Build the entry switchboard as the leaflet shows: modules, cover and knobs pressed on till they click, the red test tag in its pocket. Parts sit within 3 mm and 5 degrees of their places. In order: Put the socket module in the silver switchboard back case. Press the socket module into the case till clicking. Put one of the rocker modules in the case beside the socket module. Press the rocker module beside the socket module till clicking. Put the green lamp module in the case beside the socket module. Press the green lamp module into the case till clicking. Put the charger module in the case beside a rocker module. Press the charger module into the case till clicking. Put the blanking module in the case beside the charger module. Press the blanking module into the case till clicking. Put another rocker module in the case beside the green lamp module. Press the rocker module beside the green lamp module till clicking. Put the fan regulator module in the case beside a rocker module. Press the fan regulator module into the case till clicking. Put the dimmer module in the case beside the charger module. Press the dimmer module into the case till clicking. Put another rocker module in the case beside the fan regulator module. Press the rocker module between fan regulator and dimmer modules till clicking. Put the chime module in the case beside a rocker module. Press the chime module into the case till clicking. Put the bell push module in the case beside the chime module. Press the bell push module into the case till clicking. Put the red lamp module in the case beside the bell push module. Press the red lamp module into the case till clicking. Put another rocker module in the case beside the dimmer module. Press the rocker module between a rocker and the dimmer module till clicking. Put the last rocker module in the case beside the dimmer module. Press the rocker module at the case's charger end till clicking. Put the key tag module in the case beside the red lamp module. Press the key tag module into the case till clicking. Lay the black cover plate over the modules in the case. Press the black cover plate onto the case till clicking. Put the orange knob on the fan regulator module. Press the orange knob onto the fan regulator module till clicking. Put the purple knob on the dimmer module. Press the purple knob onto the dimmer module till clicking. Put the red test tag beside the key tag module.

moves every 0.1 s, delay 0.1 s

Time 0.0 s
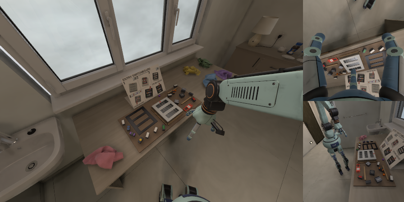C548 R554620314500600501402500519142t500418647i571541647m429541647e550508243

hold
B502499503
B506495509
B511491518
B517486528
B523482538
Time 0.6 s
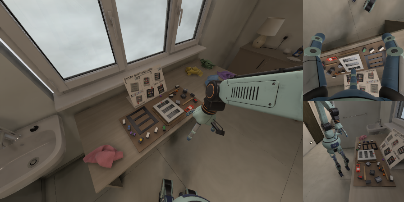C548 R554620314500600501402500519142t500418647i571541647m429541647e550508242

B527478545
B532475551
B536473558
B539471563
B542469568
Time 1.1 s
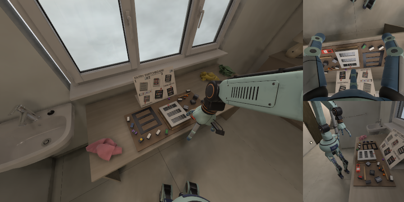C548 R554620314500600501402500519142t500418647i571541647m429541647e550508243

B545467571
B546466573
B546466573
B545467573
B544468571
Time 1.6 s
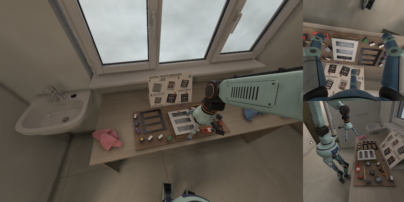C548 R554620314500600501402500519142t500418647i571541647m429541647e548508241

B543469569
B540470564
B537472559
B532475552
B527479545
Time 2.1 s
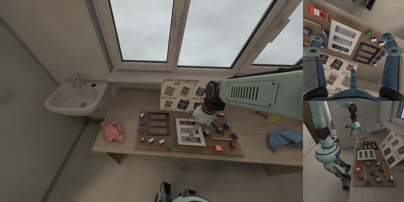C548 R554620314500600501402500519142t500418647i571541647m429541647e550508242

B522483537
B518486529
B512490520
B506495510
hold
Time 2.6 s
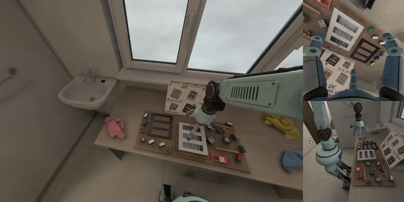C548 R554620314500600500402499519142t500418647i571541647m429541647e549508242

hold
hold
hold
hold
hold
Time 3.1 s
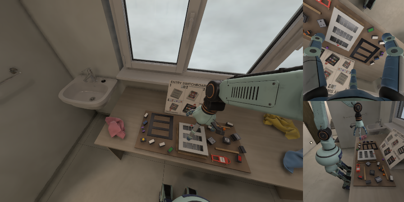C548 R554620314500600501402500519142t500418647i571541647m429541647e550508243

hold
R502497500500502500500t500512500i490494500m510494500
R505495501500505500500
R508500501501514500500t500510499i491495499m509495499
R511508501502523500500t500507499i491495499m509495499
R512511501502527500500t500506500i490495500m510495500
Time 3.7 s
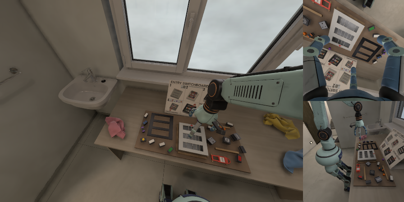C548 R557619314500600502406499534122t500431647i560534647m440534647e551508243

R510510501502527500500t500506500i490494500m510494500
R509510500502527499500t500506500i489494500m511494500
R509510501502528499500t500507500i490494500m510494500
R509509501502527499500t500508500i490494500m510494500
R508508501502528499500t500508500i490494500m510494500
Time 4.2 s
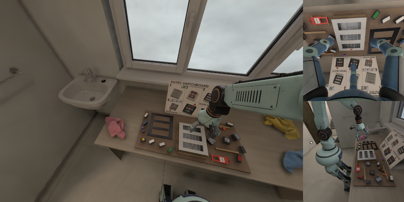C548 R562625315501600505432497573094t500440646i545526647m455526647e551509245

R508508501502528499500t500509500i490494500m510494500
R508508500501527499500t500509500i496497500m504497500
R507508501501527498500t500511500i496498500m504498500
R507508501502527498500i499500500m501500500
R507507501502527498500t500509498i486492496m514492496
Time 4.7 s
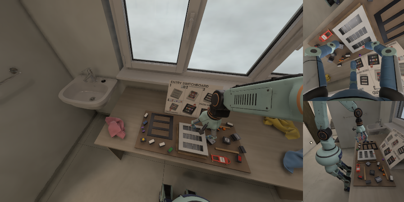C548 R567630316507600505484496599066t500456647i534520647m466520647e552510249

R507507501501527498500t500504500i499499500m501499500
R506507501501527498500t500511498i488493497m512493497
R506507501501528498500t500500501i505503502m495503502
R507507501500528498500i505503501m495503501
R507507501500527498500t500496501
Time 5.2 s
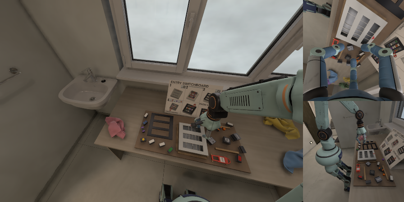C548 R570633316512599503531494595046t500466645i525515645m474515645e553511253

R506506501500527498500
R506506501500528498500
R507507501500527497500
R507507501499527498500
R506507502499527498500
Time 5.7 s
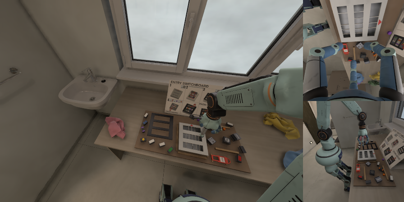C548 R575637316515599494577492563059t500462646i533519646m467519646e555514261

R507507501499528498500
R507506501499528498500
R507507501499528498500
R506507501499527498500
R506506501499527499500
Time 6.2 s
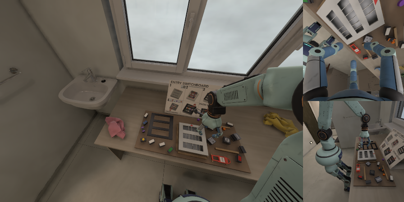C548 R578641317513598485598490520059t500462646i533519646m467519646e557518267

R507506501498527499500
R507507501498527499500
R507507501498527499500
R507506501499527500500
R507507501499527500500
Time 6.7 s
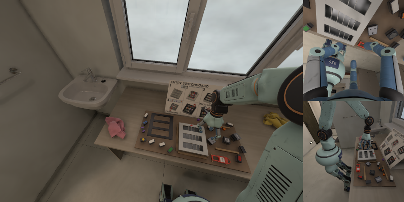C548 R581644317504597477594488469059t500462646i533519646m467519646e561522273

R507507501498527500500
R507507500498527500500
R507506501498528500500
R508506500498528500500
R508507501499527501500
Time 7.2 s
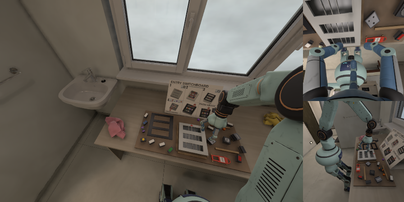C548 R585648318491596475566487426059t500462646i533519646m467519646e567526277

R507507500499527501500
R507507500499527501500
R507507500499527501500
R508507500499527501500
R508507500499527501500
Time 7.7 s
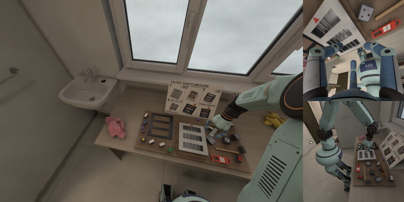C548 R589652318476595482514485402059t500462646i533519646m467519646e575530278

R507507500499527502500
R507507500499527502500
R508508500500527501500
R508508500500527501500
R507507500500528502500
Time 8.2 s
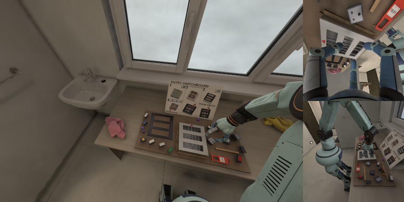C548 R592656319467594494469483406059t500462646i533519646m467519646e580531277

R508508499500528502500
R508508499501527501500
R508508500501527501500
R508509500501528502500
R508510500501527502500
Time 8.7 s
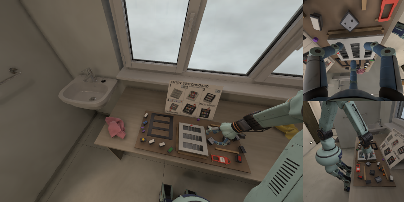C548 R597660319466593515423482439059t500462646i533519646m467519646e585531274

R509510500501527501500
R509510500501527501500
R508511500501527501500
R508513500501525500500
R508513500501520500500
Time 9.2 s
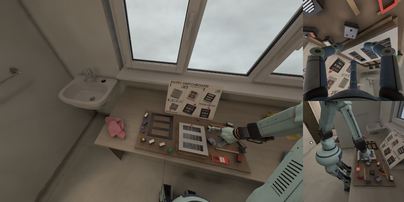C548 R602666320474592531404480480059t500462646i533519646m467519646e587532274

R505509500501512500500
R502506501
hold
hold
hold
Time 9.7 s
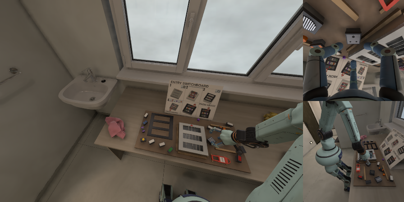C548 R604670320481591536402480499059t500462646i533519646m467519646e589534275

R499504502
R498509504
R497517506500499500500
R497522507t500504500i496498500m504498500
R498519505
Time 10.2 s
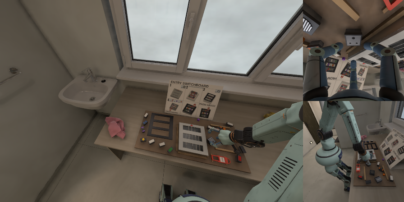C548 R604674322481591536402480498059t500462646i533519646m467519646e591537278

R499512502t500504500i496498500m504498500
R499506500t500504500i496498500m504498500
Rt500501500i499499500m501499500
R500500500t500504499i495496499m505497499
Rt500505499i493495498m506496498
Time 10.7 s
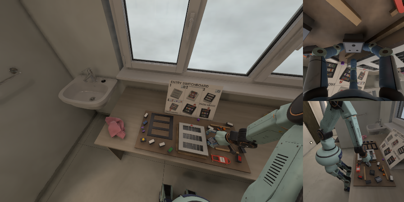C548 R603680323480591536402480498050t500467647i528517647m473516646e592542281

hold
Rt500507498i493494497m505497498
Ri494493497
Rt500507498i494492498m502499500
R500499500
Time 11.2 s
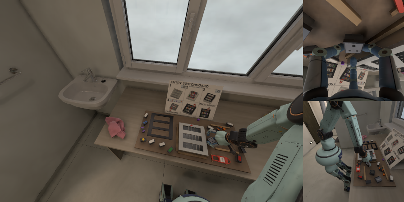C548 R603680323481591536402480498042t500468646i526518646m480512644e592542281

R500495500
R500489500500499500500
R500480500500494500500
R498473499500488500500
R495474498500481500500
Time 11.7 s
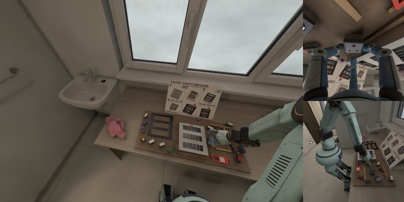C548 R603674323478591535402480492041t500468646i526518646m480511644e590537277

R491478497500474500500i495491498
R487485496500472501500
R485490495499472501500
R484494495499471500500
R483498495500472500500
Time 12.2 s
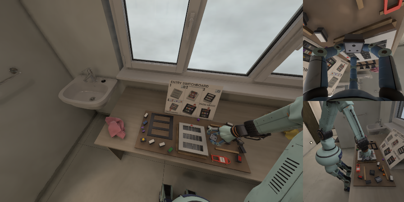C548 R597665321466591522415480452042t500468646i527517647m480511644e587533276

R483500495500472501500
R484500495500472501500
R485500495500472500500
R484500495500472500500
R484500495500472500500
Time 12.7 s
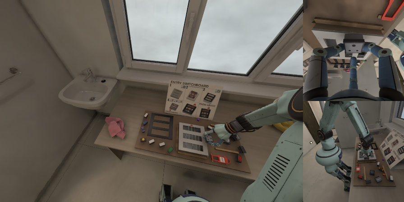C548 R588664317460591501452480414042t500468646i527517647m480511644e583535279

R485500496500472500500
R485500496499472500500
R483499495499472501500
R483499495500473501500
R483500495500473500500
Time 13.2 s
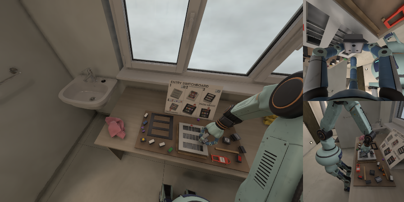C548 R579664314465591480503480402042t500468646i527517647m480511644e577536284

R482500495500472500500
R481500494500472500500i494491497
R480500494500473500500
R480500493500475500500
R481501493500477500500
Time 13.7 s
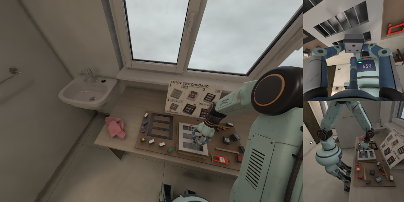C548 R568664310481591464556480420042t500468646i527517647m480511644e565534287

R482502494500481500500
R485502495500487500500
R489503496500492501500
R494503498500496501500
R498503499
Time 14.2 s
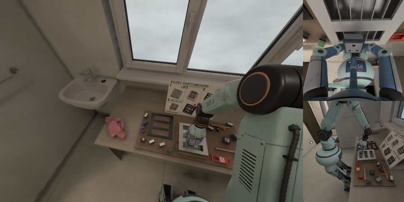C548 R561665307491592461575480437042t500468646i527517647m480511644e559534288

hold
hold
hold
R499503499501499500500
R498507497502499500500
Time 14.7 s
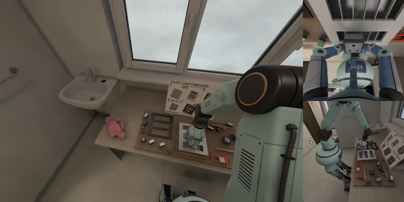C548 R560666306492592461576480438042t500468646i527517647m480511644e559534289

R499508498
R500507499
R500506500
R500504500
hold
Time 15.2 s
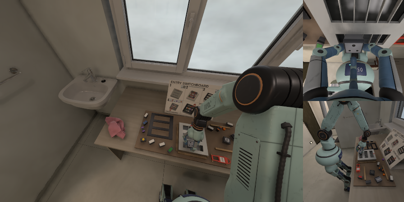C548 R560670306492592462576481438042t500468646i527517647m480511644e559536290

hold
hold
R499504500
R499507500t500505499i495494498
R500506500t500501500i498497500
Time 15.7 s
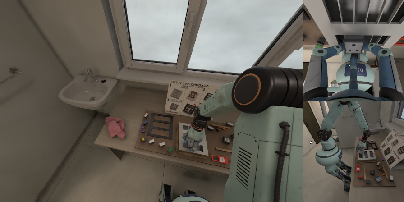C548 R560671306492592462576481438042t500468646i527517647m480511644e559537291

R500503500t500499500i501500500m499501500
Rt500497500i503501500m497502500
Rt500495500i504502500m495503501
R500494500t500493500i505502499m490506501
R500488500t500497500i503501500m491505502
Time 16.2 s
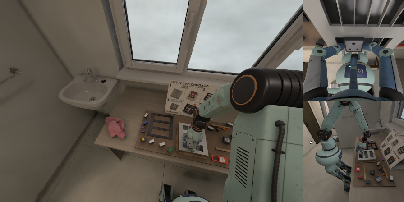C548 R560672306492592462576481438050t500464647i531519647m477513645e559537291

R501486499m493504501
R502487499501500499500m496502501
R508491497504500499500
R514496496507500499500
R516499494508500499500m499501500
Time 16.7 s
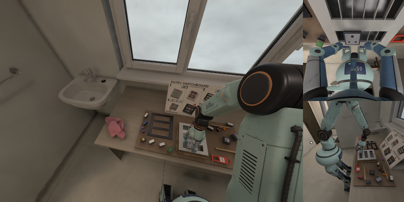C548 R561666305493593465576483438060t500462647i533520647m468518646e559532286

R516501494508500499500
R510505497505500499500
R504509499
R500511500
R500511500
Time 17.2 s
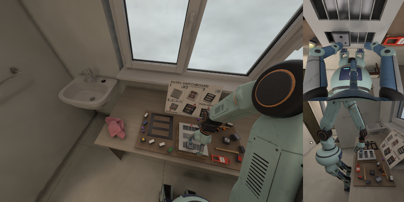C548 R568669303494597475576488436060t500462647i533520647m468519646e562530283

R500512500
R500511500
R500510499
hold
Rt500497502
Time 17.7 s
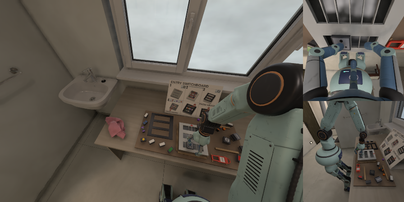C548 R567672304493597476576490436059t500465645i533520647m467519646e563532286

Rt500496503
R502507499498500498500t500494503m499500500
R502503499
R503497500t500493503
R508487504t500494503
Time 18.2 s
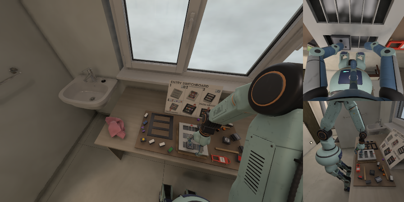C548 R568672304493597476577490436060t500462646i533520647m467519646e563532285

R515479508499501498500t500497501
R526483514501502499500t500502499
R535491520501502499500t500503498
R544498525501503499500t500503499
R550500528502503499500
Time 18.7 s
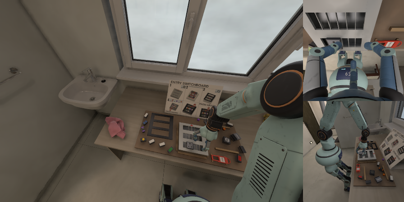C548 R579665310494597477575489435062t500460647i533520647m467519646e567530282

R552500529503504499500
R552500529504504498500
R553501529504504498500
R553501529504505498500
R553501529504505498500
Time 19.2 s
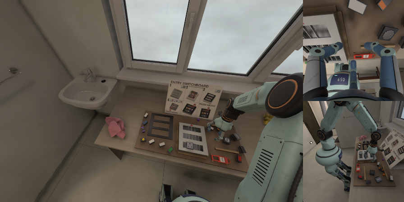C548 R607664326494598483570492429061t500461647i533520647m467519646e581540286

R553501529504504498500
R551501528503504498500
R549501528503504498500
R545501526503503499500
R540502523503503499500
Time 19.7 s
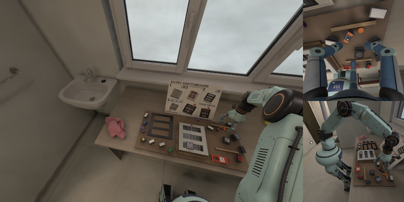C548 R636664342495599488563494423061t500461647i533520647m467519646e594556291

R534507519503503499500
R529512516
R520516511501501499500
R509517506
R503513502501500499500
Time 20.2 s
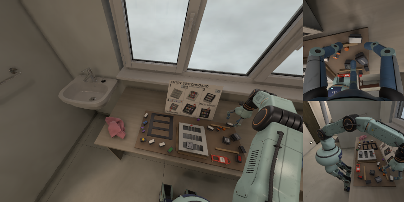C548 R653670352495600492560497420061t500461647i533520647m467519646e604580294

R501506501501500499500
R500502500
hold
hold
R499503498500501500500
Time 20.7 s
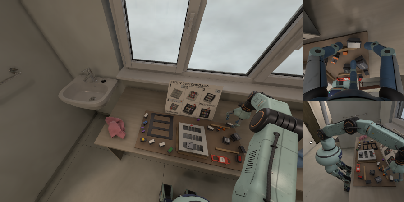C548 R654672352496600493560497420061t500461647i533520647m467519646e604581294

R498507495500502500500
R497513493500503500500
R496517493500503500500t500506500i495497500m504498500
R497515496500502500500
R499511498t500506499i495497499m504498500
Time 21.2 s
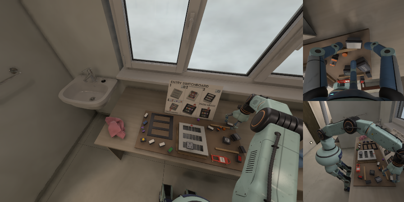C548 R653678349495600493556497417059t500463647i532519647m467519646e604580294

R500506500t500504499i496497499m504498500
Rt500501500i499499500m501500500
Rt500504499i495496499m504498499
Rt500506498i492494497m506496498
hold
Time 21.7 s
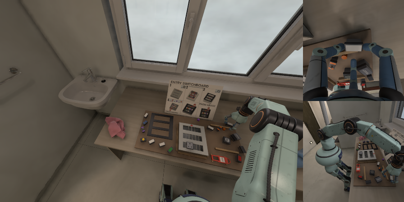C548 R652680349495600493556497417050t500467647i528518647m472516646e605581294

Rt500507499i493493498m504497499
hold
hold
R500495500t500506498i494492498
R500489500
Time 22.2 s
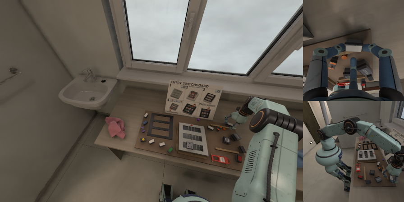C548 R652680349495600493556497417043t500469647i526518647m478512645e604580294

R499479499500498500500
R497472498500495500500
R488470493500489500500i495491497
R477474488500484500500
R468484484500481500500
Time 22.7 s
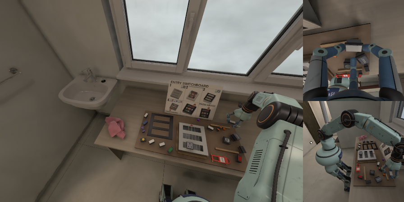C548 R647666346497600493568497427043t500468646i527518646m478512645e600564291

R464494482499479500500
R462499481499476500500
R461499480500474500500
R461499479500473501500
R462499480499473501500
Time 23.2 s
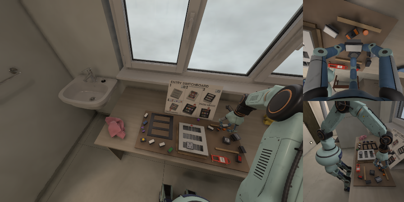C548 R628665336501600492592496460043t500468646i527517646m478512645e590549288

R463500481499472500500
R464500482500473500500
R464500481500473501500
R464499480500473501500
R463499480499473501500
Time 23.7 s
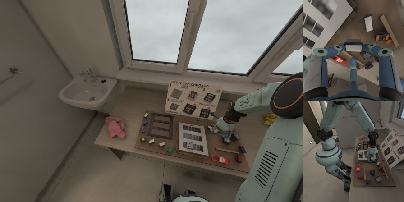C548 R606665324505600494598496517043t500468646i527517646m478512645e576534283

R462500480499473500500
R461500480500474500500i495491498
R461500479500475501500
R466500482500480501500
R472500485500485501500
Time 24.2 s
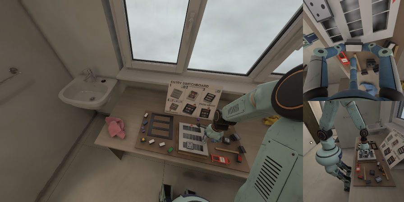C548 R587665314508600497581495558043t500468646i528517647m478512645e568527279

R478500488500489501500
R482500491500491500500
R483501491499493500500
R483502491499494501500
R487503493500496501500
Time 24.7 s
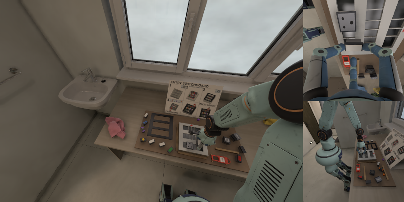C548 R576665308508600498569496572044t500468646i528517647m478512645e562524276

R491504495500497501500
R495503498
R498502499500500500500
R500501500
hold
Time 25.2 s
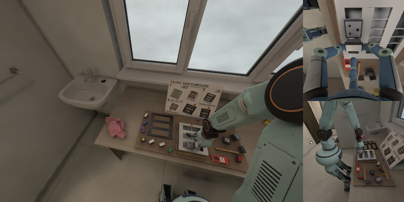C548 R572667306508600499566496575044t500468646i528517647m478512645e560524276

hold
hold
R501500499500500499500
R501501499500500498500
R500503500
R500505500
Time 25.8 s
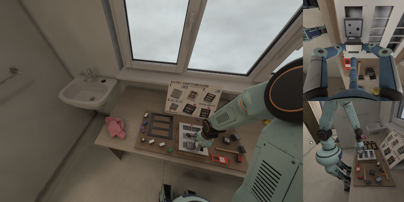C548 R573667306509600499566495575044t500468646i528517647m478512645e560524277

R500507500
R500507500
R500505500
R500503500
R500502500
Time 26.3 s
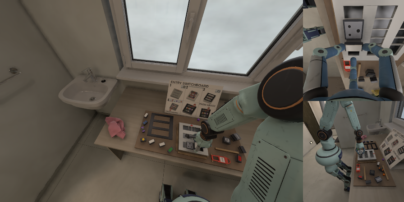C548 R573670306509600499566495575044t500468646i528517647m478512645e560526279

hold
hold
hold
R500496500
R500491500
R500490499
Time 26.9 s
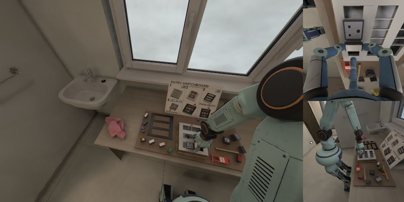C548 R573670306509600499566495575044t500468646i528517647m478512645e560526279

R500491500
R500494500
R500496500
hold
hold
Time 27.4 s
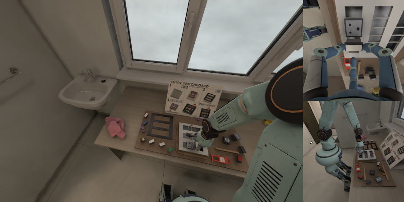C548 R573666306509600499566495575044t500468646i528517647m478512645e559523276

hold
R500504500500499500500
R499508500
R499509500
R500508500
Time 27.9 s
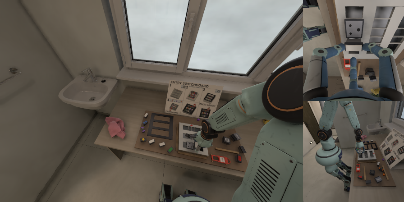C548 R572668306509600499566495575044t500468646i528517647m478512645e560524277

R500506500
R500504500
R500502500
hold
hold
R500496500
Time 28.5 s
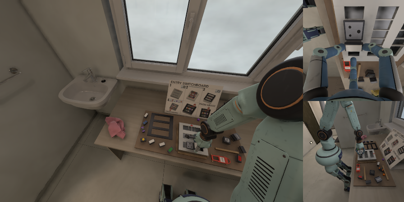C548 R572671306509600499566495575044t500468646i528517647m478512645e560526280

R500491500
R500490500
R500491500
R500494500
R500496500
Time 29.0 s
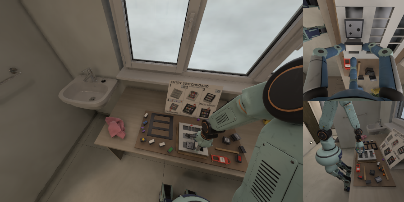C548 R572667306509600499566495575044t500468646i528517647m478512645e559524276

hold
hold
hold
R500504500500500499500
R500508500
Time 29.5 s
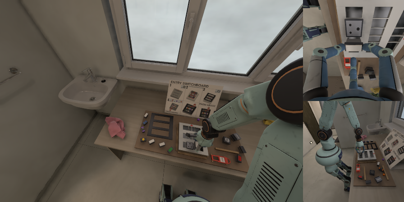C548 R572666306510600499566495575044t500468646i528517647m478512645e559523275

R500510500
R500508500
R500506500
R500504500
hold
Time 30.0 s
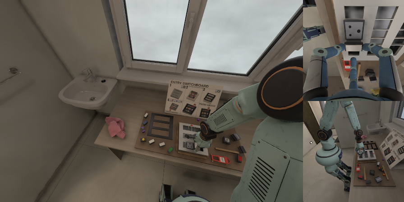C548 R572670306510599499566494575044t500468646i528517647m478512645e560526279

hold
R500500500
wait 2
R500496500
R500492500
R500490500
R500491500
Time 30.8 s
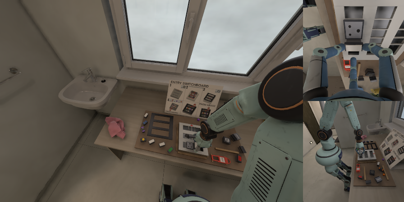C548 R572668306510599499566494575044t500468646i528517647m478512645e559525277

R500493500
R500496500
hold
hold
R500504500
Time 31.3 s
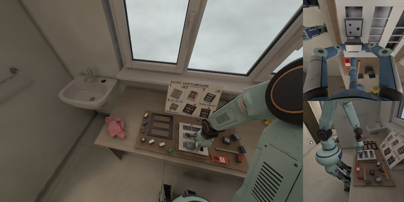C548 R572666306510599499566494575044t500468646i528517647m478512645e559523275

R500507500
R500509500
R500508500
R500506500
R500504500
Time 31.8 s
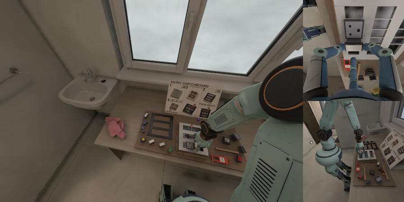C548 R572669306510599499566494575044t500468646i528517647m478512645e560526278

hold
hold
hold
R500505500
R500509500t500505499i495494498
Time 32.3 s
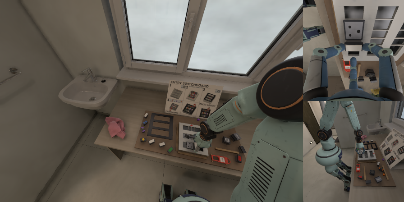C548 R572670306510599499566494575044t500468646i528517647m478512645e560526279

R500508500t500502500i499498500
Rt500499500i501500500m499501500
R500502500t500497500i503501500m497502500
R500500500t500495500i505502500m495503500
R500494500t500493500i506502500m491505501
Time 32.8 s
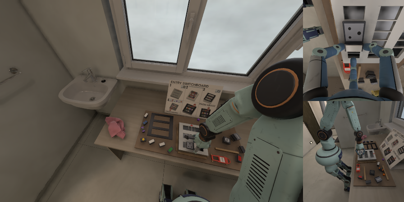C548 R572673306510599499566494575048t500466647i530519647m477513645e560528282

R500487500t500496500i504501500m492505502
R500484500m494504502
R501486502m496502501
R503491509m498501500
R505496515
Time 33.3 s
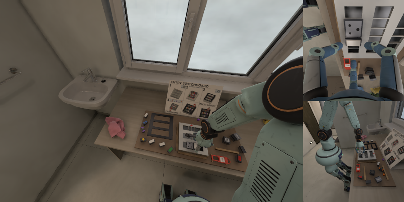C548 R573667307510599499566494575061t500461647i534520647m467519647e559524277

R506500517
R505502516
R503505511
R501509504
R501511501
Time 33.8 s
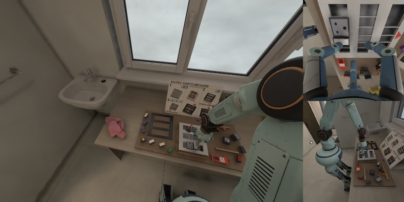C548 R575668314510599499566494575062t500461647i534520647m467519646e561527280

R500512500
R500512500
R500514500i499500500
hold
R501507502t500496502
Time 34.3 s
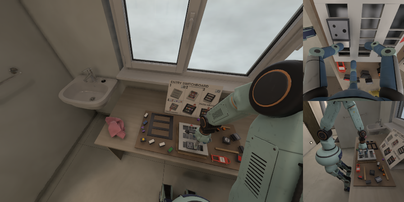C548 R575672314509600498565496576059t500465645i534520647m467519646e561530284

Rt500495503
Rt500494503
R501506502t500493503
R501502502
R499496501t500492504
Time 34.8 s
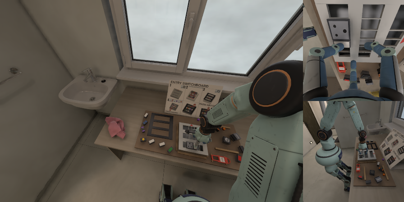C548 R575672314508600497565497576059t500465645i533520647m467519646e562530284

R490488499501504497500t500492503
R480483496501507497500t500497501
R468487493500511496500t500503499
R459495491499516496500t500504498
R450499490498522495500
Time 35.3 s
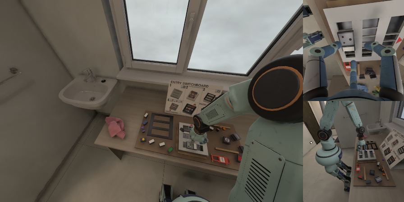C548 R562666311514599496577492564062t500460648i533520647m467519646e552525279

R446500488497525495500
R451501489497523496500
R457501491497520497500
R463502492497517498500
R468504493498513499500
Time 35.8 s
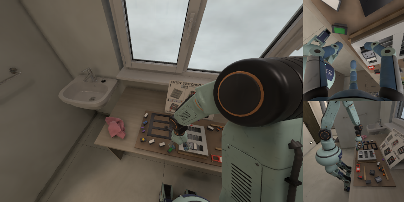C548 R536667305518597484595487530062t500461647i533520647m467519646e538527281

R476509494498509499500
R483513496498506500500
R491511498
R498506500
R500502500
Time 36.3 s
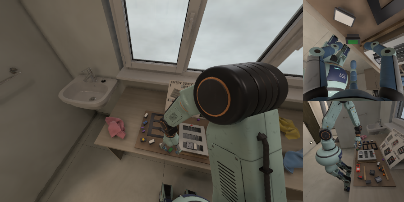C548 R528671303517597480597487521062t500461647i533520647m467519646e533532285

hold
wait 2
R502503498
R503508496
R504515494
R504519493t500505500i496497500m504498500
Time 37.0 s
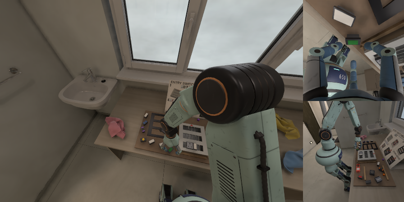C548 R529673303517597480597488521062t500461647i533520647m467519646e533532286

R502517495
R501512498t500505500i496497500m504498500
Rt500505500i495497500m504498500
R500501500m504498500
Rt500503499i496497498m503498499
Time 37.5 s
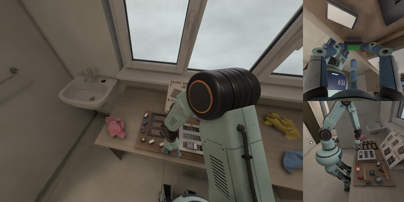C548 R530680301517597480597487521051t500466647i529517647m471517646e532537290

Rt500505498i493494497m506497498
hold
Rt500507498i493494498m505497499
hold
Ri494493498
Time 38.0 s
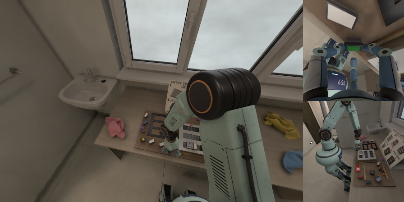C548 R530680301517597480597487521044t500468646i527517646m478513645e532537290

R500499500
R500495500
R500489500
R502478501500497500500i495491498
R505470502500492500500
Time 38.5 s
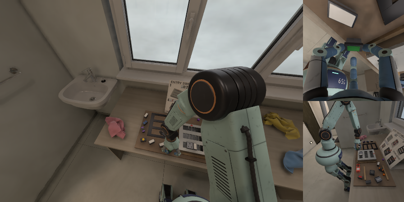C548 R530678301517597480597487521042t500468646i526518646m480512644e532535289

R515469505500483500500
R526475509500476500500
R531485511500474500500
R531495510500476499500
R526500509500481499500
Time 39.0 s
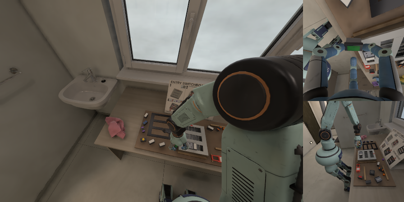C548 R540664304522597488585488552043t500468646i527517647m480512644e539525279

R521501508500486499500
R518501507500489500500
R517501506500491500500
R515503505500493499500
R511504503500496499500
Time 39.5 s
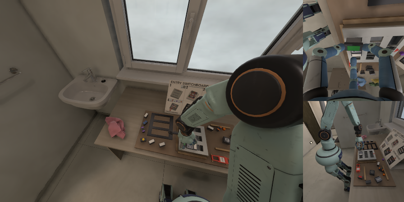C548 R553665309525597494567488574043t500468646i527517647m480512644e545525279

R506503502
R502502501
hold
hold
R500500500
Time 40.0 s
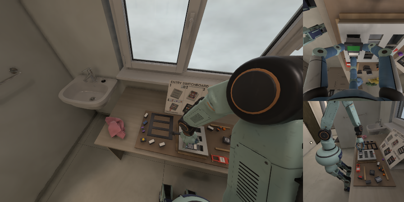C548 R556666310526597495565487575043t500468646i527517647m480512644e545526280

Ri495491498
hold
R499502500500498501500
R499505500500497501500
R499507500
R499508500
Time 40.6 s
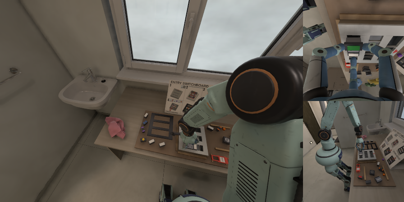C548 R555667310525597495563488577043t500468646i528516647m480512644e545526281

R500506500
R500504500
hold
hold
hold
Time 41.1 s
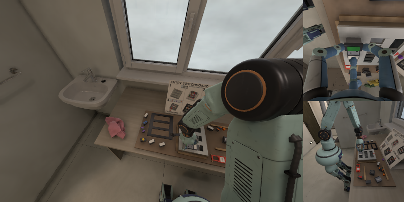C548 R555670310525597495563488577042t500468646i527517647m480512644e545528283

R500497500
R500493500
R500491500
R500491500
R500493500
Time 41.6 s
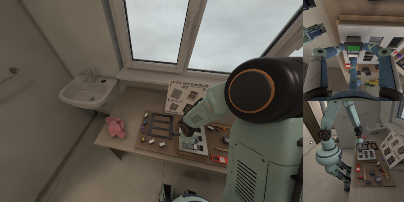C548 R555667310525597495563487577043t500468646i528516647m480512644e545526281

hold
R500499500
hold
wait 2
R500504500
R500509499501500499500
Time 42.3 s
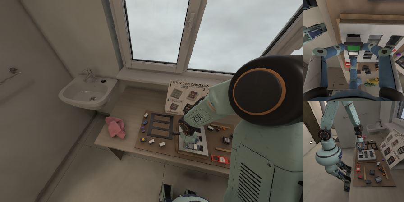C548 R555665310525597495563487577043t500468646i528516647m480512644e545526280

R500510500
R500509500
R501506500
R501504500
hold
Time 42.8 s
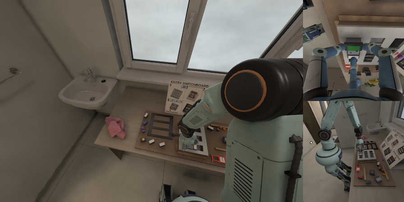C548 R556670310526597496563486577043t500468646i528516647m480512644e545528283

hold
hold
R500504500
R500507500t500505499i495493498
R500506500t500501500i498498499
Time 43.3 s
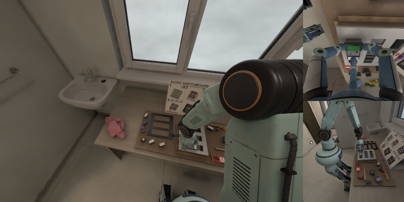C548 R556671310526597496563486577043t500468646i528516647m480512644e545529284

R500504500t500499500i501500500m499501500
Rt500497500i503501500m497502500
R500500500t500495500i505502500m495503500
R500494500t500493500i507502500m490506501
R500487500t500496500i504502500m491505502
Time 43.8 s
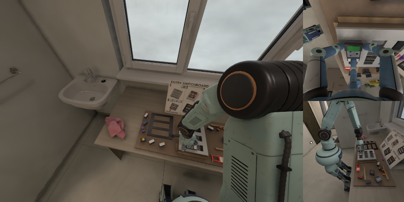C548 R556672310526597496563486577051t500463647i531518647m476514644e545530285

R500484501t500499500i502501500m492504502
R500486502
R502491508
R505496514m499501500
R505499517
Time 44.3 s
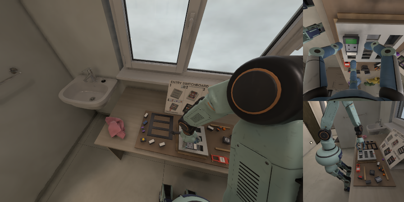C548 R557665313526597496563486577062t500461647i534520647m467519647e546526281

R505502517
R503506511
R501509504
R500510501
R500511500
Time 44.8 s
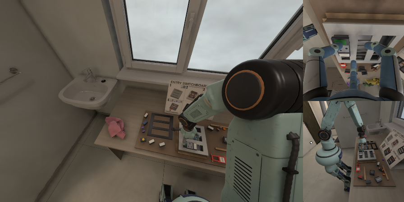C548 R558668318526597496563487577062t500461647i534520647m467519646e546529284

R500512500
R501514500
R501511500t500496502
hold
Rt500494503
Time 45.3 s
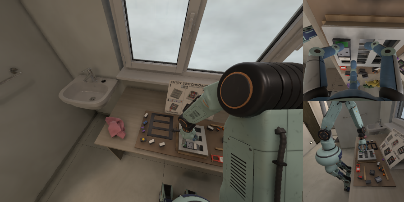C548 R557672318525597495563488577059t500465645i534520647m467519646e547532287

Rt500493503
Rt500492504
R501502502t500491504
R500496503502501498500t500490504
R494487505t500490503
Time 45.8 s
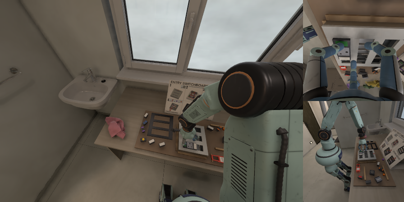C548 R557671318525597495563488577062t500461648i534520647m467519646e546531286

R486479508501502499500
R475482513501504499500t500503499
R465491518501506499500t500505498
R457498523500508500500t500505498
R451500526500510500500
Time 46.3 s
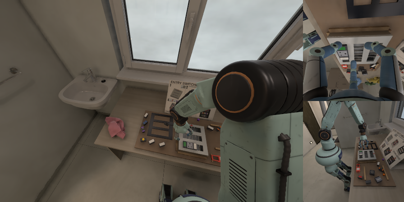C548 R545664325526596494568486572063t500459648i534520647m467519646e541529284

R449500526500512500500
R448500526500513501500
R448501527500513501500
R447501528500512501500
R448501527500512501500
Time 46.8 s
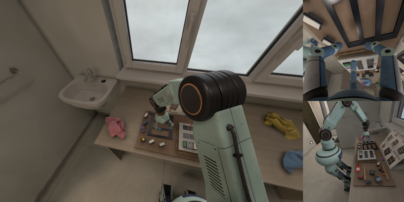C548 R516664339523596488583487554062t500461647i534520647m467519646e527540291

R450501526500512500500
R455501523500510500500
R460502521501508501500
R466507518501506501500
R472511515500505500500
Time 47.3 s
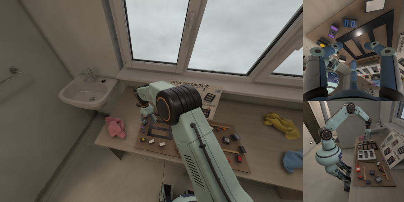C548 R491664352520597484592487537062t500461647i534520647m467519646e514556298

R481515510500504500500
R490516505
R497512502
R500506501
hold
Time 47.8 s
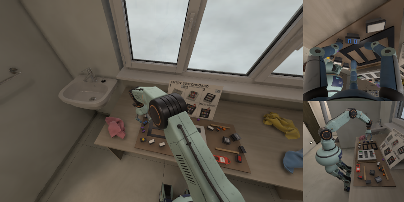C548 R483671356520596482594487533062t500461647i534520647m467519646e509568302

hold
hold
R501504498500502500500
R502509496500503500500
R503515494500505500500
R503519494500505500500t500506500i495497500m504498500
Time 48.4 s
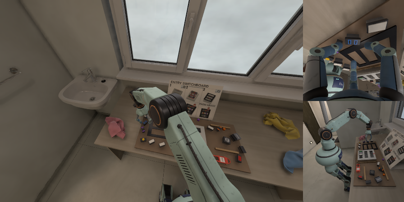C548 R484673355519596482594487531062t500461647i534520647m467519646e509569302

R502517496500503500500
R501511499t500506500m504497500
R500506500t500505500i495497500m504497500
Rt500501500i499499500m501500500
Rt500504499i495496498m504498499
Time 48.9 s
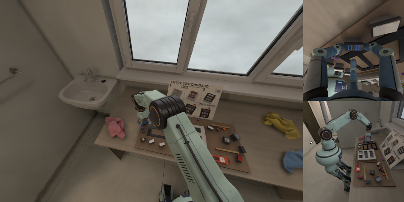C548 R484680353518596481596487526050t500468647i529518647m472516646e509572303

Rt500506498i492494497m506497498
hold
Rt500508498i493493498m505497499
hold
Ri494492498
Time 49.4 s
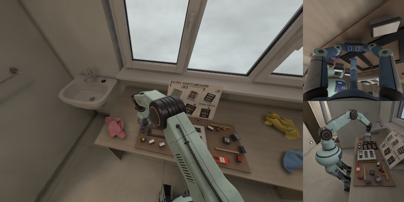C548 R484680353518597481596487526043t500469647i527518646m478513645e509572303

hold
R500495500
R500489500
R501478500
R504470498500499500500
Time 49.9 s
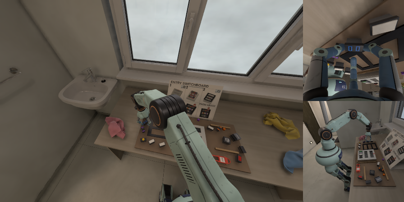C548 R485677353518596481596487526042t500469647i527518647m479512645e510568302

R515468492500496500500
R527471486500494500500t500506498i494491497
R538482480500494500500
R546493476499492500500
R551498474499491500500
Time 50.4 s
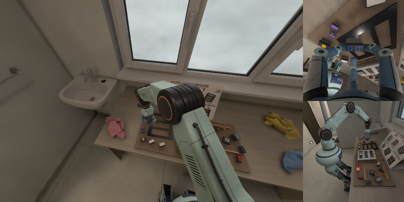C548 R495664348519597483593487533042t500469647i527518646m479512645e517552297

R552499472500490500500
R553499472500489500500
R554499472499489499500
R554499472499489499500i495490498
R553500472499489500500
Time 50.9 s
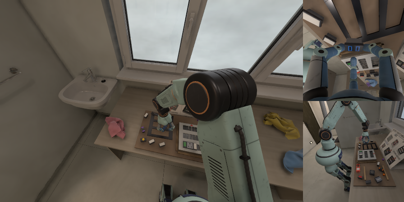C548 R525663333522597487585487551042t500469647i527518646m479512645e531536289

R554500471500488500500
R552499472500489499500
R551499473500490499500
R548500475500491499500
R539500479499494499500
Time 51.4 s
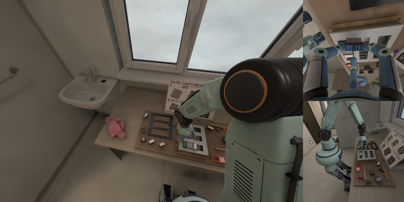C548 R554663317524597492573487567043t500469647i528517647m479512645e545527281

R531500484499496500500
R524500488500497500500
R520500490500497499500
R518500491500498499500
R516501491500498499500
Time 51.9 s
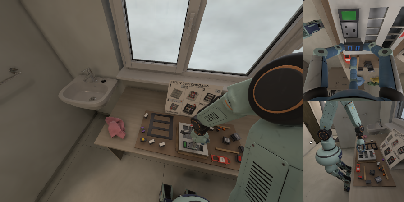C548 R571664309525597494566487574043t500469647i528517647m479512645e553524277

R513503493
R510504495
R506503498
R502502500
R500501500
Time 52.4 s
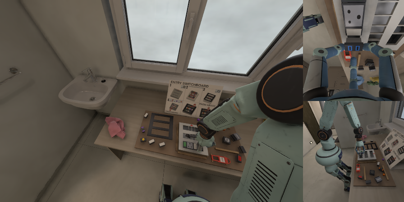C548 R577665305525597495565487575043t500469647i528517647m479512645e557524277

hold
hold
R500504500
R500508499500500501500
R500510499
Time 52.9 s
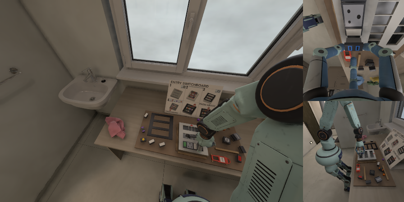C548 R577666305526597495565487575043t500469647i528517647m479512645e557525278

R500511499
R500508500
R500505500
hold
hold
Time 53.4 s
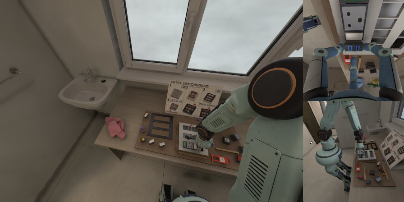C548 R578671305525597495565487575043t500469647i528517647m479512645e558528282

hold
R500504500
R500507500t500505499i494494498
R500506500t500502500i498498500
R500504500t500499500i501500500m499501500
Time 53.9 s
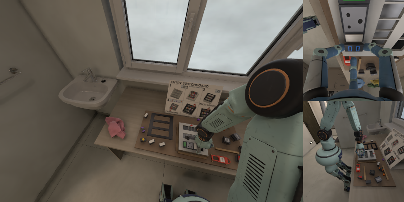C548 R578672305525597495565487575043t500469647i528518647m479512645e558529283

Rt500496500i504501500m497502500
R500500500t500494500i505501500m495503500
R500494500t500492500i507502500m490505501
R500487500t500496500i503501500m491505502
R500485501m493504502
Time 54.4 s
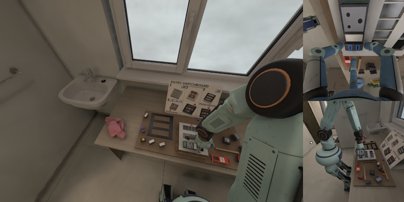C548 R578671305525597495565487575057t500461647i534520647m472516645e558529283

R501487502m496502501
R503491508m498501500
R505496515
R505500518
R505502517
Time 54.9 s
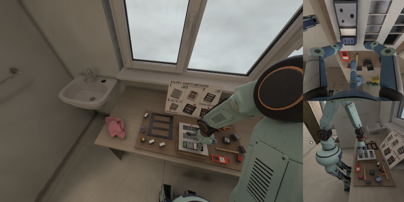C548 R579666310525597495565487575062t500461647i534520647m467519646e558526279

R504505510
R501509504
R500511501
R500511500
R500512500
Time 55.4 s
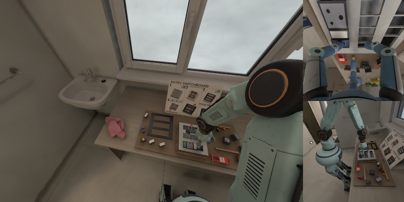C548 R580670313525597494565488575061t500463646i534520647m467519646e559530284

R501513500
R501511501t500497501
Rt500496502
hold
Rt500493503
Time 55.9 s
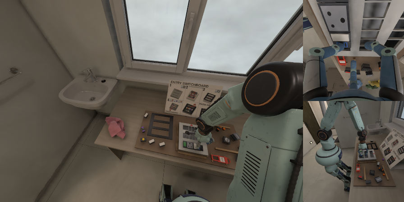C548 R580672313523597493565490575059t500465644i534520647m467519646e560532286

R502505503t500492504
R503501503503500498500t500491504
R504496502t500491504
R511489500t500492503
R520483498
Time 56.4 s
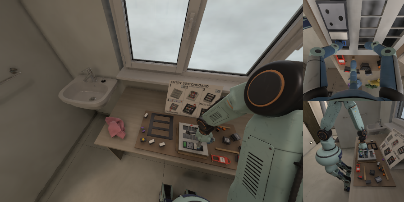C548 R581671313524597495565488575064t500459648i534520647m467519646e560530284

R531486496501499499500t500502499
R541495494500498499500t500505498
R550499494500498499500
R556500493500498500500
R559500492500497500500
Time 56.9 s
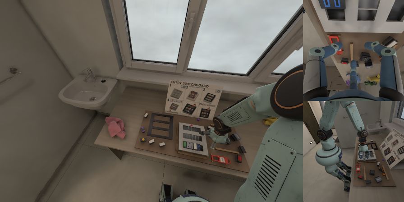C548 R602666310525597496563487577062t500461647i534520647m467519646e568528279

R560500492500497499500
R559499492500497499500
R556499493499497499500
R550500493499498499500
R542501494500498499500
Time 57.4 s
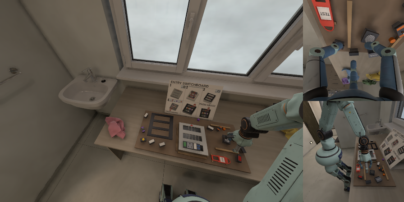C548 R634666306525597497559488580062t500461647i534520647m467519646e585532276

R536502495
R530505496500499499500
R523509497
R515512498
R507510499
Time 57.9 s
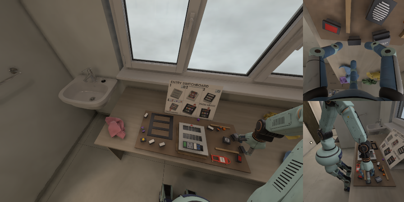C548 R651669304525597497557487581062t500461647i534520647m467519646e595538275

R502505500
R500502500
hold
hold
hold
R503503500500499500500
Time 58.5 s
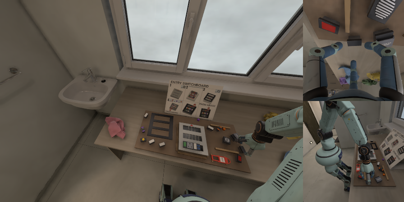C548 R652672304526597497557487581062t500461647i534520647m467519646e597540275

R507507501500497500500
R509514501500496500500
R509519501500496500500t500506500i495497500m504498501
R506517501
R502511500t500506500i495497500m504498500
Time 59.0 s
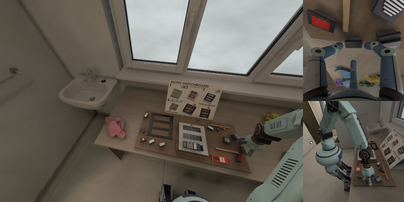C548 R656678304526597498552487584057t500464647i532519647m468518647e600545277

R500505500t500505500i495497500m505497500
R500502500t500504498i495497498m505497498
Rt500506498i492494497m508495497
hold
Rt500507499i493493498m505497499
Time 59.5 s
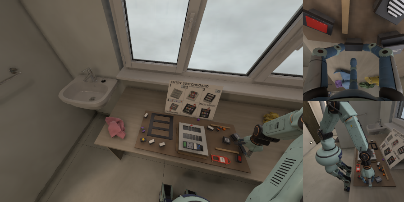C548 R656680304526597499552487584044t500468646i527518646m478513645e602547278

Ri494493498
Rt500507498
hold
R500499500
R500496500
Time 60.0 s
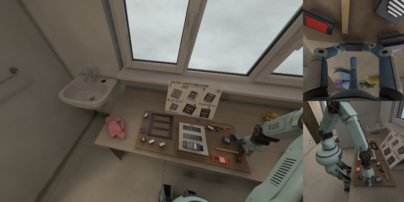C548 R656680304526597499552487584042t500469646i527518646m480511644e602547278

R500490500i495491498
R499480500
R496471500
R485470500500501500500
R472472500500502500500
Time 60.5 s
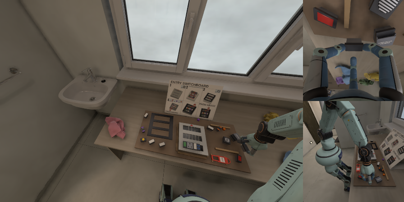C548 R653669305526596499552487584042t500469646i528518647m480511644e596538274

R460483500500503500500
R452494501500503501500
R446499501499504501500
R443500500499504500500
R441500500500504500500
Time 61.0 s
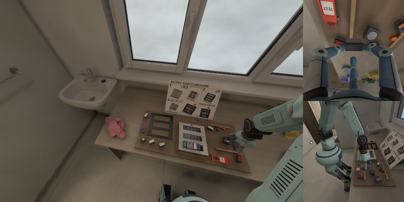C548 R629664305526596497557487581042t500469646i528518647m480511644e584530274

R441500500500504501500
R445501500500504501500
R450501500500504501500
R459501500
R469501499500502501500
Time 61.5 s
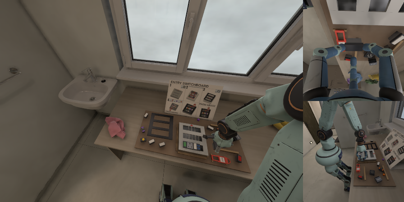C548 R598664304526596496563486577042t500469646i528518647m480511644e567525275

R476501500
R479501500
R481501500500501501500
R482502500
R485503500
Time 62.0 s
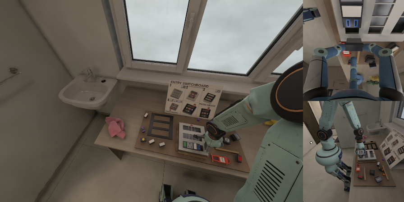C548 R586665304525597495565487575042t500469646i528518647m480511644e561524276

R490504500
R495504500
R498503500
hold
hold
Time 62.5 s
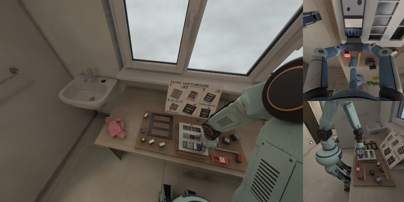C548 R583666304525597495565487575042t500469646i528518647m480511644e560525277

Rt500506498i494490497
hold
hold
R499503499500500499500
R499506499
R499508500499500499500
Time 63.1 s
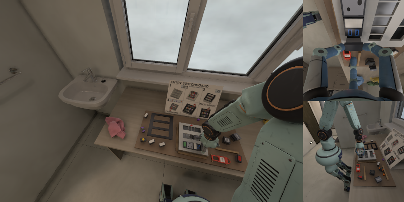C548 R583667304525597495565487575042t500468646i528517647m480511644e560525278

R500508500
R500506500
R500504500
hold
hold
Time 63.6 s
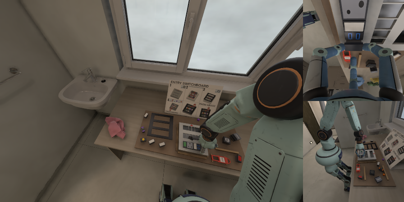C548 R583670304526596494564487575042t500468646i528517647m480511644e560528281

hold
R500504500
R500507500t500505499i495494498
R500506500t500502500i499498500
Rt500499500i501500500m499501500
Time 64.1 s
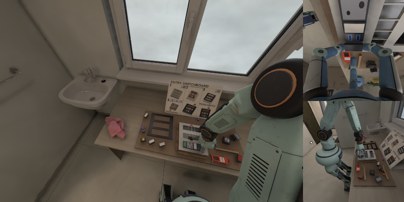C548 R583672304526596494564487575042t500468646i528517646m480511644e561529282

R501502500t500497500i503501500m497502500
Rt500495500i505502500m495503500
R500495500t500492500i507503500m489506501
R500488500t500496500i504502500m490506502
R500486500i501500500m492505502
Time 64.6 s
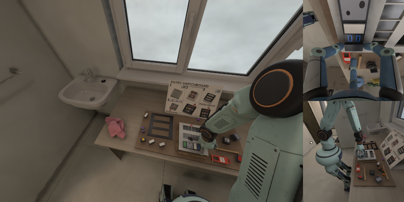C548 R583672304526596494564487575053t500463647i533519647m475514645e561529282

R501487502
R503491508
R505496515m499501500
R506500518
R506502517m499500500
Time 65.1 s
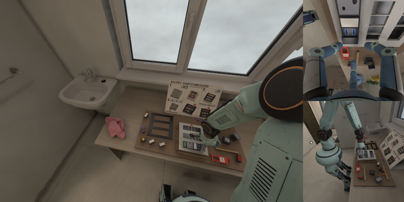C548 R584666309526596494565487575062t500461647i534520647m467519647e560527280

R504505510
R501509504
R500511501
R500512500
R500513501
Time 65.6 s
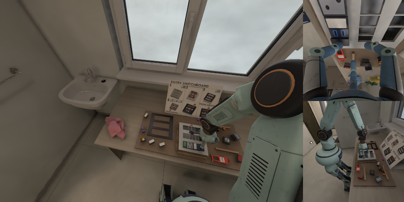C548 R586669312526596494564487575061t500462646i534520647m467519647e561530283

R500514501
Rt500497501
R501507502t500495503
Rt500493503
Rt500491504
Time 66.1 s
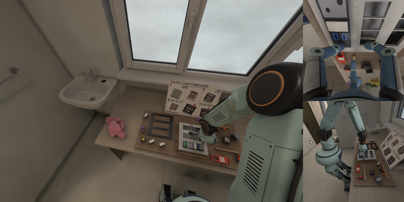C548 R585672312525597493564489576058t500466644i534520647m467519647e562532286

Rt500490504
R502502503t500489504
R501496503t500488504
R496486504t500489503
R490477507t500492502
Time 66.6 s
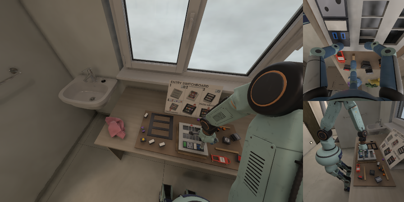C548 R585671312525597493565488575064t500458648i534520647m467519647e561530283

R479478513501502499500t500503499
R468485520501503500500t500506498
R460493525501503501500t500506498
R455498528500503501500t500503499
R452501530500504501500
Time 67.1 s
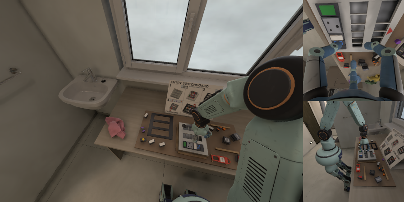C548 R569662322525597494567487573062t500460647i534520647m467519647e551528283

R450501531501504502500t500501500
R451501530501504502500
R451500530500505502500
R451500530501505502500
R450501531501505502500
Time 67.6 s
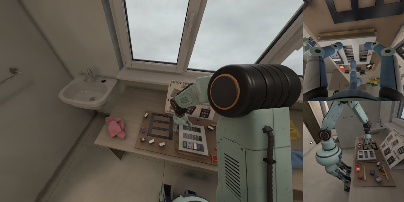C548 R545662337523597492573488567062t500461647i534520647m467519647e541534289

R450501531501505502500
R451501530501505502500
R450501530501505502500
R451501530501505502500
R453501530501504502500
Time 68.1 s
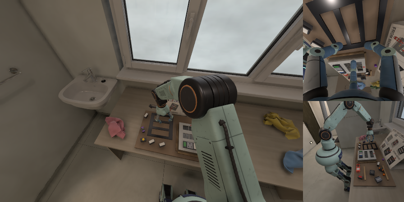C548 R517662354519598491580490560062t500461647i534520647m467519647e528547297

R455501528501503502500
R457501526501503502500
R462503524502503501500
R468510520501503501500
R474516515501502501500
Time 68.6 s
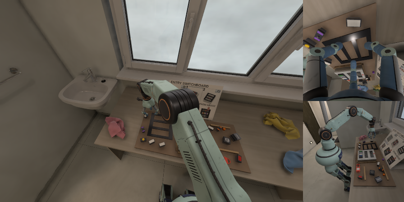C548 R492663369516598491584491554062t500461647i534520647m467519647e516565303

R484519510
R494517504
R499512501
R500505501
R500502500
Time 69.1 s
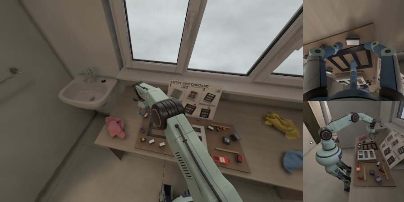C548 R484671373515598491585491552062t500461647i534520647m467519647e511579306

R500501500
hold
hold
R502503498499501499500
R503507497498501497500
R504514496497500495500
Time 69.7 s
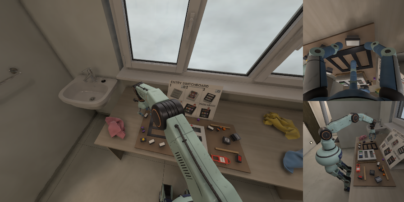C548 R485672373516598490585491552062t500461647i534520647m467519647e511580306

R503518496497500495500t500505500i496497500m504498500
R502516497498500496500
R501511499t500505500i495497500m504498500
Rt500505500i495498500m504498500
Rt500502500i498499500m501499500
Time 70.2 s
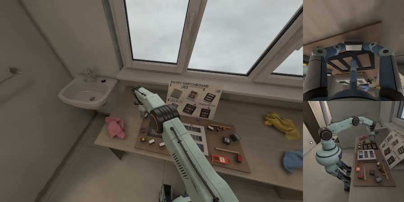C548 R486680372523596487584487552051t500467647i529517647m471517647e509590307

R500500500t500504498i495496498m505497498
Rt500506498i493494497m506496498
hold
Rt500507499i493494498m505497499
Ri494493498
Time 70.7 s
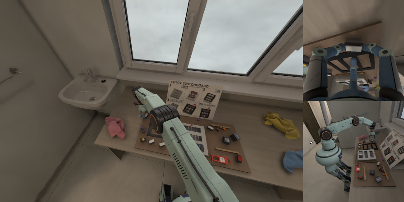C548 R486680372523596487584487552045t500468646i527518646m477513645e509590307

hold
hold
R500495500
R501489500
R502478499
R504471497500499500500t500506498i495491498
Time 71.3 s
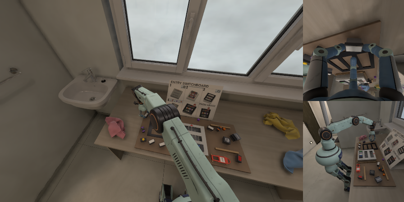C548 R486677372523597487584487552042t500469647i527518646m479512644e509588307

R512472492500498500500
R522479486500497500500
R530487481500497500500
R534495478500496500500
R539499475499495500500
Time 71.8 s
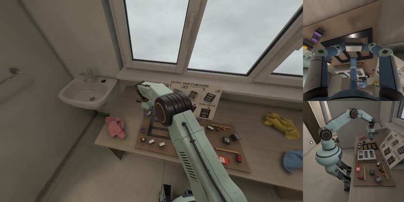C548 R495666366523597489582487555043t500468647i528517646m479512644e515566303

R543499473499495500500
R547499471499494500500
R550499468499493500500
R550499468500493500500
R550500468500493500500
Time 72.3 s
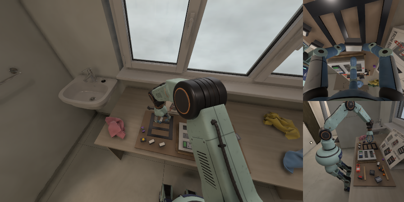C548 R520665351524597491576487564043t500468647i528517646m479512644e528546297

R549500468499494499500
R546499470499494499500
R538499476499495500500
R530500481500497500500
R523500485500498499500
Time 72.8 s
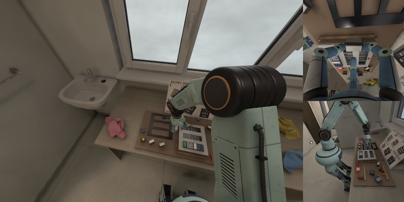C548 R547665334524597494567487573043t500468647i528517646m479512644e542533289

R519500488
R517501490499499500500
R515502491499499500500
R513503492
R510503493
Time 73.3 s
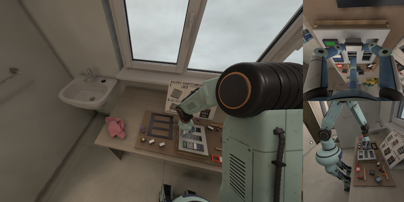C548 R556666328525597494565487575043t500468647i528517646m479512644e546532287

R505503497500499500500
R502502499
hold
R500501500
hold
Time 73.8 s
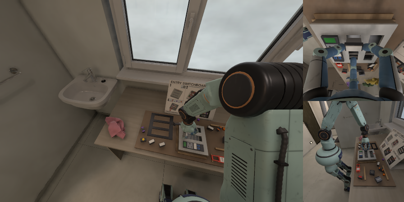C548 R559667326525597494565487575043t500468647i528517646m479512644e547532287

Ri495491498
hold
R499502500500499500500
R499504500
R499505499501499500500
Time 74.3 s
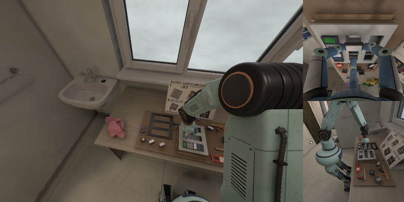C548 R559668326525597495564487576043t500468647i529516647m479512644e547532287

R500505500
R500504500
R500504500
hold
hold
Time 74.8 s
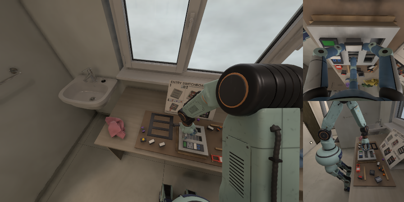C548 R559670326525597496564487576043t500468647i529516647m479512644e547533289

hold
R500504500
R500507500t500505499i495494498
R500506500t500501500i498498500
Rt500499500i501500500m499501500
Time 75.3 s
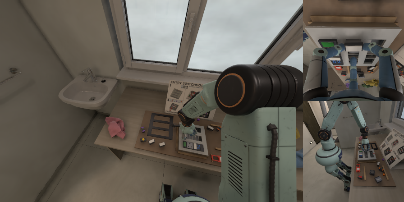C548 R559672326525597496564487576043t500468647i528517647m479512644e547535290

Rt500497500i504501500m497502500
Rt500495500i505502500m495503500
R500494500t500493500i507503500m490506502
R500487500t500496500i503502500m491505502
R500484500i501500500m493504502
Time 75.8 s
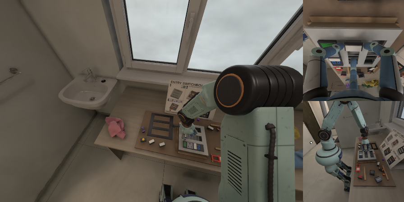C548 R559671326525597496564487576057t500462647i534520647m472516645e547533288

R501486502m496503501
R503491509
R505496515
R505499517
R505501516m499500500
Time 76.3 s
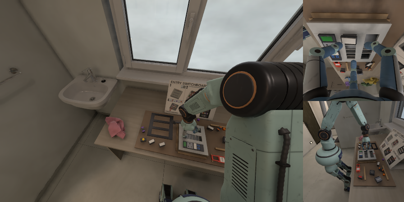C548 R560665330525597496564487576062t500461647i534519647m467519647e548532287

R503506510
R501509504
R500510501
R500512500
R500513500
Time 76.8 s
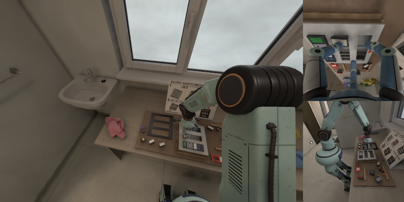C548 R561669334525597495564487576061t500462646i534519647m467519647e548536291

R500514500500500500500
R500511500t500496501
Rt500494502
Rt500493503
Rt500491503
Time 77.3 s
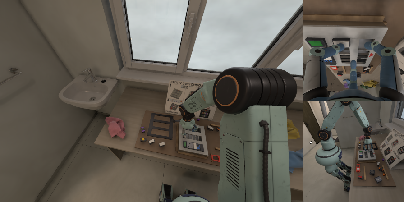C548 R561671334524597494564489576058t500466644i534519647m467519647e548538293

R501507501t500490504
R501503501t500489504
R502497501t500489504
R508488501501501499500t500489503
R515480502501503499500t500492501
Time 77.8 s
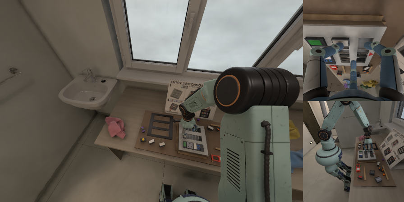C548 R561670334524597494564489576062t500461647i534519647m467519647e549537292

R527482504501506499500t500503499
R538491505500509499500t500506498
R547497506500513499500t500506498
R554499507500517500500t500503499
R558500508500519500500
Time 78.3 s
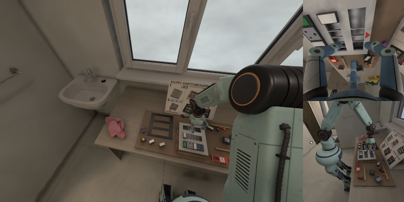C548 R578664336524597491574488567063t500460647i534519647m467519647e557535289

R557500508500519499500
R557501507500520499500
R556501507500519499500
R551501506500516499500
R544501506500513499500
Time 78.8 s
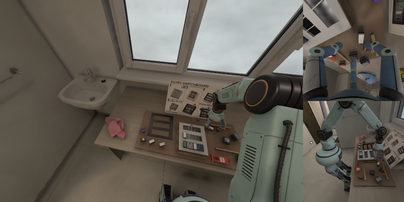C548 R612664341518597482594488532062t500461647i534519647m467519647e577546293

R538506505500510499500
R531512504500508499500
R520516503500506499500
R510516502501503499500
R503511500501501499500
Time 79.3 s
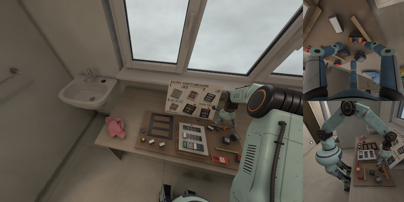C548 R628668343516597479598488517062t500461647i534519647m467519647e585556296

R500506499
hold
hold
hold
R501503498
R503508496
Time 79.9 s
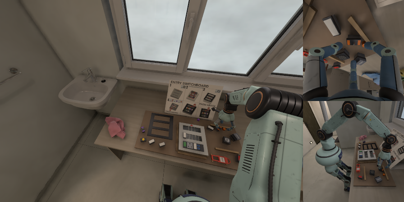C548 R629671343516597480598487516062t500461647i534519647m467519647e586557297

R504515495500501500500
R505519494t500505500i495498500m505497500
R503517496
R501512498t500505500i495498500
Rt500505500i495497500m504498500
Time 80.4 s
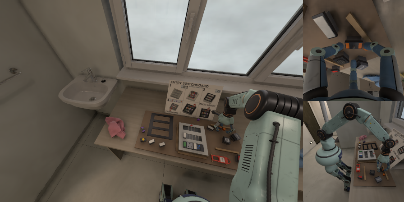C548 R631679340516597479598487515055t500465647i531518647m470517647e588561298

Rt500502499i497498499m503498499
R500500500t500505499i494496498m506496498
Rt500505498i493495497m507496497
Rt500507498i493494497m506497498
Ri494493498m504498499
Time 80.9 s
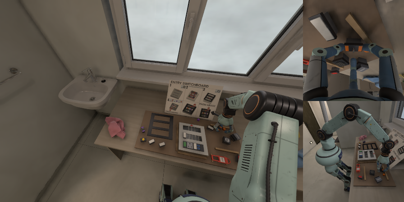C548 R631680340516597480598487515044t500468646i527518646m478513644e588562298

hold
hold
R500495500
R499488500
R498477500500499500500
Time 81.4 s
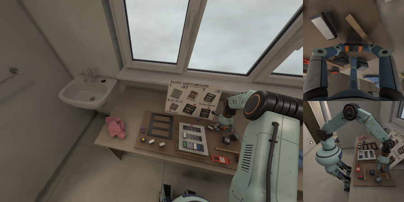C548 R631678340516597480598487515042t500468646i526518646m480511644e587561297

R495468499500497500500
R482467496499493500500
R467473492499489500500i495492498
R455484490500486501500
R447494488500483501500
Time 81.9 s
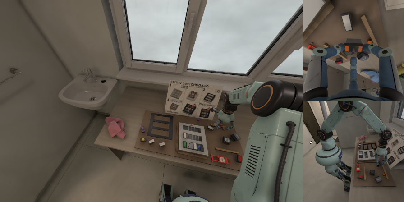C548 R620664338519597482595487528042t500468646i526518646m480511644e581548293

R442499487499481500500
R439500486499480500500
R440500486500480501500
R443499486500482501500
R453500489500486501500i495491498
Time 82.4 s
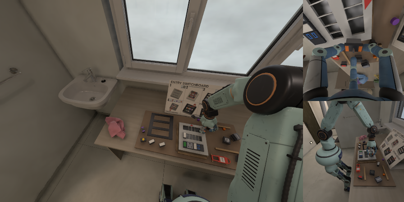C548 R589663331524596490579486560042t500468646i527517646m480511644e564534288

R462500491499489501500
R471500493499493501500
R477501495500495501500
R480501496500496501500
R482501496500496500500
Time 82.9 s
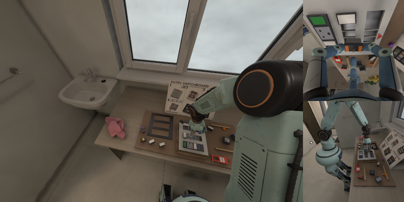C548 R570664326525597494567487573042t500468646i528517647m480511644e552530285

R485503496500497500500
R488504497
R493504499
R497503500
hold
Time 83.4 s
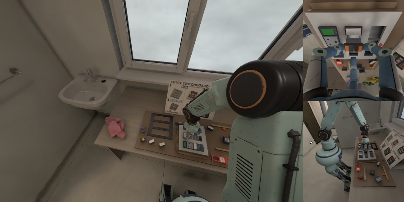C548 R564665325526597495565487575042t500468646i528517647m480511644e550530285

hold
hold
R500504500500499500500
R499508500
R499511499
R500511499
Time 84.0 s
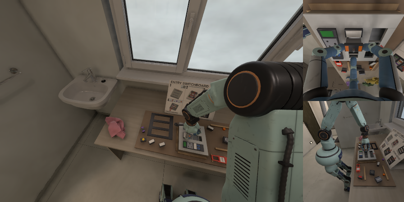C548 R564668325526597495564487575042t500468646i528517647m480511644e550531286

R501508500
R500504501
R500502500
hold
hold
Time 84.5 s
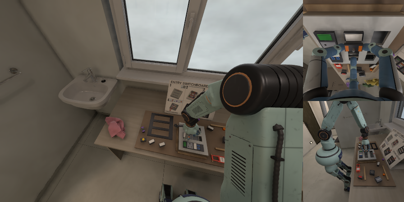C548 R564671325526597495564487575042t500468646i528517647m480511644e550534289

hold
R500503500
R500507500t500504499i496494498
R500507500t500501500i499498500
Rt500499500i501500500m499501500
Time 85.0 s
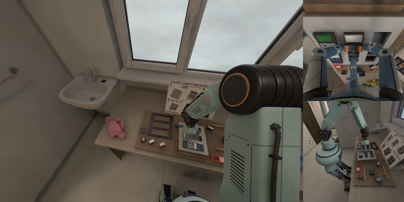C548 R564672325525597495564487575042t500468646i527517646m480511644e550534290

R500502500t500497500i503501500m497502500
R500500500t500495500i505502500m495503500
R500495500t500493500i506502500m490506502
R500488500t500497500i504502500m490506502
R500486500i502501500m492505502
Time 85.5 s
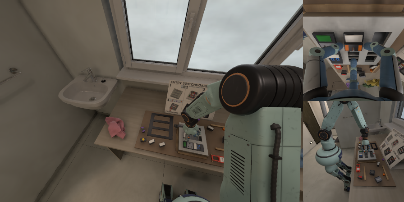C548 R564670325526597495564487575058t500461646i533520647m472517645e550533288

R499487500t500505500i495497500m504498501
R499492500t500511500i490494500m509495501
R499496501t500511500i490494500m510494500
R499498501t500511500i490494500m509494500
R499498500i496497500m504497500
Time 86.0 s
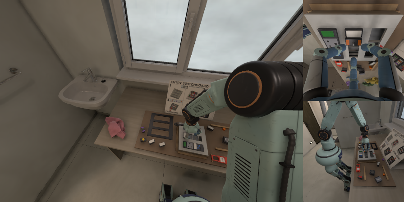C548 R563666325526597495564487575037t500473646i524514647m479512647e549531286

R499499500i496497500m503498500
R499501500t500499500i499499500
R499502501t500503499i494497498m506497498
Rt500503500i497499500m501500500
R500502500t500503500i496498499m503498499
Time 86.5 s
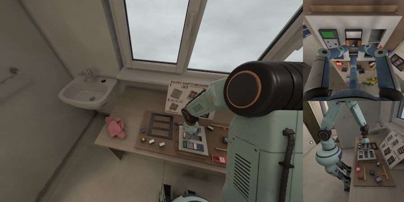C548 R563667325526597495564487575026t500477646i519511646m484509646e549531286

R500503499t500501501i500500501m498501501
R500505500t500502499i497498499m503498499
R500507500t500500501i501500501m498501501
R500510500
R500511500t500499501
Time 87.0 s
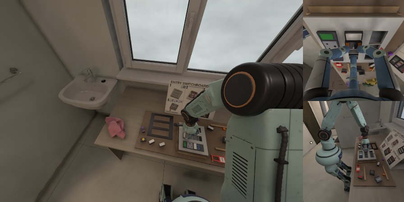C548 R563670325526596495564487575023t500481646i517510646m483510646e549533288

R499512500
R500514500i502501501
R500512500t500497501
R501508500i504501502
Rt500495503
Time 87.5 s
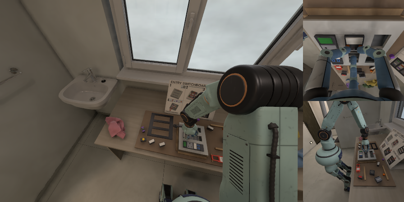C548 R563672326525597495564487576021t500483645i515510645m482510647e549535290

Rt500494503i505500502
R501507501t500487503i512504502m494503500
R501503501t500471502i525511502m484509500
R499497501500500499500t500467502i528513501
R492487501500499499500t500469501i527513501
R484479503500498499500t500494500i512506500
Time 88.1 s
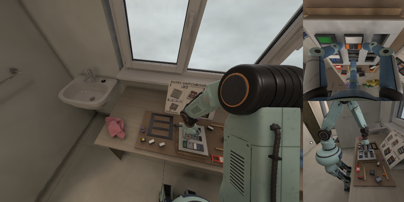C548 R562671325526597495564487576064t500455647i535519647m469518647e549534289

R472482506500496500500t500508500i497499500
R461491508500495500500t500511500i491497500
R451498510500493500500t500507500i492497500
R445500511500490500500
R443500511500489500500
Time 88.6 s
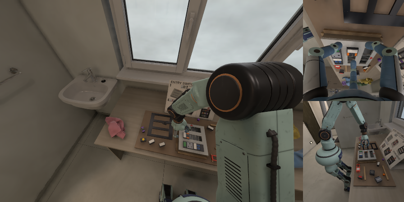C548 R539665330527596498554486583063t500461647i535520646m466519647e536532286

R442500511500488501500
R441501511500488501500
R442501511500488501500
R441500511500488501500
R443500511500489501500
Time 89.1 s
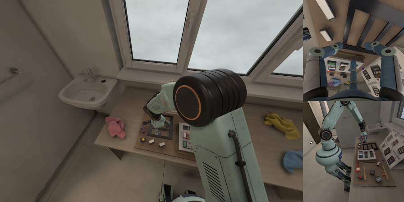C548 R509665336526596504536487592062t500461647i534520646m466519647e523536287

R450501510500490501500
R457502509500492501500
R464504507500494500500
R469507506500495500500
R477512504500497501500
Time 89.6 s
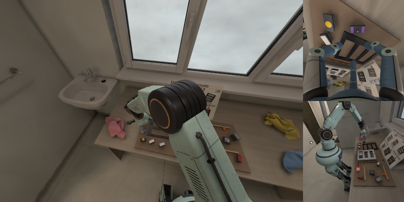C548 R485666340526596507521487597062t500461647i534520646m466519647e509545288

R488515503500498501500
R495511501
R499506500
hold
hold
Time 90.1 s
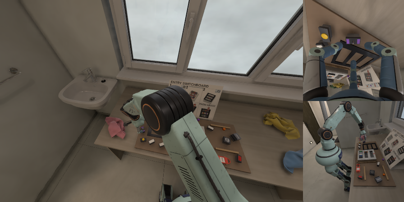C548 R480671341525597508518488597062t500461647i534520646m466519647e505551290

hold
R502504500
R504508500
R505515501500501500500
R506520501t500505500i496498500m505498500
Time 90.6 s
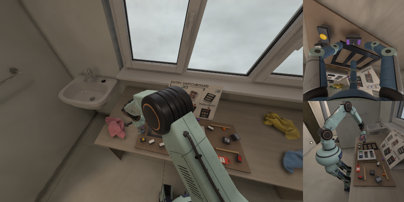C548 R481675342525597507519488597062t500461647i534520646m466519647e505553291

R504517501
R501511500t500505500i496498500m505497500
R500505500t500505500i496497500m504497500
Ri496497500m503498500
Rt500501500i499499500
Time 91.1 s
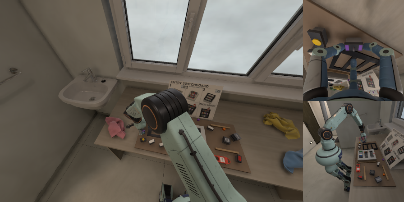C548 R482680342525597507519488597049t500468647i529517647m473516647e504556293

Rt500504498i495497498m505497498
Rt500506498i492495497m507496497
hold
Rt500506499i494493498m504498499
hold
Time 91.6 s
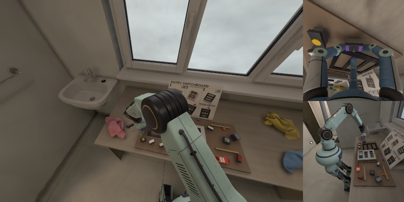C548 R482680342525597507519488597042t500469646i527518646m479512644e504556293

R500499500
R500495500i495492498
R500489500
R501478500500501500500
R505469499500502500500
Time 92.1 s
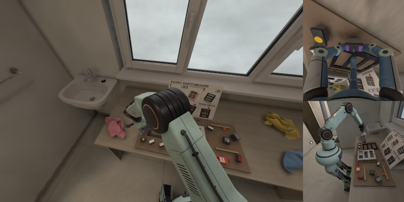C548 R482675342525597507520487597042t500469647i527518646m481511644e506552291

R517467496500503500500
R531472494500505500500
R544483492500507500500
R552494489500507499500
R556499488499508499500
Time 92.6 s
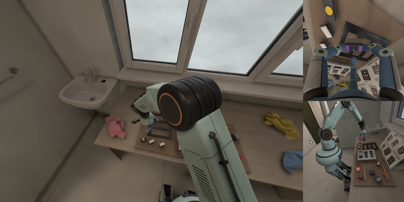C548 R498663339525597506528487595042t500469647i527518646m481511644e515540287

R559500488499510500500t500506498i496492498
R560500488500510500500
R560499488500510499500
R560499488500510499500
R559500488500510499500
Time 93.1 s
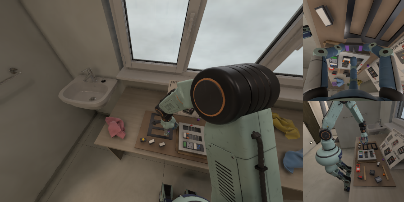C548 R531663332525597501545487588042t500469646i528517646m481511644e531532286

R560500487499510499500
R560500488499510500500
R556499489500508500500
R549499490500507499500
R540500492500505499500
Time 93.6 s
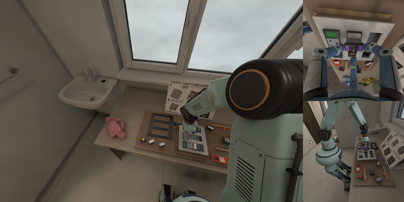C548 R562663325525597496559488579042t500469646i528517646m481511644e548529283

R533501493500504499500
R528503494500503499500
R524505495500502499500
R517507497
R509508499500501500500
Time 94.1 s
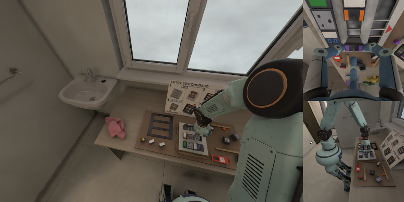C548 R580665322525597495564487576042t500469646i528517646m481511644e558529283

R504506500
R500503500
hold
hold
R500500500
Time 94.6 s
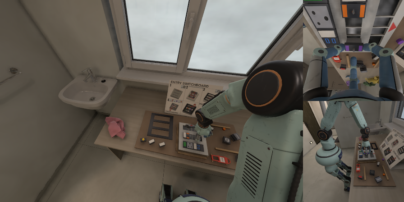C548 R581667322525597495565487575042t500469646i528517646m481511644e558531285

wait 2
R500502500499499500500
R500505499
R500506499
R500505500
R500504500
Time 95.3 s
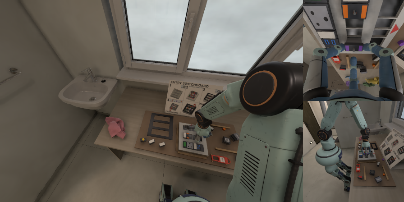C548 R581669321525597494564488576042t500469646i528517646m481511644e559532286

R499503500
R499502500
R500501500
hold
hold
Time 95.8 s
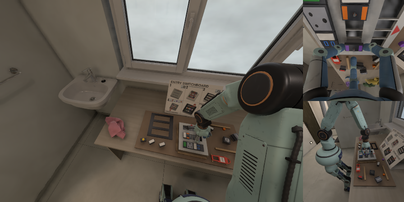C548 R581670321525597494564488576042t500469646i528517646m481511644e559533287

R500504500
R500507500t500505499i496494499
R500506500t500502500i499498500
R500504500t500499500i501500500m499501500
Rt500497500i503501500m497502500
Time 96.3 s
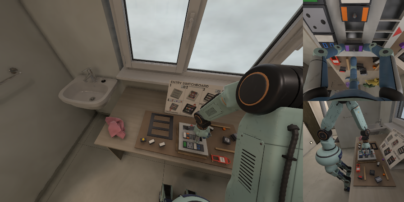C548 R581672321525597494564488576042t500468647i528518646m481511644e559534288

R500500500t500495500i505502500m495503500
R500494500t500492500i507503500m489506502
R500489500t500495500i504501500m489506502
R500487500t500498500i501500500
R500488500t500507500i495497500m504497501
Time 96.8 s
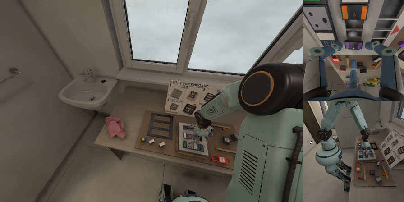C548 R581669321525597494564488576060t500461647i535520646m470517646e559532287

R499491501t500512500i490494501m509495501
R499496501t500512500i490494500m510494500
R499498501t500512500i490494500m509495500
Rt500505500m505497500
R499499501501500499500t500505500i496497500m504498500
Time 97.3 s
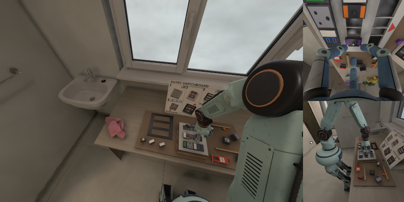C548 R580666322525597494564488576033t500476647i523514647m480512647e558530284

R498500501i496497500
Rt500504498i496498498m505497498
R500502500t500501500i498499500m501500500
R500502500m499500500
R500503500i500500501
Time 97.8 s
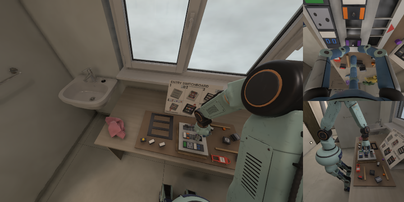C548 R580667322526596495564487576024t500480646i518510646m484509646e558530284

R500505500
R500508500
R500510500
R500511500
R500512500
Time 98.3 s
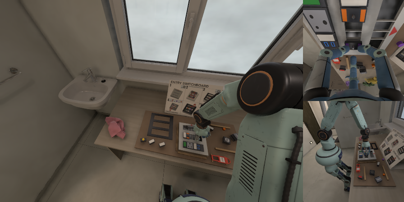C548 R580670322526596495564487576025t500480647i517511646m482510646e558532287

R500514500
R500511500
Rt500496502i503499502
R501507500t500495502i504498502
R501507500500500500500t500494503
Rt500494503i505498502
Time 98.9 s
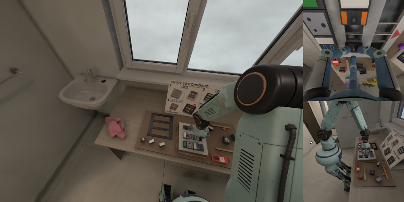C548 R579672322526597495564487576022t500483645i515511645m482510646e558534289

Rt500493503
R501506500t500486503i512501502m495504500
R500502500t500471502i525508502m484509500
R499496500t500467502i528510501m485509500
R492487499500502499500t500469501i527511501
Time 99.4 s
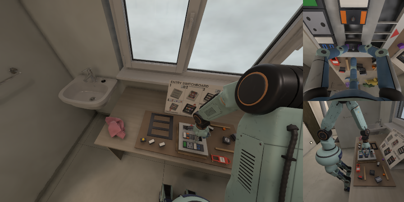C548 R579672322525597495564487576044t500468646i524513646m473515647e558534288

R484480498500505499500t500495500i515507500
R472482496499510499500t500508500i497501500
R462491495499516499500t500512500i491499500
R454497495499521498500i491498500
R449499494499525498500
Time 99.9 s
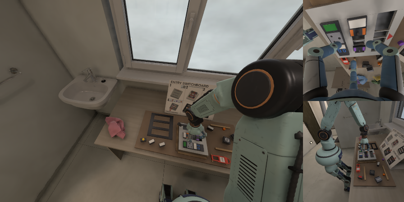C548 R565665320526596490577486562066t500459647i537521647m466519646e551529284

R448500493499527499500i497499500
R450501494499528499500
R450501494498528499500
R451501494498527499500
R455501494498524500500
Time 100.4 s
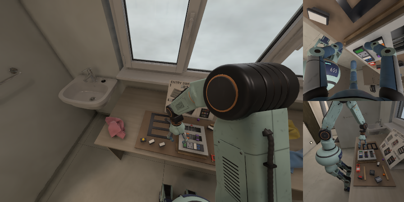C548 R537664316520595475597483517062t500461647i534519647m466520646e539532287

R459501494498521500500
R464503496499517500500
R469507497499513500500
R478512497499509501500
R488514498500506501500
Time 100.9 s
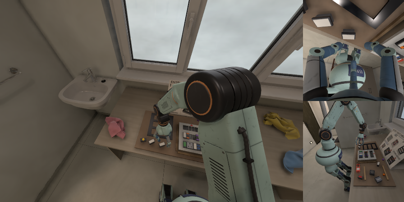C548 R516667313512594468597482485062t500461647i534519647m466520646e530536289

R495511499
R499506500
hold
hold
R500500500
hold
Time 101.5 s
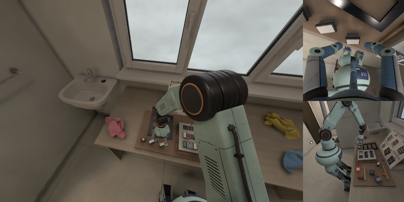C548 R514671313510594467597483481062t500461647i534519647m466520646e528539291

hold
R501503497
R501508495
R501514493
R501519492500499500500t500505500i495497500m504498500
R501517494
R501512498t500505500i495497500m504498500
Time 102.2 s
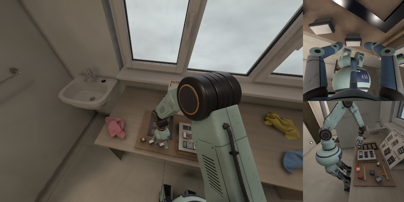C548 R515676310511594467597483482060t500462647i533519647m467519646e527542293

R500506500t500505500i496497500m504498500
Rt500501500i499500500m504498500
Rt500502499i498498499m501499499
Rt500505498i493495497m504497498
Rt500506498i492494497m506496498
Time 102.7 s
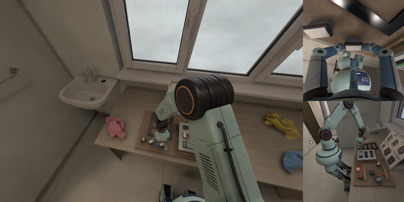C548 R515680309511594467597483482050t500467647i528517647m473516646e526544295

Rt500506499
Ri494493498
hold
R500499500t500506498
R500495500
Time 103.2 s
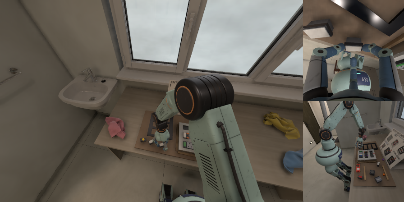C548 R515680309511594467597483482043t500467647i526517646m478512644e526544295

R500490500
R500481500500498500500
R502473501500496500500i495492498
R510467503500490500500
R520467505499484500500
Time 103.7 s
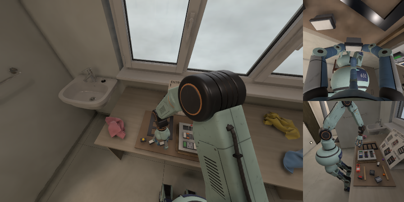C548 R516670310512594468598483487043t500468646i526517646m478512644e529536288

R532477508499480500500
R540490511500477500500
R544497512500475499500i495491498
R545500512500474499500
R545500511500473500500
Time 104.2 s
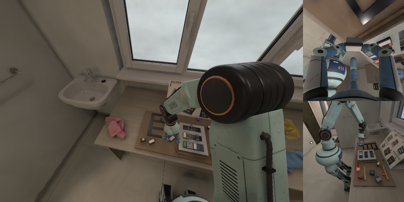C548 R533661314522594474596483523043t500468646i526517646m478512644e535531285

R544500511500474500500
R542500511500476499500
R537500510500480499500
R531501508500484500500
R528502507501487500500
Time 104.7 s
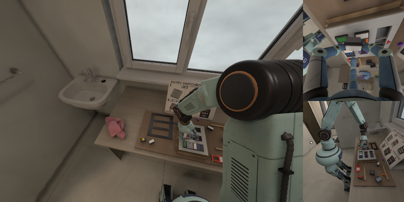C548 R558661321532594487574484565044t500468646i527517646m478512644e546529284

R524504506501490499500
R520506505500492499500
R514508504500495500500
R507507502
R502505501
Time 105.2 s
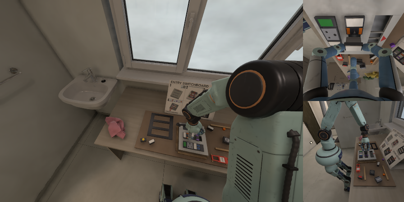C548 R569664324533594492564484575044t500468646i527517646m478512644e550530285

R500503500
hold
R500500500
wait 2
R500503500500499500500
R499505500501498500500
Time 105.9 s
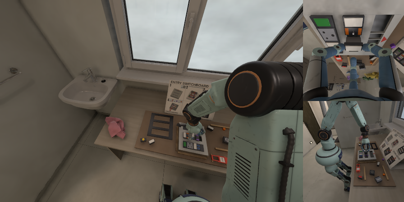C548 R570666324533594493564483575044t500468646i527517646m478512644e550531286

R499507500
R500508500
R500506500
R500504500
hold
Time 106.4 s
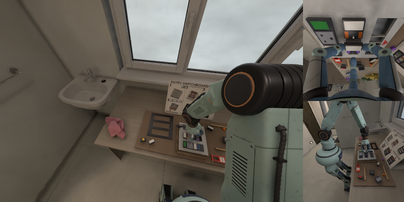C548 R569669324533594494562483576044t500468646i527517646m478512644e550533288

hold
R500500500
Ri495491498
hold
R500503500
R500505500t500505499i496494498
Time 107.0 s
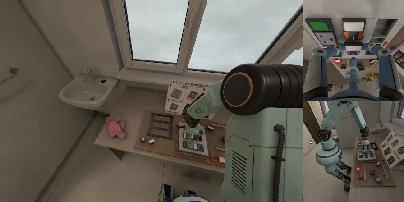C548 R569670324533594494562483576044t500468646i528516647m478512644e550534289

R500505500t500501500i498498500
Rt500499500i501501500m499501500
Rt500497500i503501500m497502500
R500500500t500495500i505502500m495503500
R500494500t500493500i506502500m491505501
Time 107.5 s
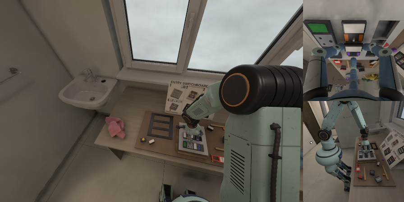C548 R569671324533594494562483576047t500466646i529518647m477513644e550535290

R500488500t500497500i504502500m492505502
R500485501i502501500m494504502
R501487502m496502501
R503491508
R504496514
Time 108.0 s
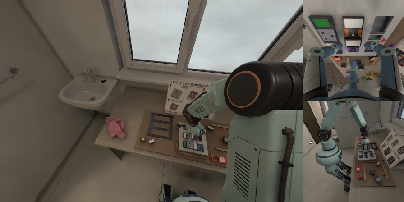C548 R570666324533594494562482576061t500461646i534520647m468519646e550531286

R505500517
R505502517
R504504510
R502505503
R500505501
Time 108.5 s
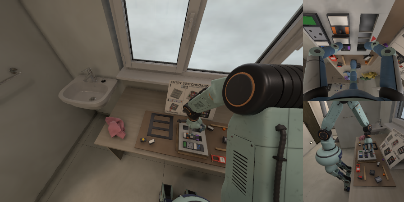C548 R572665332533594494562483576062t500461646i534520647m467519646e551534289

R500505500
R500508500
R500511500
R500513500t500497501
R500515501
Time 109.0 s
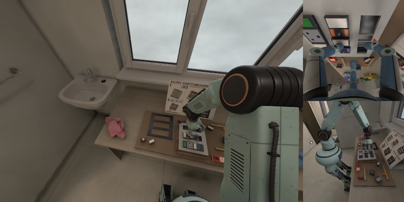C548 R572668332533594494562483576060t500464645i534520647m467519646e551536291

R500514502501500499500t500494503
R501512503t500492504
Rt500492503
Rt500491503
Rt500490503
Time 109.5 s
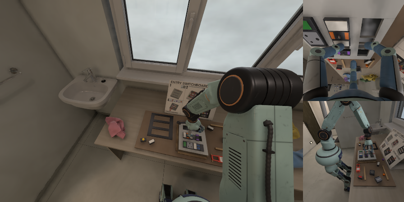C548 R572671332533594493562484577059t500466645i534520647m467519646e551538293

R501501501t500489503
R502496501t500488503
R507487499501497499500
R515479496501493500500t500495501
R527481494501487501500t500504499
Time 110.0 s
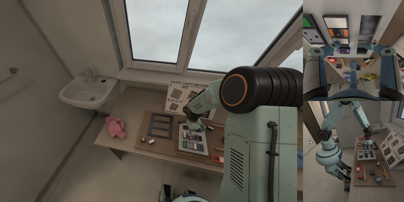C548 R573668332533594494561484578066t500455648i534520647m467519646e552535290

R537490492500481501500t500507498
R541497491500477501500
R541499491500474501500
R539499491500473502500
R536500491499474502500
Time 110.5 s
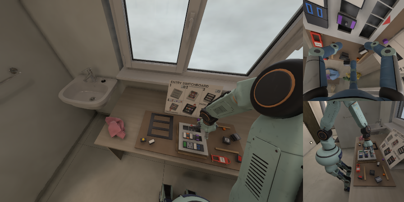C548 R592663328531595507529484594062t500461647i534520647m467519646e562529282

R532500493499477501500
R526500495500481501500
R521500496500484500500
R518499496499486500500
R516499497499489500500
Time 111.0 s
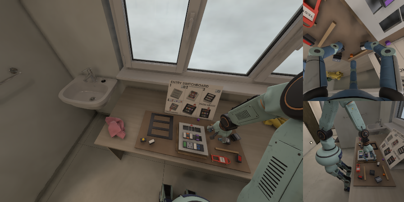C548 R608663325524596517489485598062t500461646i534520647m467519646e572528277

R515500498500490500500
R514500497500490501500
R514500497499490501500
R514500497499490500500
R515500496499490500500
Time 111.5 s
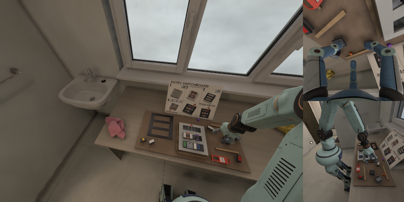C548 R616663323519596520470486594062t500461646i534520647m467519646e578528275

R518501496499488501500
R521503496500487501500
R523507495500486500500
R524512495499486500500
R517515496499489500500
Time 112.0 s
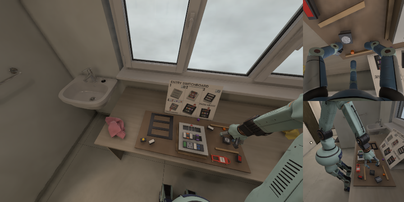C548 R627664321513596523450486585062t500461646i534520647m467519646e585531274

R509516498500493500500
R503512499500496500500
R501506500
R500502500
hold
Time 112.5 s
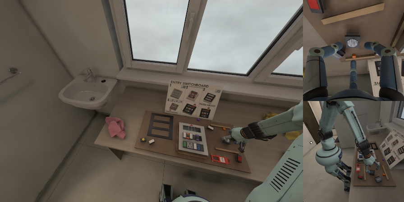C548 R632671320510597524440487579062t500461646i534520647m467519646e591537276

hold
R501504502
R503509505500501500500
R506516508
R506521509t500505500i495497500m504498500
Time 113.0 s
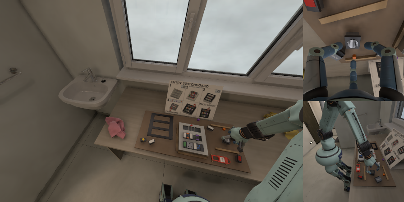C548 R633674322510597524440487579062t500461646i534520647m467519646e592538277

R504518506
R501512502t500505500i495497500m504498500
R500506500t500505500i495497500m504498500
Rt500505500m504498500
Rt500503499i496497498m503498499
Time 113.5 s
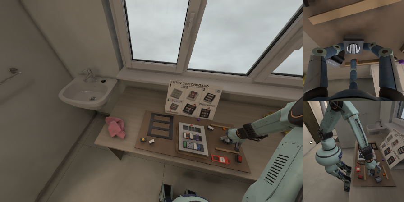C548 R634681324510597524441487579049t500467647i528517647m472516646e596545281

Rt500505498i492494497m506497498
hold
Rt500507499i492493498m505497499
hold
R500500500500501500500i494492498
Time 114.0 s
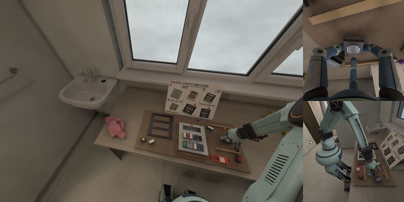C548 R634681324511597524441487579043t500468647i526517647m478513644e596545281

hold
hold
R500495500
R500489501t500506498i496491497m499500500
R499479501500502500500i496491498m499501500
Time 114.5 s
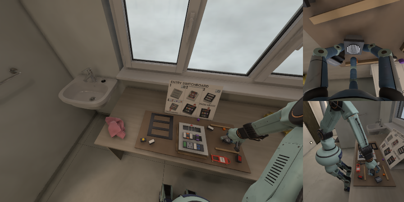C548 R634679324511597523441487580042t500468647i526518647m479512644e595544281

R496471501500505500500t500505498i496492498
R489471503500509500500t500506498i494492497
R481476505500512500500m501500500
R477485506500513500500t500507498i494492497m501499500
R475493507500513500500
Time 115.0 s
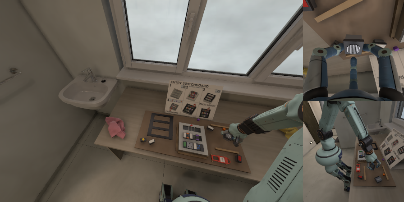C548 R628666325514596522454487588043t500467647i527517646m479513644e587535277

R476498507500513500500
R478499507500513500500
R478500506500513500500
R479500506500513500500
R478500506500514500500
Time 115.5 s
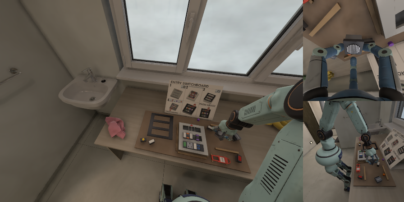C548 R614665329520596517479487597043t500467647i527517646m480512644e577531279

R476500506500515500500
R473500507500517500500i495491498
R469500509500519501500
R464500510500523501500
R460500511500525500500
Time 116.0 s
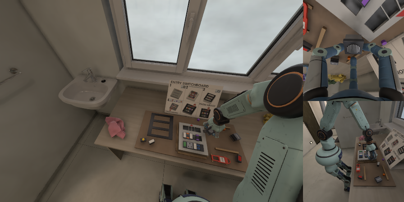C548 R600665332524597511508487599043t500467647i527516647m480512644e570531282

R456500513500527500500
R455500512500526500500
R461500511500522500500
R468501509500517500500
R474501507500513501500
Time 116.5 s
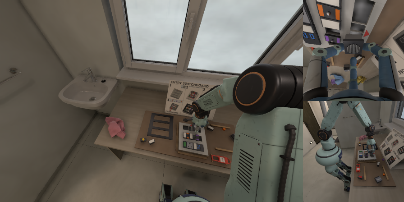C548 R576665339527596499553487584043t500467647i528516647m480512644e556535289

R479500505500509501500
R482501505500507500500
R483502505500506500500
R486503504500504501500
R489504503500503501500
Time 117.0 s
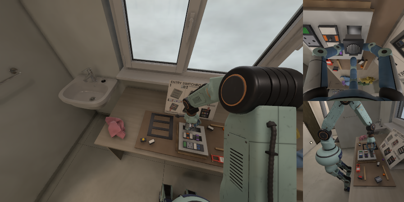C548 R567666341526597495563487576043t500467647i528516647m480512644e551536291

R494504501
R498502501500500500500
R500501500
hold
R500500500
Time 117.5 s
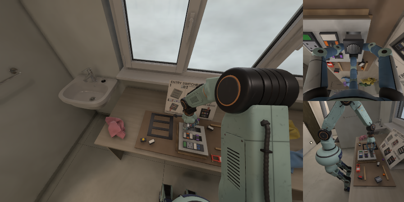C548 R565667342525597495565487575043t500467647i528516647m480512644e550538293

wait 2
R500503500500499500500
R501506500
R501506500500499500500
R500505500
R500505500
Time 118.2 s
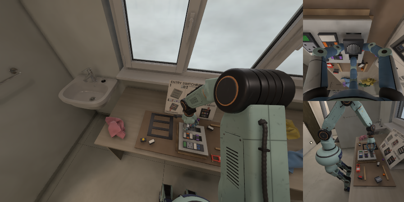C548 R565669342525597495564487576043t500467647i528516647m480512644e550539294

R500504500
hold
hold
hold
R500504500
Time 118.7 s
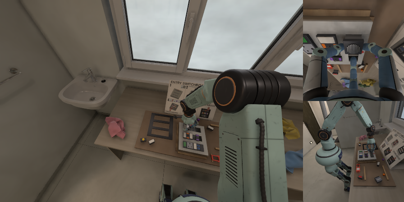C548 R565670342525597495564487576043t500467647i528516647m480512644e550540294

R500508500t500505499i495494498
R500506500t500502500i498498500
Rt500499500i501500500m499501500
R500501500t500497500i503501500m497502500
R500500500t500495499i505502499m495503500
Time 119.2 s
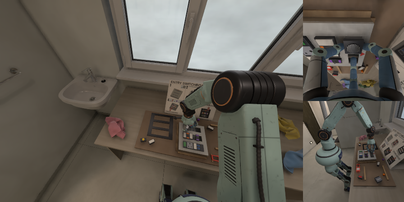C548 R565673342525597495564487576046t500465647i529517647m479512644e550541296

R500493500t500493499i506503499m490506501
R500486500t500497500i504502500m491505502
R500484500i502501500m493504502
R500486502m496502501
R502491508
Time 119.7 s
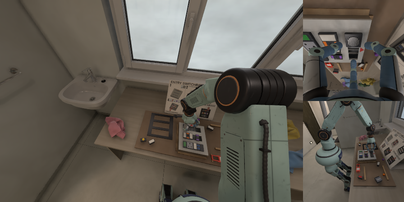C548 R565667342525597495564487576061t500461647i534519647m468518646e550538293

R504496514i499500500m498501500
R505500517
R505501517
R504505511
R502509504
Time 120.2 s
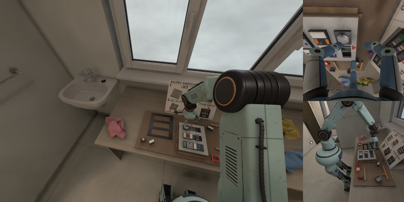C548 R567666350525597495564488576062t500461647i533519647m466519646e551541296

R500511500
R500511500
R500512500
R500511500
R501510500
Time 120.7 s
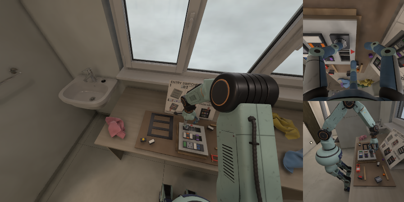C548 R567671350525597494564488576060t500463645i533519647m466519646e551545299

R501509501
hold
Rt500497502
R501507502t500496502
R501503502t500496503
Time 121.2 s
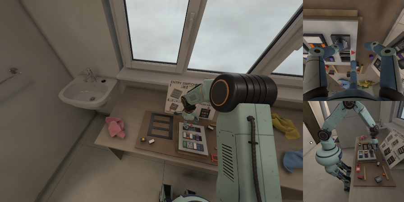C548 R567671350524597493564490576060t500464645i533519647m466519646e552545299

R500497501t500495503
R496487499502502498500
R490478497502504498500
R477478493501507499500t500501499
R465484488500511500500t500502499
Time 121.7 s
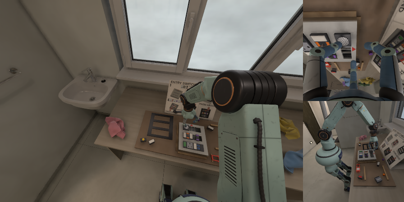C548 R562664348525597494568487572063t500459648i533519647m466519646e548539294

R456492486500515500500t500502499
R450498484500519500500
R449500483500522500500
R446500483500524500500
R446500482499525500500
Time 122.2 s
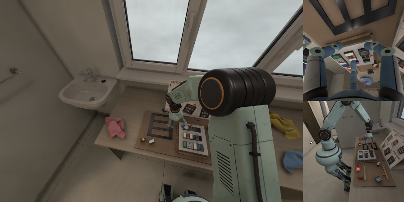C548 R538662340522597487587486547062t500461647i533519647m466519646e539537292

R446500482499526501500
R446501482500527501500
R445501482500526501500
R446500483500525501500
R448500483500523500500
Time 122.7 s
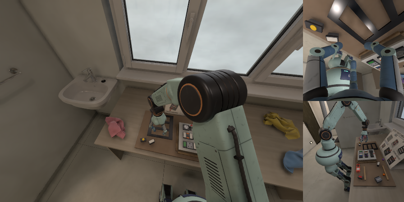C548 R507662330513597478599487500062t500461647i533519647m466519646e527539290

R453501484499520501500
R458503486500516501500
R465510489500513501500
R472517491500511501500
R484519495500507501500
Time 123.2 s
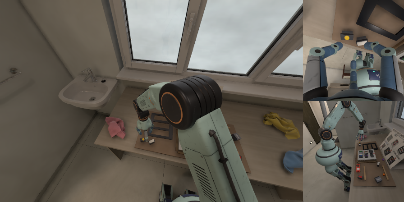C548 R483666321505597474593487467062t500461647i533519647m466519646e514543289

R493517498500504501500
R499511499
R500505500
R500502500500500500500
hold
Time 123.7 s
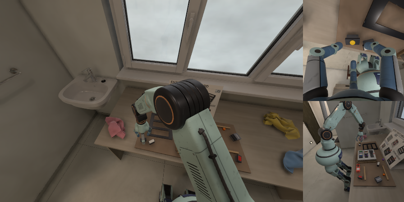C548 R481671321503597474592487463062t500461647i533519647m466519646e513546291

hold
hold
R500503498
R500508495500499500500
R499515492
R499519491500499500500t500506500i496497500m504498500
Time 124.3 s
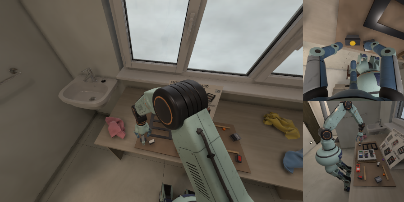C548 R481675319504597474592487464062t500461647i533519647m466519646e511548291

R499517494
R500512498t500506500i496497500m504498500
R500506500t500505500i495498500m504498500
R500502500t500501500i499500500m504498500
Rt500503499i497498499m502499500
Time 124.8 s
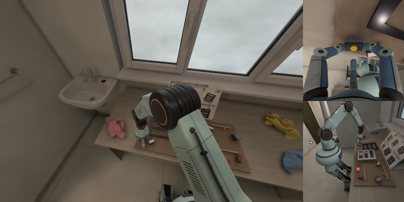C548 R480680317504597474593487465050t500468647i529518647m471517646e510551293

Rt500506498i494494498m505497499
Rt500507498i492493497m505497498
Rt500507498i492493497m506497498
Rt500507498
Ri493492498
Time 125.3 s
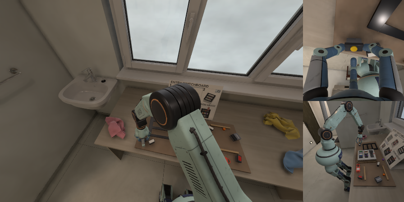C548 R481680317504597474593487465044t500469647i527518646m478513645e510551293

R500499500
R500495500
R500488500500499500500
R502477501500498500500
R505469502500496500500
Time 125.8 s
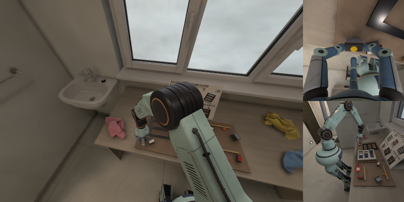C548 R481675317504597474593487466043t500469647i527518647m479513644e511547291

R517469505500492500500i494491497
R532473508500487500500
R545484511499483500500
R552494513499481500500
R556499514500478499500
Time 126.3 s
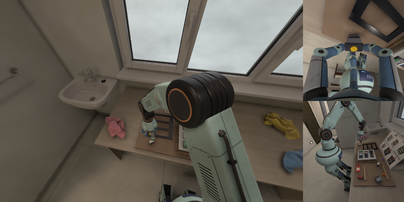C548 R497664321509597476598488487043t500469647i527518646m479513644e519539288

R559500514500476499500
R559500514500475500500i495490497
R560500514500473500500
R560500515500473499500
R559500514500474499500
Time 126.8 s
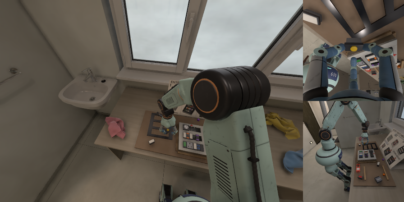C548 R529664329518597482594488533043t500469647i528517646m479513644e533536289

R558500514500476499500
R556501513500478499500
R547501511501483500500
R538500509501487500500
R529500508500491499500
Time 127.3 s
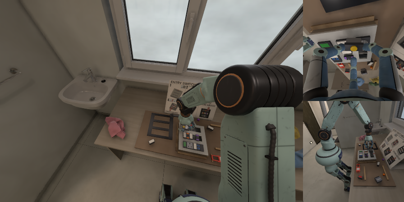C548 R559664336524597491574488566043t500469647i528517646m479513644e546534290

R522501506500494499500
R519501505500495499500
R518502504501495500500
R515503504501497500500
R512504503500498500500
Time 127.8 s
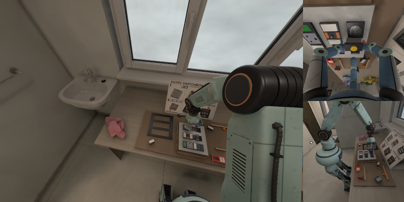C548 R571664340525597495565487575043t500469647i528517646m479513644e553536290

R507504502
hold
R500501500
hold
hold
hold
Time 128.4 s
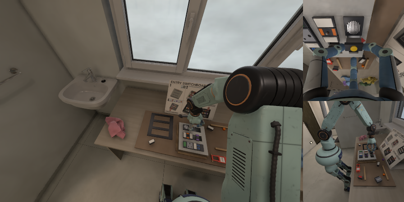C548 R573666340525597495565487575043t500469647i528517646m479513644e554537291

R499503500501500499500
R499506499
R499508499
R499509500
R500507500
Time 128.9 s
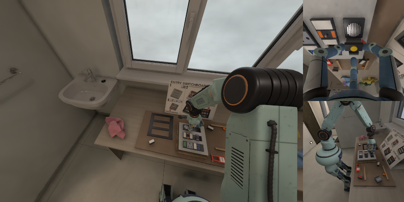C548 R573669340526596495565486575043t500469647i528517646m479513644e554538293

R500504500
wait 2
R500500500
hold
R500501500
R500504500
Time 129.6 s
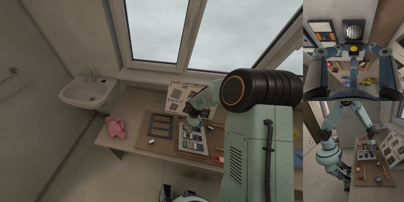C548 R573670340526596495565486575043t500469647i528517646m479513644e554539293

R500507500t500505499i495493498
R500506500t500502500i498498500
R500504500t500499500i501500500m499501500
Rt500497500i503501500m497502500
R500500500t500495500i505502500m495503500
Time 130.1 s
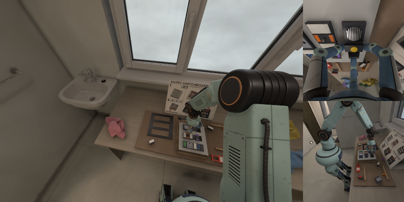C548 R573672340526596495565486575045t500468647i529518647m479513644e554540295

R500493500t500493500i507502500m491505501
R500486500t500495500i504501500m491505502
R500483501t500498500i501500500m493504502
R501485502m496502501
R503490508
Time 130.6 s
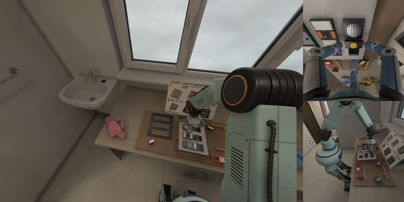C548 R573666340526596496565486575061t500461647i534520647m469519646e554536291

R505496515m498500500
R506500518
R506502516
R504505511
R501509504
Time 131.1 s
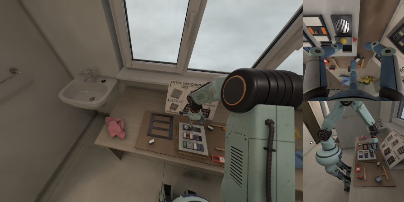C548 R575665347526596495565486575062t500461647i534519647m467519646e555539293

R500511501
R500512500
R501514500
R500515501t500497501
R501515501t500495502
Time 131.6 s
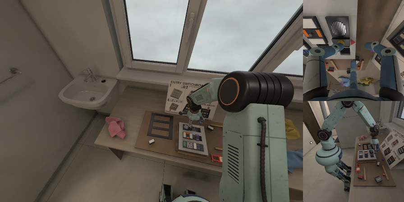C548 R575669348525597495564487575059t500465645i534520647m466519646e555543297

R501514502t500493503
Rt500491504
Rt500492503
R500505501t500492503
R500501501t500492503
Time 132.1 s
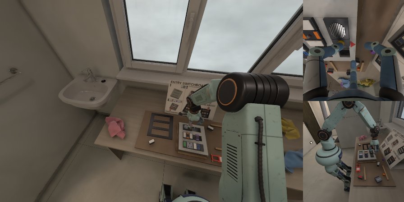C548 R575671348525597494564488576060t500464646i534519647m466519646e556544298

R501496499
R506486494t500492502
R512478489501501499500t500498500
R521482480501503500500t500504499
R530491473500504500500t500505498
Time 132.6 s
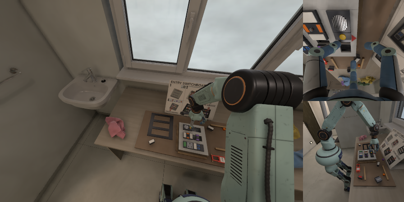C548 R578665346526597495565486575065t500456648i534519647m466519646e557539293

R537497467499505500500t500504499
R541499462500506500500
R543500460500507500500
R544500459499507500500
R543500460499507500500
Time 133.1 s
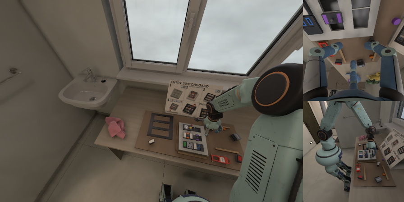C548 R601663325524597493573487567062t500461647i534519647m466519646e569531283

R543500460499507499500
R543500460499507499500
R542499461500507500500
R539500465500506500500
R534501469499505499500
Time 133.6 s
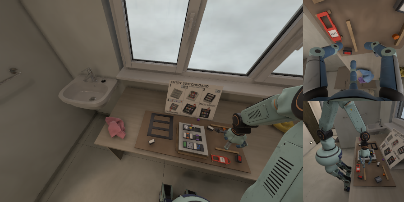C548 R623663305523597490581487558062t500461647i534520647m466519646e579529275

R529506473499504499500
R524511477500503500500
R516515485500502500500
R508516493499502499500
R503512498
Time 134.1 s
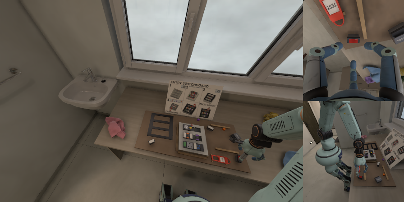C548 R637667291522597488585487552062t500461647i534520647m466519646e589532272

R501506500
hold
hold
hold
R502504499
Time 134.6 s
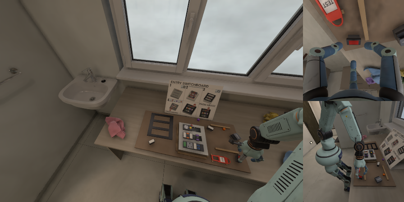C548 R638671291523596487585487551062t500461647i534520647m466519646e591534273

R505509497
R508516496
R508521496t500505500i496498500m504498500
R505519497
R501513499t500506500i496497500m504498500
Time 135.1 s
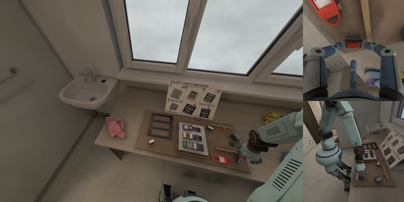C548 R641678289523596486585487551058t500464647i532519647m468518646e596539275

R500506500t500505500i496497500m504498500
Ri496497500m504498500
R500500500t500502499i498499499m501499500
Rt500505498i494496498m504498499
Rt500507498i493495497m505497498
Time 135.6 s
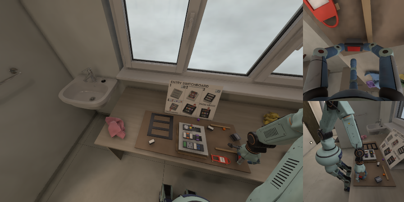C548 R641681289523596487585487551049t500468647i529518647m473516646e598542276

Rt500507498i492494498m506497498
Ri493493498
Ri494492498
R500499500
R500495500
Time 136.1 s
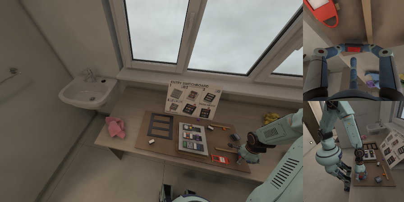C548 R641681289523596487585487551043t500469646i527518646m479513644e598542276

R500488500
R499478501
R496470503500499500500
R486468511500497500500i495491498
R475472520500496501500
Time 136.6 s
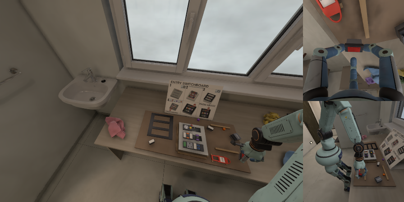C548 R640670290523596487584487552043t500469646i527518646m479513644e593535273

R466484528500495501500
R459495533500494500500
R455500536500493500500
R452500538500493500500
R451500539500492501500
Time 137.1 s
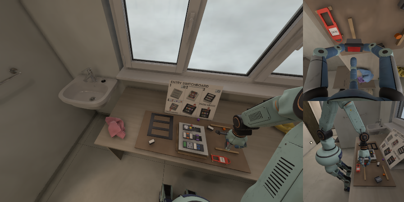C548 R618664307525596490578487561043t500469646i528518646m479512644e579529276

R453500538500492501500
R454500537500493501500
R456501535500493501500
R463501530501495500500
R470500524501496500500
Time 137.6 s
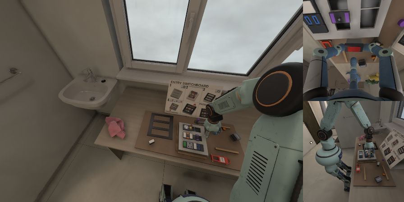C548 R593664327526596493569487572043t500469646i528518646m479512644e565532284

R477500518500497501500
R483501514500498501500
R485502512
R485502512501498500500
R487503510
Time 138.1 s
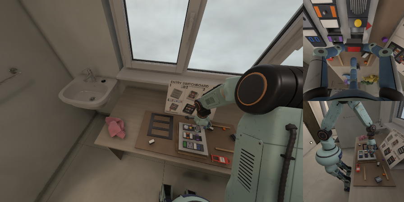C548 R581664337526596494565487575043t500469646i528518646m479512644e558535289

R491503508i495491497
R495503504500500501500
R499503501
hold
hold
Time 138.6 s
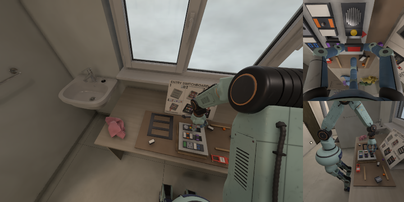C548 R578666339525597495565487575043t500469646i528517646m479512644e557536291

hold
R499502500
R499505499500499500500
R499509499
R499511499
R500509500
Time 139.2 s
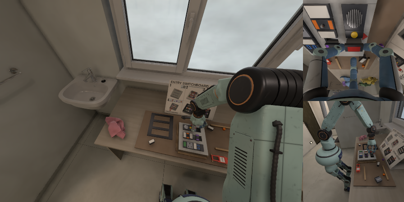C548 R578668339525597495564487576043t500469646i529517646m479512644e557537292

R500505500
hold
hold
hold
R500504500
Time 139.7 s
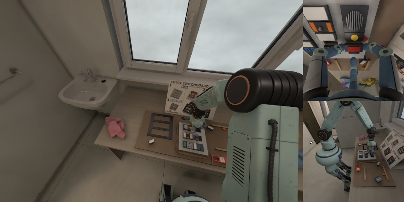C548 R578670339525597495564487576043t500469646i528517646m479512644e557539293

R500508500t500505499i495494498
R500506500t500502500i498498500
R500504500t500499500i501500500m499501500
Rt500497500i504501500m497502500
R501500500t500495500i505502500m495503500
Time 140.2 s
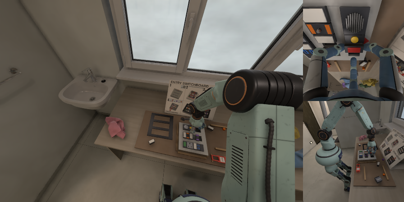C548 R578673339525597495564487576045t500468647i529518646m478513644e557540294

R500493500t500493500i507502500m491505501
R500486500t500495500i503501501m492505502
R500484501t500498500m493504502
R501485503i499499500
R503490508
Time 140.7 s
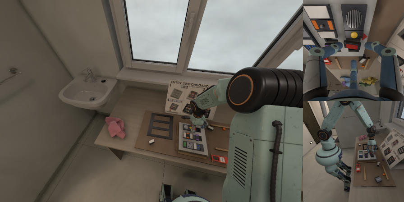C548 R578667339525597495564487576061t500461647i534520647m468519646e557537292

R505496514
R507500517m499500500
R506502517
R504505511
R501509504
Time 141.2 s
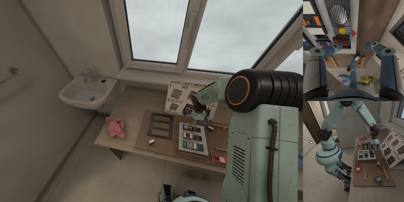C548 R581666347525597495564488576061t500461647i534519646m467519646e558540294

R500511501501500500500
R500513501
R500513500
R500514499t500498501
R501512499t500496501
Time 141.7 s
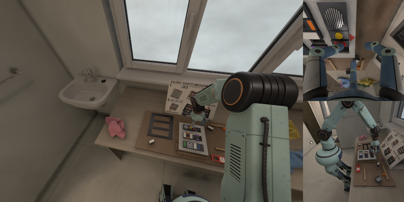C548 R581671347524597495565488575059t500465645i534519646m467519646e559543296

Rt500495502
Rt500494502
Rt500493503
R502506500t500492503
R501502500t500491503
R499496498t500491503
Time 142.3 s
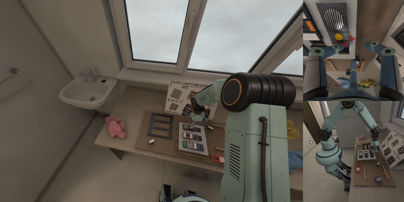C548 R581671348524597495564488576059t500464645i534519646m467519646e559544297

R491489495501502499500
R480483493501504499500t500497501
R468487489500508499500t500503499
R459495487500511499500t500505498
R451499484500514500500t500504499
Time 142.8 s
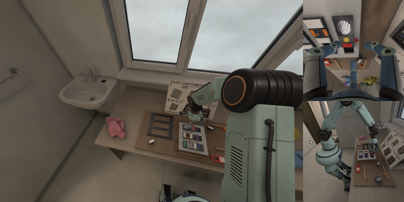C548 R572666344525597494569487571064t500457648i534519646m467519646e554539293

R445500482500518500500
R442500480499520500500t500501500
R441500480499522500500
R442500481500522501500
R441501480500522501500
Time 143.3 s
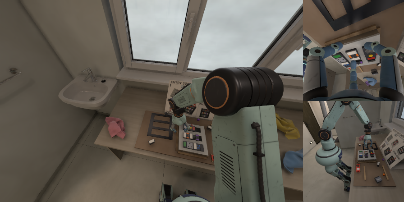C548 R539665333521597485591486540061t500461647i534519646m467519646e537537291

R443501480499521501500
R444501481499521501500
R450500483500517501500
R456500485500514501500
R463502488499511501500
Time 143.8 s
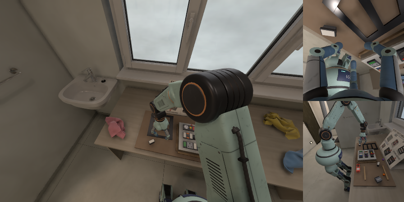C548 R509665322514597479599487505061t500461647i534519646m467519646e524537288

R469505490499508501500
R477510493500506500500
R485513495500504500500
R493511497500502501500
R498507499
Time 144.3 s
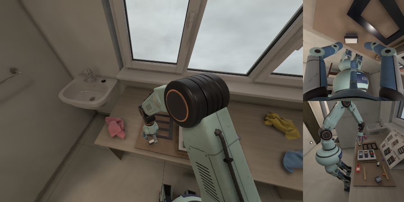C548 R496669318512596476599486493061t500461647i534519646m467519646e518541289

hold
hold
hold
R501503498
R501508495
R502515492
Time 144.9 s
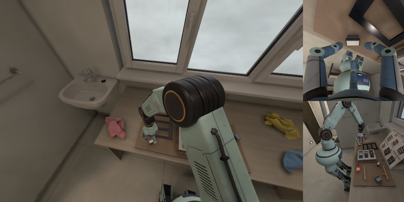C548 R496672317511597476599487492061t500461647i534519646m467519646e518542290

R503520491500499500500t500505500i496498500m504498500
R502518495
R500512498t500505500i496498500m504498500
R500506499t500505500i496498500m504498500
Ri496498500m504498500
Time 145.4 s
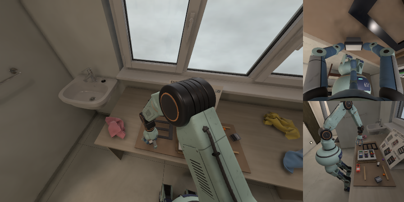C548 R497680314511597476599487493052t500466647i530518646m470517646e516546292

Rt500502499i497498499m502499499
Rt500505498i494495498m505497498
Ri493494497m505497498
Rt500507498i493494498m505497499
hold
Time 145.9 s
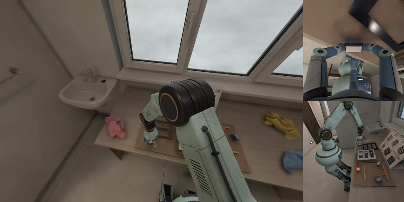C548 R497680314511597476599487493046t500468646i528518646m476514645e516546292

hold
R500495501i495492498
R500488501
R501478500500499500500
R504470500500496500500
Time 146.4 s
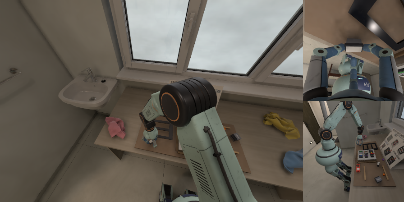C548 R497678314511597477599487493043t500469646i527518646m479512644e517544291

R516467502500492500500
R530470503499489500500
R544482504499485500500
R552494506500482499500
R556499506500480499500
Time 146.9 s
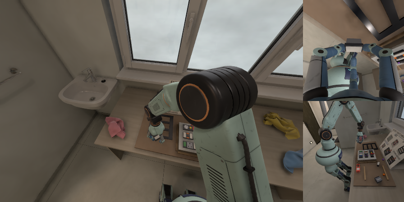C548 R512663316515597479598488514043t500469646i527518646m479512644e528532285

R559500506500478500500
R561500506500476500500
R560500506500477499500i495491498
R559500506500478499500
R555500506500480499500
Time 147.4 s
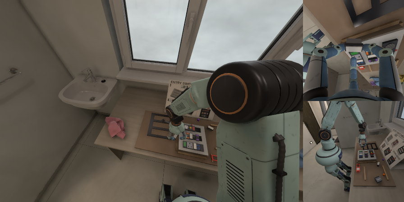C548 R545663320522597487584488553043t500469646i527517646m479512644e543529283

R547500505500484499500
R537501504500488499500
R528501503500492499500
R522500503500494500500
R519501502501495500500
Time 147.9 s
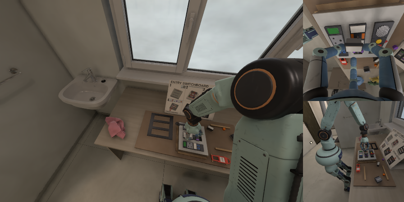C548 R565663322525597492570488570043t500469646i528517646m479512644e551528283

R518502502501496499500
R516503502500497499500
R512503502
R506503501
R502503500
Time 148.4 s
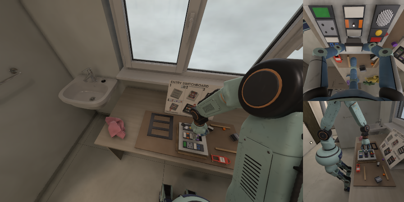C548 R575664323525597494565487575043t500469646i528517646m479512644e555529284

hold
hold
hold
R499504499501499500500
R499508499
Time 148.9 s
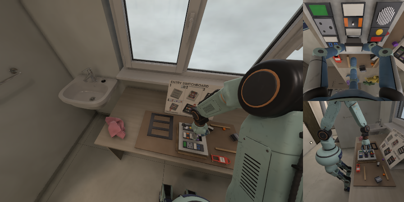C548 R575666323526597495565487575043t500469646i528517646m479512644e555530284

R500510499
R500511500501500501500
R500509500
R500504500500500500500
R500501500
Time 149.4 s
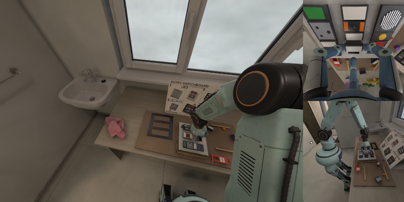C548 R575670323525597496564486575043t500469646i528517646m479512644e556532287

hold
hold
R500504500
R500508500t500504499i496494498
R500506500t500501500i499498500
R500504500t500499500i501500500m499501500
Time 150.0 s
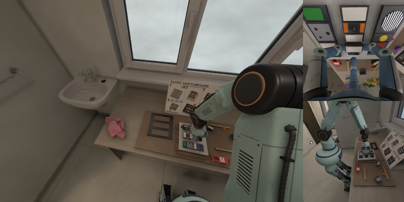C548 R575672323525597496564486575043t500469646i528517646m479512644e556533288

Rt500497500i503501500m497502500
R501500500t500495500i505502500m495503500
R501492500t500493500i506502500m491505501
R500484500t500496500i503501500m491505502
R500481500m493504502
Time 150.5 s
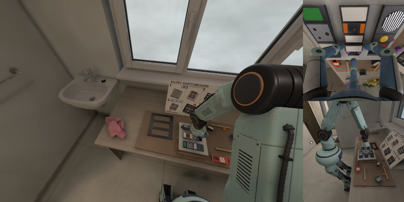C548 R575671323525597496564486575054t500463646i532519646m474515645e556533288

R501482502501500500500
R502489508503499499500
R504495514506498499500m499501500
R505500516507498499500
R505502515507498499500
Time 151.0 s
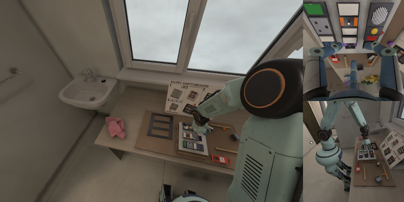C548 R576664326526597501563482576061t500461646i534520646m467519647e556529283

R503505510504499499500
R501509504
R500511501
R500511500
R500512499
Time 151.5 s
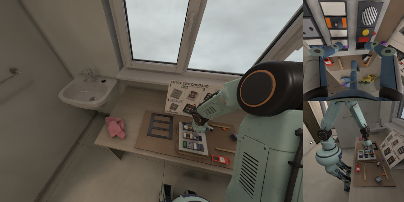C548 R577667331527596507562477575061t500462646i534520646m467520646e556531286

R501513499t500497501
R501512501
Rt500491504
Rt500489505
Rt500487506
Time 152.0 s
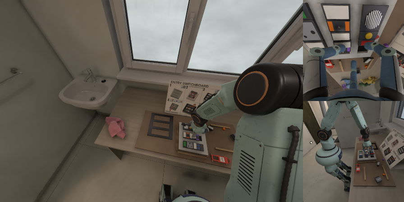C548 R577670331526596506562479576056t500469642i534520646m467520646e557533288

Rt500485506
R502505502502500498500t500486505
Rt500486504
R500506500t500485504
R498504498t500484503
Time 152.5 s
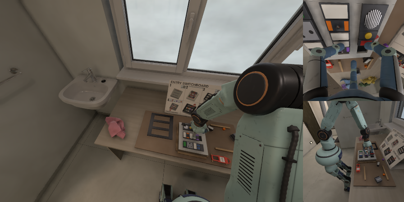C548 R577670331526596507562478576059t500466646i534520646m467520646e557533288

R498499498t500483503
R499493499t500481503
R499489499t500483502
R500487500t500497500
R502488502t500509498
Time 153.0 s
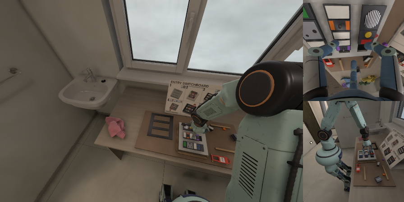C548 R576667329527596508561477575070t500449649i534520646m467520646e556530285

R503491504t500512498
R503495503t500509498
R503498502
hold
hold
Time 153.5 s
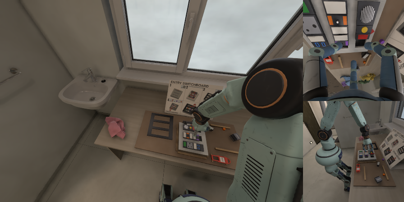C548 R577663331527596508561476575062t500460647i534520646m467520646e556528283

hold
R501496501
R504492502500498500500
R513493505499492500500
R522496508498486500500
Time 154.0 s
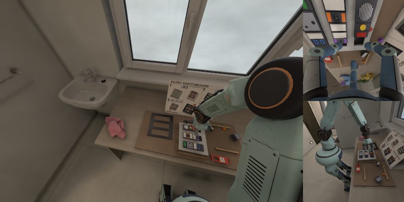C548 R579661331527596509559476577062t500461647i534520646m467520646e556528282

R528499510498481500500
R530500512497476500500
R528500511497475500500
R526500510498476499500
R525500510498476499500
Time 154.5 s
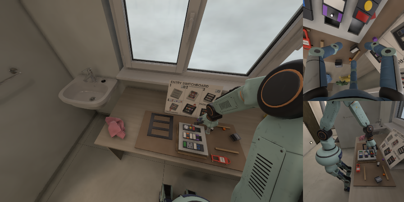C548 R594660337523596514524481595062t500461647i534520646m467520646e564529282

R524500509497476499500
R524501510498477498500
R524504509498477498500
R524511509498477498500
R522518508498478498500
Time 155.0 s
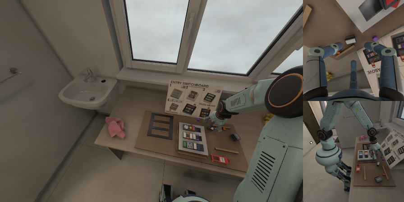C548 R607662343518597519480485597062t500461647i534520646m467520646e572532283

R514520505499483499500
R506518502500490499500
R502513500500495499500
R500506500
R500502500
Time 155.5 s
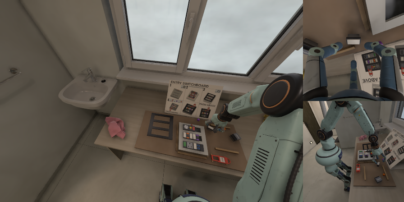C548 R612671345515597521459487590062t500461647i534520646m467520646e578540288

hold
hold
R501504502
R502508504
R504514505
R504519505t500505500i496497500m504497500
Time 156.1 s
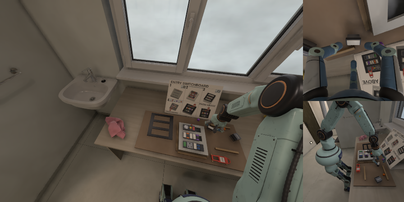C548 R613673346516597521459487590062t500461647i534520646m467520646e579543290

R502517503
R500512501t500505500i496497500m504497500
R500506500t500505500i496498500m504498500
Rt500505500i496498500m504498500
Rt500502499i496498499m503498499
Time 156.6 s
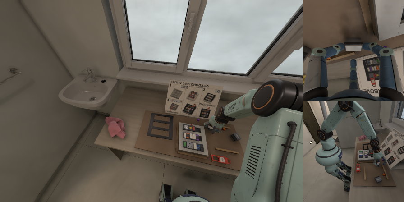C548 R614680347516597521459487590050t500467647i529517647m472516646e581548293

Rt500504498i493494497m506496498
R500500500500499500500m505497498
Rt500507499i493494498m505497499
hold
Ri495493499
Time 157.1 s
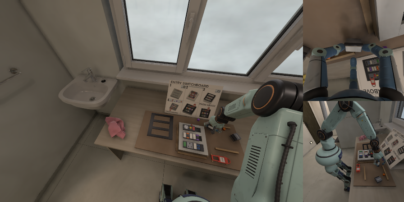C548 R614680347515597521458487590043t500468646i526518646m479512645e581547292

R500499500t500506498i495492498
R500495500
R500490500500501500500
R500481500500503500500
R498474498500507500500
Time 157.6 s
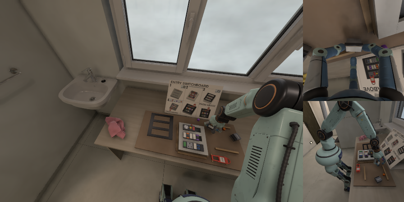C548 R614677347516597521459487590042t500468646i527518646m480512645e580544291

R493471494500513500500
R489475491500519500500
R485483487500521500500
R483490484500522500500
R481496483500523500500
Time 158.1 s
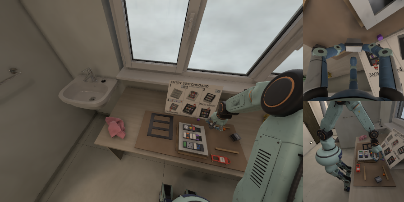C548 R610665343520597516484487598042t500468646i527518646m480512645e574536285

R480499483499525500500i495491498
R479500482499526500500
R480500481500526500500
R480500482500525500500
R481500483500522500500
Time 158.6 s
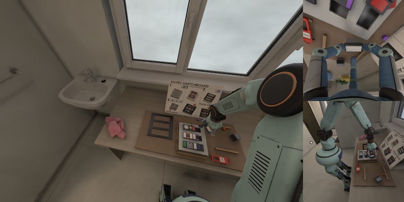C548 R598664332526597504534487593042t500468646i528517647m480511645e566531283

R484501485499518500500
R486501487499515500500
R487501487500513500500
R487502488500511500500
R490503490500507500500
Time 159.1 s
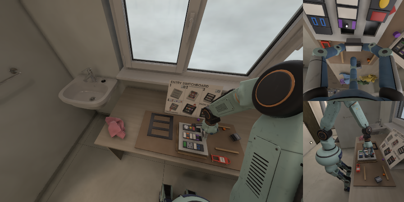C548 R590664324526596497559487579043t500468646i528517647m480512645e562530283

R493503493500503501500
R496503497500501501500
R498503499
hold
hold
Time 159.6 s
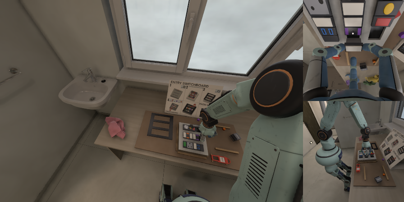C548 R587666321525597495565487575043t500468646i528517647m480512645e561530283

hold
R499502499
R498504499
R498508500
R499511500
R500509500
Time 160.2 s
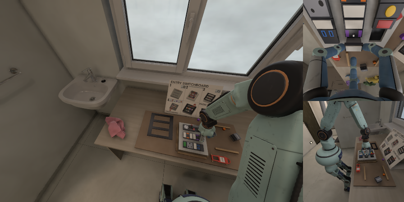C548 R586668321525597495565487575043t500468646i528517647m480512645e561531285

R500505500
hold
hold
hold
R500504500
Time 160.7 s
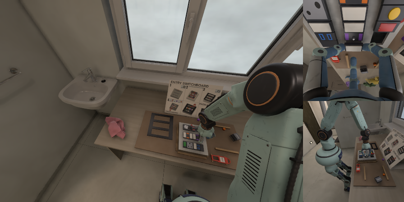C548 R586670321525597495565487575043t500468646i528517647m480512645e562533286

R500507500t500504499i496494498
R500506500t500501500i499498500
R501505500t500499500i501500500m499501500
Rt500497500i503501500m497502500
R500500500t500495500i505502500m495503500
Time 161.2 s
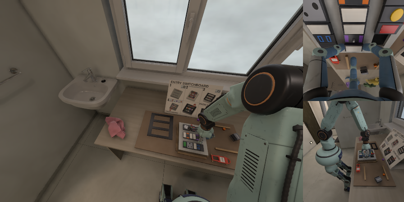C548 R586672321525597495565487575044t500467646i528518647m480512645e562534288

R500493500t500493500i506503500m490506501
R500486500t500496500i503501500m490506502
R500484501
R501486502m496502501
R503491508m498501500
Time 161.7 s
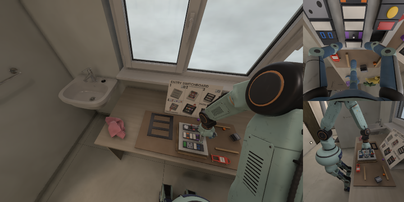C548 R586668321525597495565487575060t500461646i534520647m469518646e561531285

R505496514
R506499518
R506502517
R504506510
R501509504
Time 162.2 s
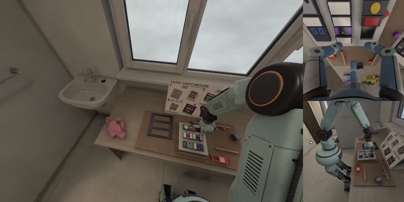C548 R588666328525597495565487575062t500461646i534520647m467519646e562532286

R500511501
R500511500
R500513500
R500516502
R501512501t500497502
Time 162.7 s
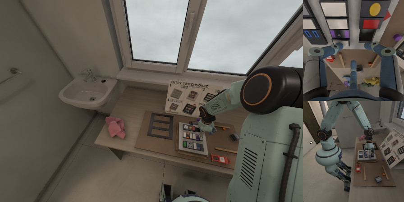C548 R589670329525597494565488575060t500463645i534520647m467519646e563536290

hold
Rt500496503
Rt500494503
R501507502
R501503502t500493503
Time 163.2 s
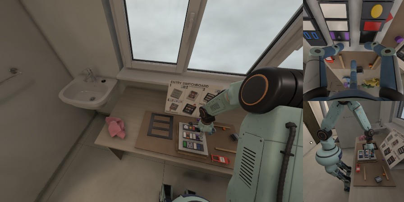C548 R589671329524597493565489576059t500465645i534520647m467519646e563537290

R502497502502499498500t500492503
R508488501502496498500t500492503
R515480499501492498500
R525482498501484499500t500502499
R532490498501477500500t500505498
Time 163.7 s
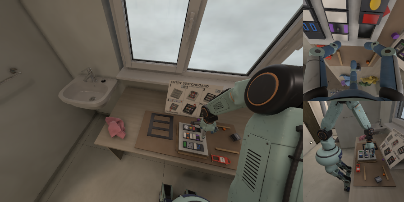C548 R592666329526597496559488580065t500456649i534520647m467519646e564533286

R533496498500474500500
R531499498500473500500
R528500498500474500500
R525500498500476500500
R522500499500479500500
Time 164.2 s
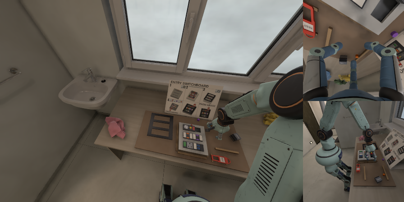C548 R609664328524597509516487598062t500461647i534519647m467519646e572531281

R519500499500480500500
R517500499500482500500
R516500499500483500500
R515500499500484500500
R515500499500484500500
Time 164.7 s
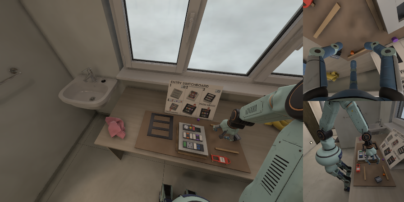C548 R619664328519597517480487597062t500461647i534519647m467519646e579531278

R516500499500484500500
R516500499500483500500
R517501499500482500500
R519500499501481500500
R522500498501478500500
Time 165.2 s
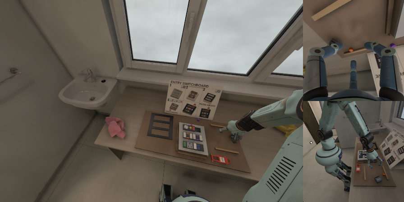C548 R629664327512597522448487584062t500461647i534519647m467519646e587534276

R525500499500475500500
R528501499500474500500
R531502498500473500500
R532507498500474500500
R529512499500477500500
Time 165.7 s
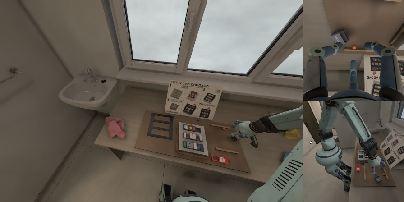C548 R644664327500597526415487551062t500461647i534519647m467519646e599542275

R520515499500483500500
R510515500501489499500
R503511500501495499500
R501506500
hold
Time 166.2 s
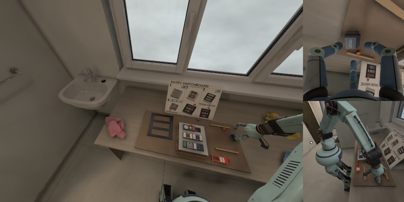C548 R651671327495597525405487529062t500461647i534519647m467519646e605549276

hold
hold
R499503502
R500508505
R500515507
R500519508t500505500i496497500m504498500
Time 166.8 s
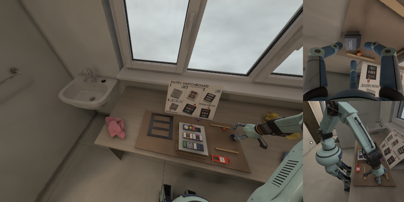C548 R651674328495597526405487530062t500461647i534519647m467519646e606552277

R500517505
R500512502t500505500i495497500m504498500
R499507500t500505500i495498500m504498500
Rt500501500i496498500m504498500
R500500500t500503499i496497499m503498499
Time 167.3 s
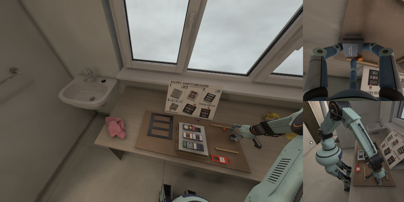C548 R651680330495597526405487530050t500467647i529517647m472516646e608556279

Rt500506498i493494497m506497498
hold
Rt500508498i493494498m505497499
Ri494493498
hold
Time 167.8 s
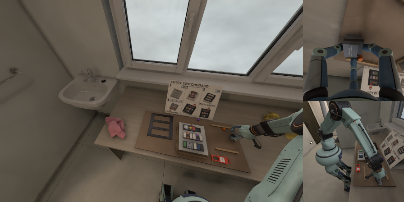C548 R651680330495597526405487530044t500468646i526517646m478513644e608556279

R500499500
R500495500
R500489500
R499479500500503500500i495491498
R496471500500508500500
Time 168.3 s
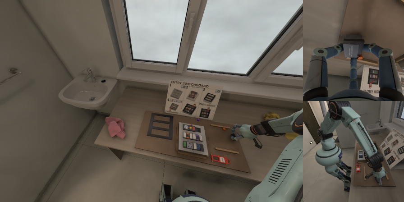C548 R651677330495597526406487531042t500468646i527518646m480512644e606552278

R487469502500517500500
R477472503499524500500
R470481504499527500500
R468492504500527500500
R471498504500526500500
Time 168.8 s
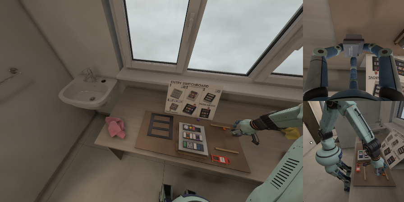C548 R642664331504597526421487560043t500468646i528517647m480512644e596540277

R473499504500524500500
R476500503500522500500
R478500503499520501500
R481500503500518501500
R482500503500518500500
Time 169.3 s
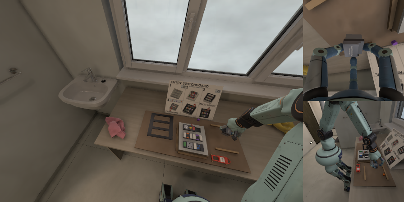C548 R627663333515597521457487590043t500468646i528517647m480512644e584534279

R483500502500518500500
R483500502500518500500
R482500503500518500500
R480500503499519500500
R479500503499521500500
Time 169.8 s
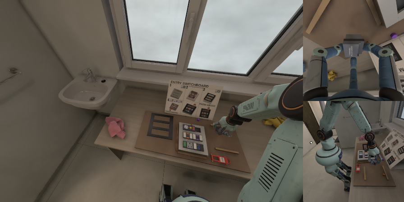C548 R618664334521597516486487598043t500468646i528517647m480512644e578533281

R477500503500523500500
R474500504500524500500
R471500504500526500500
R470500505500526500500
R472500504500523500500
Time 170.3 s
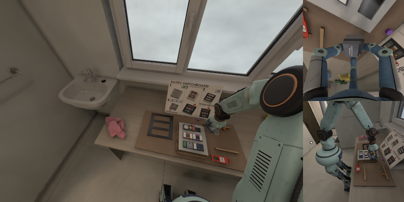C548 R605664335525597505529487595043t500468646i528517647m480512644e570534285

R476500503500518500500
R480500503500514500500
R481501502500512500500
R481502502500510500500t500506499i494491497
R485503502500507501500
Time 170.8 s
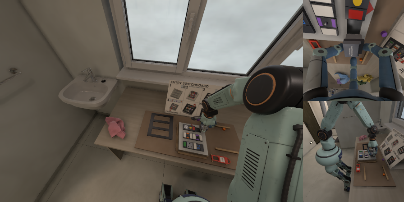C548 R592664337526596496559487580043t500468646i528517647m480512644e563535288

R490504501500504501500
R495504501500502500500
R498503501
hold
R500500500
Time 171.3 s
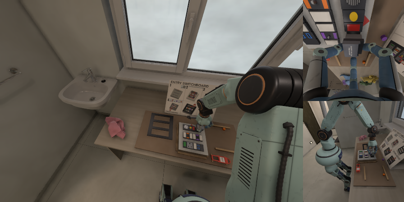C548 R587666338525597494565487575043t500468647i528516647m480512644e561536290

hold
hold
R500503500500499501500
R501507500499498501500
R501509500
R500510500
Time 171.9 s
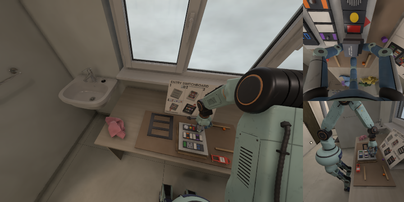C548 R587668338525597494563488576043t500468647i528516647m480512644e561537291

R500507500
R500504500
hold
hold
hold
R500504500
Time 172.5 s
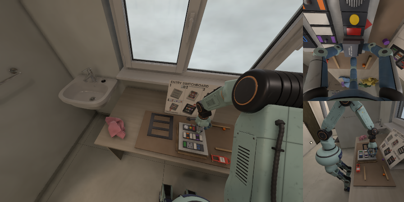C548 R587670338525597494563488576043t500468647i528516647m480512644e562539292

R500508500t500505498i496494498
R500506500t500502500i499498500
R500502500t500499500i501500500m499501500
Rt500497500i503501500m497502500
R500499500t500495500i504502500m495503501
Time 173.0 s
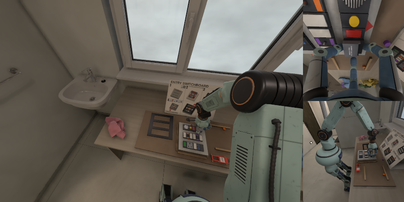C548 R587673338525597494563488576045t500466647i529517647m479512644e562541294

R500491500t500493499i506503499m490506501
R500483500t500496500i503502500m490505502
R500480500t500499500
R501481503t500501500m496502501
R502488508
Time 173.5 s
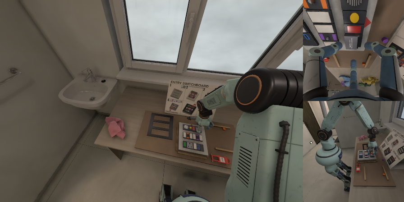C548 R587666338525597494563488577061t500461647i534520647m468518646e561536290

R504495514
R505499517m499501500
R505502517
R503506510
R501509504
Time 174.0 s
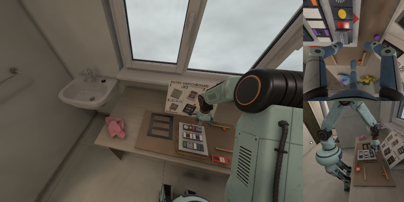C548 R589664345524597494563489577062t500461647i534520647m467519646e562539292

R500511501
R500511500
R500511500
R500511500
R500510500
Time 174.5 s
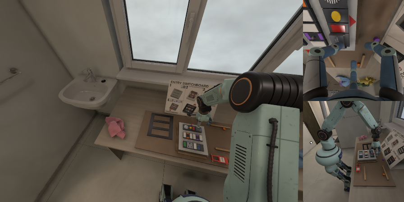C548 R589669346524597494563489577061t500462646i534520647m467519646e563543295

hold
R501508501t500497502
hold
R501507501t500496502
R501502501
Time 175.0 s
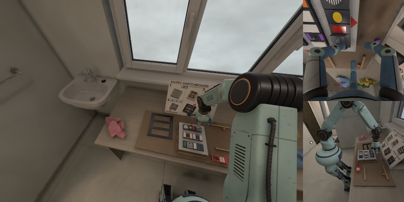C548 R589669346523597493563491577060t500464645i534520647m467519646e563543296

R499497501502500500500t500495503
R494490501504500506500t500495502
R489485500504501513500t500498501
R489487499504501515500t500501499
R490493500504500514500t500502499
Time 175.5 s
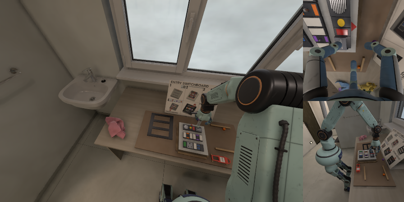C548 R585665346511599497565495576063t500459648i534520647m467519646e564539292

R494497501502500509500t500502499
R498499500501500504500
R500500500
hold
hold
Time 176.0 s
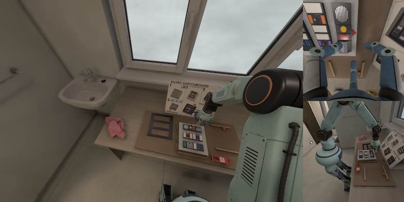C548 R583664346500600500565500576062t500461647i534520647m467519646e566537290

Rt500494502i505503502m494503502
Rt500480504i517510504m482510504
Rt500468502i529516502m471517502
Rt500464498i531517498m470518498
Rt500476496m479512496
hold
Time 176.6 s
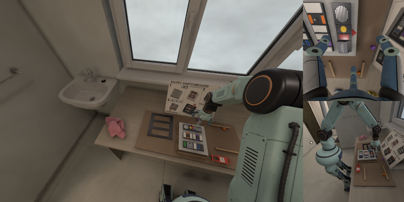C548 R583664346500600500565500576134t500424649i564537649m436537649e566537290

Rt500496498i504502498
Rt500499499
Rt500506500i496498499m505497500
R498499500t500514500i490495500m510494500
R496497500i490494500m510494500
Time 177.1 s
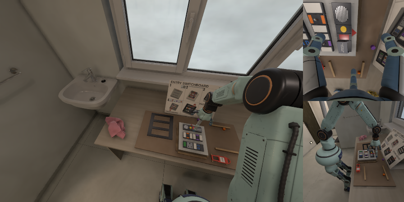C548 R583664346500600500565500576140t500421647i568539647m433539647e566537290

R491497500500499500500t500509500i490495500m509495500
R486499500500498500500t500506500i491495500m509495500
R480500501500497500500t500505500i491495500m509495500
R474500501500497500500t500505500i491494500m509495500
R469500500500496500500t500506500i491494500m509495500
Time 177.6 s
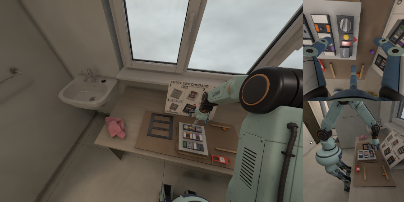C548 R575663346500600500562500578107t500436647i552530647m448530647e563536289

R466500500500495500500t500508500i490494500m510494500
R465499501501494500500t500508500i490495500m510494500
R464500501501493500500t500508500i490494496m510494496
R464500500500492500500t500508500i490494491m510494491
R464500500500492500500t500508500i489494487m511494487
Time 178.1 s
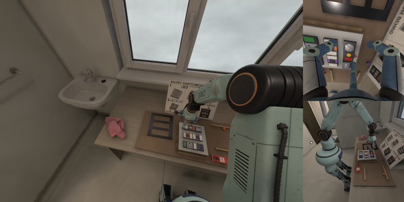C548 R556663346501600501553499585076t500448647i537521645m463521645e554535289

R464500500501493500500t500511495i494497492m506497492
R463500501501493500500t500512491i496498494m504498494
R464500501500492500500t500512488m502499497
R463500501500492500500t500510493i498499498m502499498
R464500501501492500500t500505501i495497498m505497498
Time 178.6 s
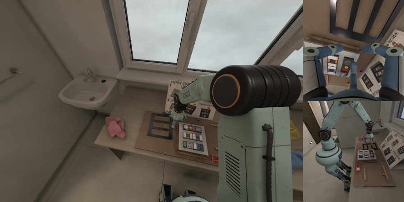C548 R536663346502600502540498592049t500465636i527516633m473516633e544534289

R464501500501493500500t500499501i499500500m500499500
R464505500501493501500t500500496i501500500m499500500
R467511500500493501500t500500498i499500500m501500500
R475520500500494500500t500502499i496497498m504498498
R484528500501494500500t500501498i501500500m499501500
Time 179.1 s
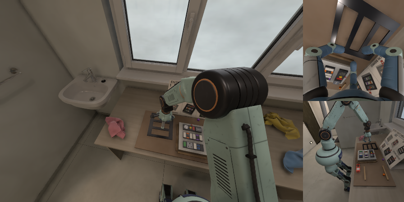C548 R516668347502600503526497596043t500468635i525514632m475514632e533539292

R492530500501495501500
R498526500501497501500t500500498
R500521500500498500500
R500515500
R500509500
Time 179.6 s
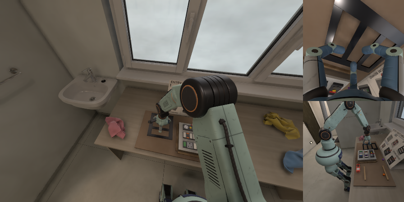C548 R514680347501600503521496598046t500469632i527515632m473516632e530546297

R500504500
hold
hold
hold
R500504500500499500500
R500509500
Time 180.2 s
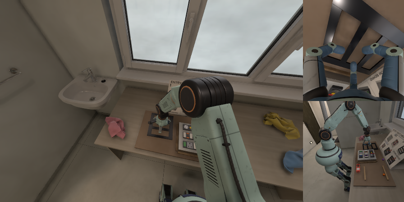C548 R514682347501600504520496598046t500469632i527515632m473516632e530548298

R500516500501498500500
R500519501
R500516500500499500500
R500509500
R500505500
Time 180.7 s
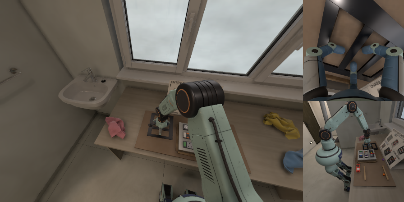C548 R514690347501600504518496598046t500469632i527515632m473516632e529553302

hold
Rt500499502
Rt500510502i490495501m510494501
hold
Rt500511501i490495500m510494500
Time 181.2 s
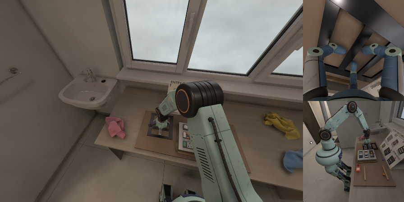C548 R514690347501600504518496598031t500477632i520512633m479512633e529554302

Rt500501500i497498498m503498498
Rt500503497i495496495m506496495
Rt500505496i492494493m509494493
Rm508495494
Rt500508498i493494496m507494496
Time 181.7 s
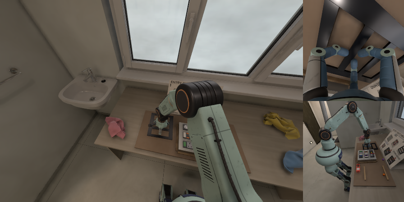C548 R514690347501600504518496598023t500478630i515511630m486511630e529554302

R500502500
R500503500i495493497m504493498
Rm503493497
R500504501
hold
hold
Rt500508497i497492497m502492497
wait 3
R500502500
R500499500
R500493500
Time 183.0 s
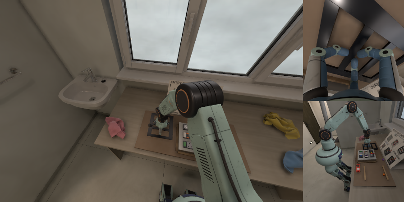C548 R514690347501600504518496598020t500479631i513510630m487510630e529554302

R500487500t500509495i498491496m501491497
R500485500
R500488500
R500493500
R500496500
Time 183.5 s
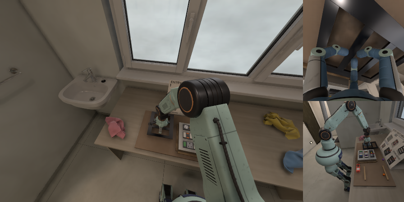C548 R514684347501600504518496598020t500478632i513510631m487510631e530550300

hold
Ri499491496m500492497
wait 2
R500496500t500510494i500491497m499491498
R500490500
R501482499
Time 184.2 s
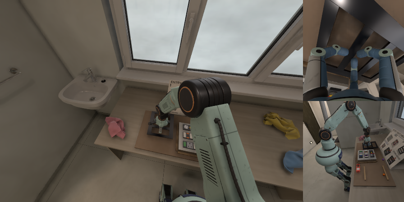C548 R514683347501600504518496598020t500478632i513510631m487510631e530549299

R505476497
R515474492
R527477486499500500500
R537486481
R542495478498501500500
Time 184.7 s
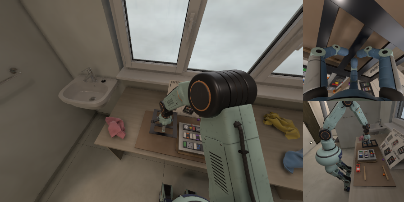C548 R521671343501600504518496598020t500478632i513510631m487509631e535539292

R543499477
R543499476498500500500
R544500475498500500500
R542500478498501500500
R536499481
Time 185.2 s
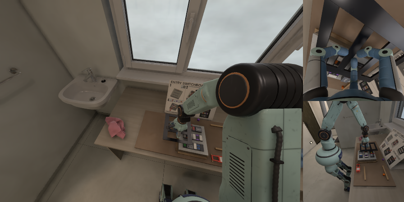C548 R547670329500600501519499598020t500478632i513509631m487509631e550532287

R530499484
R522500487499500499500
R516500491
R513500494499500500500
R512500494
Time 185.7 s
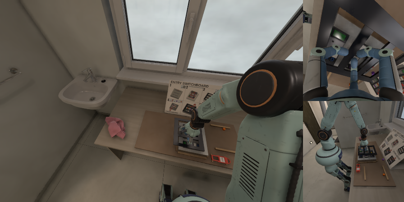C548 R559670322500600499519500598020t500478632i513509631m487509631e556530285

R513500493
R512500493
R511500494
R509501495
R506501496
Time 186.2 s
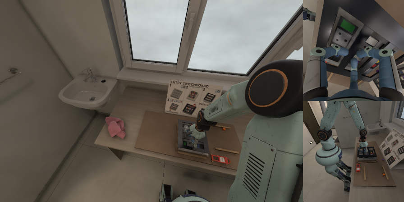C548 R566671318500600499519501598020t500478632i513510631m487509631e560530283

R503501498
Rt500511493m499492498
hold
R500500500
hold
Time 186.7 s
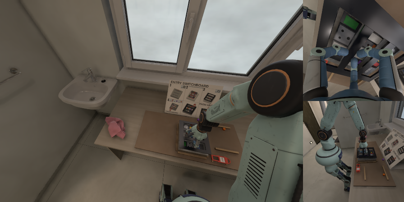C548 R568671318500600499519501598020t500478632i513510631m487510631e560530283

R500500500
R500502501500500499500
R500505501499500499500
R500506501
R500506500
R500504500
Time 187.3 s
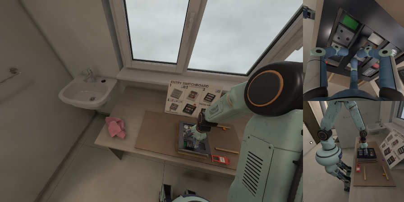C548 R568673318501600498519502598020t500478632i513510631m487510631e560531285

R500502500
hold
hold
R500500500500500499500
R500501500
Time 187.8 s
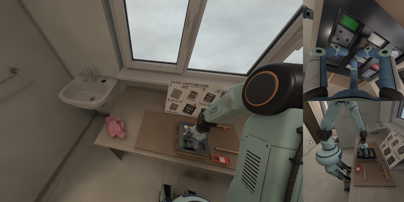C548 R568674318501600498519502598020t500478632i513510631m487510631e561532286

R500502500
R500503500
R500503500
R500503500t500509495i500494498m499494498
R500503500499500500500t500503498i500498499m500498499
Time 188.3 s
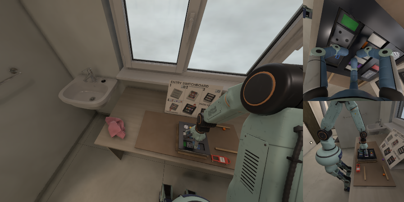C548 R568675318502600498519502598020t500478632i513510631m487509631e561533287

Rt500499500i501501500m499501500
Rt500497500i503502500m497502500
Rt500495500i505503501m495503500
Ri510505502m492503501
R500502500t500498501i512505504m492503502
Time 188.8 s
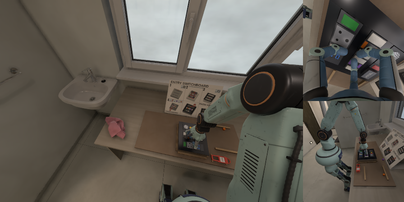C548 R568676318501600498519502598024t500475632i513510629m485511631e561533287

Rt500500501i513505504m492503502
Ri511505504m496501501
Ri509505503m497501501
hold
R500498501m498501501
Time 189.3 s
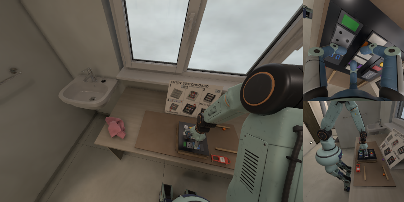C548 R568676318502600498519502598038t500473633i525512632m477513632e561533287

R500494501i504504503
R500488500m500501500
R500484500i497500500m501500500
R500487500i495498499
R500491500i494497498
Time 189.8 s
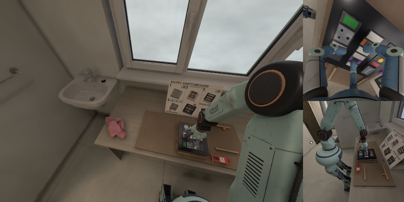C548 R568670318502600497519502598042t500473633i528516634m476514633e560529283

hold
hold
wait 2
Rt500498502i502501502m499501502
Rt500487510i512507510m488507510
Rt500470515i529517516m471517515
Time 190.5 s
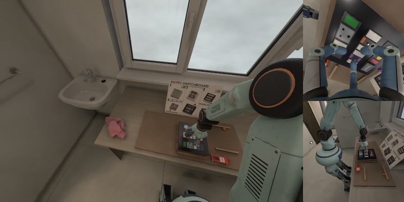C548 R568669318502600497519503598039t500473633i523514633m476514633e560529282

Rt500458512i539522512m461522512
Rt500460504i534520504m466520504
Rt500474498i521512498m479512498
Rt500488498
hold
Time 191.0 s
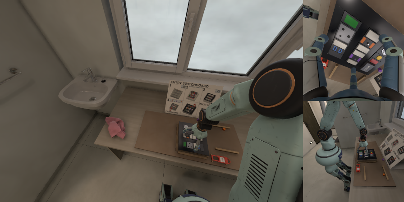C548 R568669318502600497519503598142t500420647i569540647m431540647e560529282

hold
R501500502t500513500i490494500m510494500
R501500503
R501500503501500500500t500511499i491495499m510494499
R501500504t500506499i491495499m509495499
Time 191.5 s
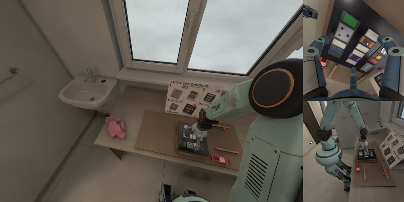C548 R568669319502600497519502598124t500430647i561535647m439535647e560529282

R501500504t500505500i490494500m510494500
R500500503t500505500i490494500m511494500
R500500503t500506500i489494500m511494500
R501500504t500507500i490494500m511494500
R501500504501500501500t500508500i490494500m510494500
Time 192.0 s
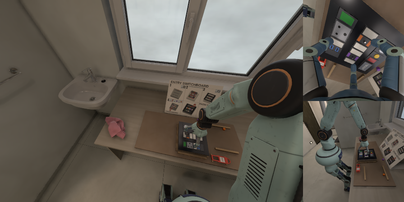C548 R569669321502600498519502598096t500439647i546527647m454527646e560529283

R501500503t500509500i496497500m504497500
R501500503t500509500i496498500m504498500
R501500504t500509500i497498500m502499500
R501500504t500499500i497499500
R501500504501501500500t500503500i492495499m508495499
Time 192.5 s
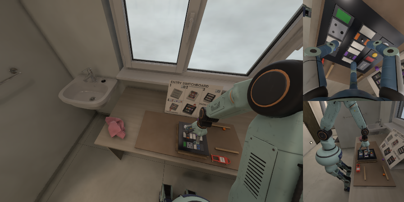C548 R569669323501600499519501598075t500452647i538522647m462522646e560530283

R501500503t500505500i499500500m501499500
R501500503t500507499i495497499m505497499
R501500504t500504500i503502501m497502501
R500500504t500501500i503501500
R500500503
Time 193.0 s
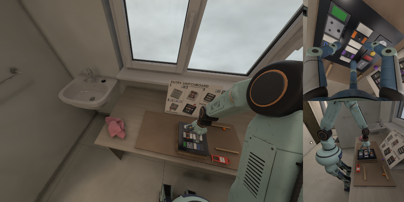C548 R570669325501600500520500598067t500457646i535520647m465520646e560530284

R501500503501500500500
R501500503
R501501503
R501504502
R500507501
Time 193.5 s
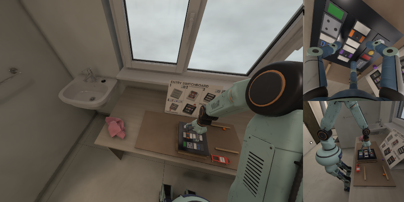C548 R570669327501600500520499598070t500457646i538521646m463521647e561531285

R500508500
R500509500
R500509500
R500509500
R500509500
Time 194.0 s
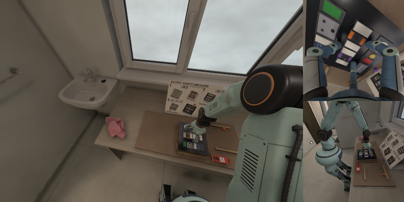C548 R570673327501600501520499598070t500457646i538521646m463521647e561534288

R500512499i500501501m500501500
hold
Ri499502502
hold
Rm500501501
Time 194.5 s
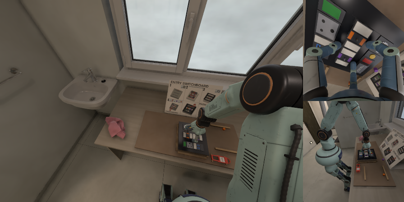C548 R570674327501600501520499598070t500457646i538521645m463521646e562534288

Rt500499501
R500506500
R500499500499501500500t500505501i495499502m505498501
R500486500499503500500t500512501i490495501m510495501
R501471500500507500500t500512500i489494500m510494500
R503460500500513501500t500513500i489493500m511494500
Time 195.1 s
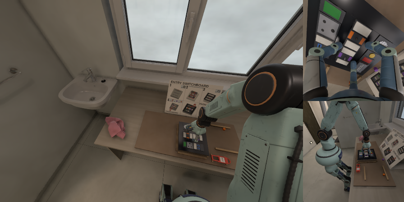C548 R570669327500600501523499597056t500465647i531519647m468518647e561530283

R509456502499519501500t500506500i495496500m506496500
R524465506499523502500t500506500i495497500m505497500
R537478508500525502500t500502499i497498499m502499499
R544491510500527502500t500508497i490495496m508495497
R545498510500528502500t500501500i498499500m502499500
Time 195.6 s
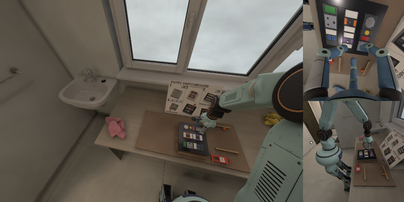C548 R580652329497600501555501583036t500475647i523513647m477513647e563524275

R543500510500528502500
R542501509501528502500
R542501509502528502500
R541500509502528501500i501500500
R540500508502528501500
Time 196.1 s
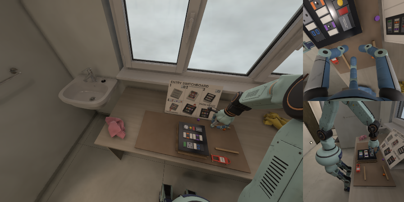C548 R603651334493600505590504543031t500477647i520512647m479512647e575529278

R540501508502528501500
R542501509502528500500
R542501509502528500500
R542504509502528500500
R541511509503528500500
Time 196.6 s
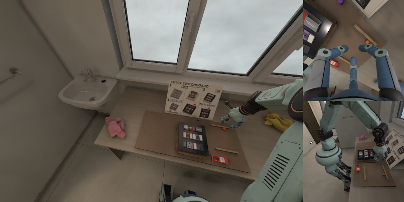C548 R626651339495599511599506491032t500477647i521512647m479512647e586536280

R532525507503527500500
R520538504503525499500
R508544502502522499500
R501543501502518499500
R498534500502512499500
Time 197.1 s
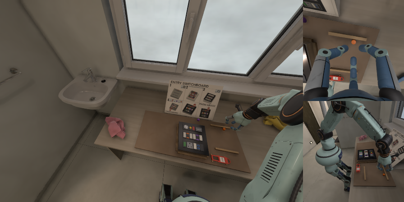C548 R641667343501599516583508445032t500477647i521512647m479512647e596549284

R499524499501507499500
R499513499500503499500
R499507500
hold
R500501500
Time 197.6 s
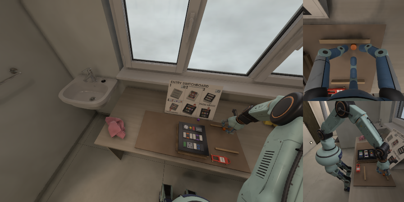C548 R641678343504598517575508434032t500477647i521512647m479512647e597555288

hold
hold
R500503499
R500507498
R500512498
R500515498t500506500i494497500m505497500
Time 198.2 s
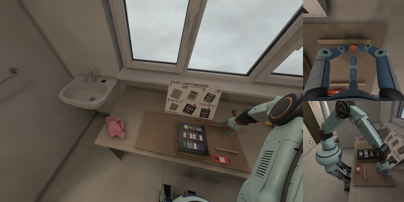C548 R641680342504598517575508435032t500477647i521512647m479512647e598556288

R500513498t500503499i498499499m502499499
R500508499t500505498i493496497m506496497
R500504501t500505500i495497500m504498500
R500501502t500503501i497499501m502499501
R500500502t500497501i503501501m501499502
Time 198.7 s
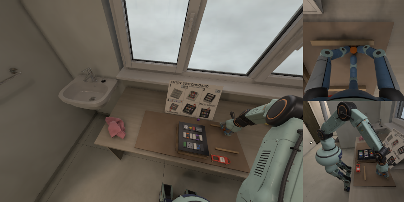C548 R641685342504598517575508435020t500482646i515509646m484509646e599559289

Ri503501500m503498501
Rt500500499i500499500m502499500
Rt500507498i494496498m503498498
Rt500510497i489493496m506497496
hold
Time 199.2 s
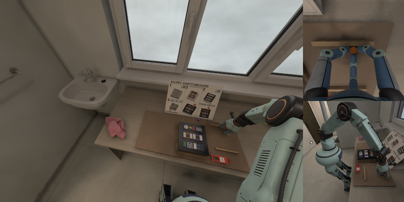C548 R641685343504598517575508435015t500484646i514510646m489506645e599560289

hold
Ri494492496
R500499500
R500495500t500507497
R500490500i494491496m503499499
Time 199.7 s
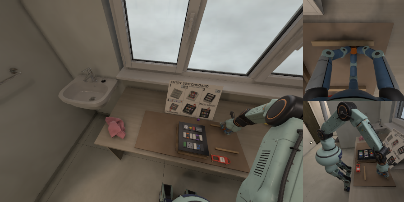C548 R641685343504598517575508435013t500484646i513510646m491505644e599559289

R500480500500498500500
R498471499500495500500i493491495
R489465497500489500500
R478466495500483501500
R466477493500478501500
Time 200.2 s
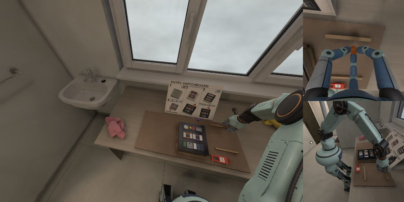C548 R637671342502598518583508444013t500484646i513510646m491505644e595550286

R458490492499475500500i494490496
R455497491499474500500
R455499491499473501500
R455500491499472501500
R457501492500473501500
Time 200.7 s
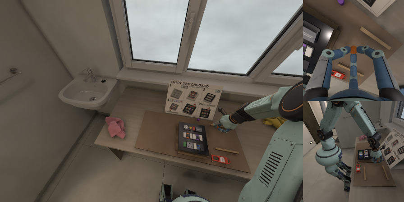C548 R614666337494599516599507489013t500484646i514509647m492505644e585539283

R458500492500473501500
R458500491499473501500
R457500491499473501500
R456500491500473501500
R457500491500475501500
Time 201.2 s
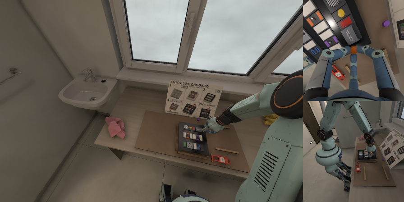C548 R588666331487599510589507545013t500484646i514509647m492505644e574533282

R459500491500478501500
R467500493500483501500
R475499496499488500500
R481500497499492500500i493490495m501500499
R483501497500494501500
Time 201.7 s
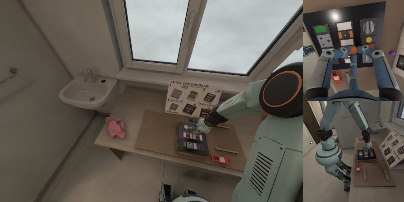C548 R571666328485599505572508569013t500484646i514509647m492505644e566530283

R484501496500494501500
R484501496500495500500
R487502498500496500500
R490502498
R494502499500499501500
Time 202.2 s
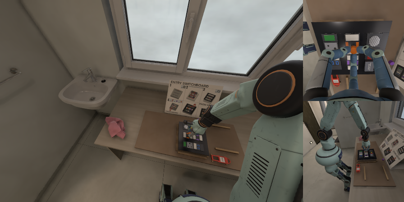C548 R564667326484599504566508575013t500484646i514509647m492505643e563530283

R498502500
hold
hold
Rm500499500
hold
hold
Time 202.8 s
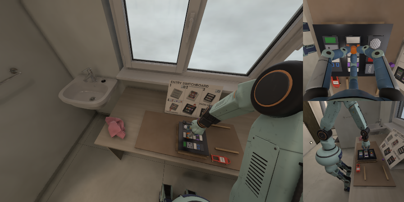C548 R562668326483598504566508575013t500484646i514509647m491505643e563530284

R501501499
R502502499
R501503499
R500503500
R500504500
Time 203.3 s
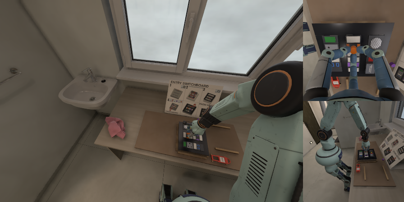C548 R563669326483598504566508575013t500484646i514509647m491505644e563531284

R500504500
hold
hold
hold
hold
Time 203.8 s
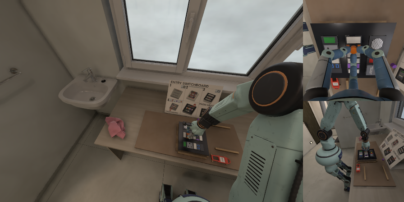C548 R563670326483598504566508575013t500484646i514509647m491505644e563532285

Rt500506497i494493496
Rt500502499i498497499
R500499500t500499500i501500500m499501500
R500498500t500497500i503502500m497502500
R500498500t500495500i505502500m495503501
R500496500t500494500i506503500m492505502
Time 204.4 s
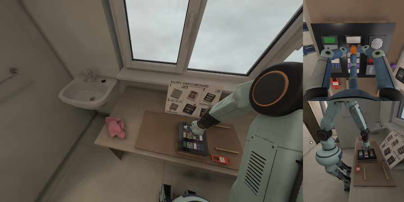C548 R563670326483598504566508575017t500481647i516510647m490506643e563531284

R500493500t500496500i504502500m492505502
R501493501i502501500m494504502
R502495503m496502501
R504497508
R507499512
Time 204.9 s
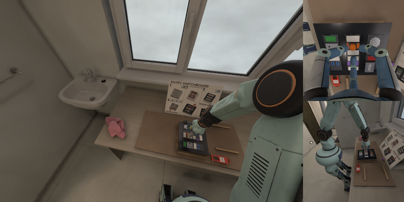C548 R563667326483598504566508575031t500476646i521512647m481511646e563530283

R506501510
R503503506
R501506503
R500508501500500499500
R500509500
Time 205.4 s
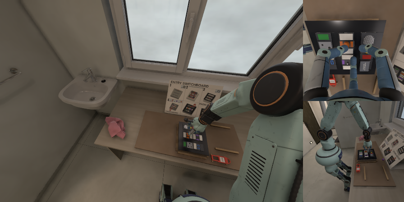C548 R566668330483598504566508575032t500476646i521512647m480511646e564532285

R500509499
hold
hold
Rt500498502
hold
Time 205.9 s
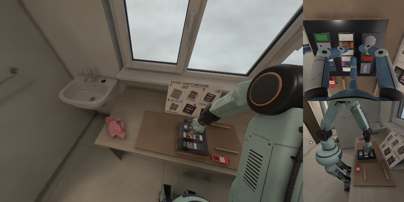C548 R566670331483599503566509575031t500477645i521512647m480511646e564533287

hold
R500501501t500497502
R501495501
R503486504501499499500
R507478508500498499500t500500501
R515482517500496498500t500501500
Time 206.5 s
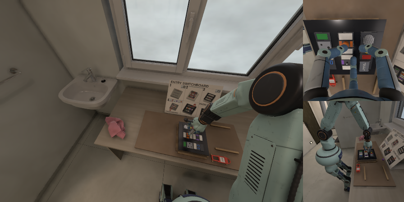C548 R567665332484599504565508575033t500475647i521512647m480511646e564531284

R523491526500495497500t500501499
R530498535499493496500t500501499
R534500540499490496500
R535500541500489495500
R536501541501489494500
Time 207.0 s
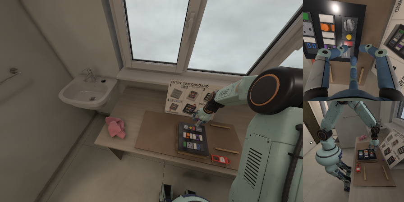C548 R579662346489599501556506583032t500476647i521512647m480511646e568537289

R532508537501490494500
R527515532501491495500
R518525522501492496500
R510532512501494497500
R503529505501496497500
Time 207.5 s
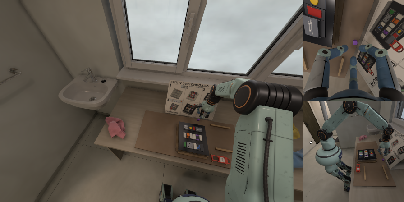C548 R596670365498600500539501592032t500476647i521512647m480511646e574557301

R500521501
R499511500
R500506499
hold
hold
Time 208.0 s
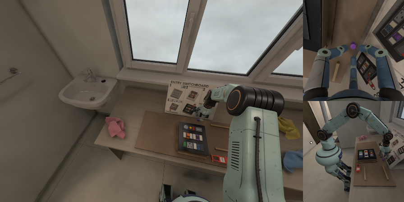C548 R597678366500600500537500593032t500476647i521512647m480511646e574560303

hold
R499503500
R499507499
R499512499
R499515499t500507500i494496500m504498501
R499514499t500503499i498498499m501500500
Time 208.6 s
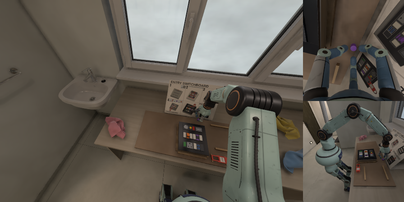C548 R596681366500600501537499593032t500476647i521512647m480511646e575562304

R500509500t500506498i493496497m506497498
R500504500t500505500i495497500m505497500
Rt500503501i497499501m503498501
Rt500503501i498499501m502498501
Rt500501499m501499499
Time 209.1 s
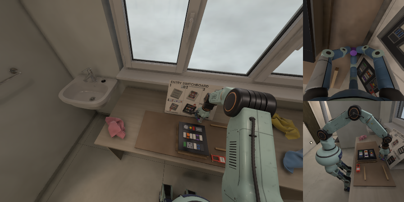C548 R596685366500600501537499593017t500484647i514508646m485509647e575565305

Rt500505498i494496497m506496497
Rt500508496i489494494m511494494
Rt500510495i487493492m513493493
Ri488493493
hold
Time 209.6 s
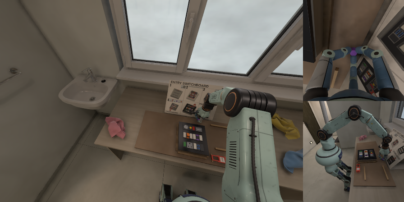C548 R596685366500600501537499593013t500486646i512507646m487508646e575564305

Rm512493493
Ri489494494
R500495500
R500488500
R500477500500501500500
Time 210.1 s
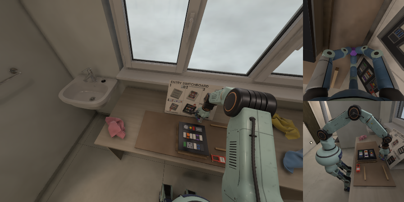C548 R596683365500600501537499593013t500486646i512507646m487508646e575563304

R499468498500502500500
R495464488500505500500
R490467476500508500500
R484478463500510500500
R480491454499511500500
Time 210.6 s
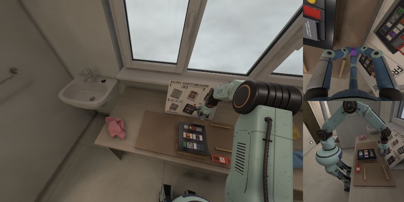C548 R593667358500600502545498589013t500486646i512507646m487508646e571545295

R479498452499511500500
R480499454499511501500
R484499462499509501500
R488500471499506500500
R491500479499504500500
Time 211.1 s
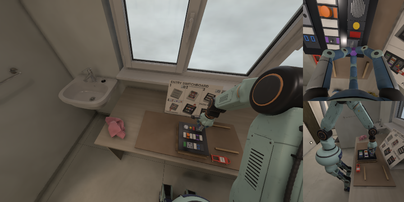C548 R584666336500600501561499580013t500486646i512507646m487508646e567534286

R492500483499503500500
R493501484500503500500
R494501484500502501500
R495502487499502501500
R495503489
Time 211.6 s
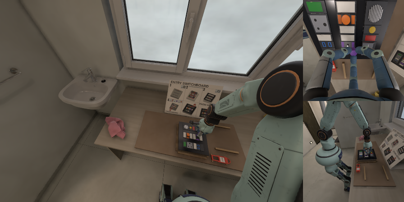C548 R579666326500600501565499576013t500486646i512507646m487508646e565530282

R497503494
R499502498
R500501499500500500500
hold
hold
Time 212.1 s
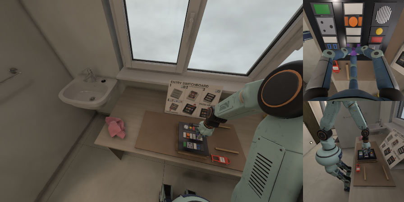C548 R578667323500600500566500575013t500486646i512507646m487508646e565530282

R499501500
R498504500
R498505500
R499505500
R500504500
R500504500
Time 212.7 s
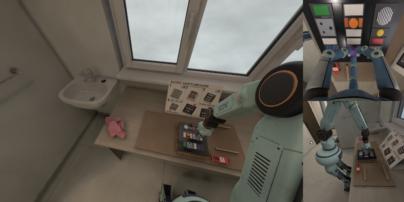C548 R577669323500600500566500575013t500486646i512507646m487508646e565531283

R500504500i488495493m511492493
hold
hold
hold
R500501500
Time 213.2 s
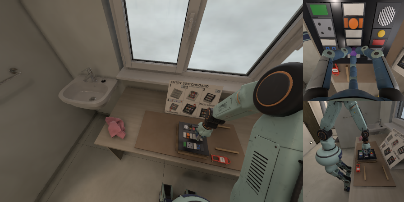C548 R577671323500600500566500575013t500486646i511508645m486507646e565532284

R500502500t500506497i492495496m510495495
Rt500502499i497498499m503498499
Rt500499500i501501500m499501500
R500498500t500497500i502502500m497501500
R500497500t500495500i504503500m496502500
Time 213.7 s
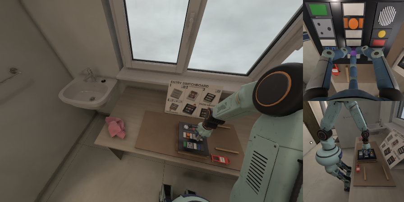C548 R577671323500600500566500575016t500485646i513508646m485508646e565532285

R500494500t500493500i507504500m494504500
R501491500i506503501m496503501
R501490500
R502492502t500498501i502500501
R507495507m500501500
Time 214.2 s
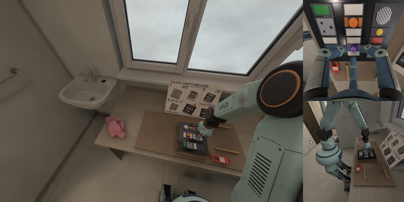C548 R578667323500600500566500575030t500477646i519512646m479511647e565530282

R511499512i501500500
R509502510
R505503506
R502505502
R501508500
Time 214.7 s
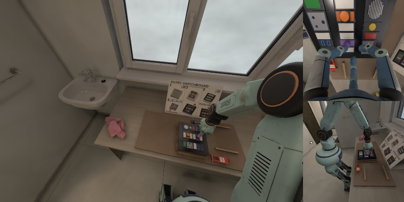C548 R581667327500600500566500575032t500476647i520512647m479512647e566531283

R501509500
R500508501
R500508501
R500507501501500499500
hold
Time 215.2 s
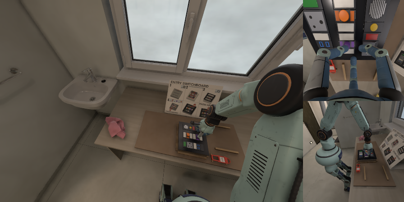C548 R582669327499600499566501575031t500477646i521512646m479512647e567533286

hold
R501502502t500498502
R502496501501501499500t500491502i506503500m494503500
R505488496501506499500t500482501i512506500m489506500
R510482489501512499500t500487500
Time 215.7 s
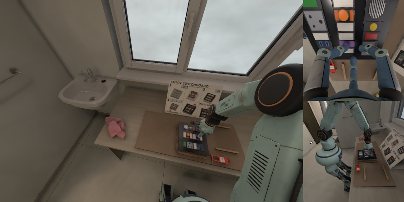C548 R582668327500600500567500575035t500474647i522513646m478513647e567532284

R516487483500519500500t500494499i507504500m493504500
R520495479500525500500t500501499
R521499478500527500500
R520499480500527500500
R518500480499528500500
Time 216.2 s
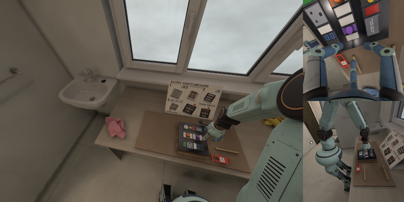C548 R592663316500600501592500540058t500463646i532518647m468518647e571527276

R517500481499528499500
R517500482500528499500
R517500483500527500500
R516500483500527500500
R516500482500528500500
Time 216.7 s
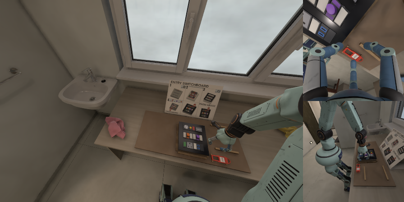C548 R600663307500600501600500493058t500463646i532518647m468518647e575526273

R516500482499528499500
R516500483499527499500
R517501482500528500500
R518502481500528500500
R518506481500528500500
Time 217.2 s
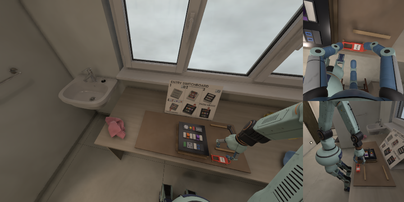C548 R610663298500600500582500443058t500463646i532518647m468518647e580525269

R517511482500528499500
R514519486499527499500
R509526490499525500500
R505526495500519500500
R501521498500512499500
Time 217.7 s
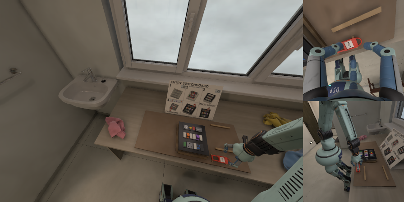C548 R618673289500600500539500408058t500463646i532518647m468518647e591532270

R500513499500506499500
R499506500
hold
hold
R500500500
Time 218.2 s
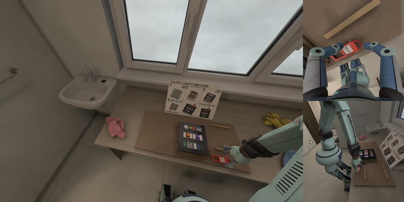C548 R618678289500600500532500405058t500463646i532518647m468518647e592534272

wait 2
R500503500
R500507500
R500511500
R501515500i499500500m501499500
R501513500t500504500i494497499m506497499
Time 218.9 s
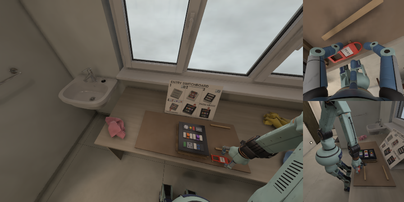C548 R618683289500600500532500405058t500463646i532518647m468518647e595538275

R500509500i496498500m505497500
R500504500t500505500i496498500m505497500
R500502500t500504500i496498500m504498500
Rt500504500i496498500m504498500
R500499500t500501500i499499500m502499500
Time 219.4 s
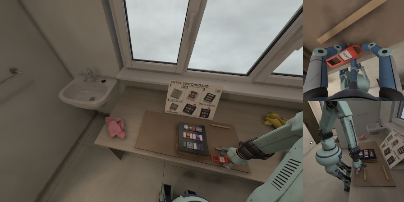C548 R618685289500600500532500405046t500469647i527516647m474515647e596540276

Rt500503499i496497499m505497498
Rt500506498i492495497m509494496
hold
Rt500507498i492496497
hold
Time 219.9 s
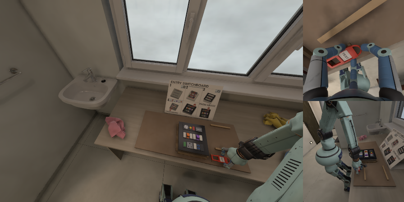C548 R618685289500600500532500405043t500469646i525514646m475514646e596540276

hold
R500495500i493496498
R500489500
R500479501500498500500
R499471503500494500500
R495467512500489500500
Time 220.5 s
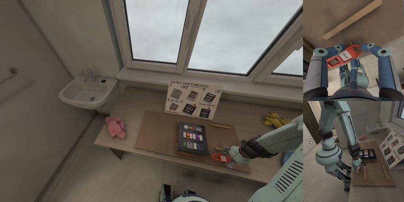C548 R618676289501600500536500407043t500469646i525514646m475514646e591533272

R491468523500483500500
R487479535499479500500
R485492543499476500500t500507498m507494498
R484499546500474500500
R483500545501473500500
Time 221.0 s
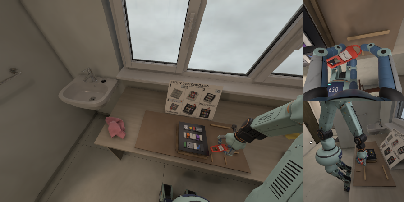C548 R612667306501600500566499425043t500469646i525514646m475514646e582529273

R483500543501473500500
R484500542501473500500
R485500542501473500500
R485500542501473500500
R484500544501473500500
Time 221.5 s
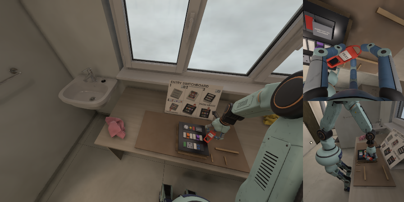C548 R603667330502600501595499468043t500469646i525515646m475514647e577534283

R483501545501473500500
R483501544501475500500
R485500542501478500500
R487500537501481500500
R489502531501485500500
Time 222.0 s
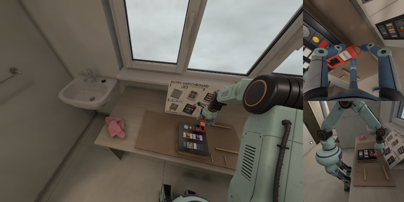C548 R594667354501600503599498515043t500469646i525515646m475514647e572543293

R490505526501489500500
R492507522501492500500
R495508515501495500500
R497509507501497500500
R499506502
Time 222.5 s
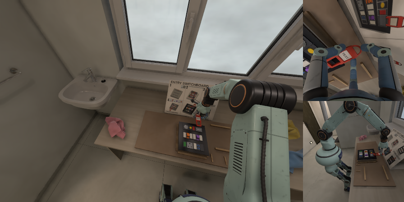C548 R589671365501600504595498532043t500469646i525515646m475514647e570552300

R500503500i494496498m507493497
hold
hold
hold
R500501499501500500500
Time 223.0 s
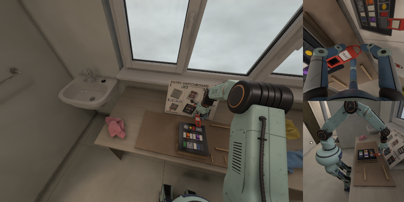C548 R589671365501600504595498532043t500469646i525514646m475514646e570553300

R500502498502501500500
R500503498502501500500
R499504498
R498503495
R498501491499500501500
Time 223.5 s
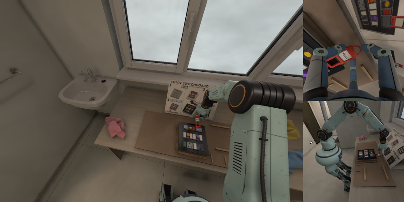C548 R589673364501600506595497531043t500469646i525514646m475514646e570552300

R498501488498500501500
R497501486
R497501488498500500500t500507498i499500500m507492497
R498500490
R498501492i501501501
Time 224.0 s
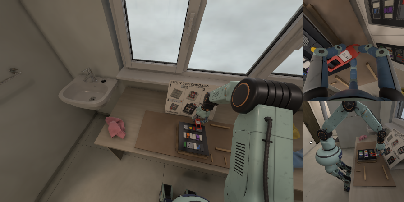C548 R588673358500600504595499531038t500470646i520511644m475514646e570549298

R499500494
Ri498499499m507493497
hold
hold
R500496502504500500500
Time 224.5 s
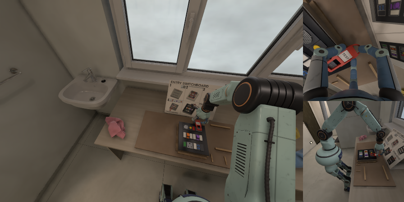C548 R587673356500600503595499531038t500470646i519511644m476515646e570548297

R501492504509500499500
R502490507511500498500
R502492510511500498500i502501501m506491497
R502494513510500498500
R503496513508500498500
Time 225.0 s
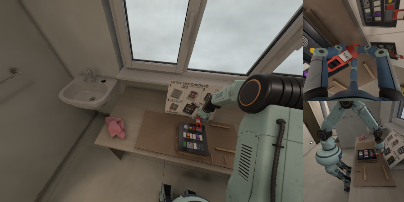C548 R588670360503598520595491530037t500470646i518511644m476515646e569543294

R502500511505500499500
R501503507
R501503504
R500502502
Ri499500500
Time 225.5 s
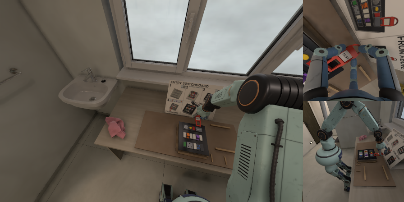C548 R589670365504597526595488529038t500470646i519511644m475515646e569544294

hold
hold
R500503499500501500500
R500505499499501500500
R500505499
R499504498
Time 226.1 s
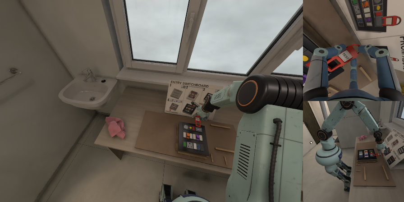C548 R589671365504597525595488529038t500470646i519511644m475515646e569545295

R499502495499501500500
R498501492
R497501488499500500500
R497501486498499501500
R498501487498500501500
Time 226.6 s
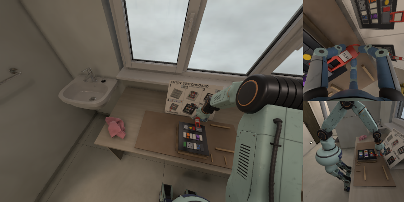C548 R588672361505597524595489528038t500470646i519511644m475515646e569544295

R498501490498500500500
R498500492499500500500
R499500495
hold
R500500499
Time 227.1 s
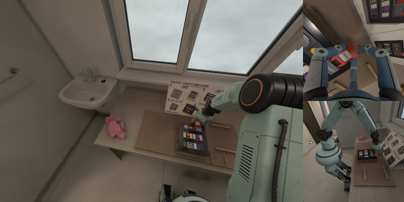C548 R587673356504598521595490529038t500470646i519511644m475515646e569542293

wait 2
R500500500t500503499m503496499
R500500501t500499500m500499500
Rt500498500i502501500m498501500
R500499500t500496500i504502500m496502500
R500495500t500493500i510506501m493504500
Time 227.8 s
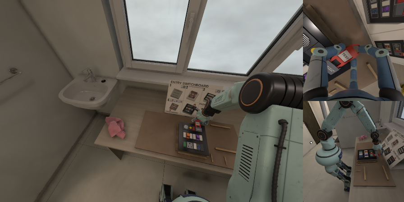C548 R587673356504598521595490529042t500467646i520512644m473516647e569542293

R500490500i510506502m494503500
R499480499500499500500t500498500i508505502
R498471497499497500500i505502501m499500500
R494463489496490500500
R488461481493483501500i502501500
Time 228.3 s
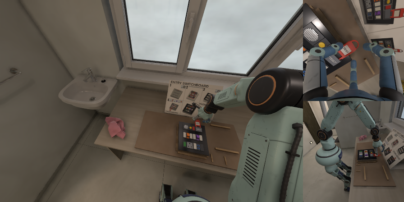C548 R586662354503598520594490533057t500463647i530518646m468519647e567537289

R483464474491478501500
R480469469490476500500
R480475468490479499500
R481478471492482499500
R486484479494488499500
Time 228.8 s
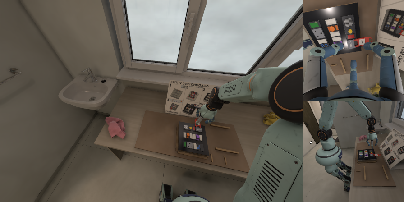C548 R577645339499600505574497567058t500463647i532519646m468518647e562524276

R490489485496493500500
R494494491498496500500
R498497496499498500500
R499499499
hold
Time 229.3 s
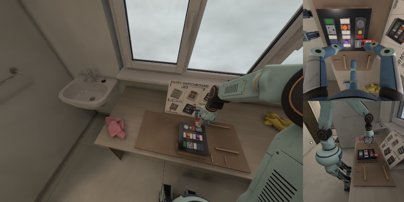C548 R573640332499600501567500575058t500463647i532519646m468518647e558520270

hold
hold
hold
hold
hold
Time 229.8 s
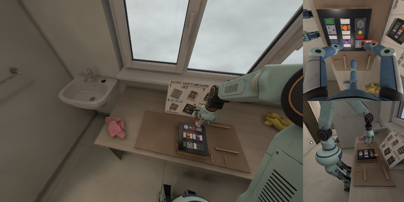C548 R573640333499600500567500575058t500463647i532519646m468518647e558520270

hold
hold
hold
hold
hold
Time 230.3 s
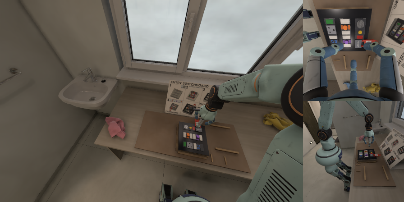C548 R573640333499600500567500575058t500463647i532519646m468518647e558520270

done
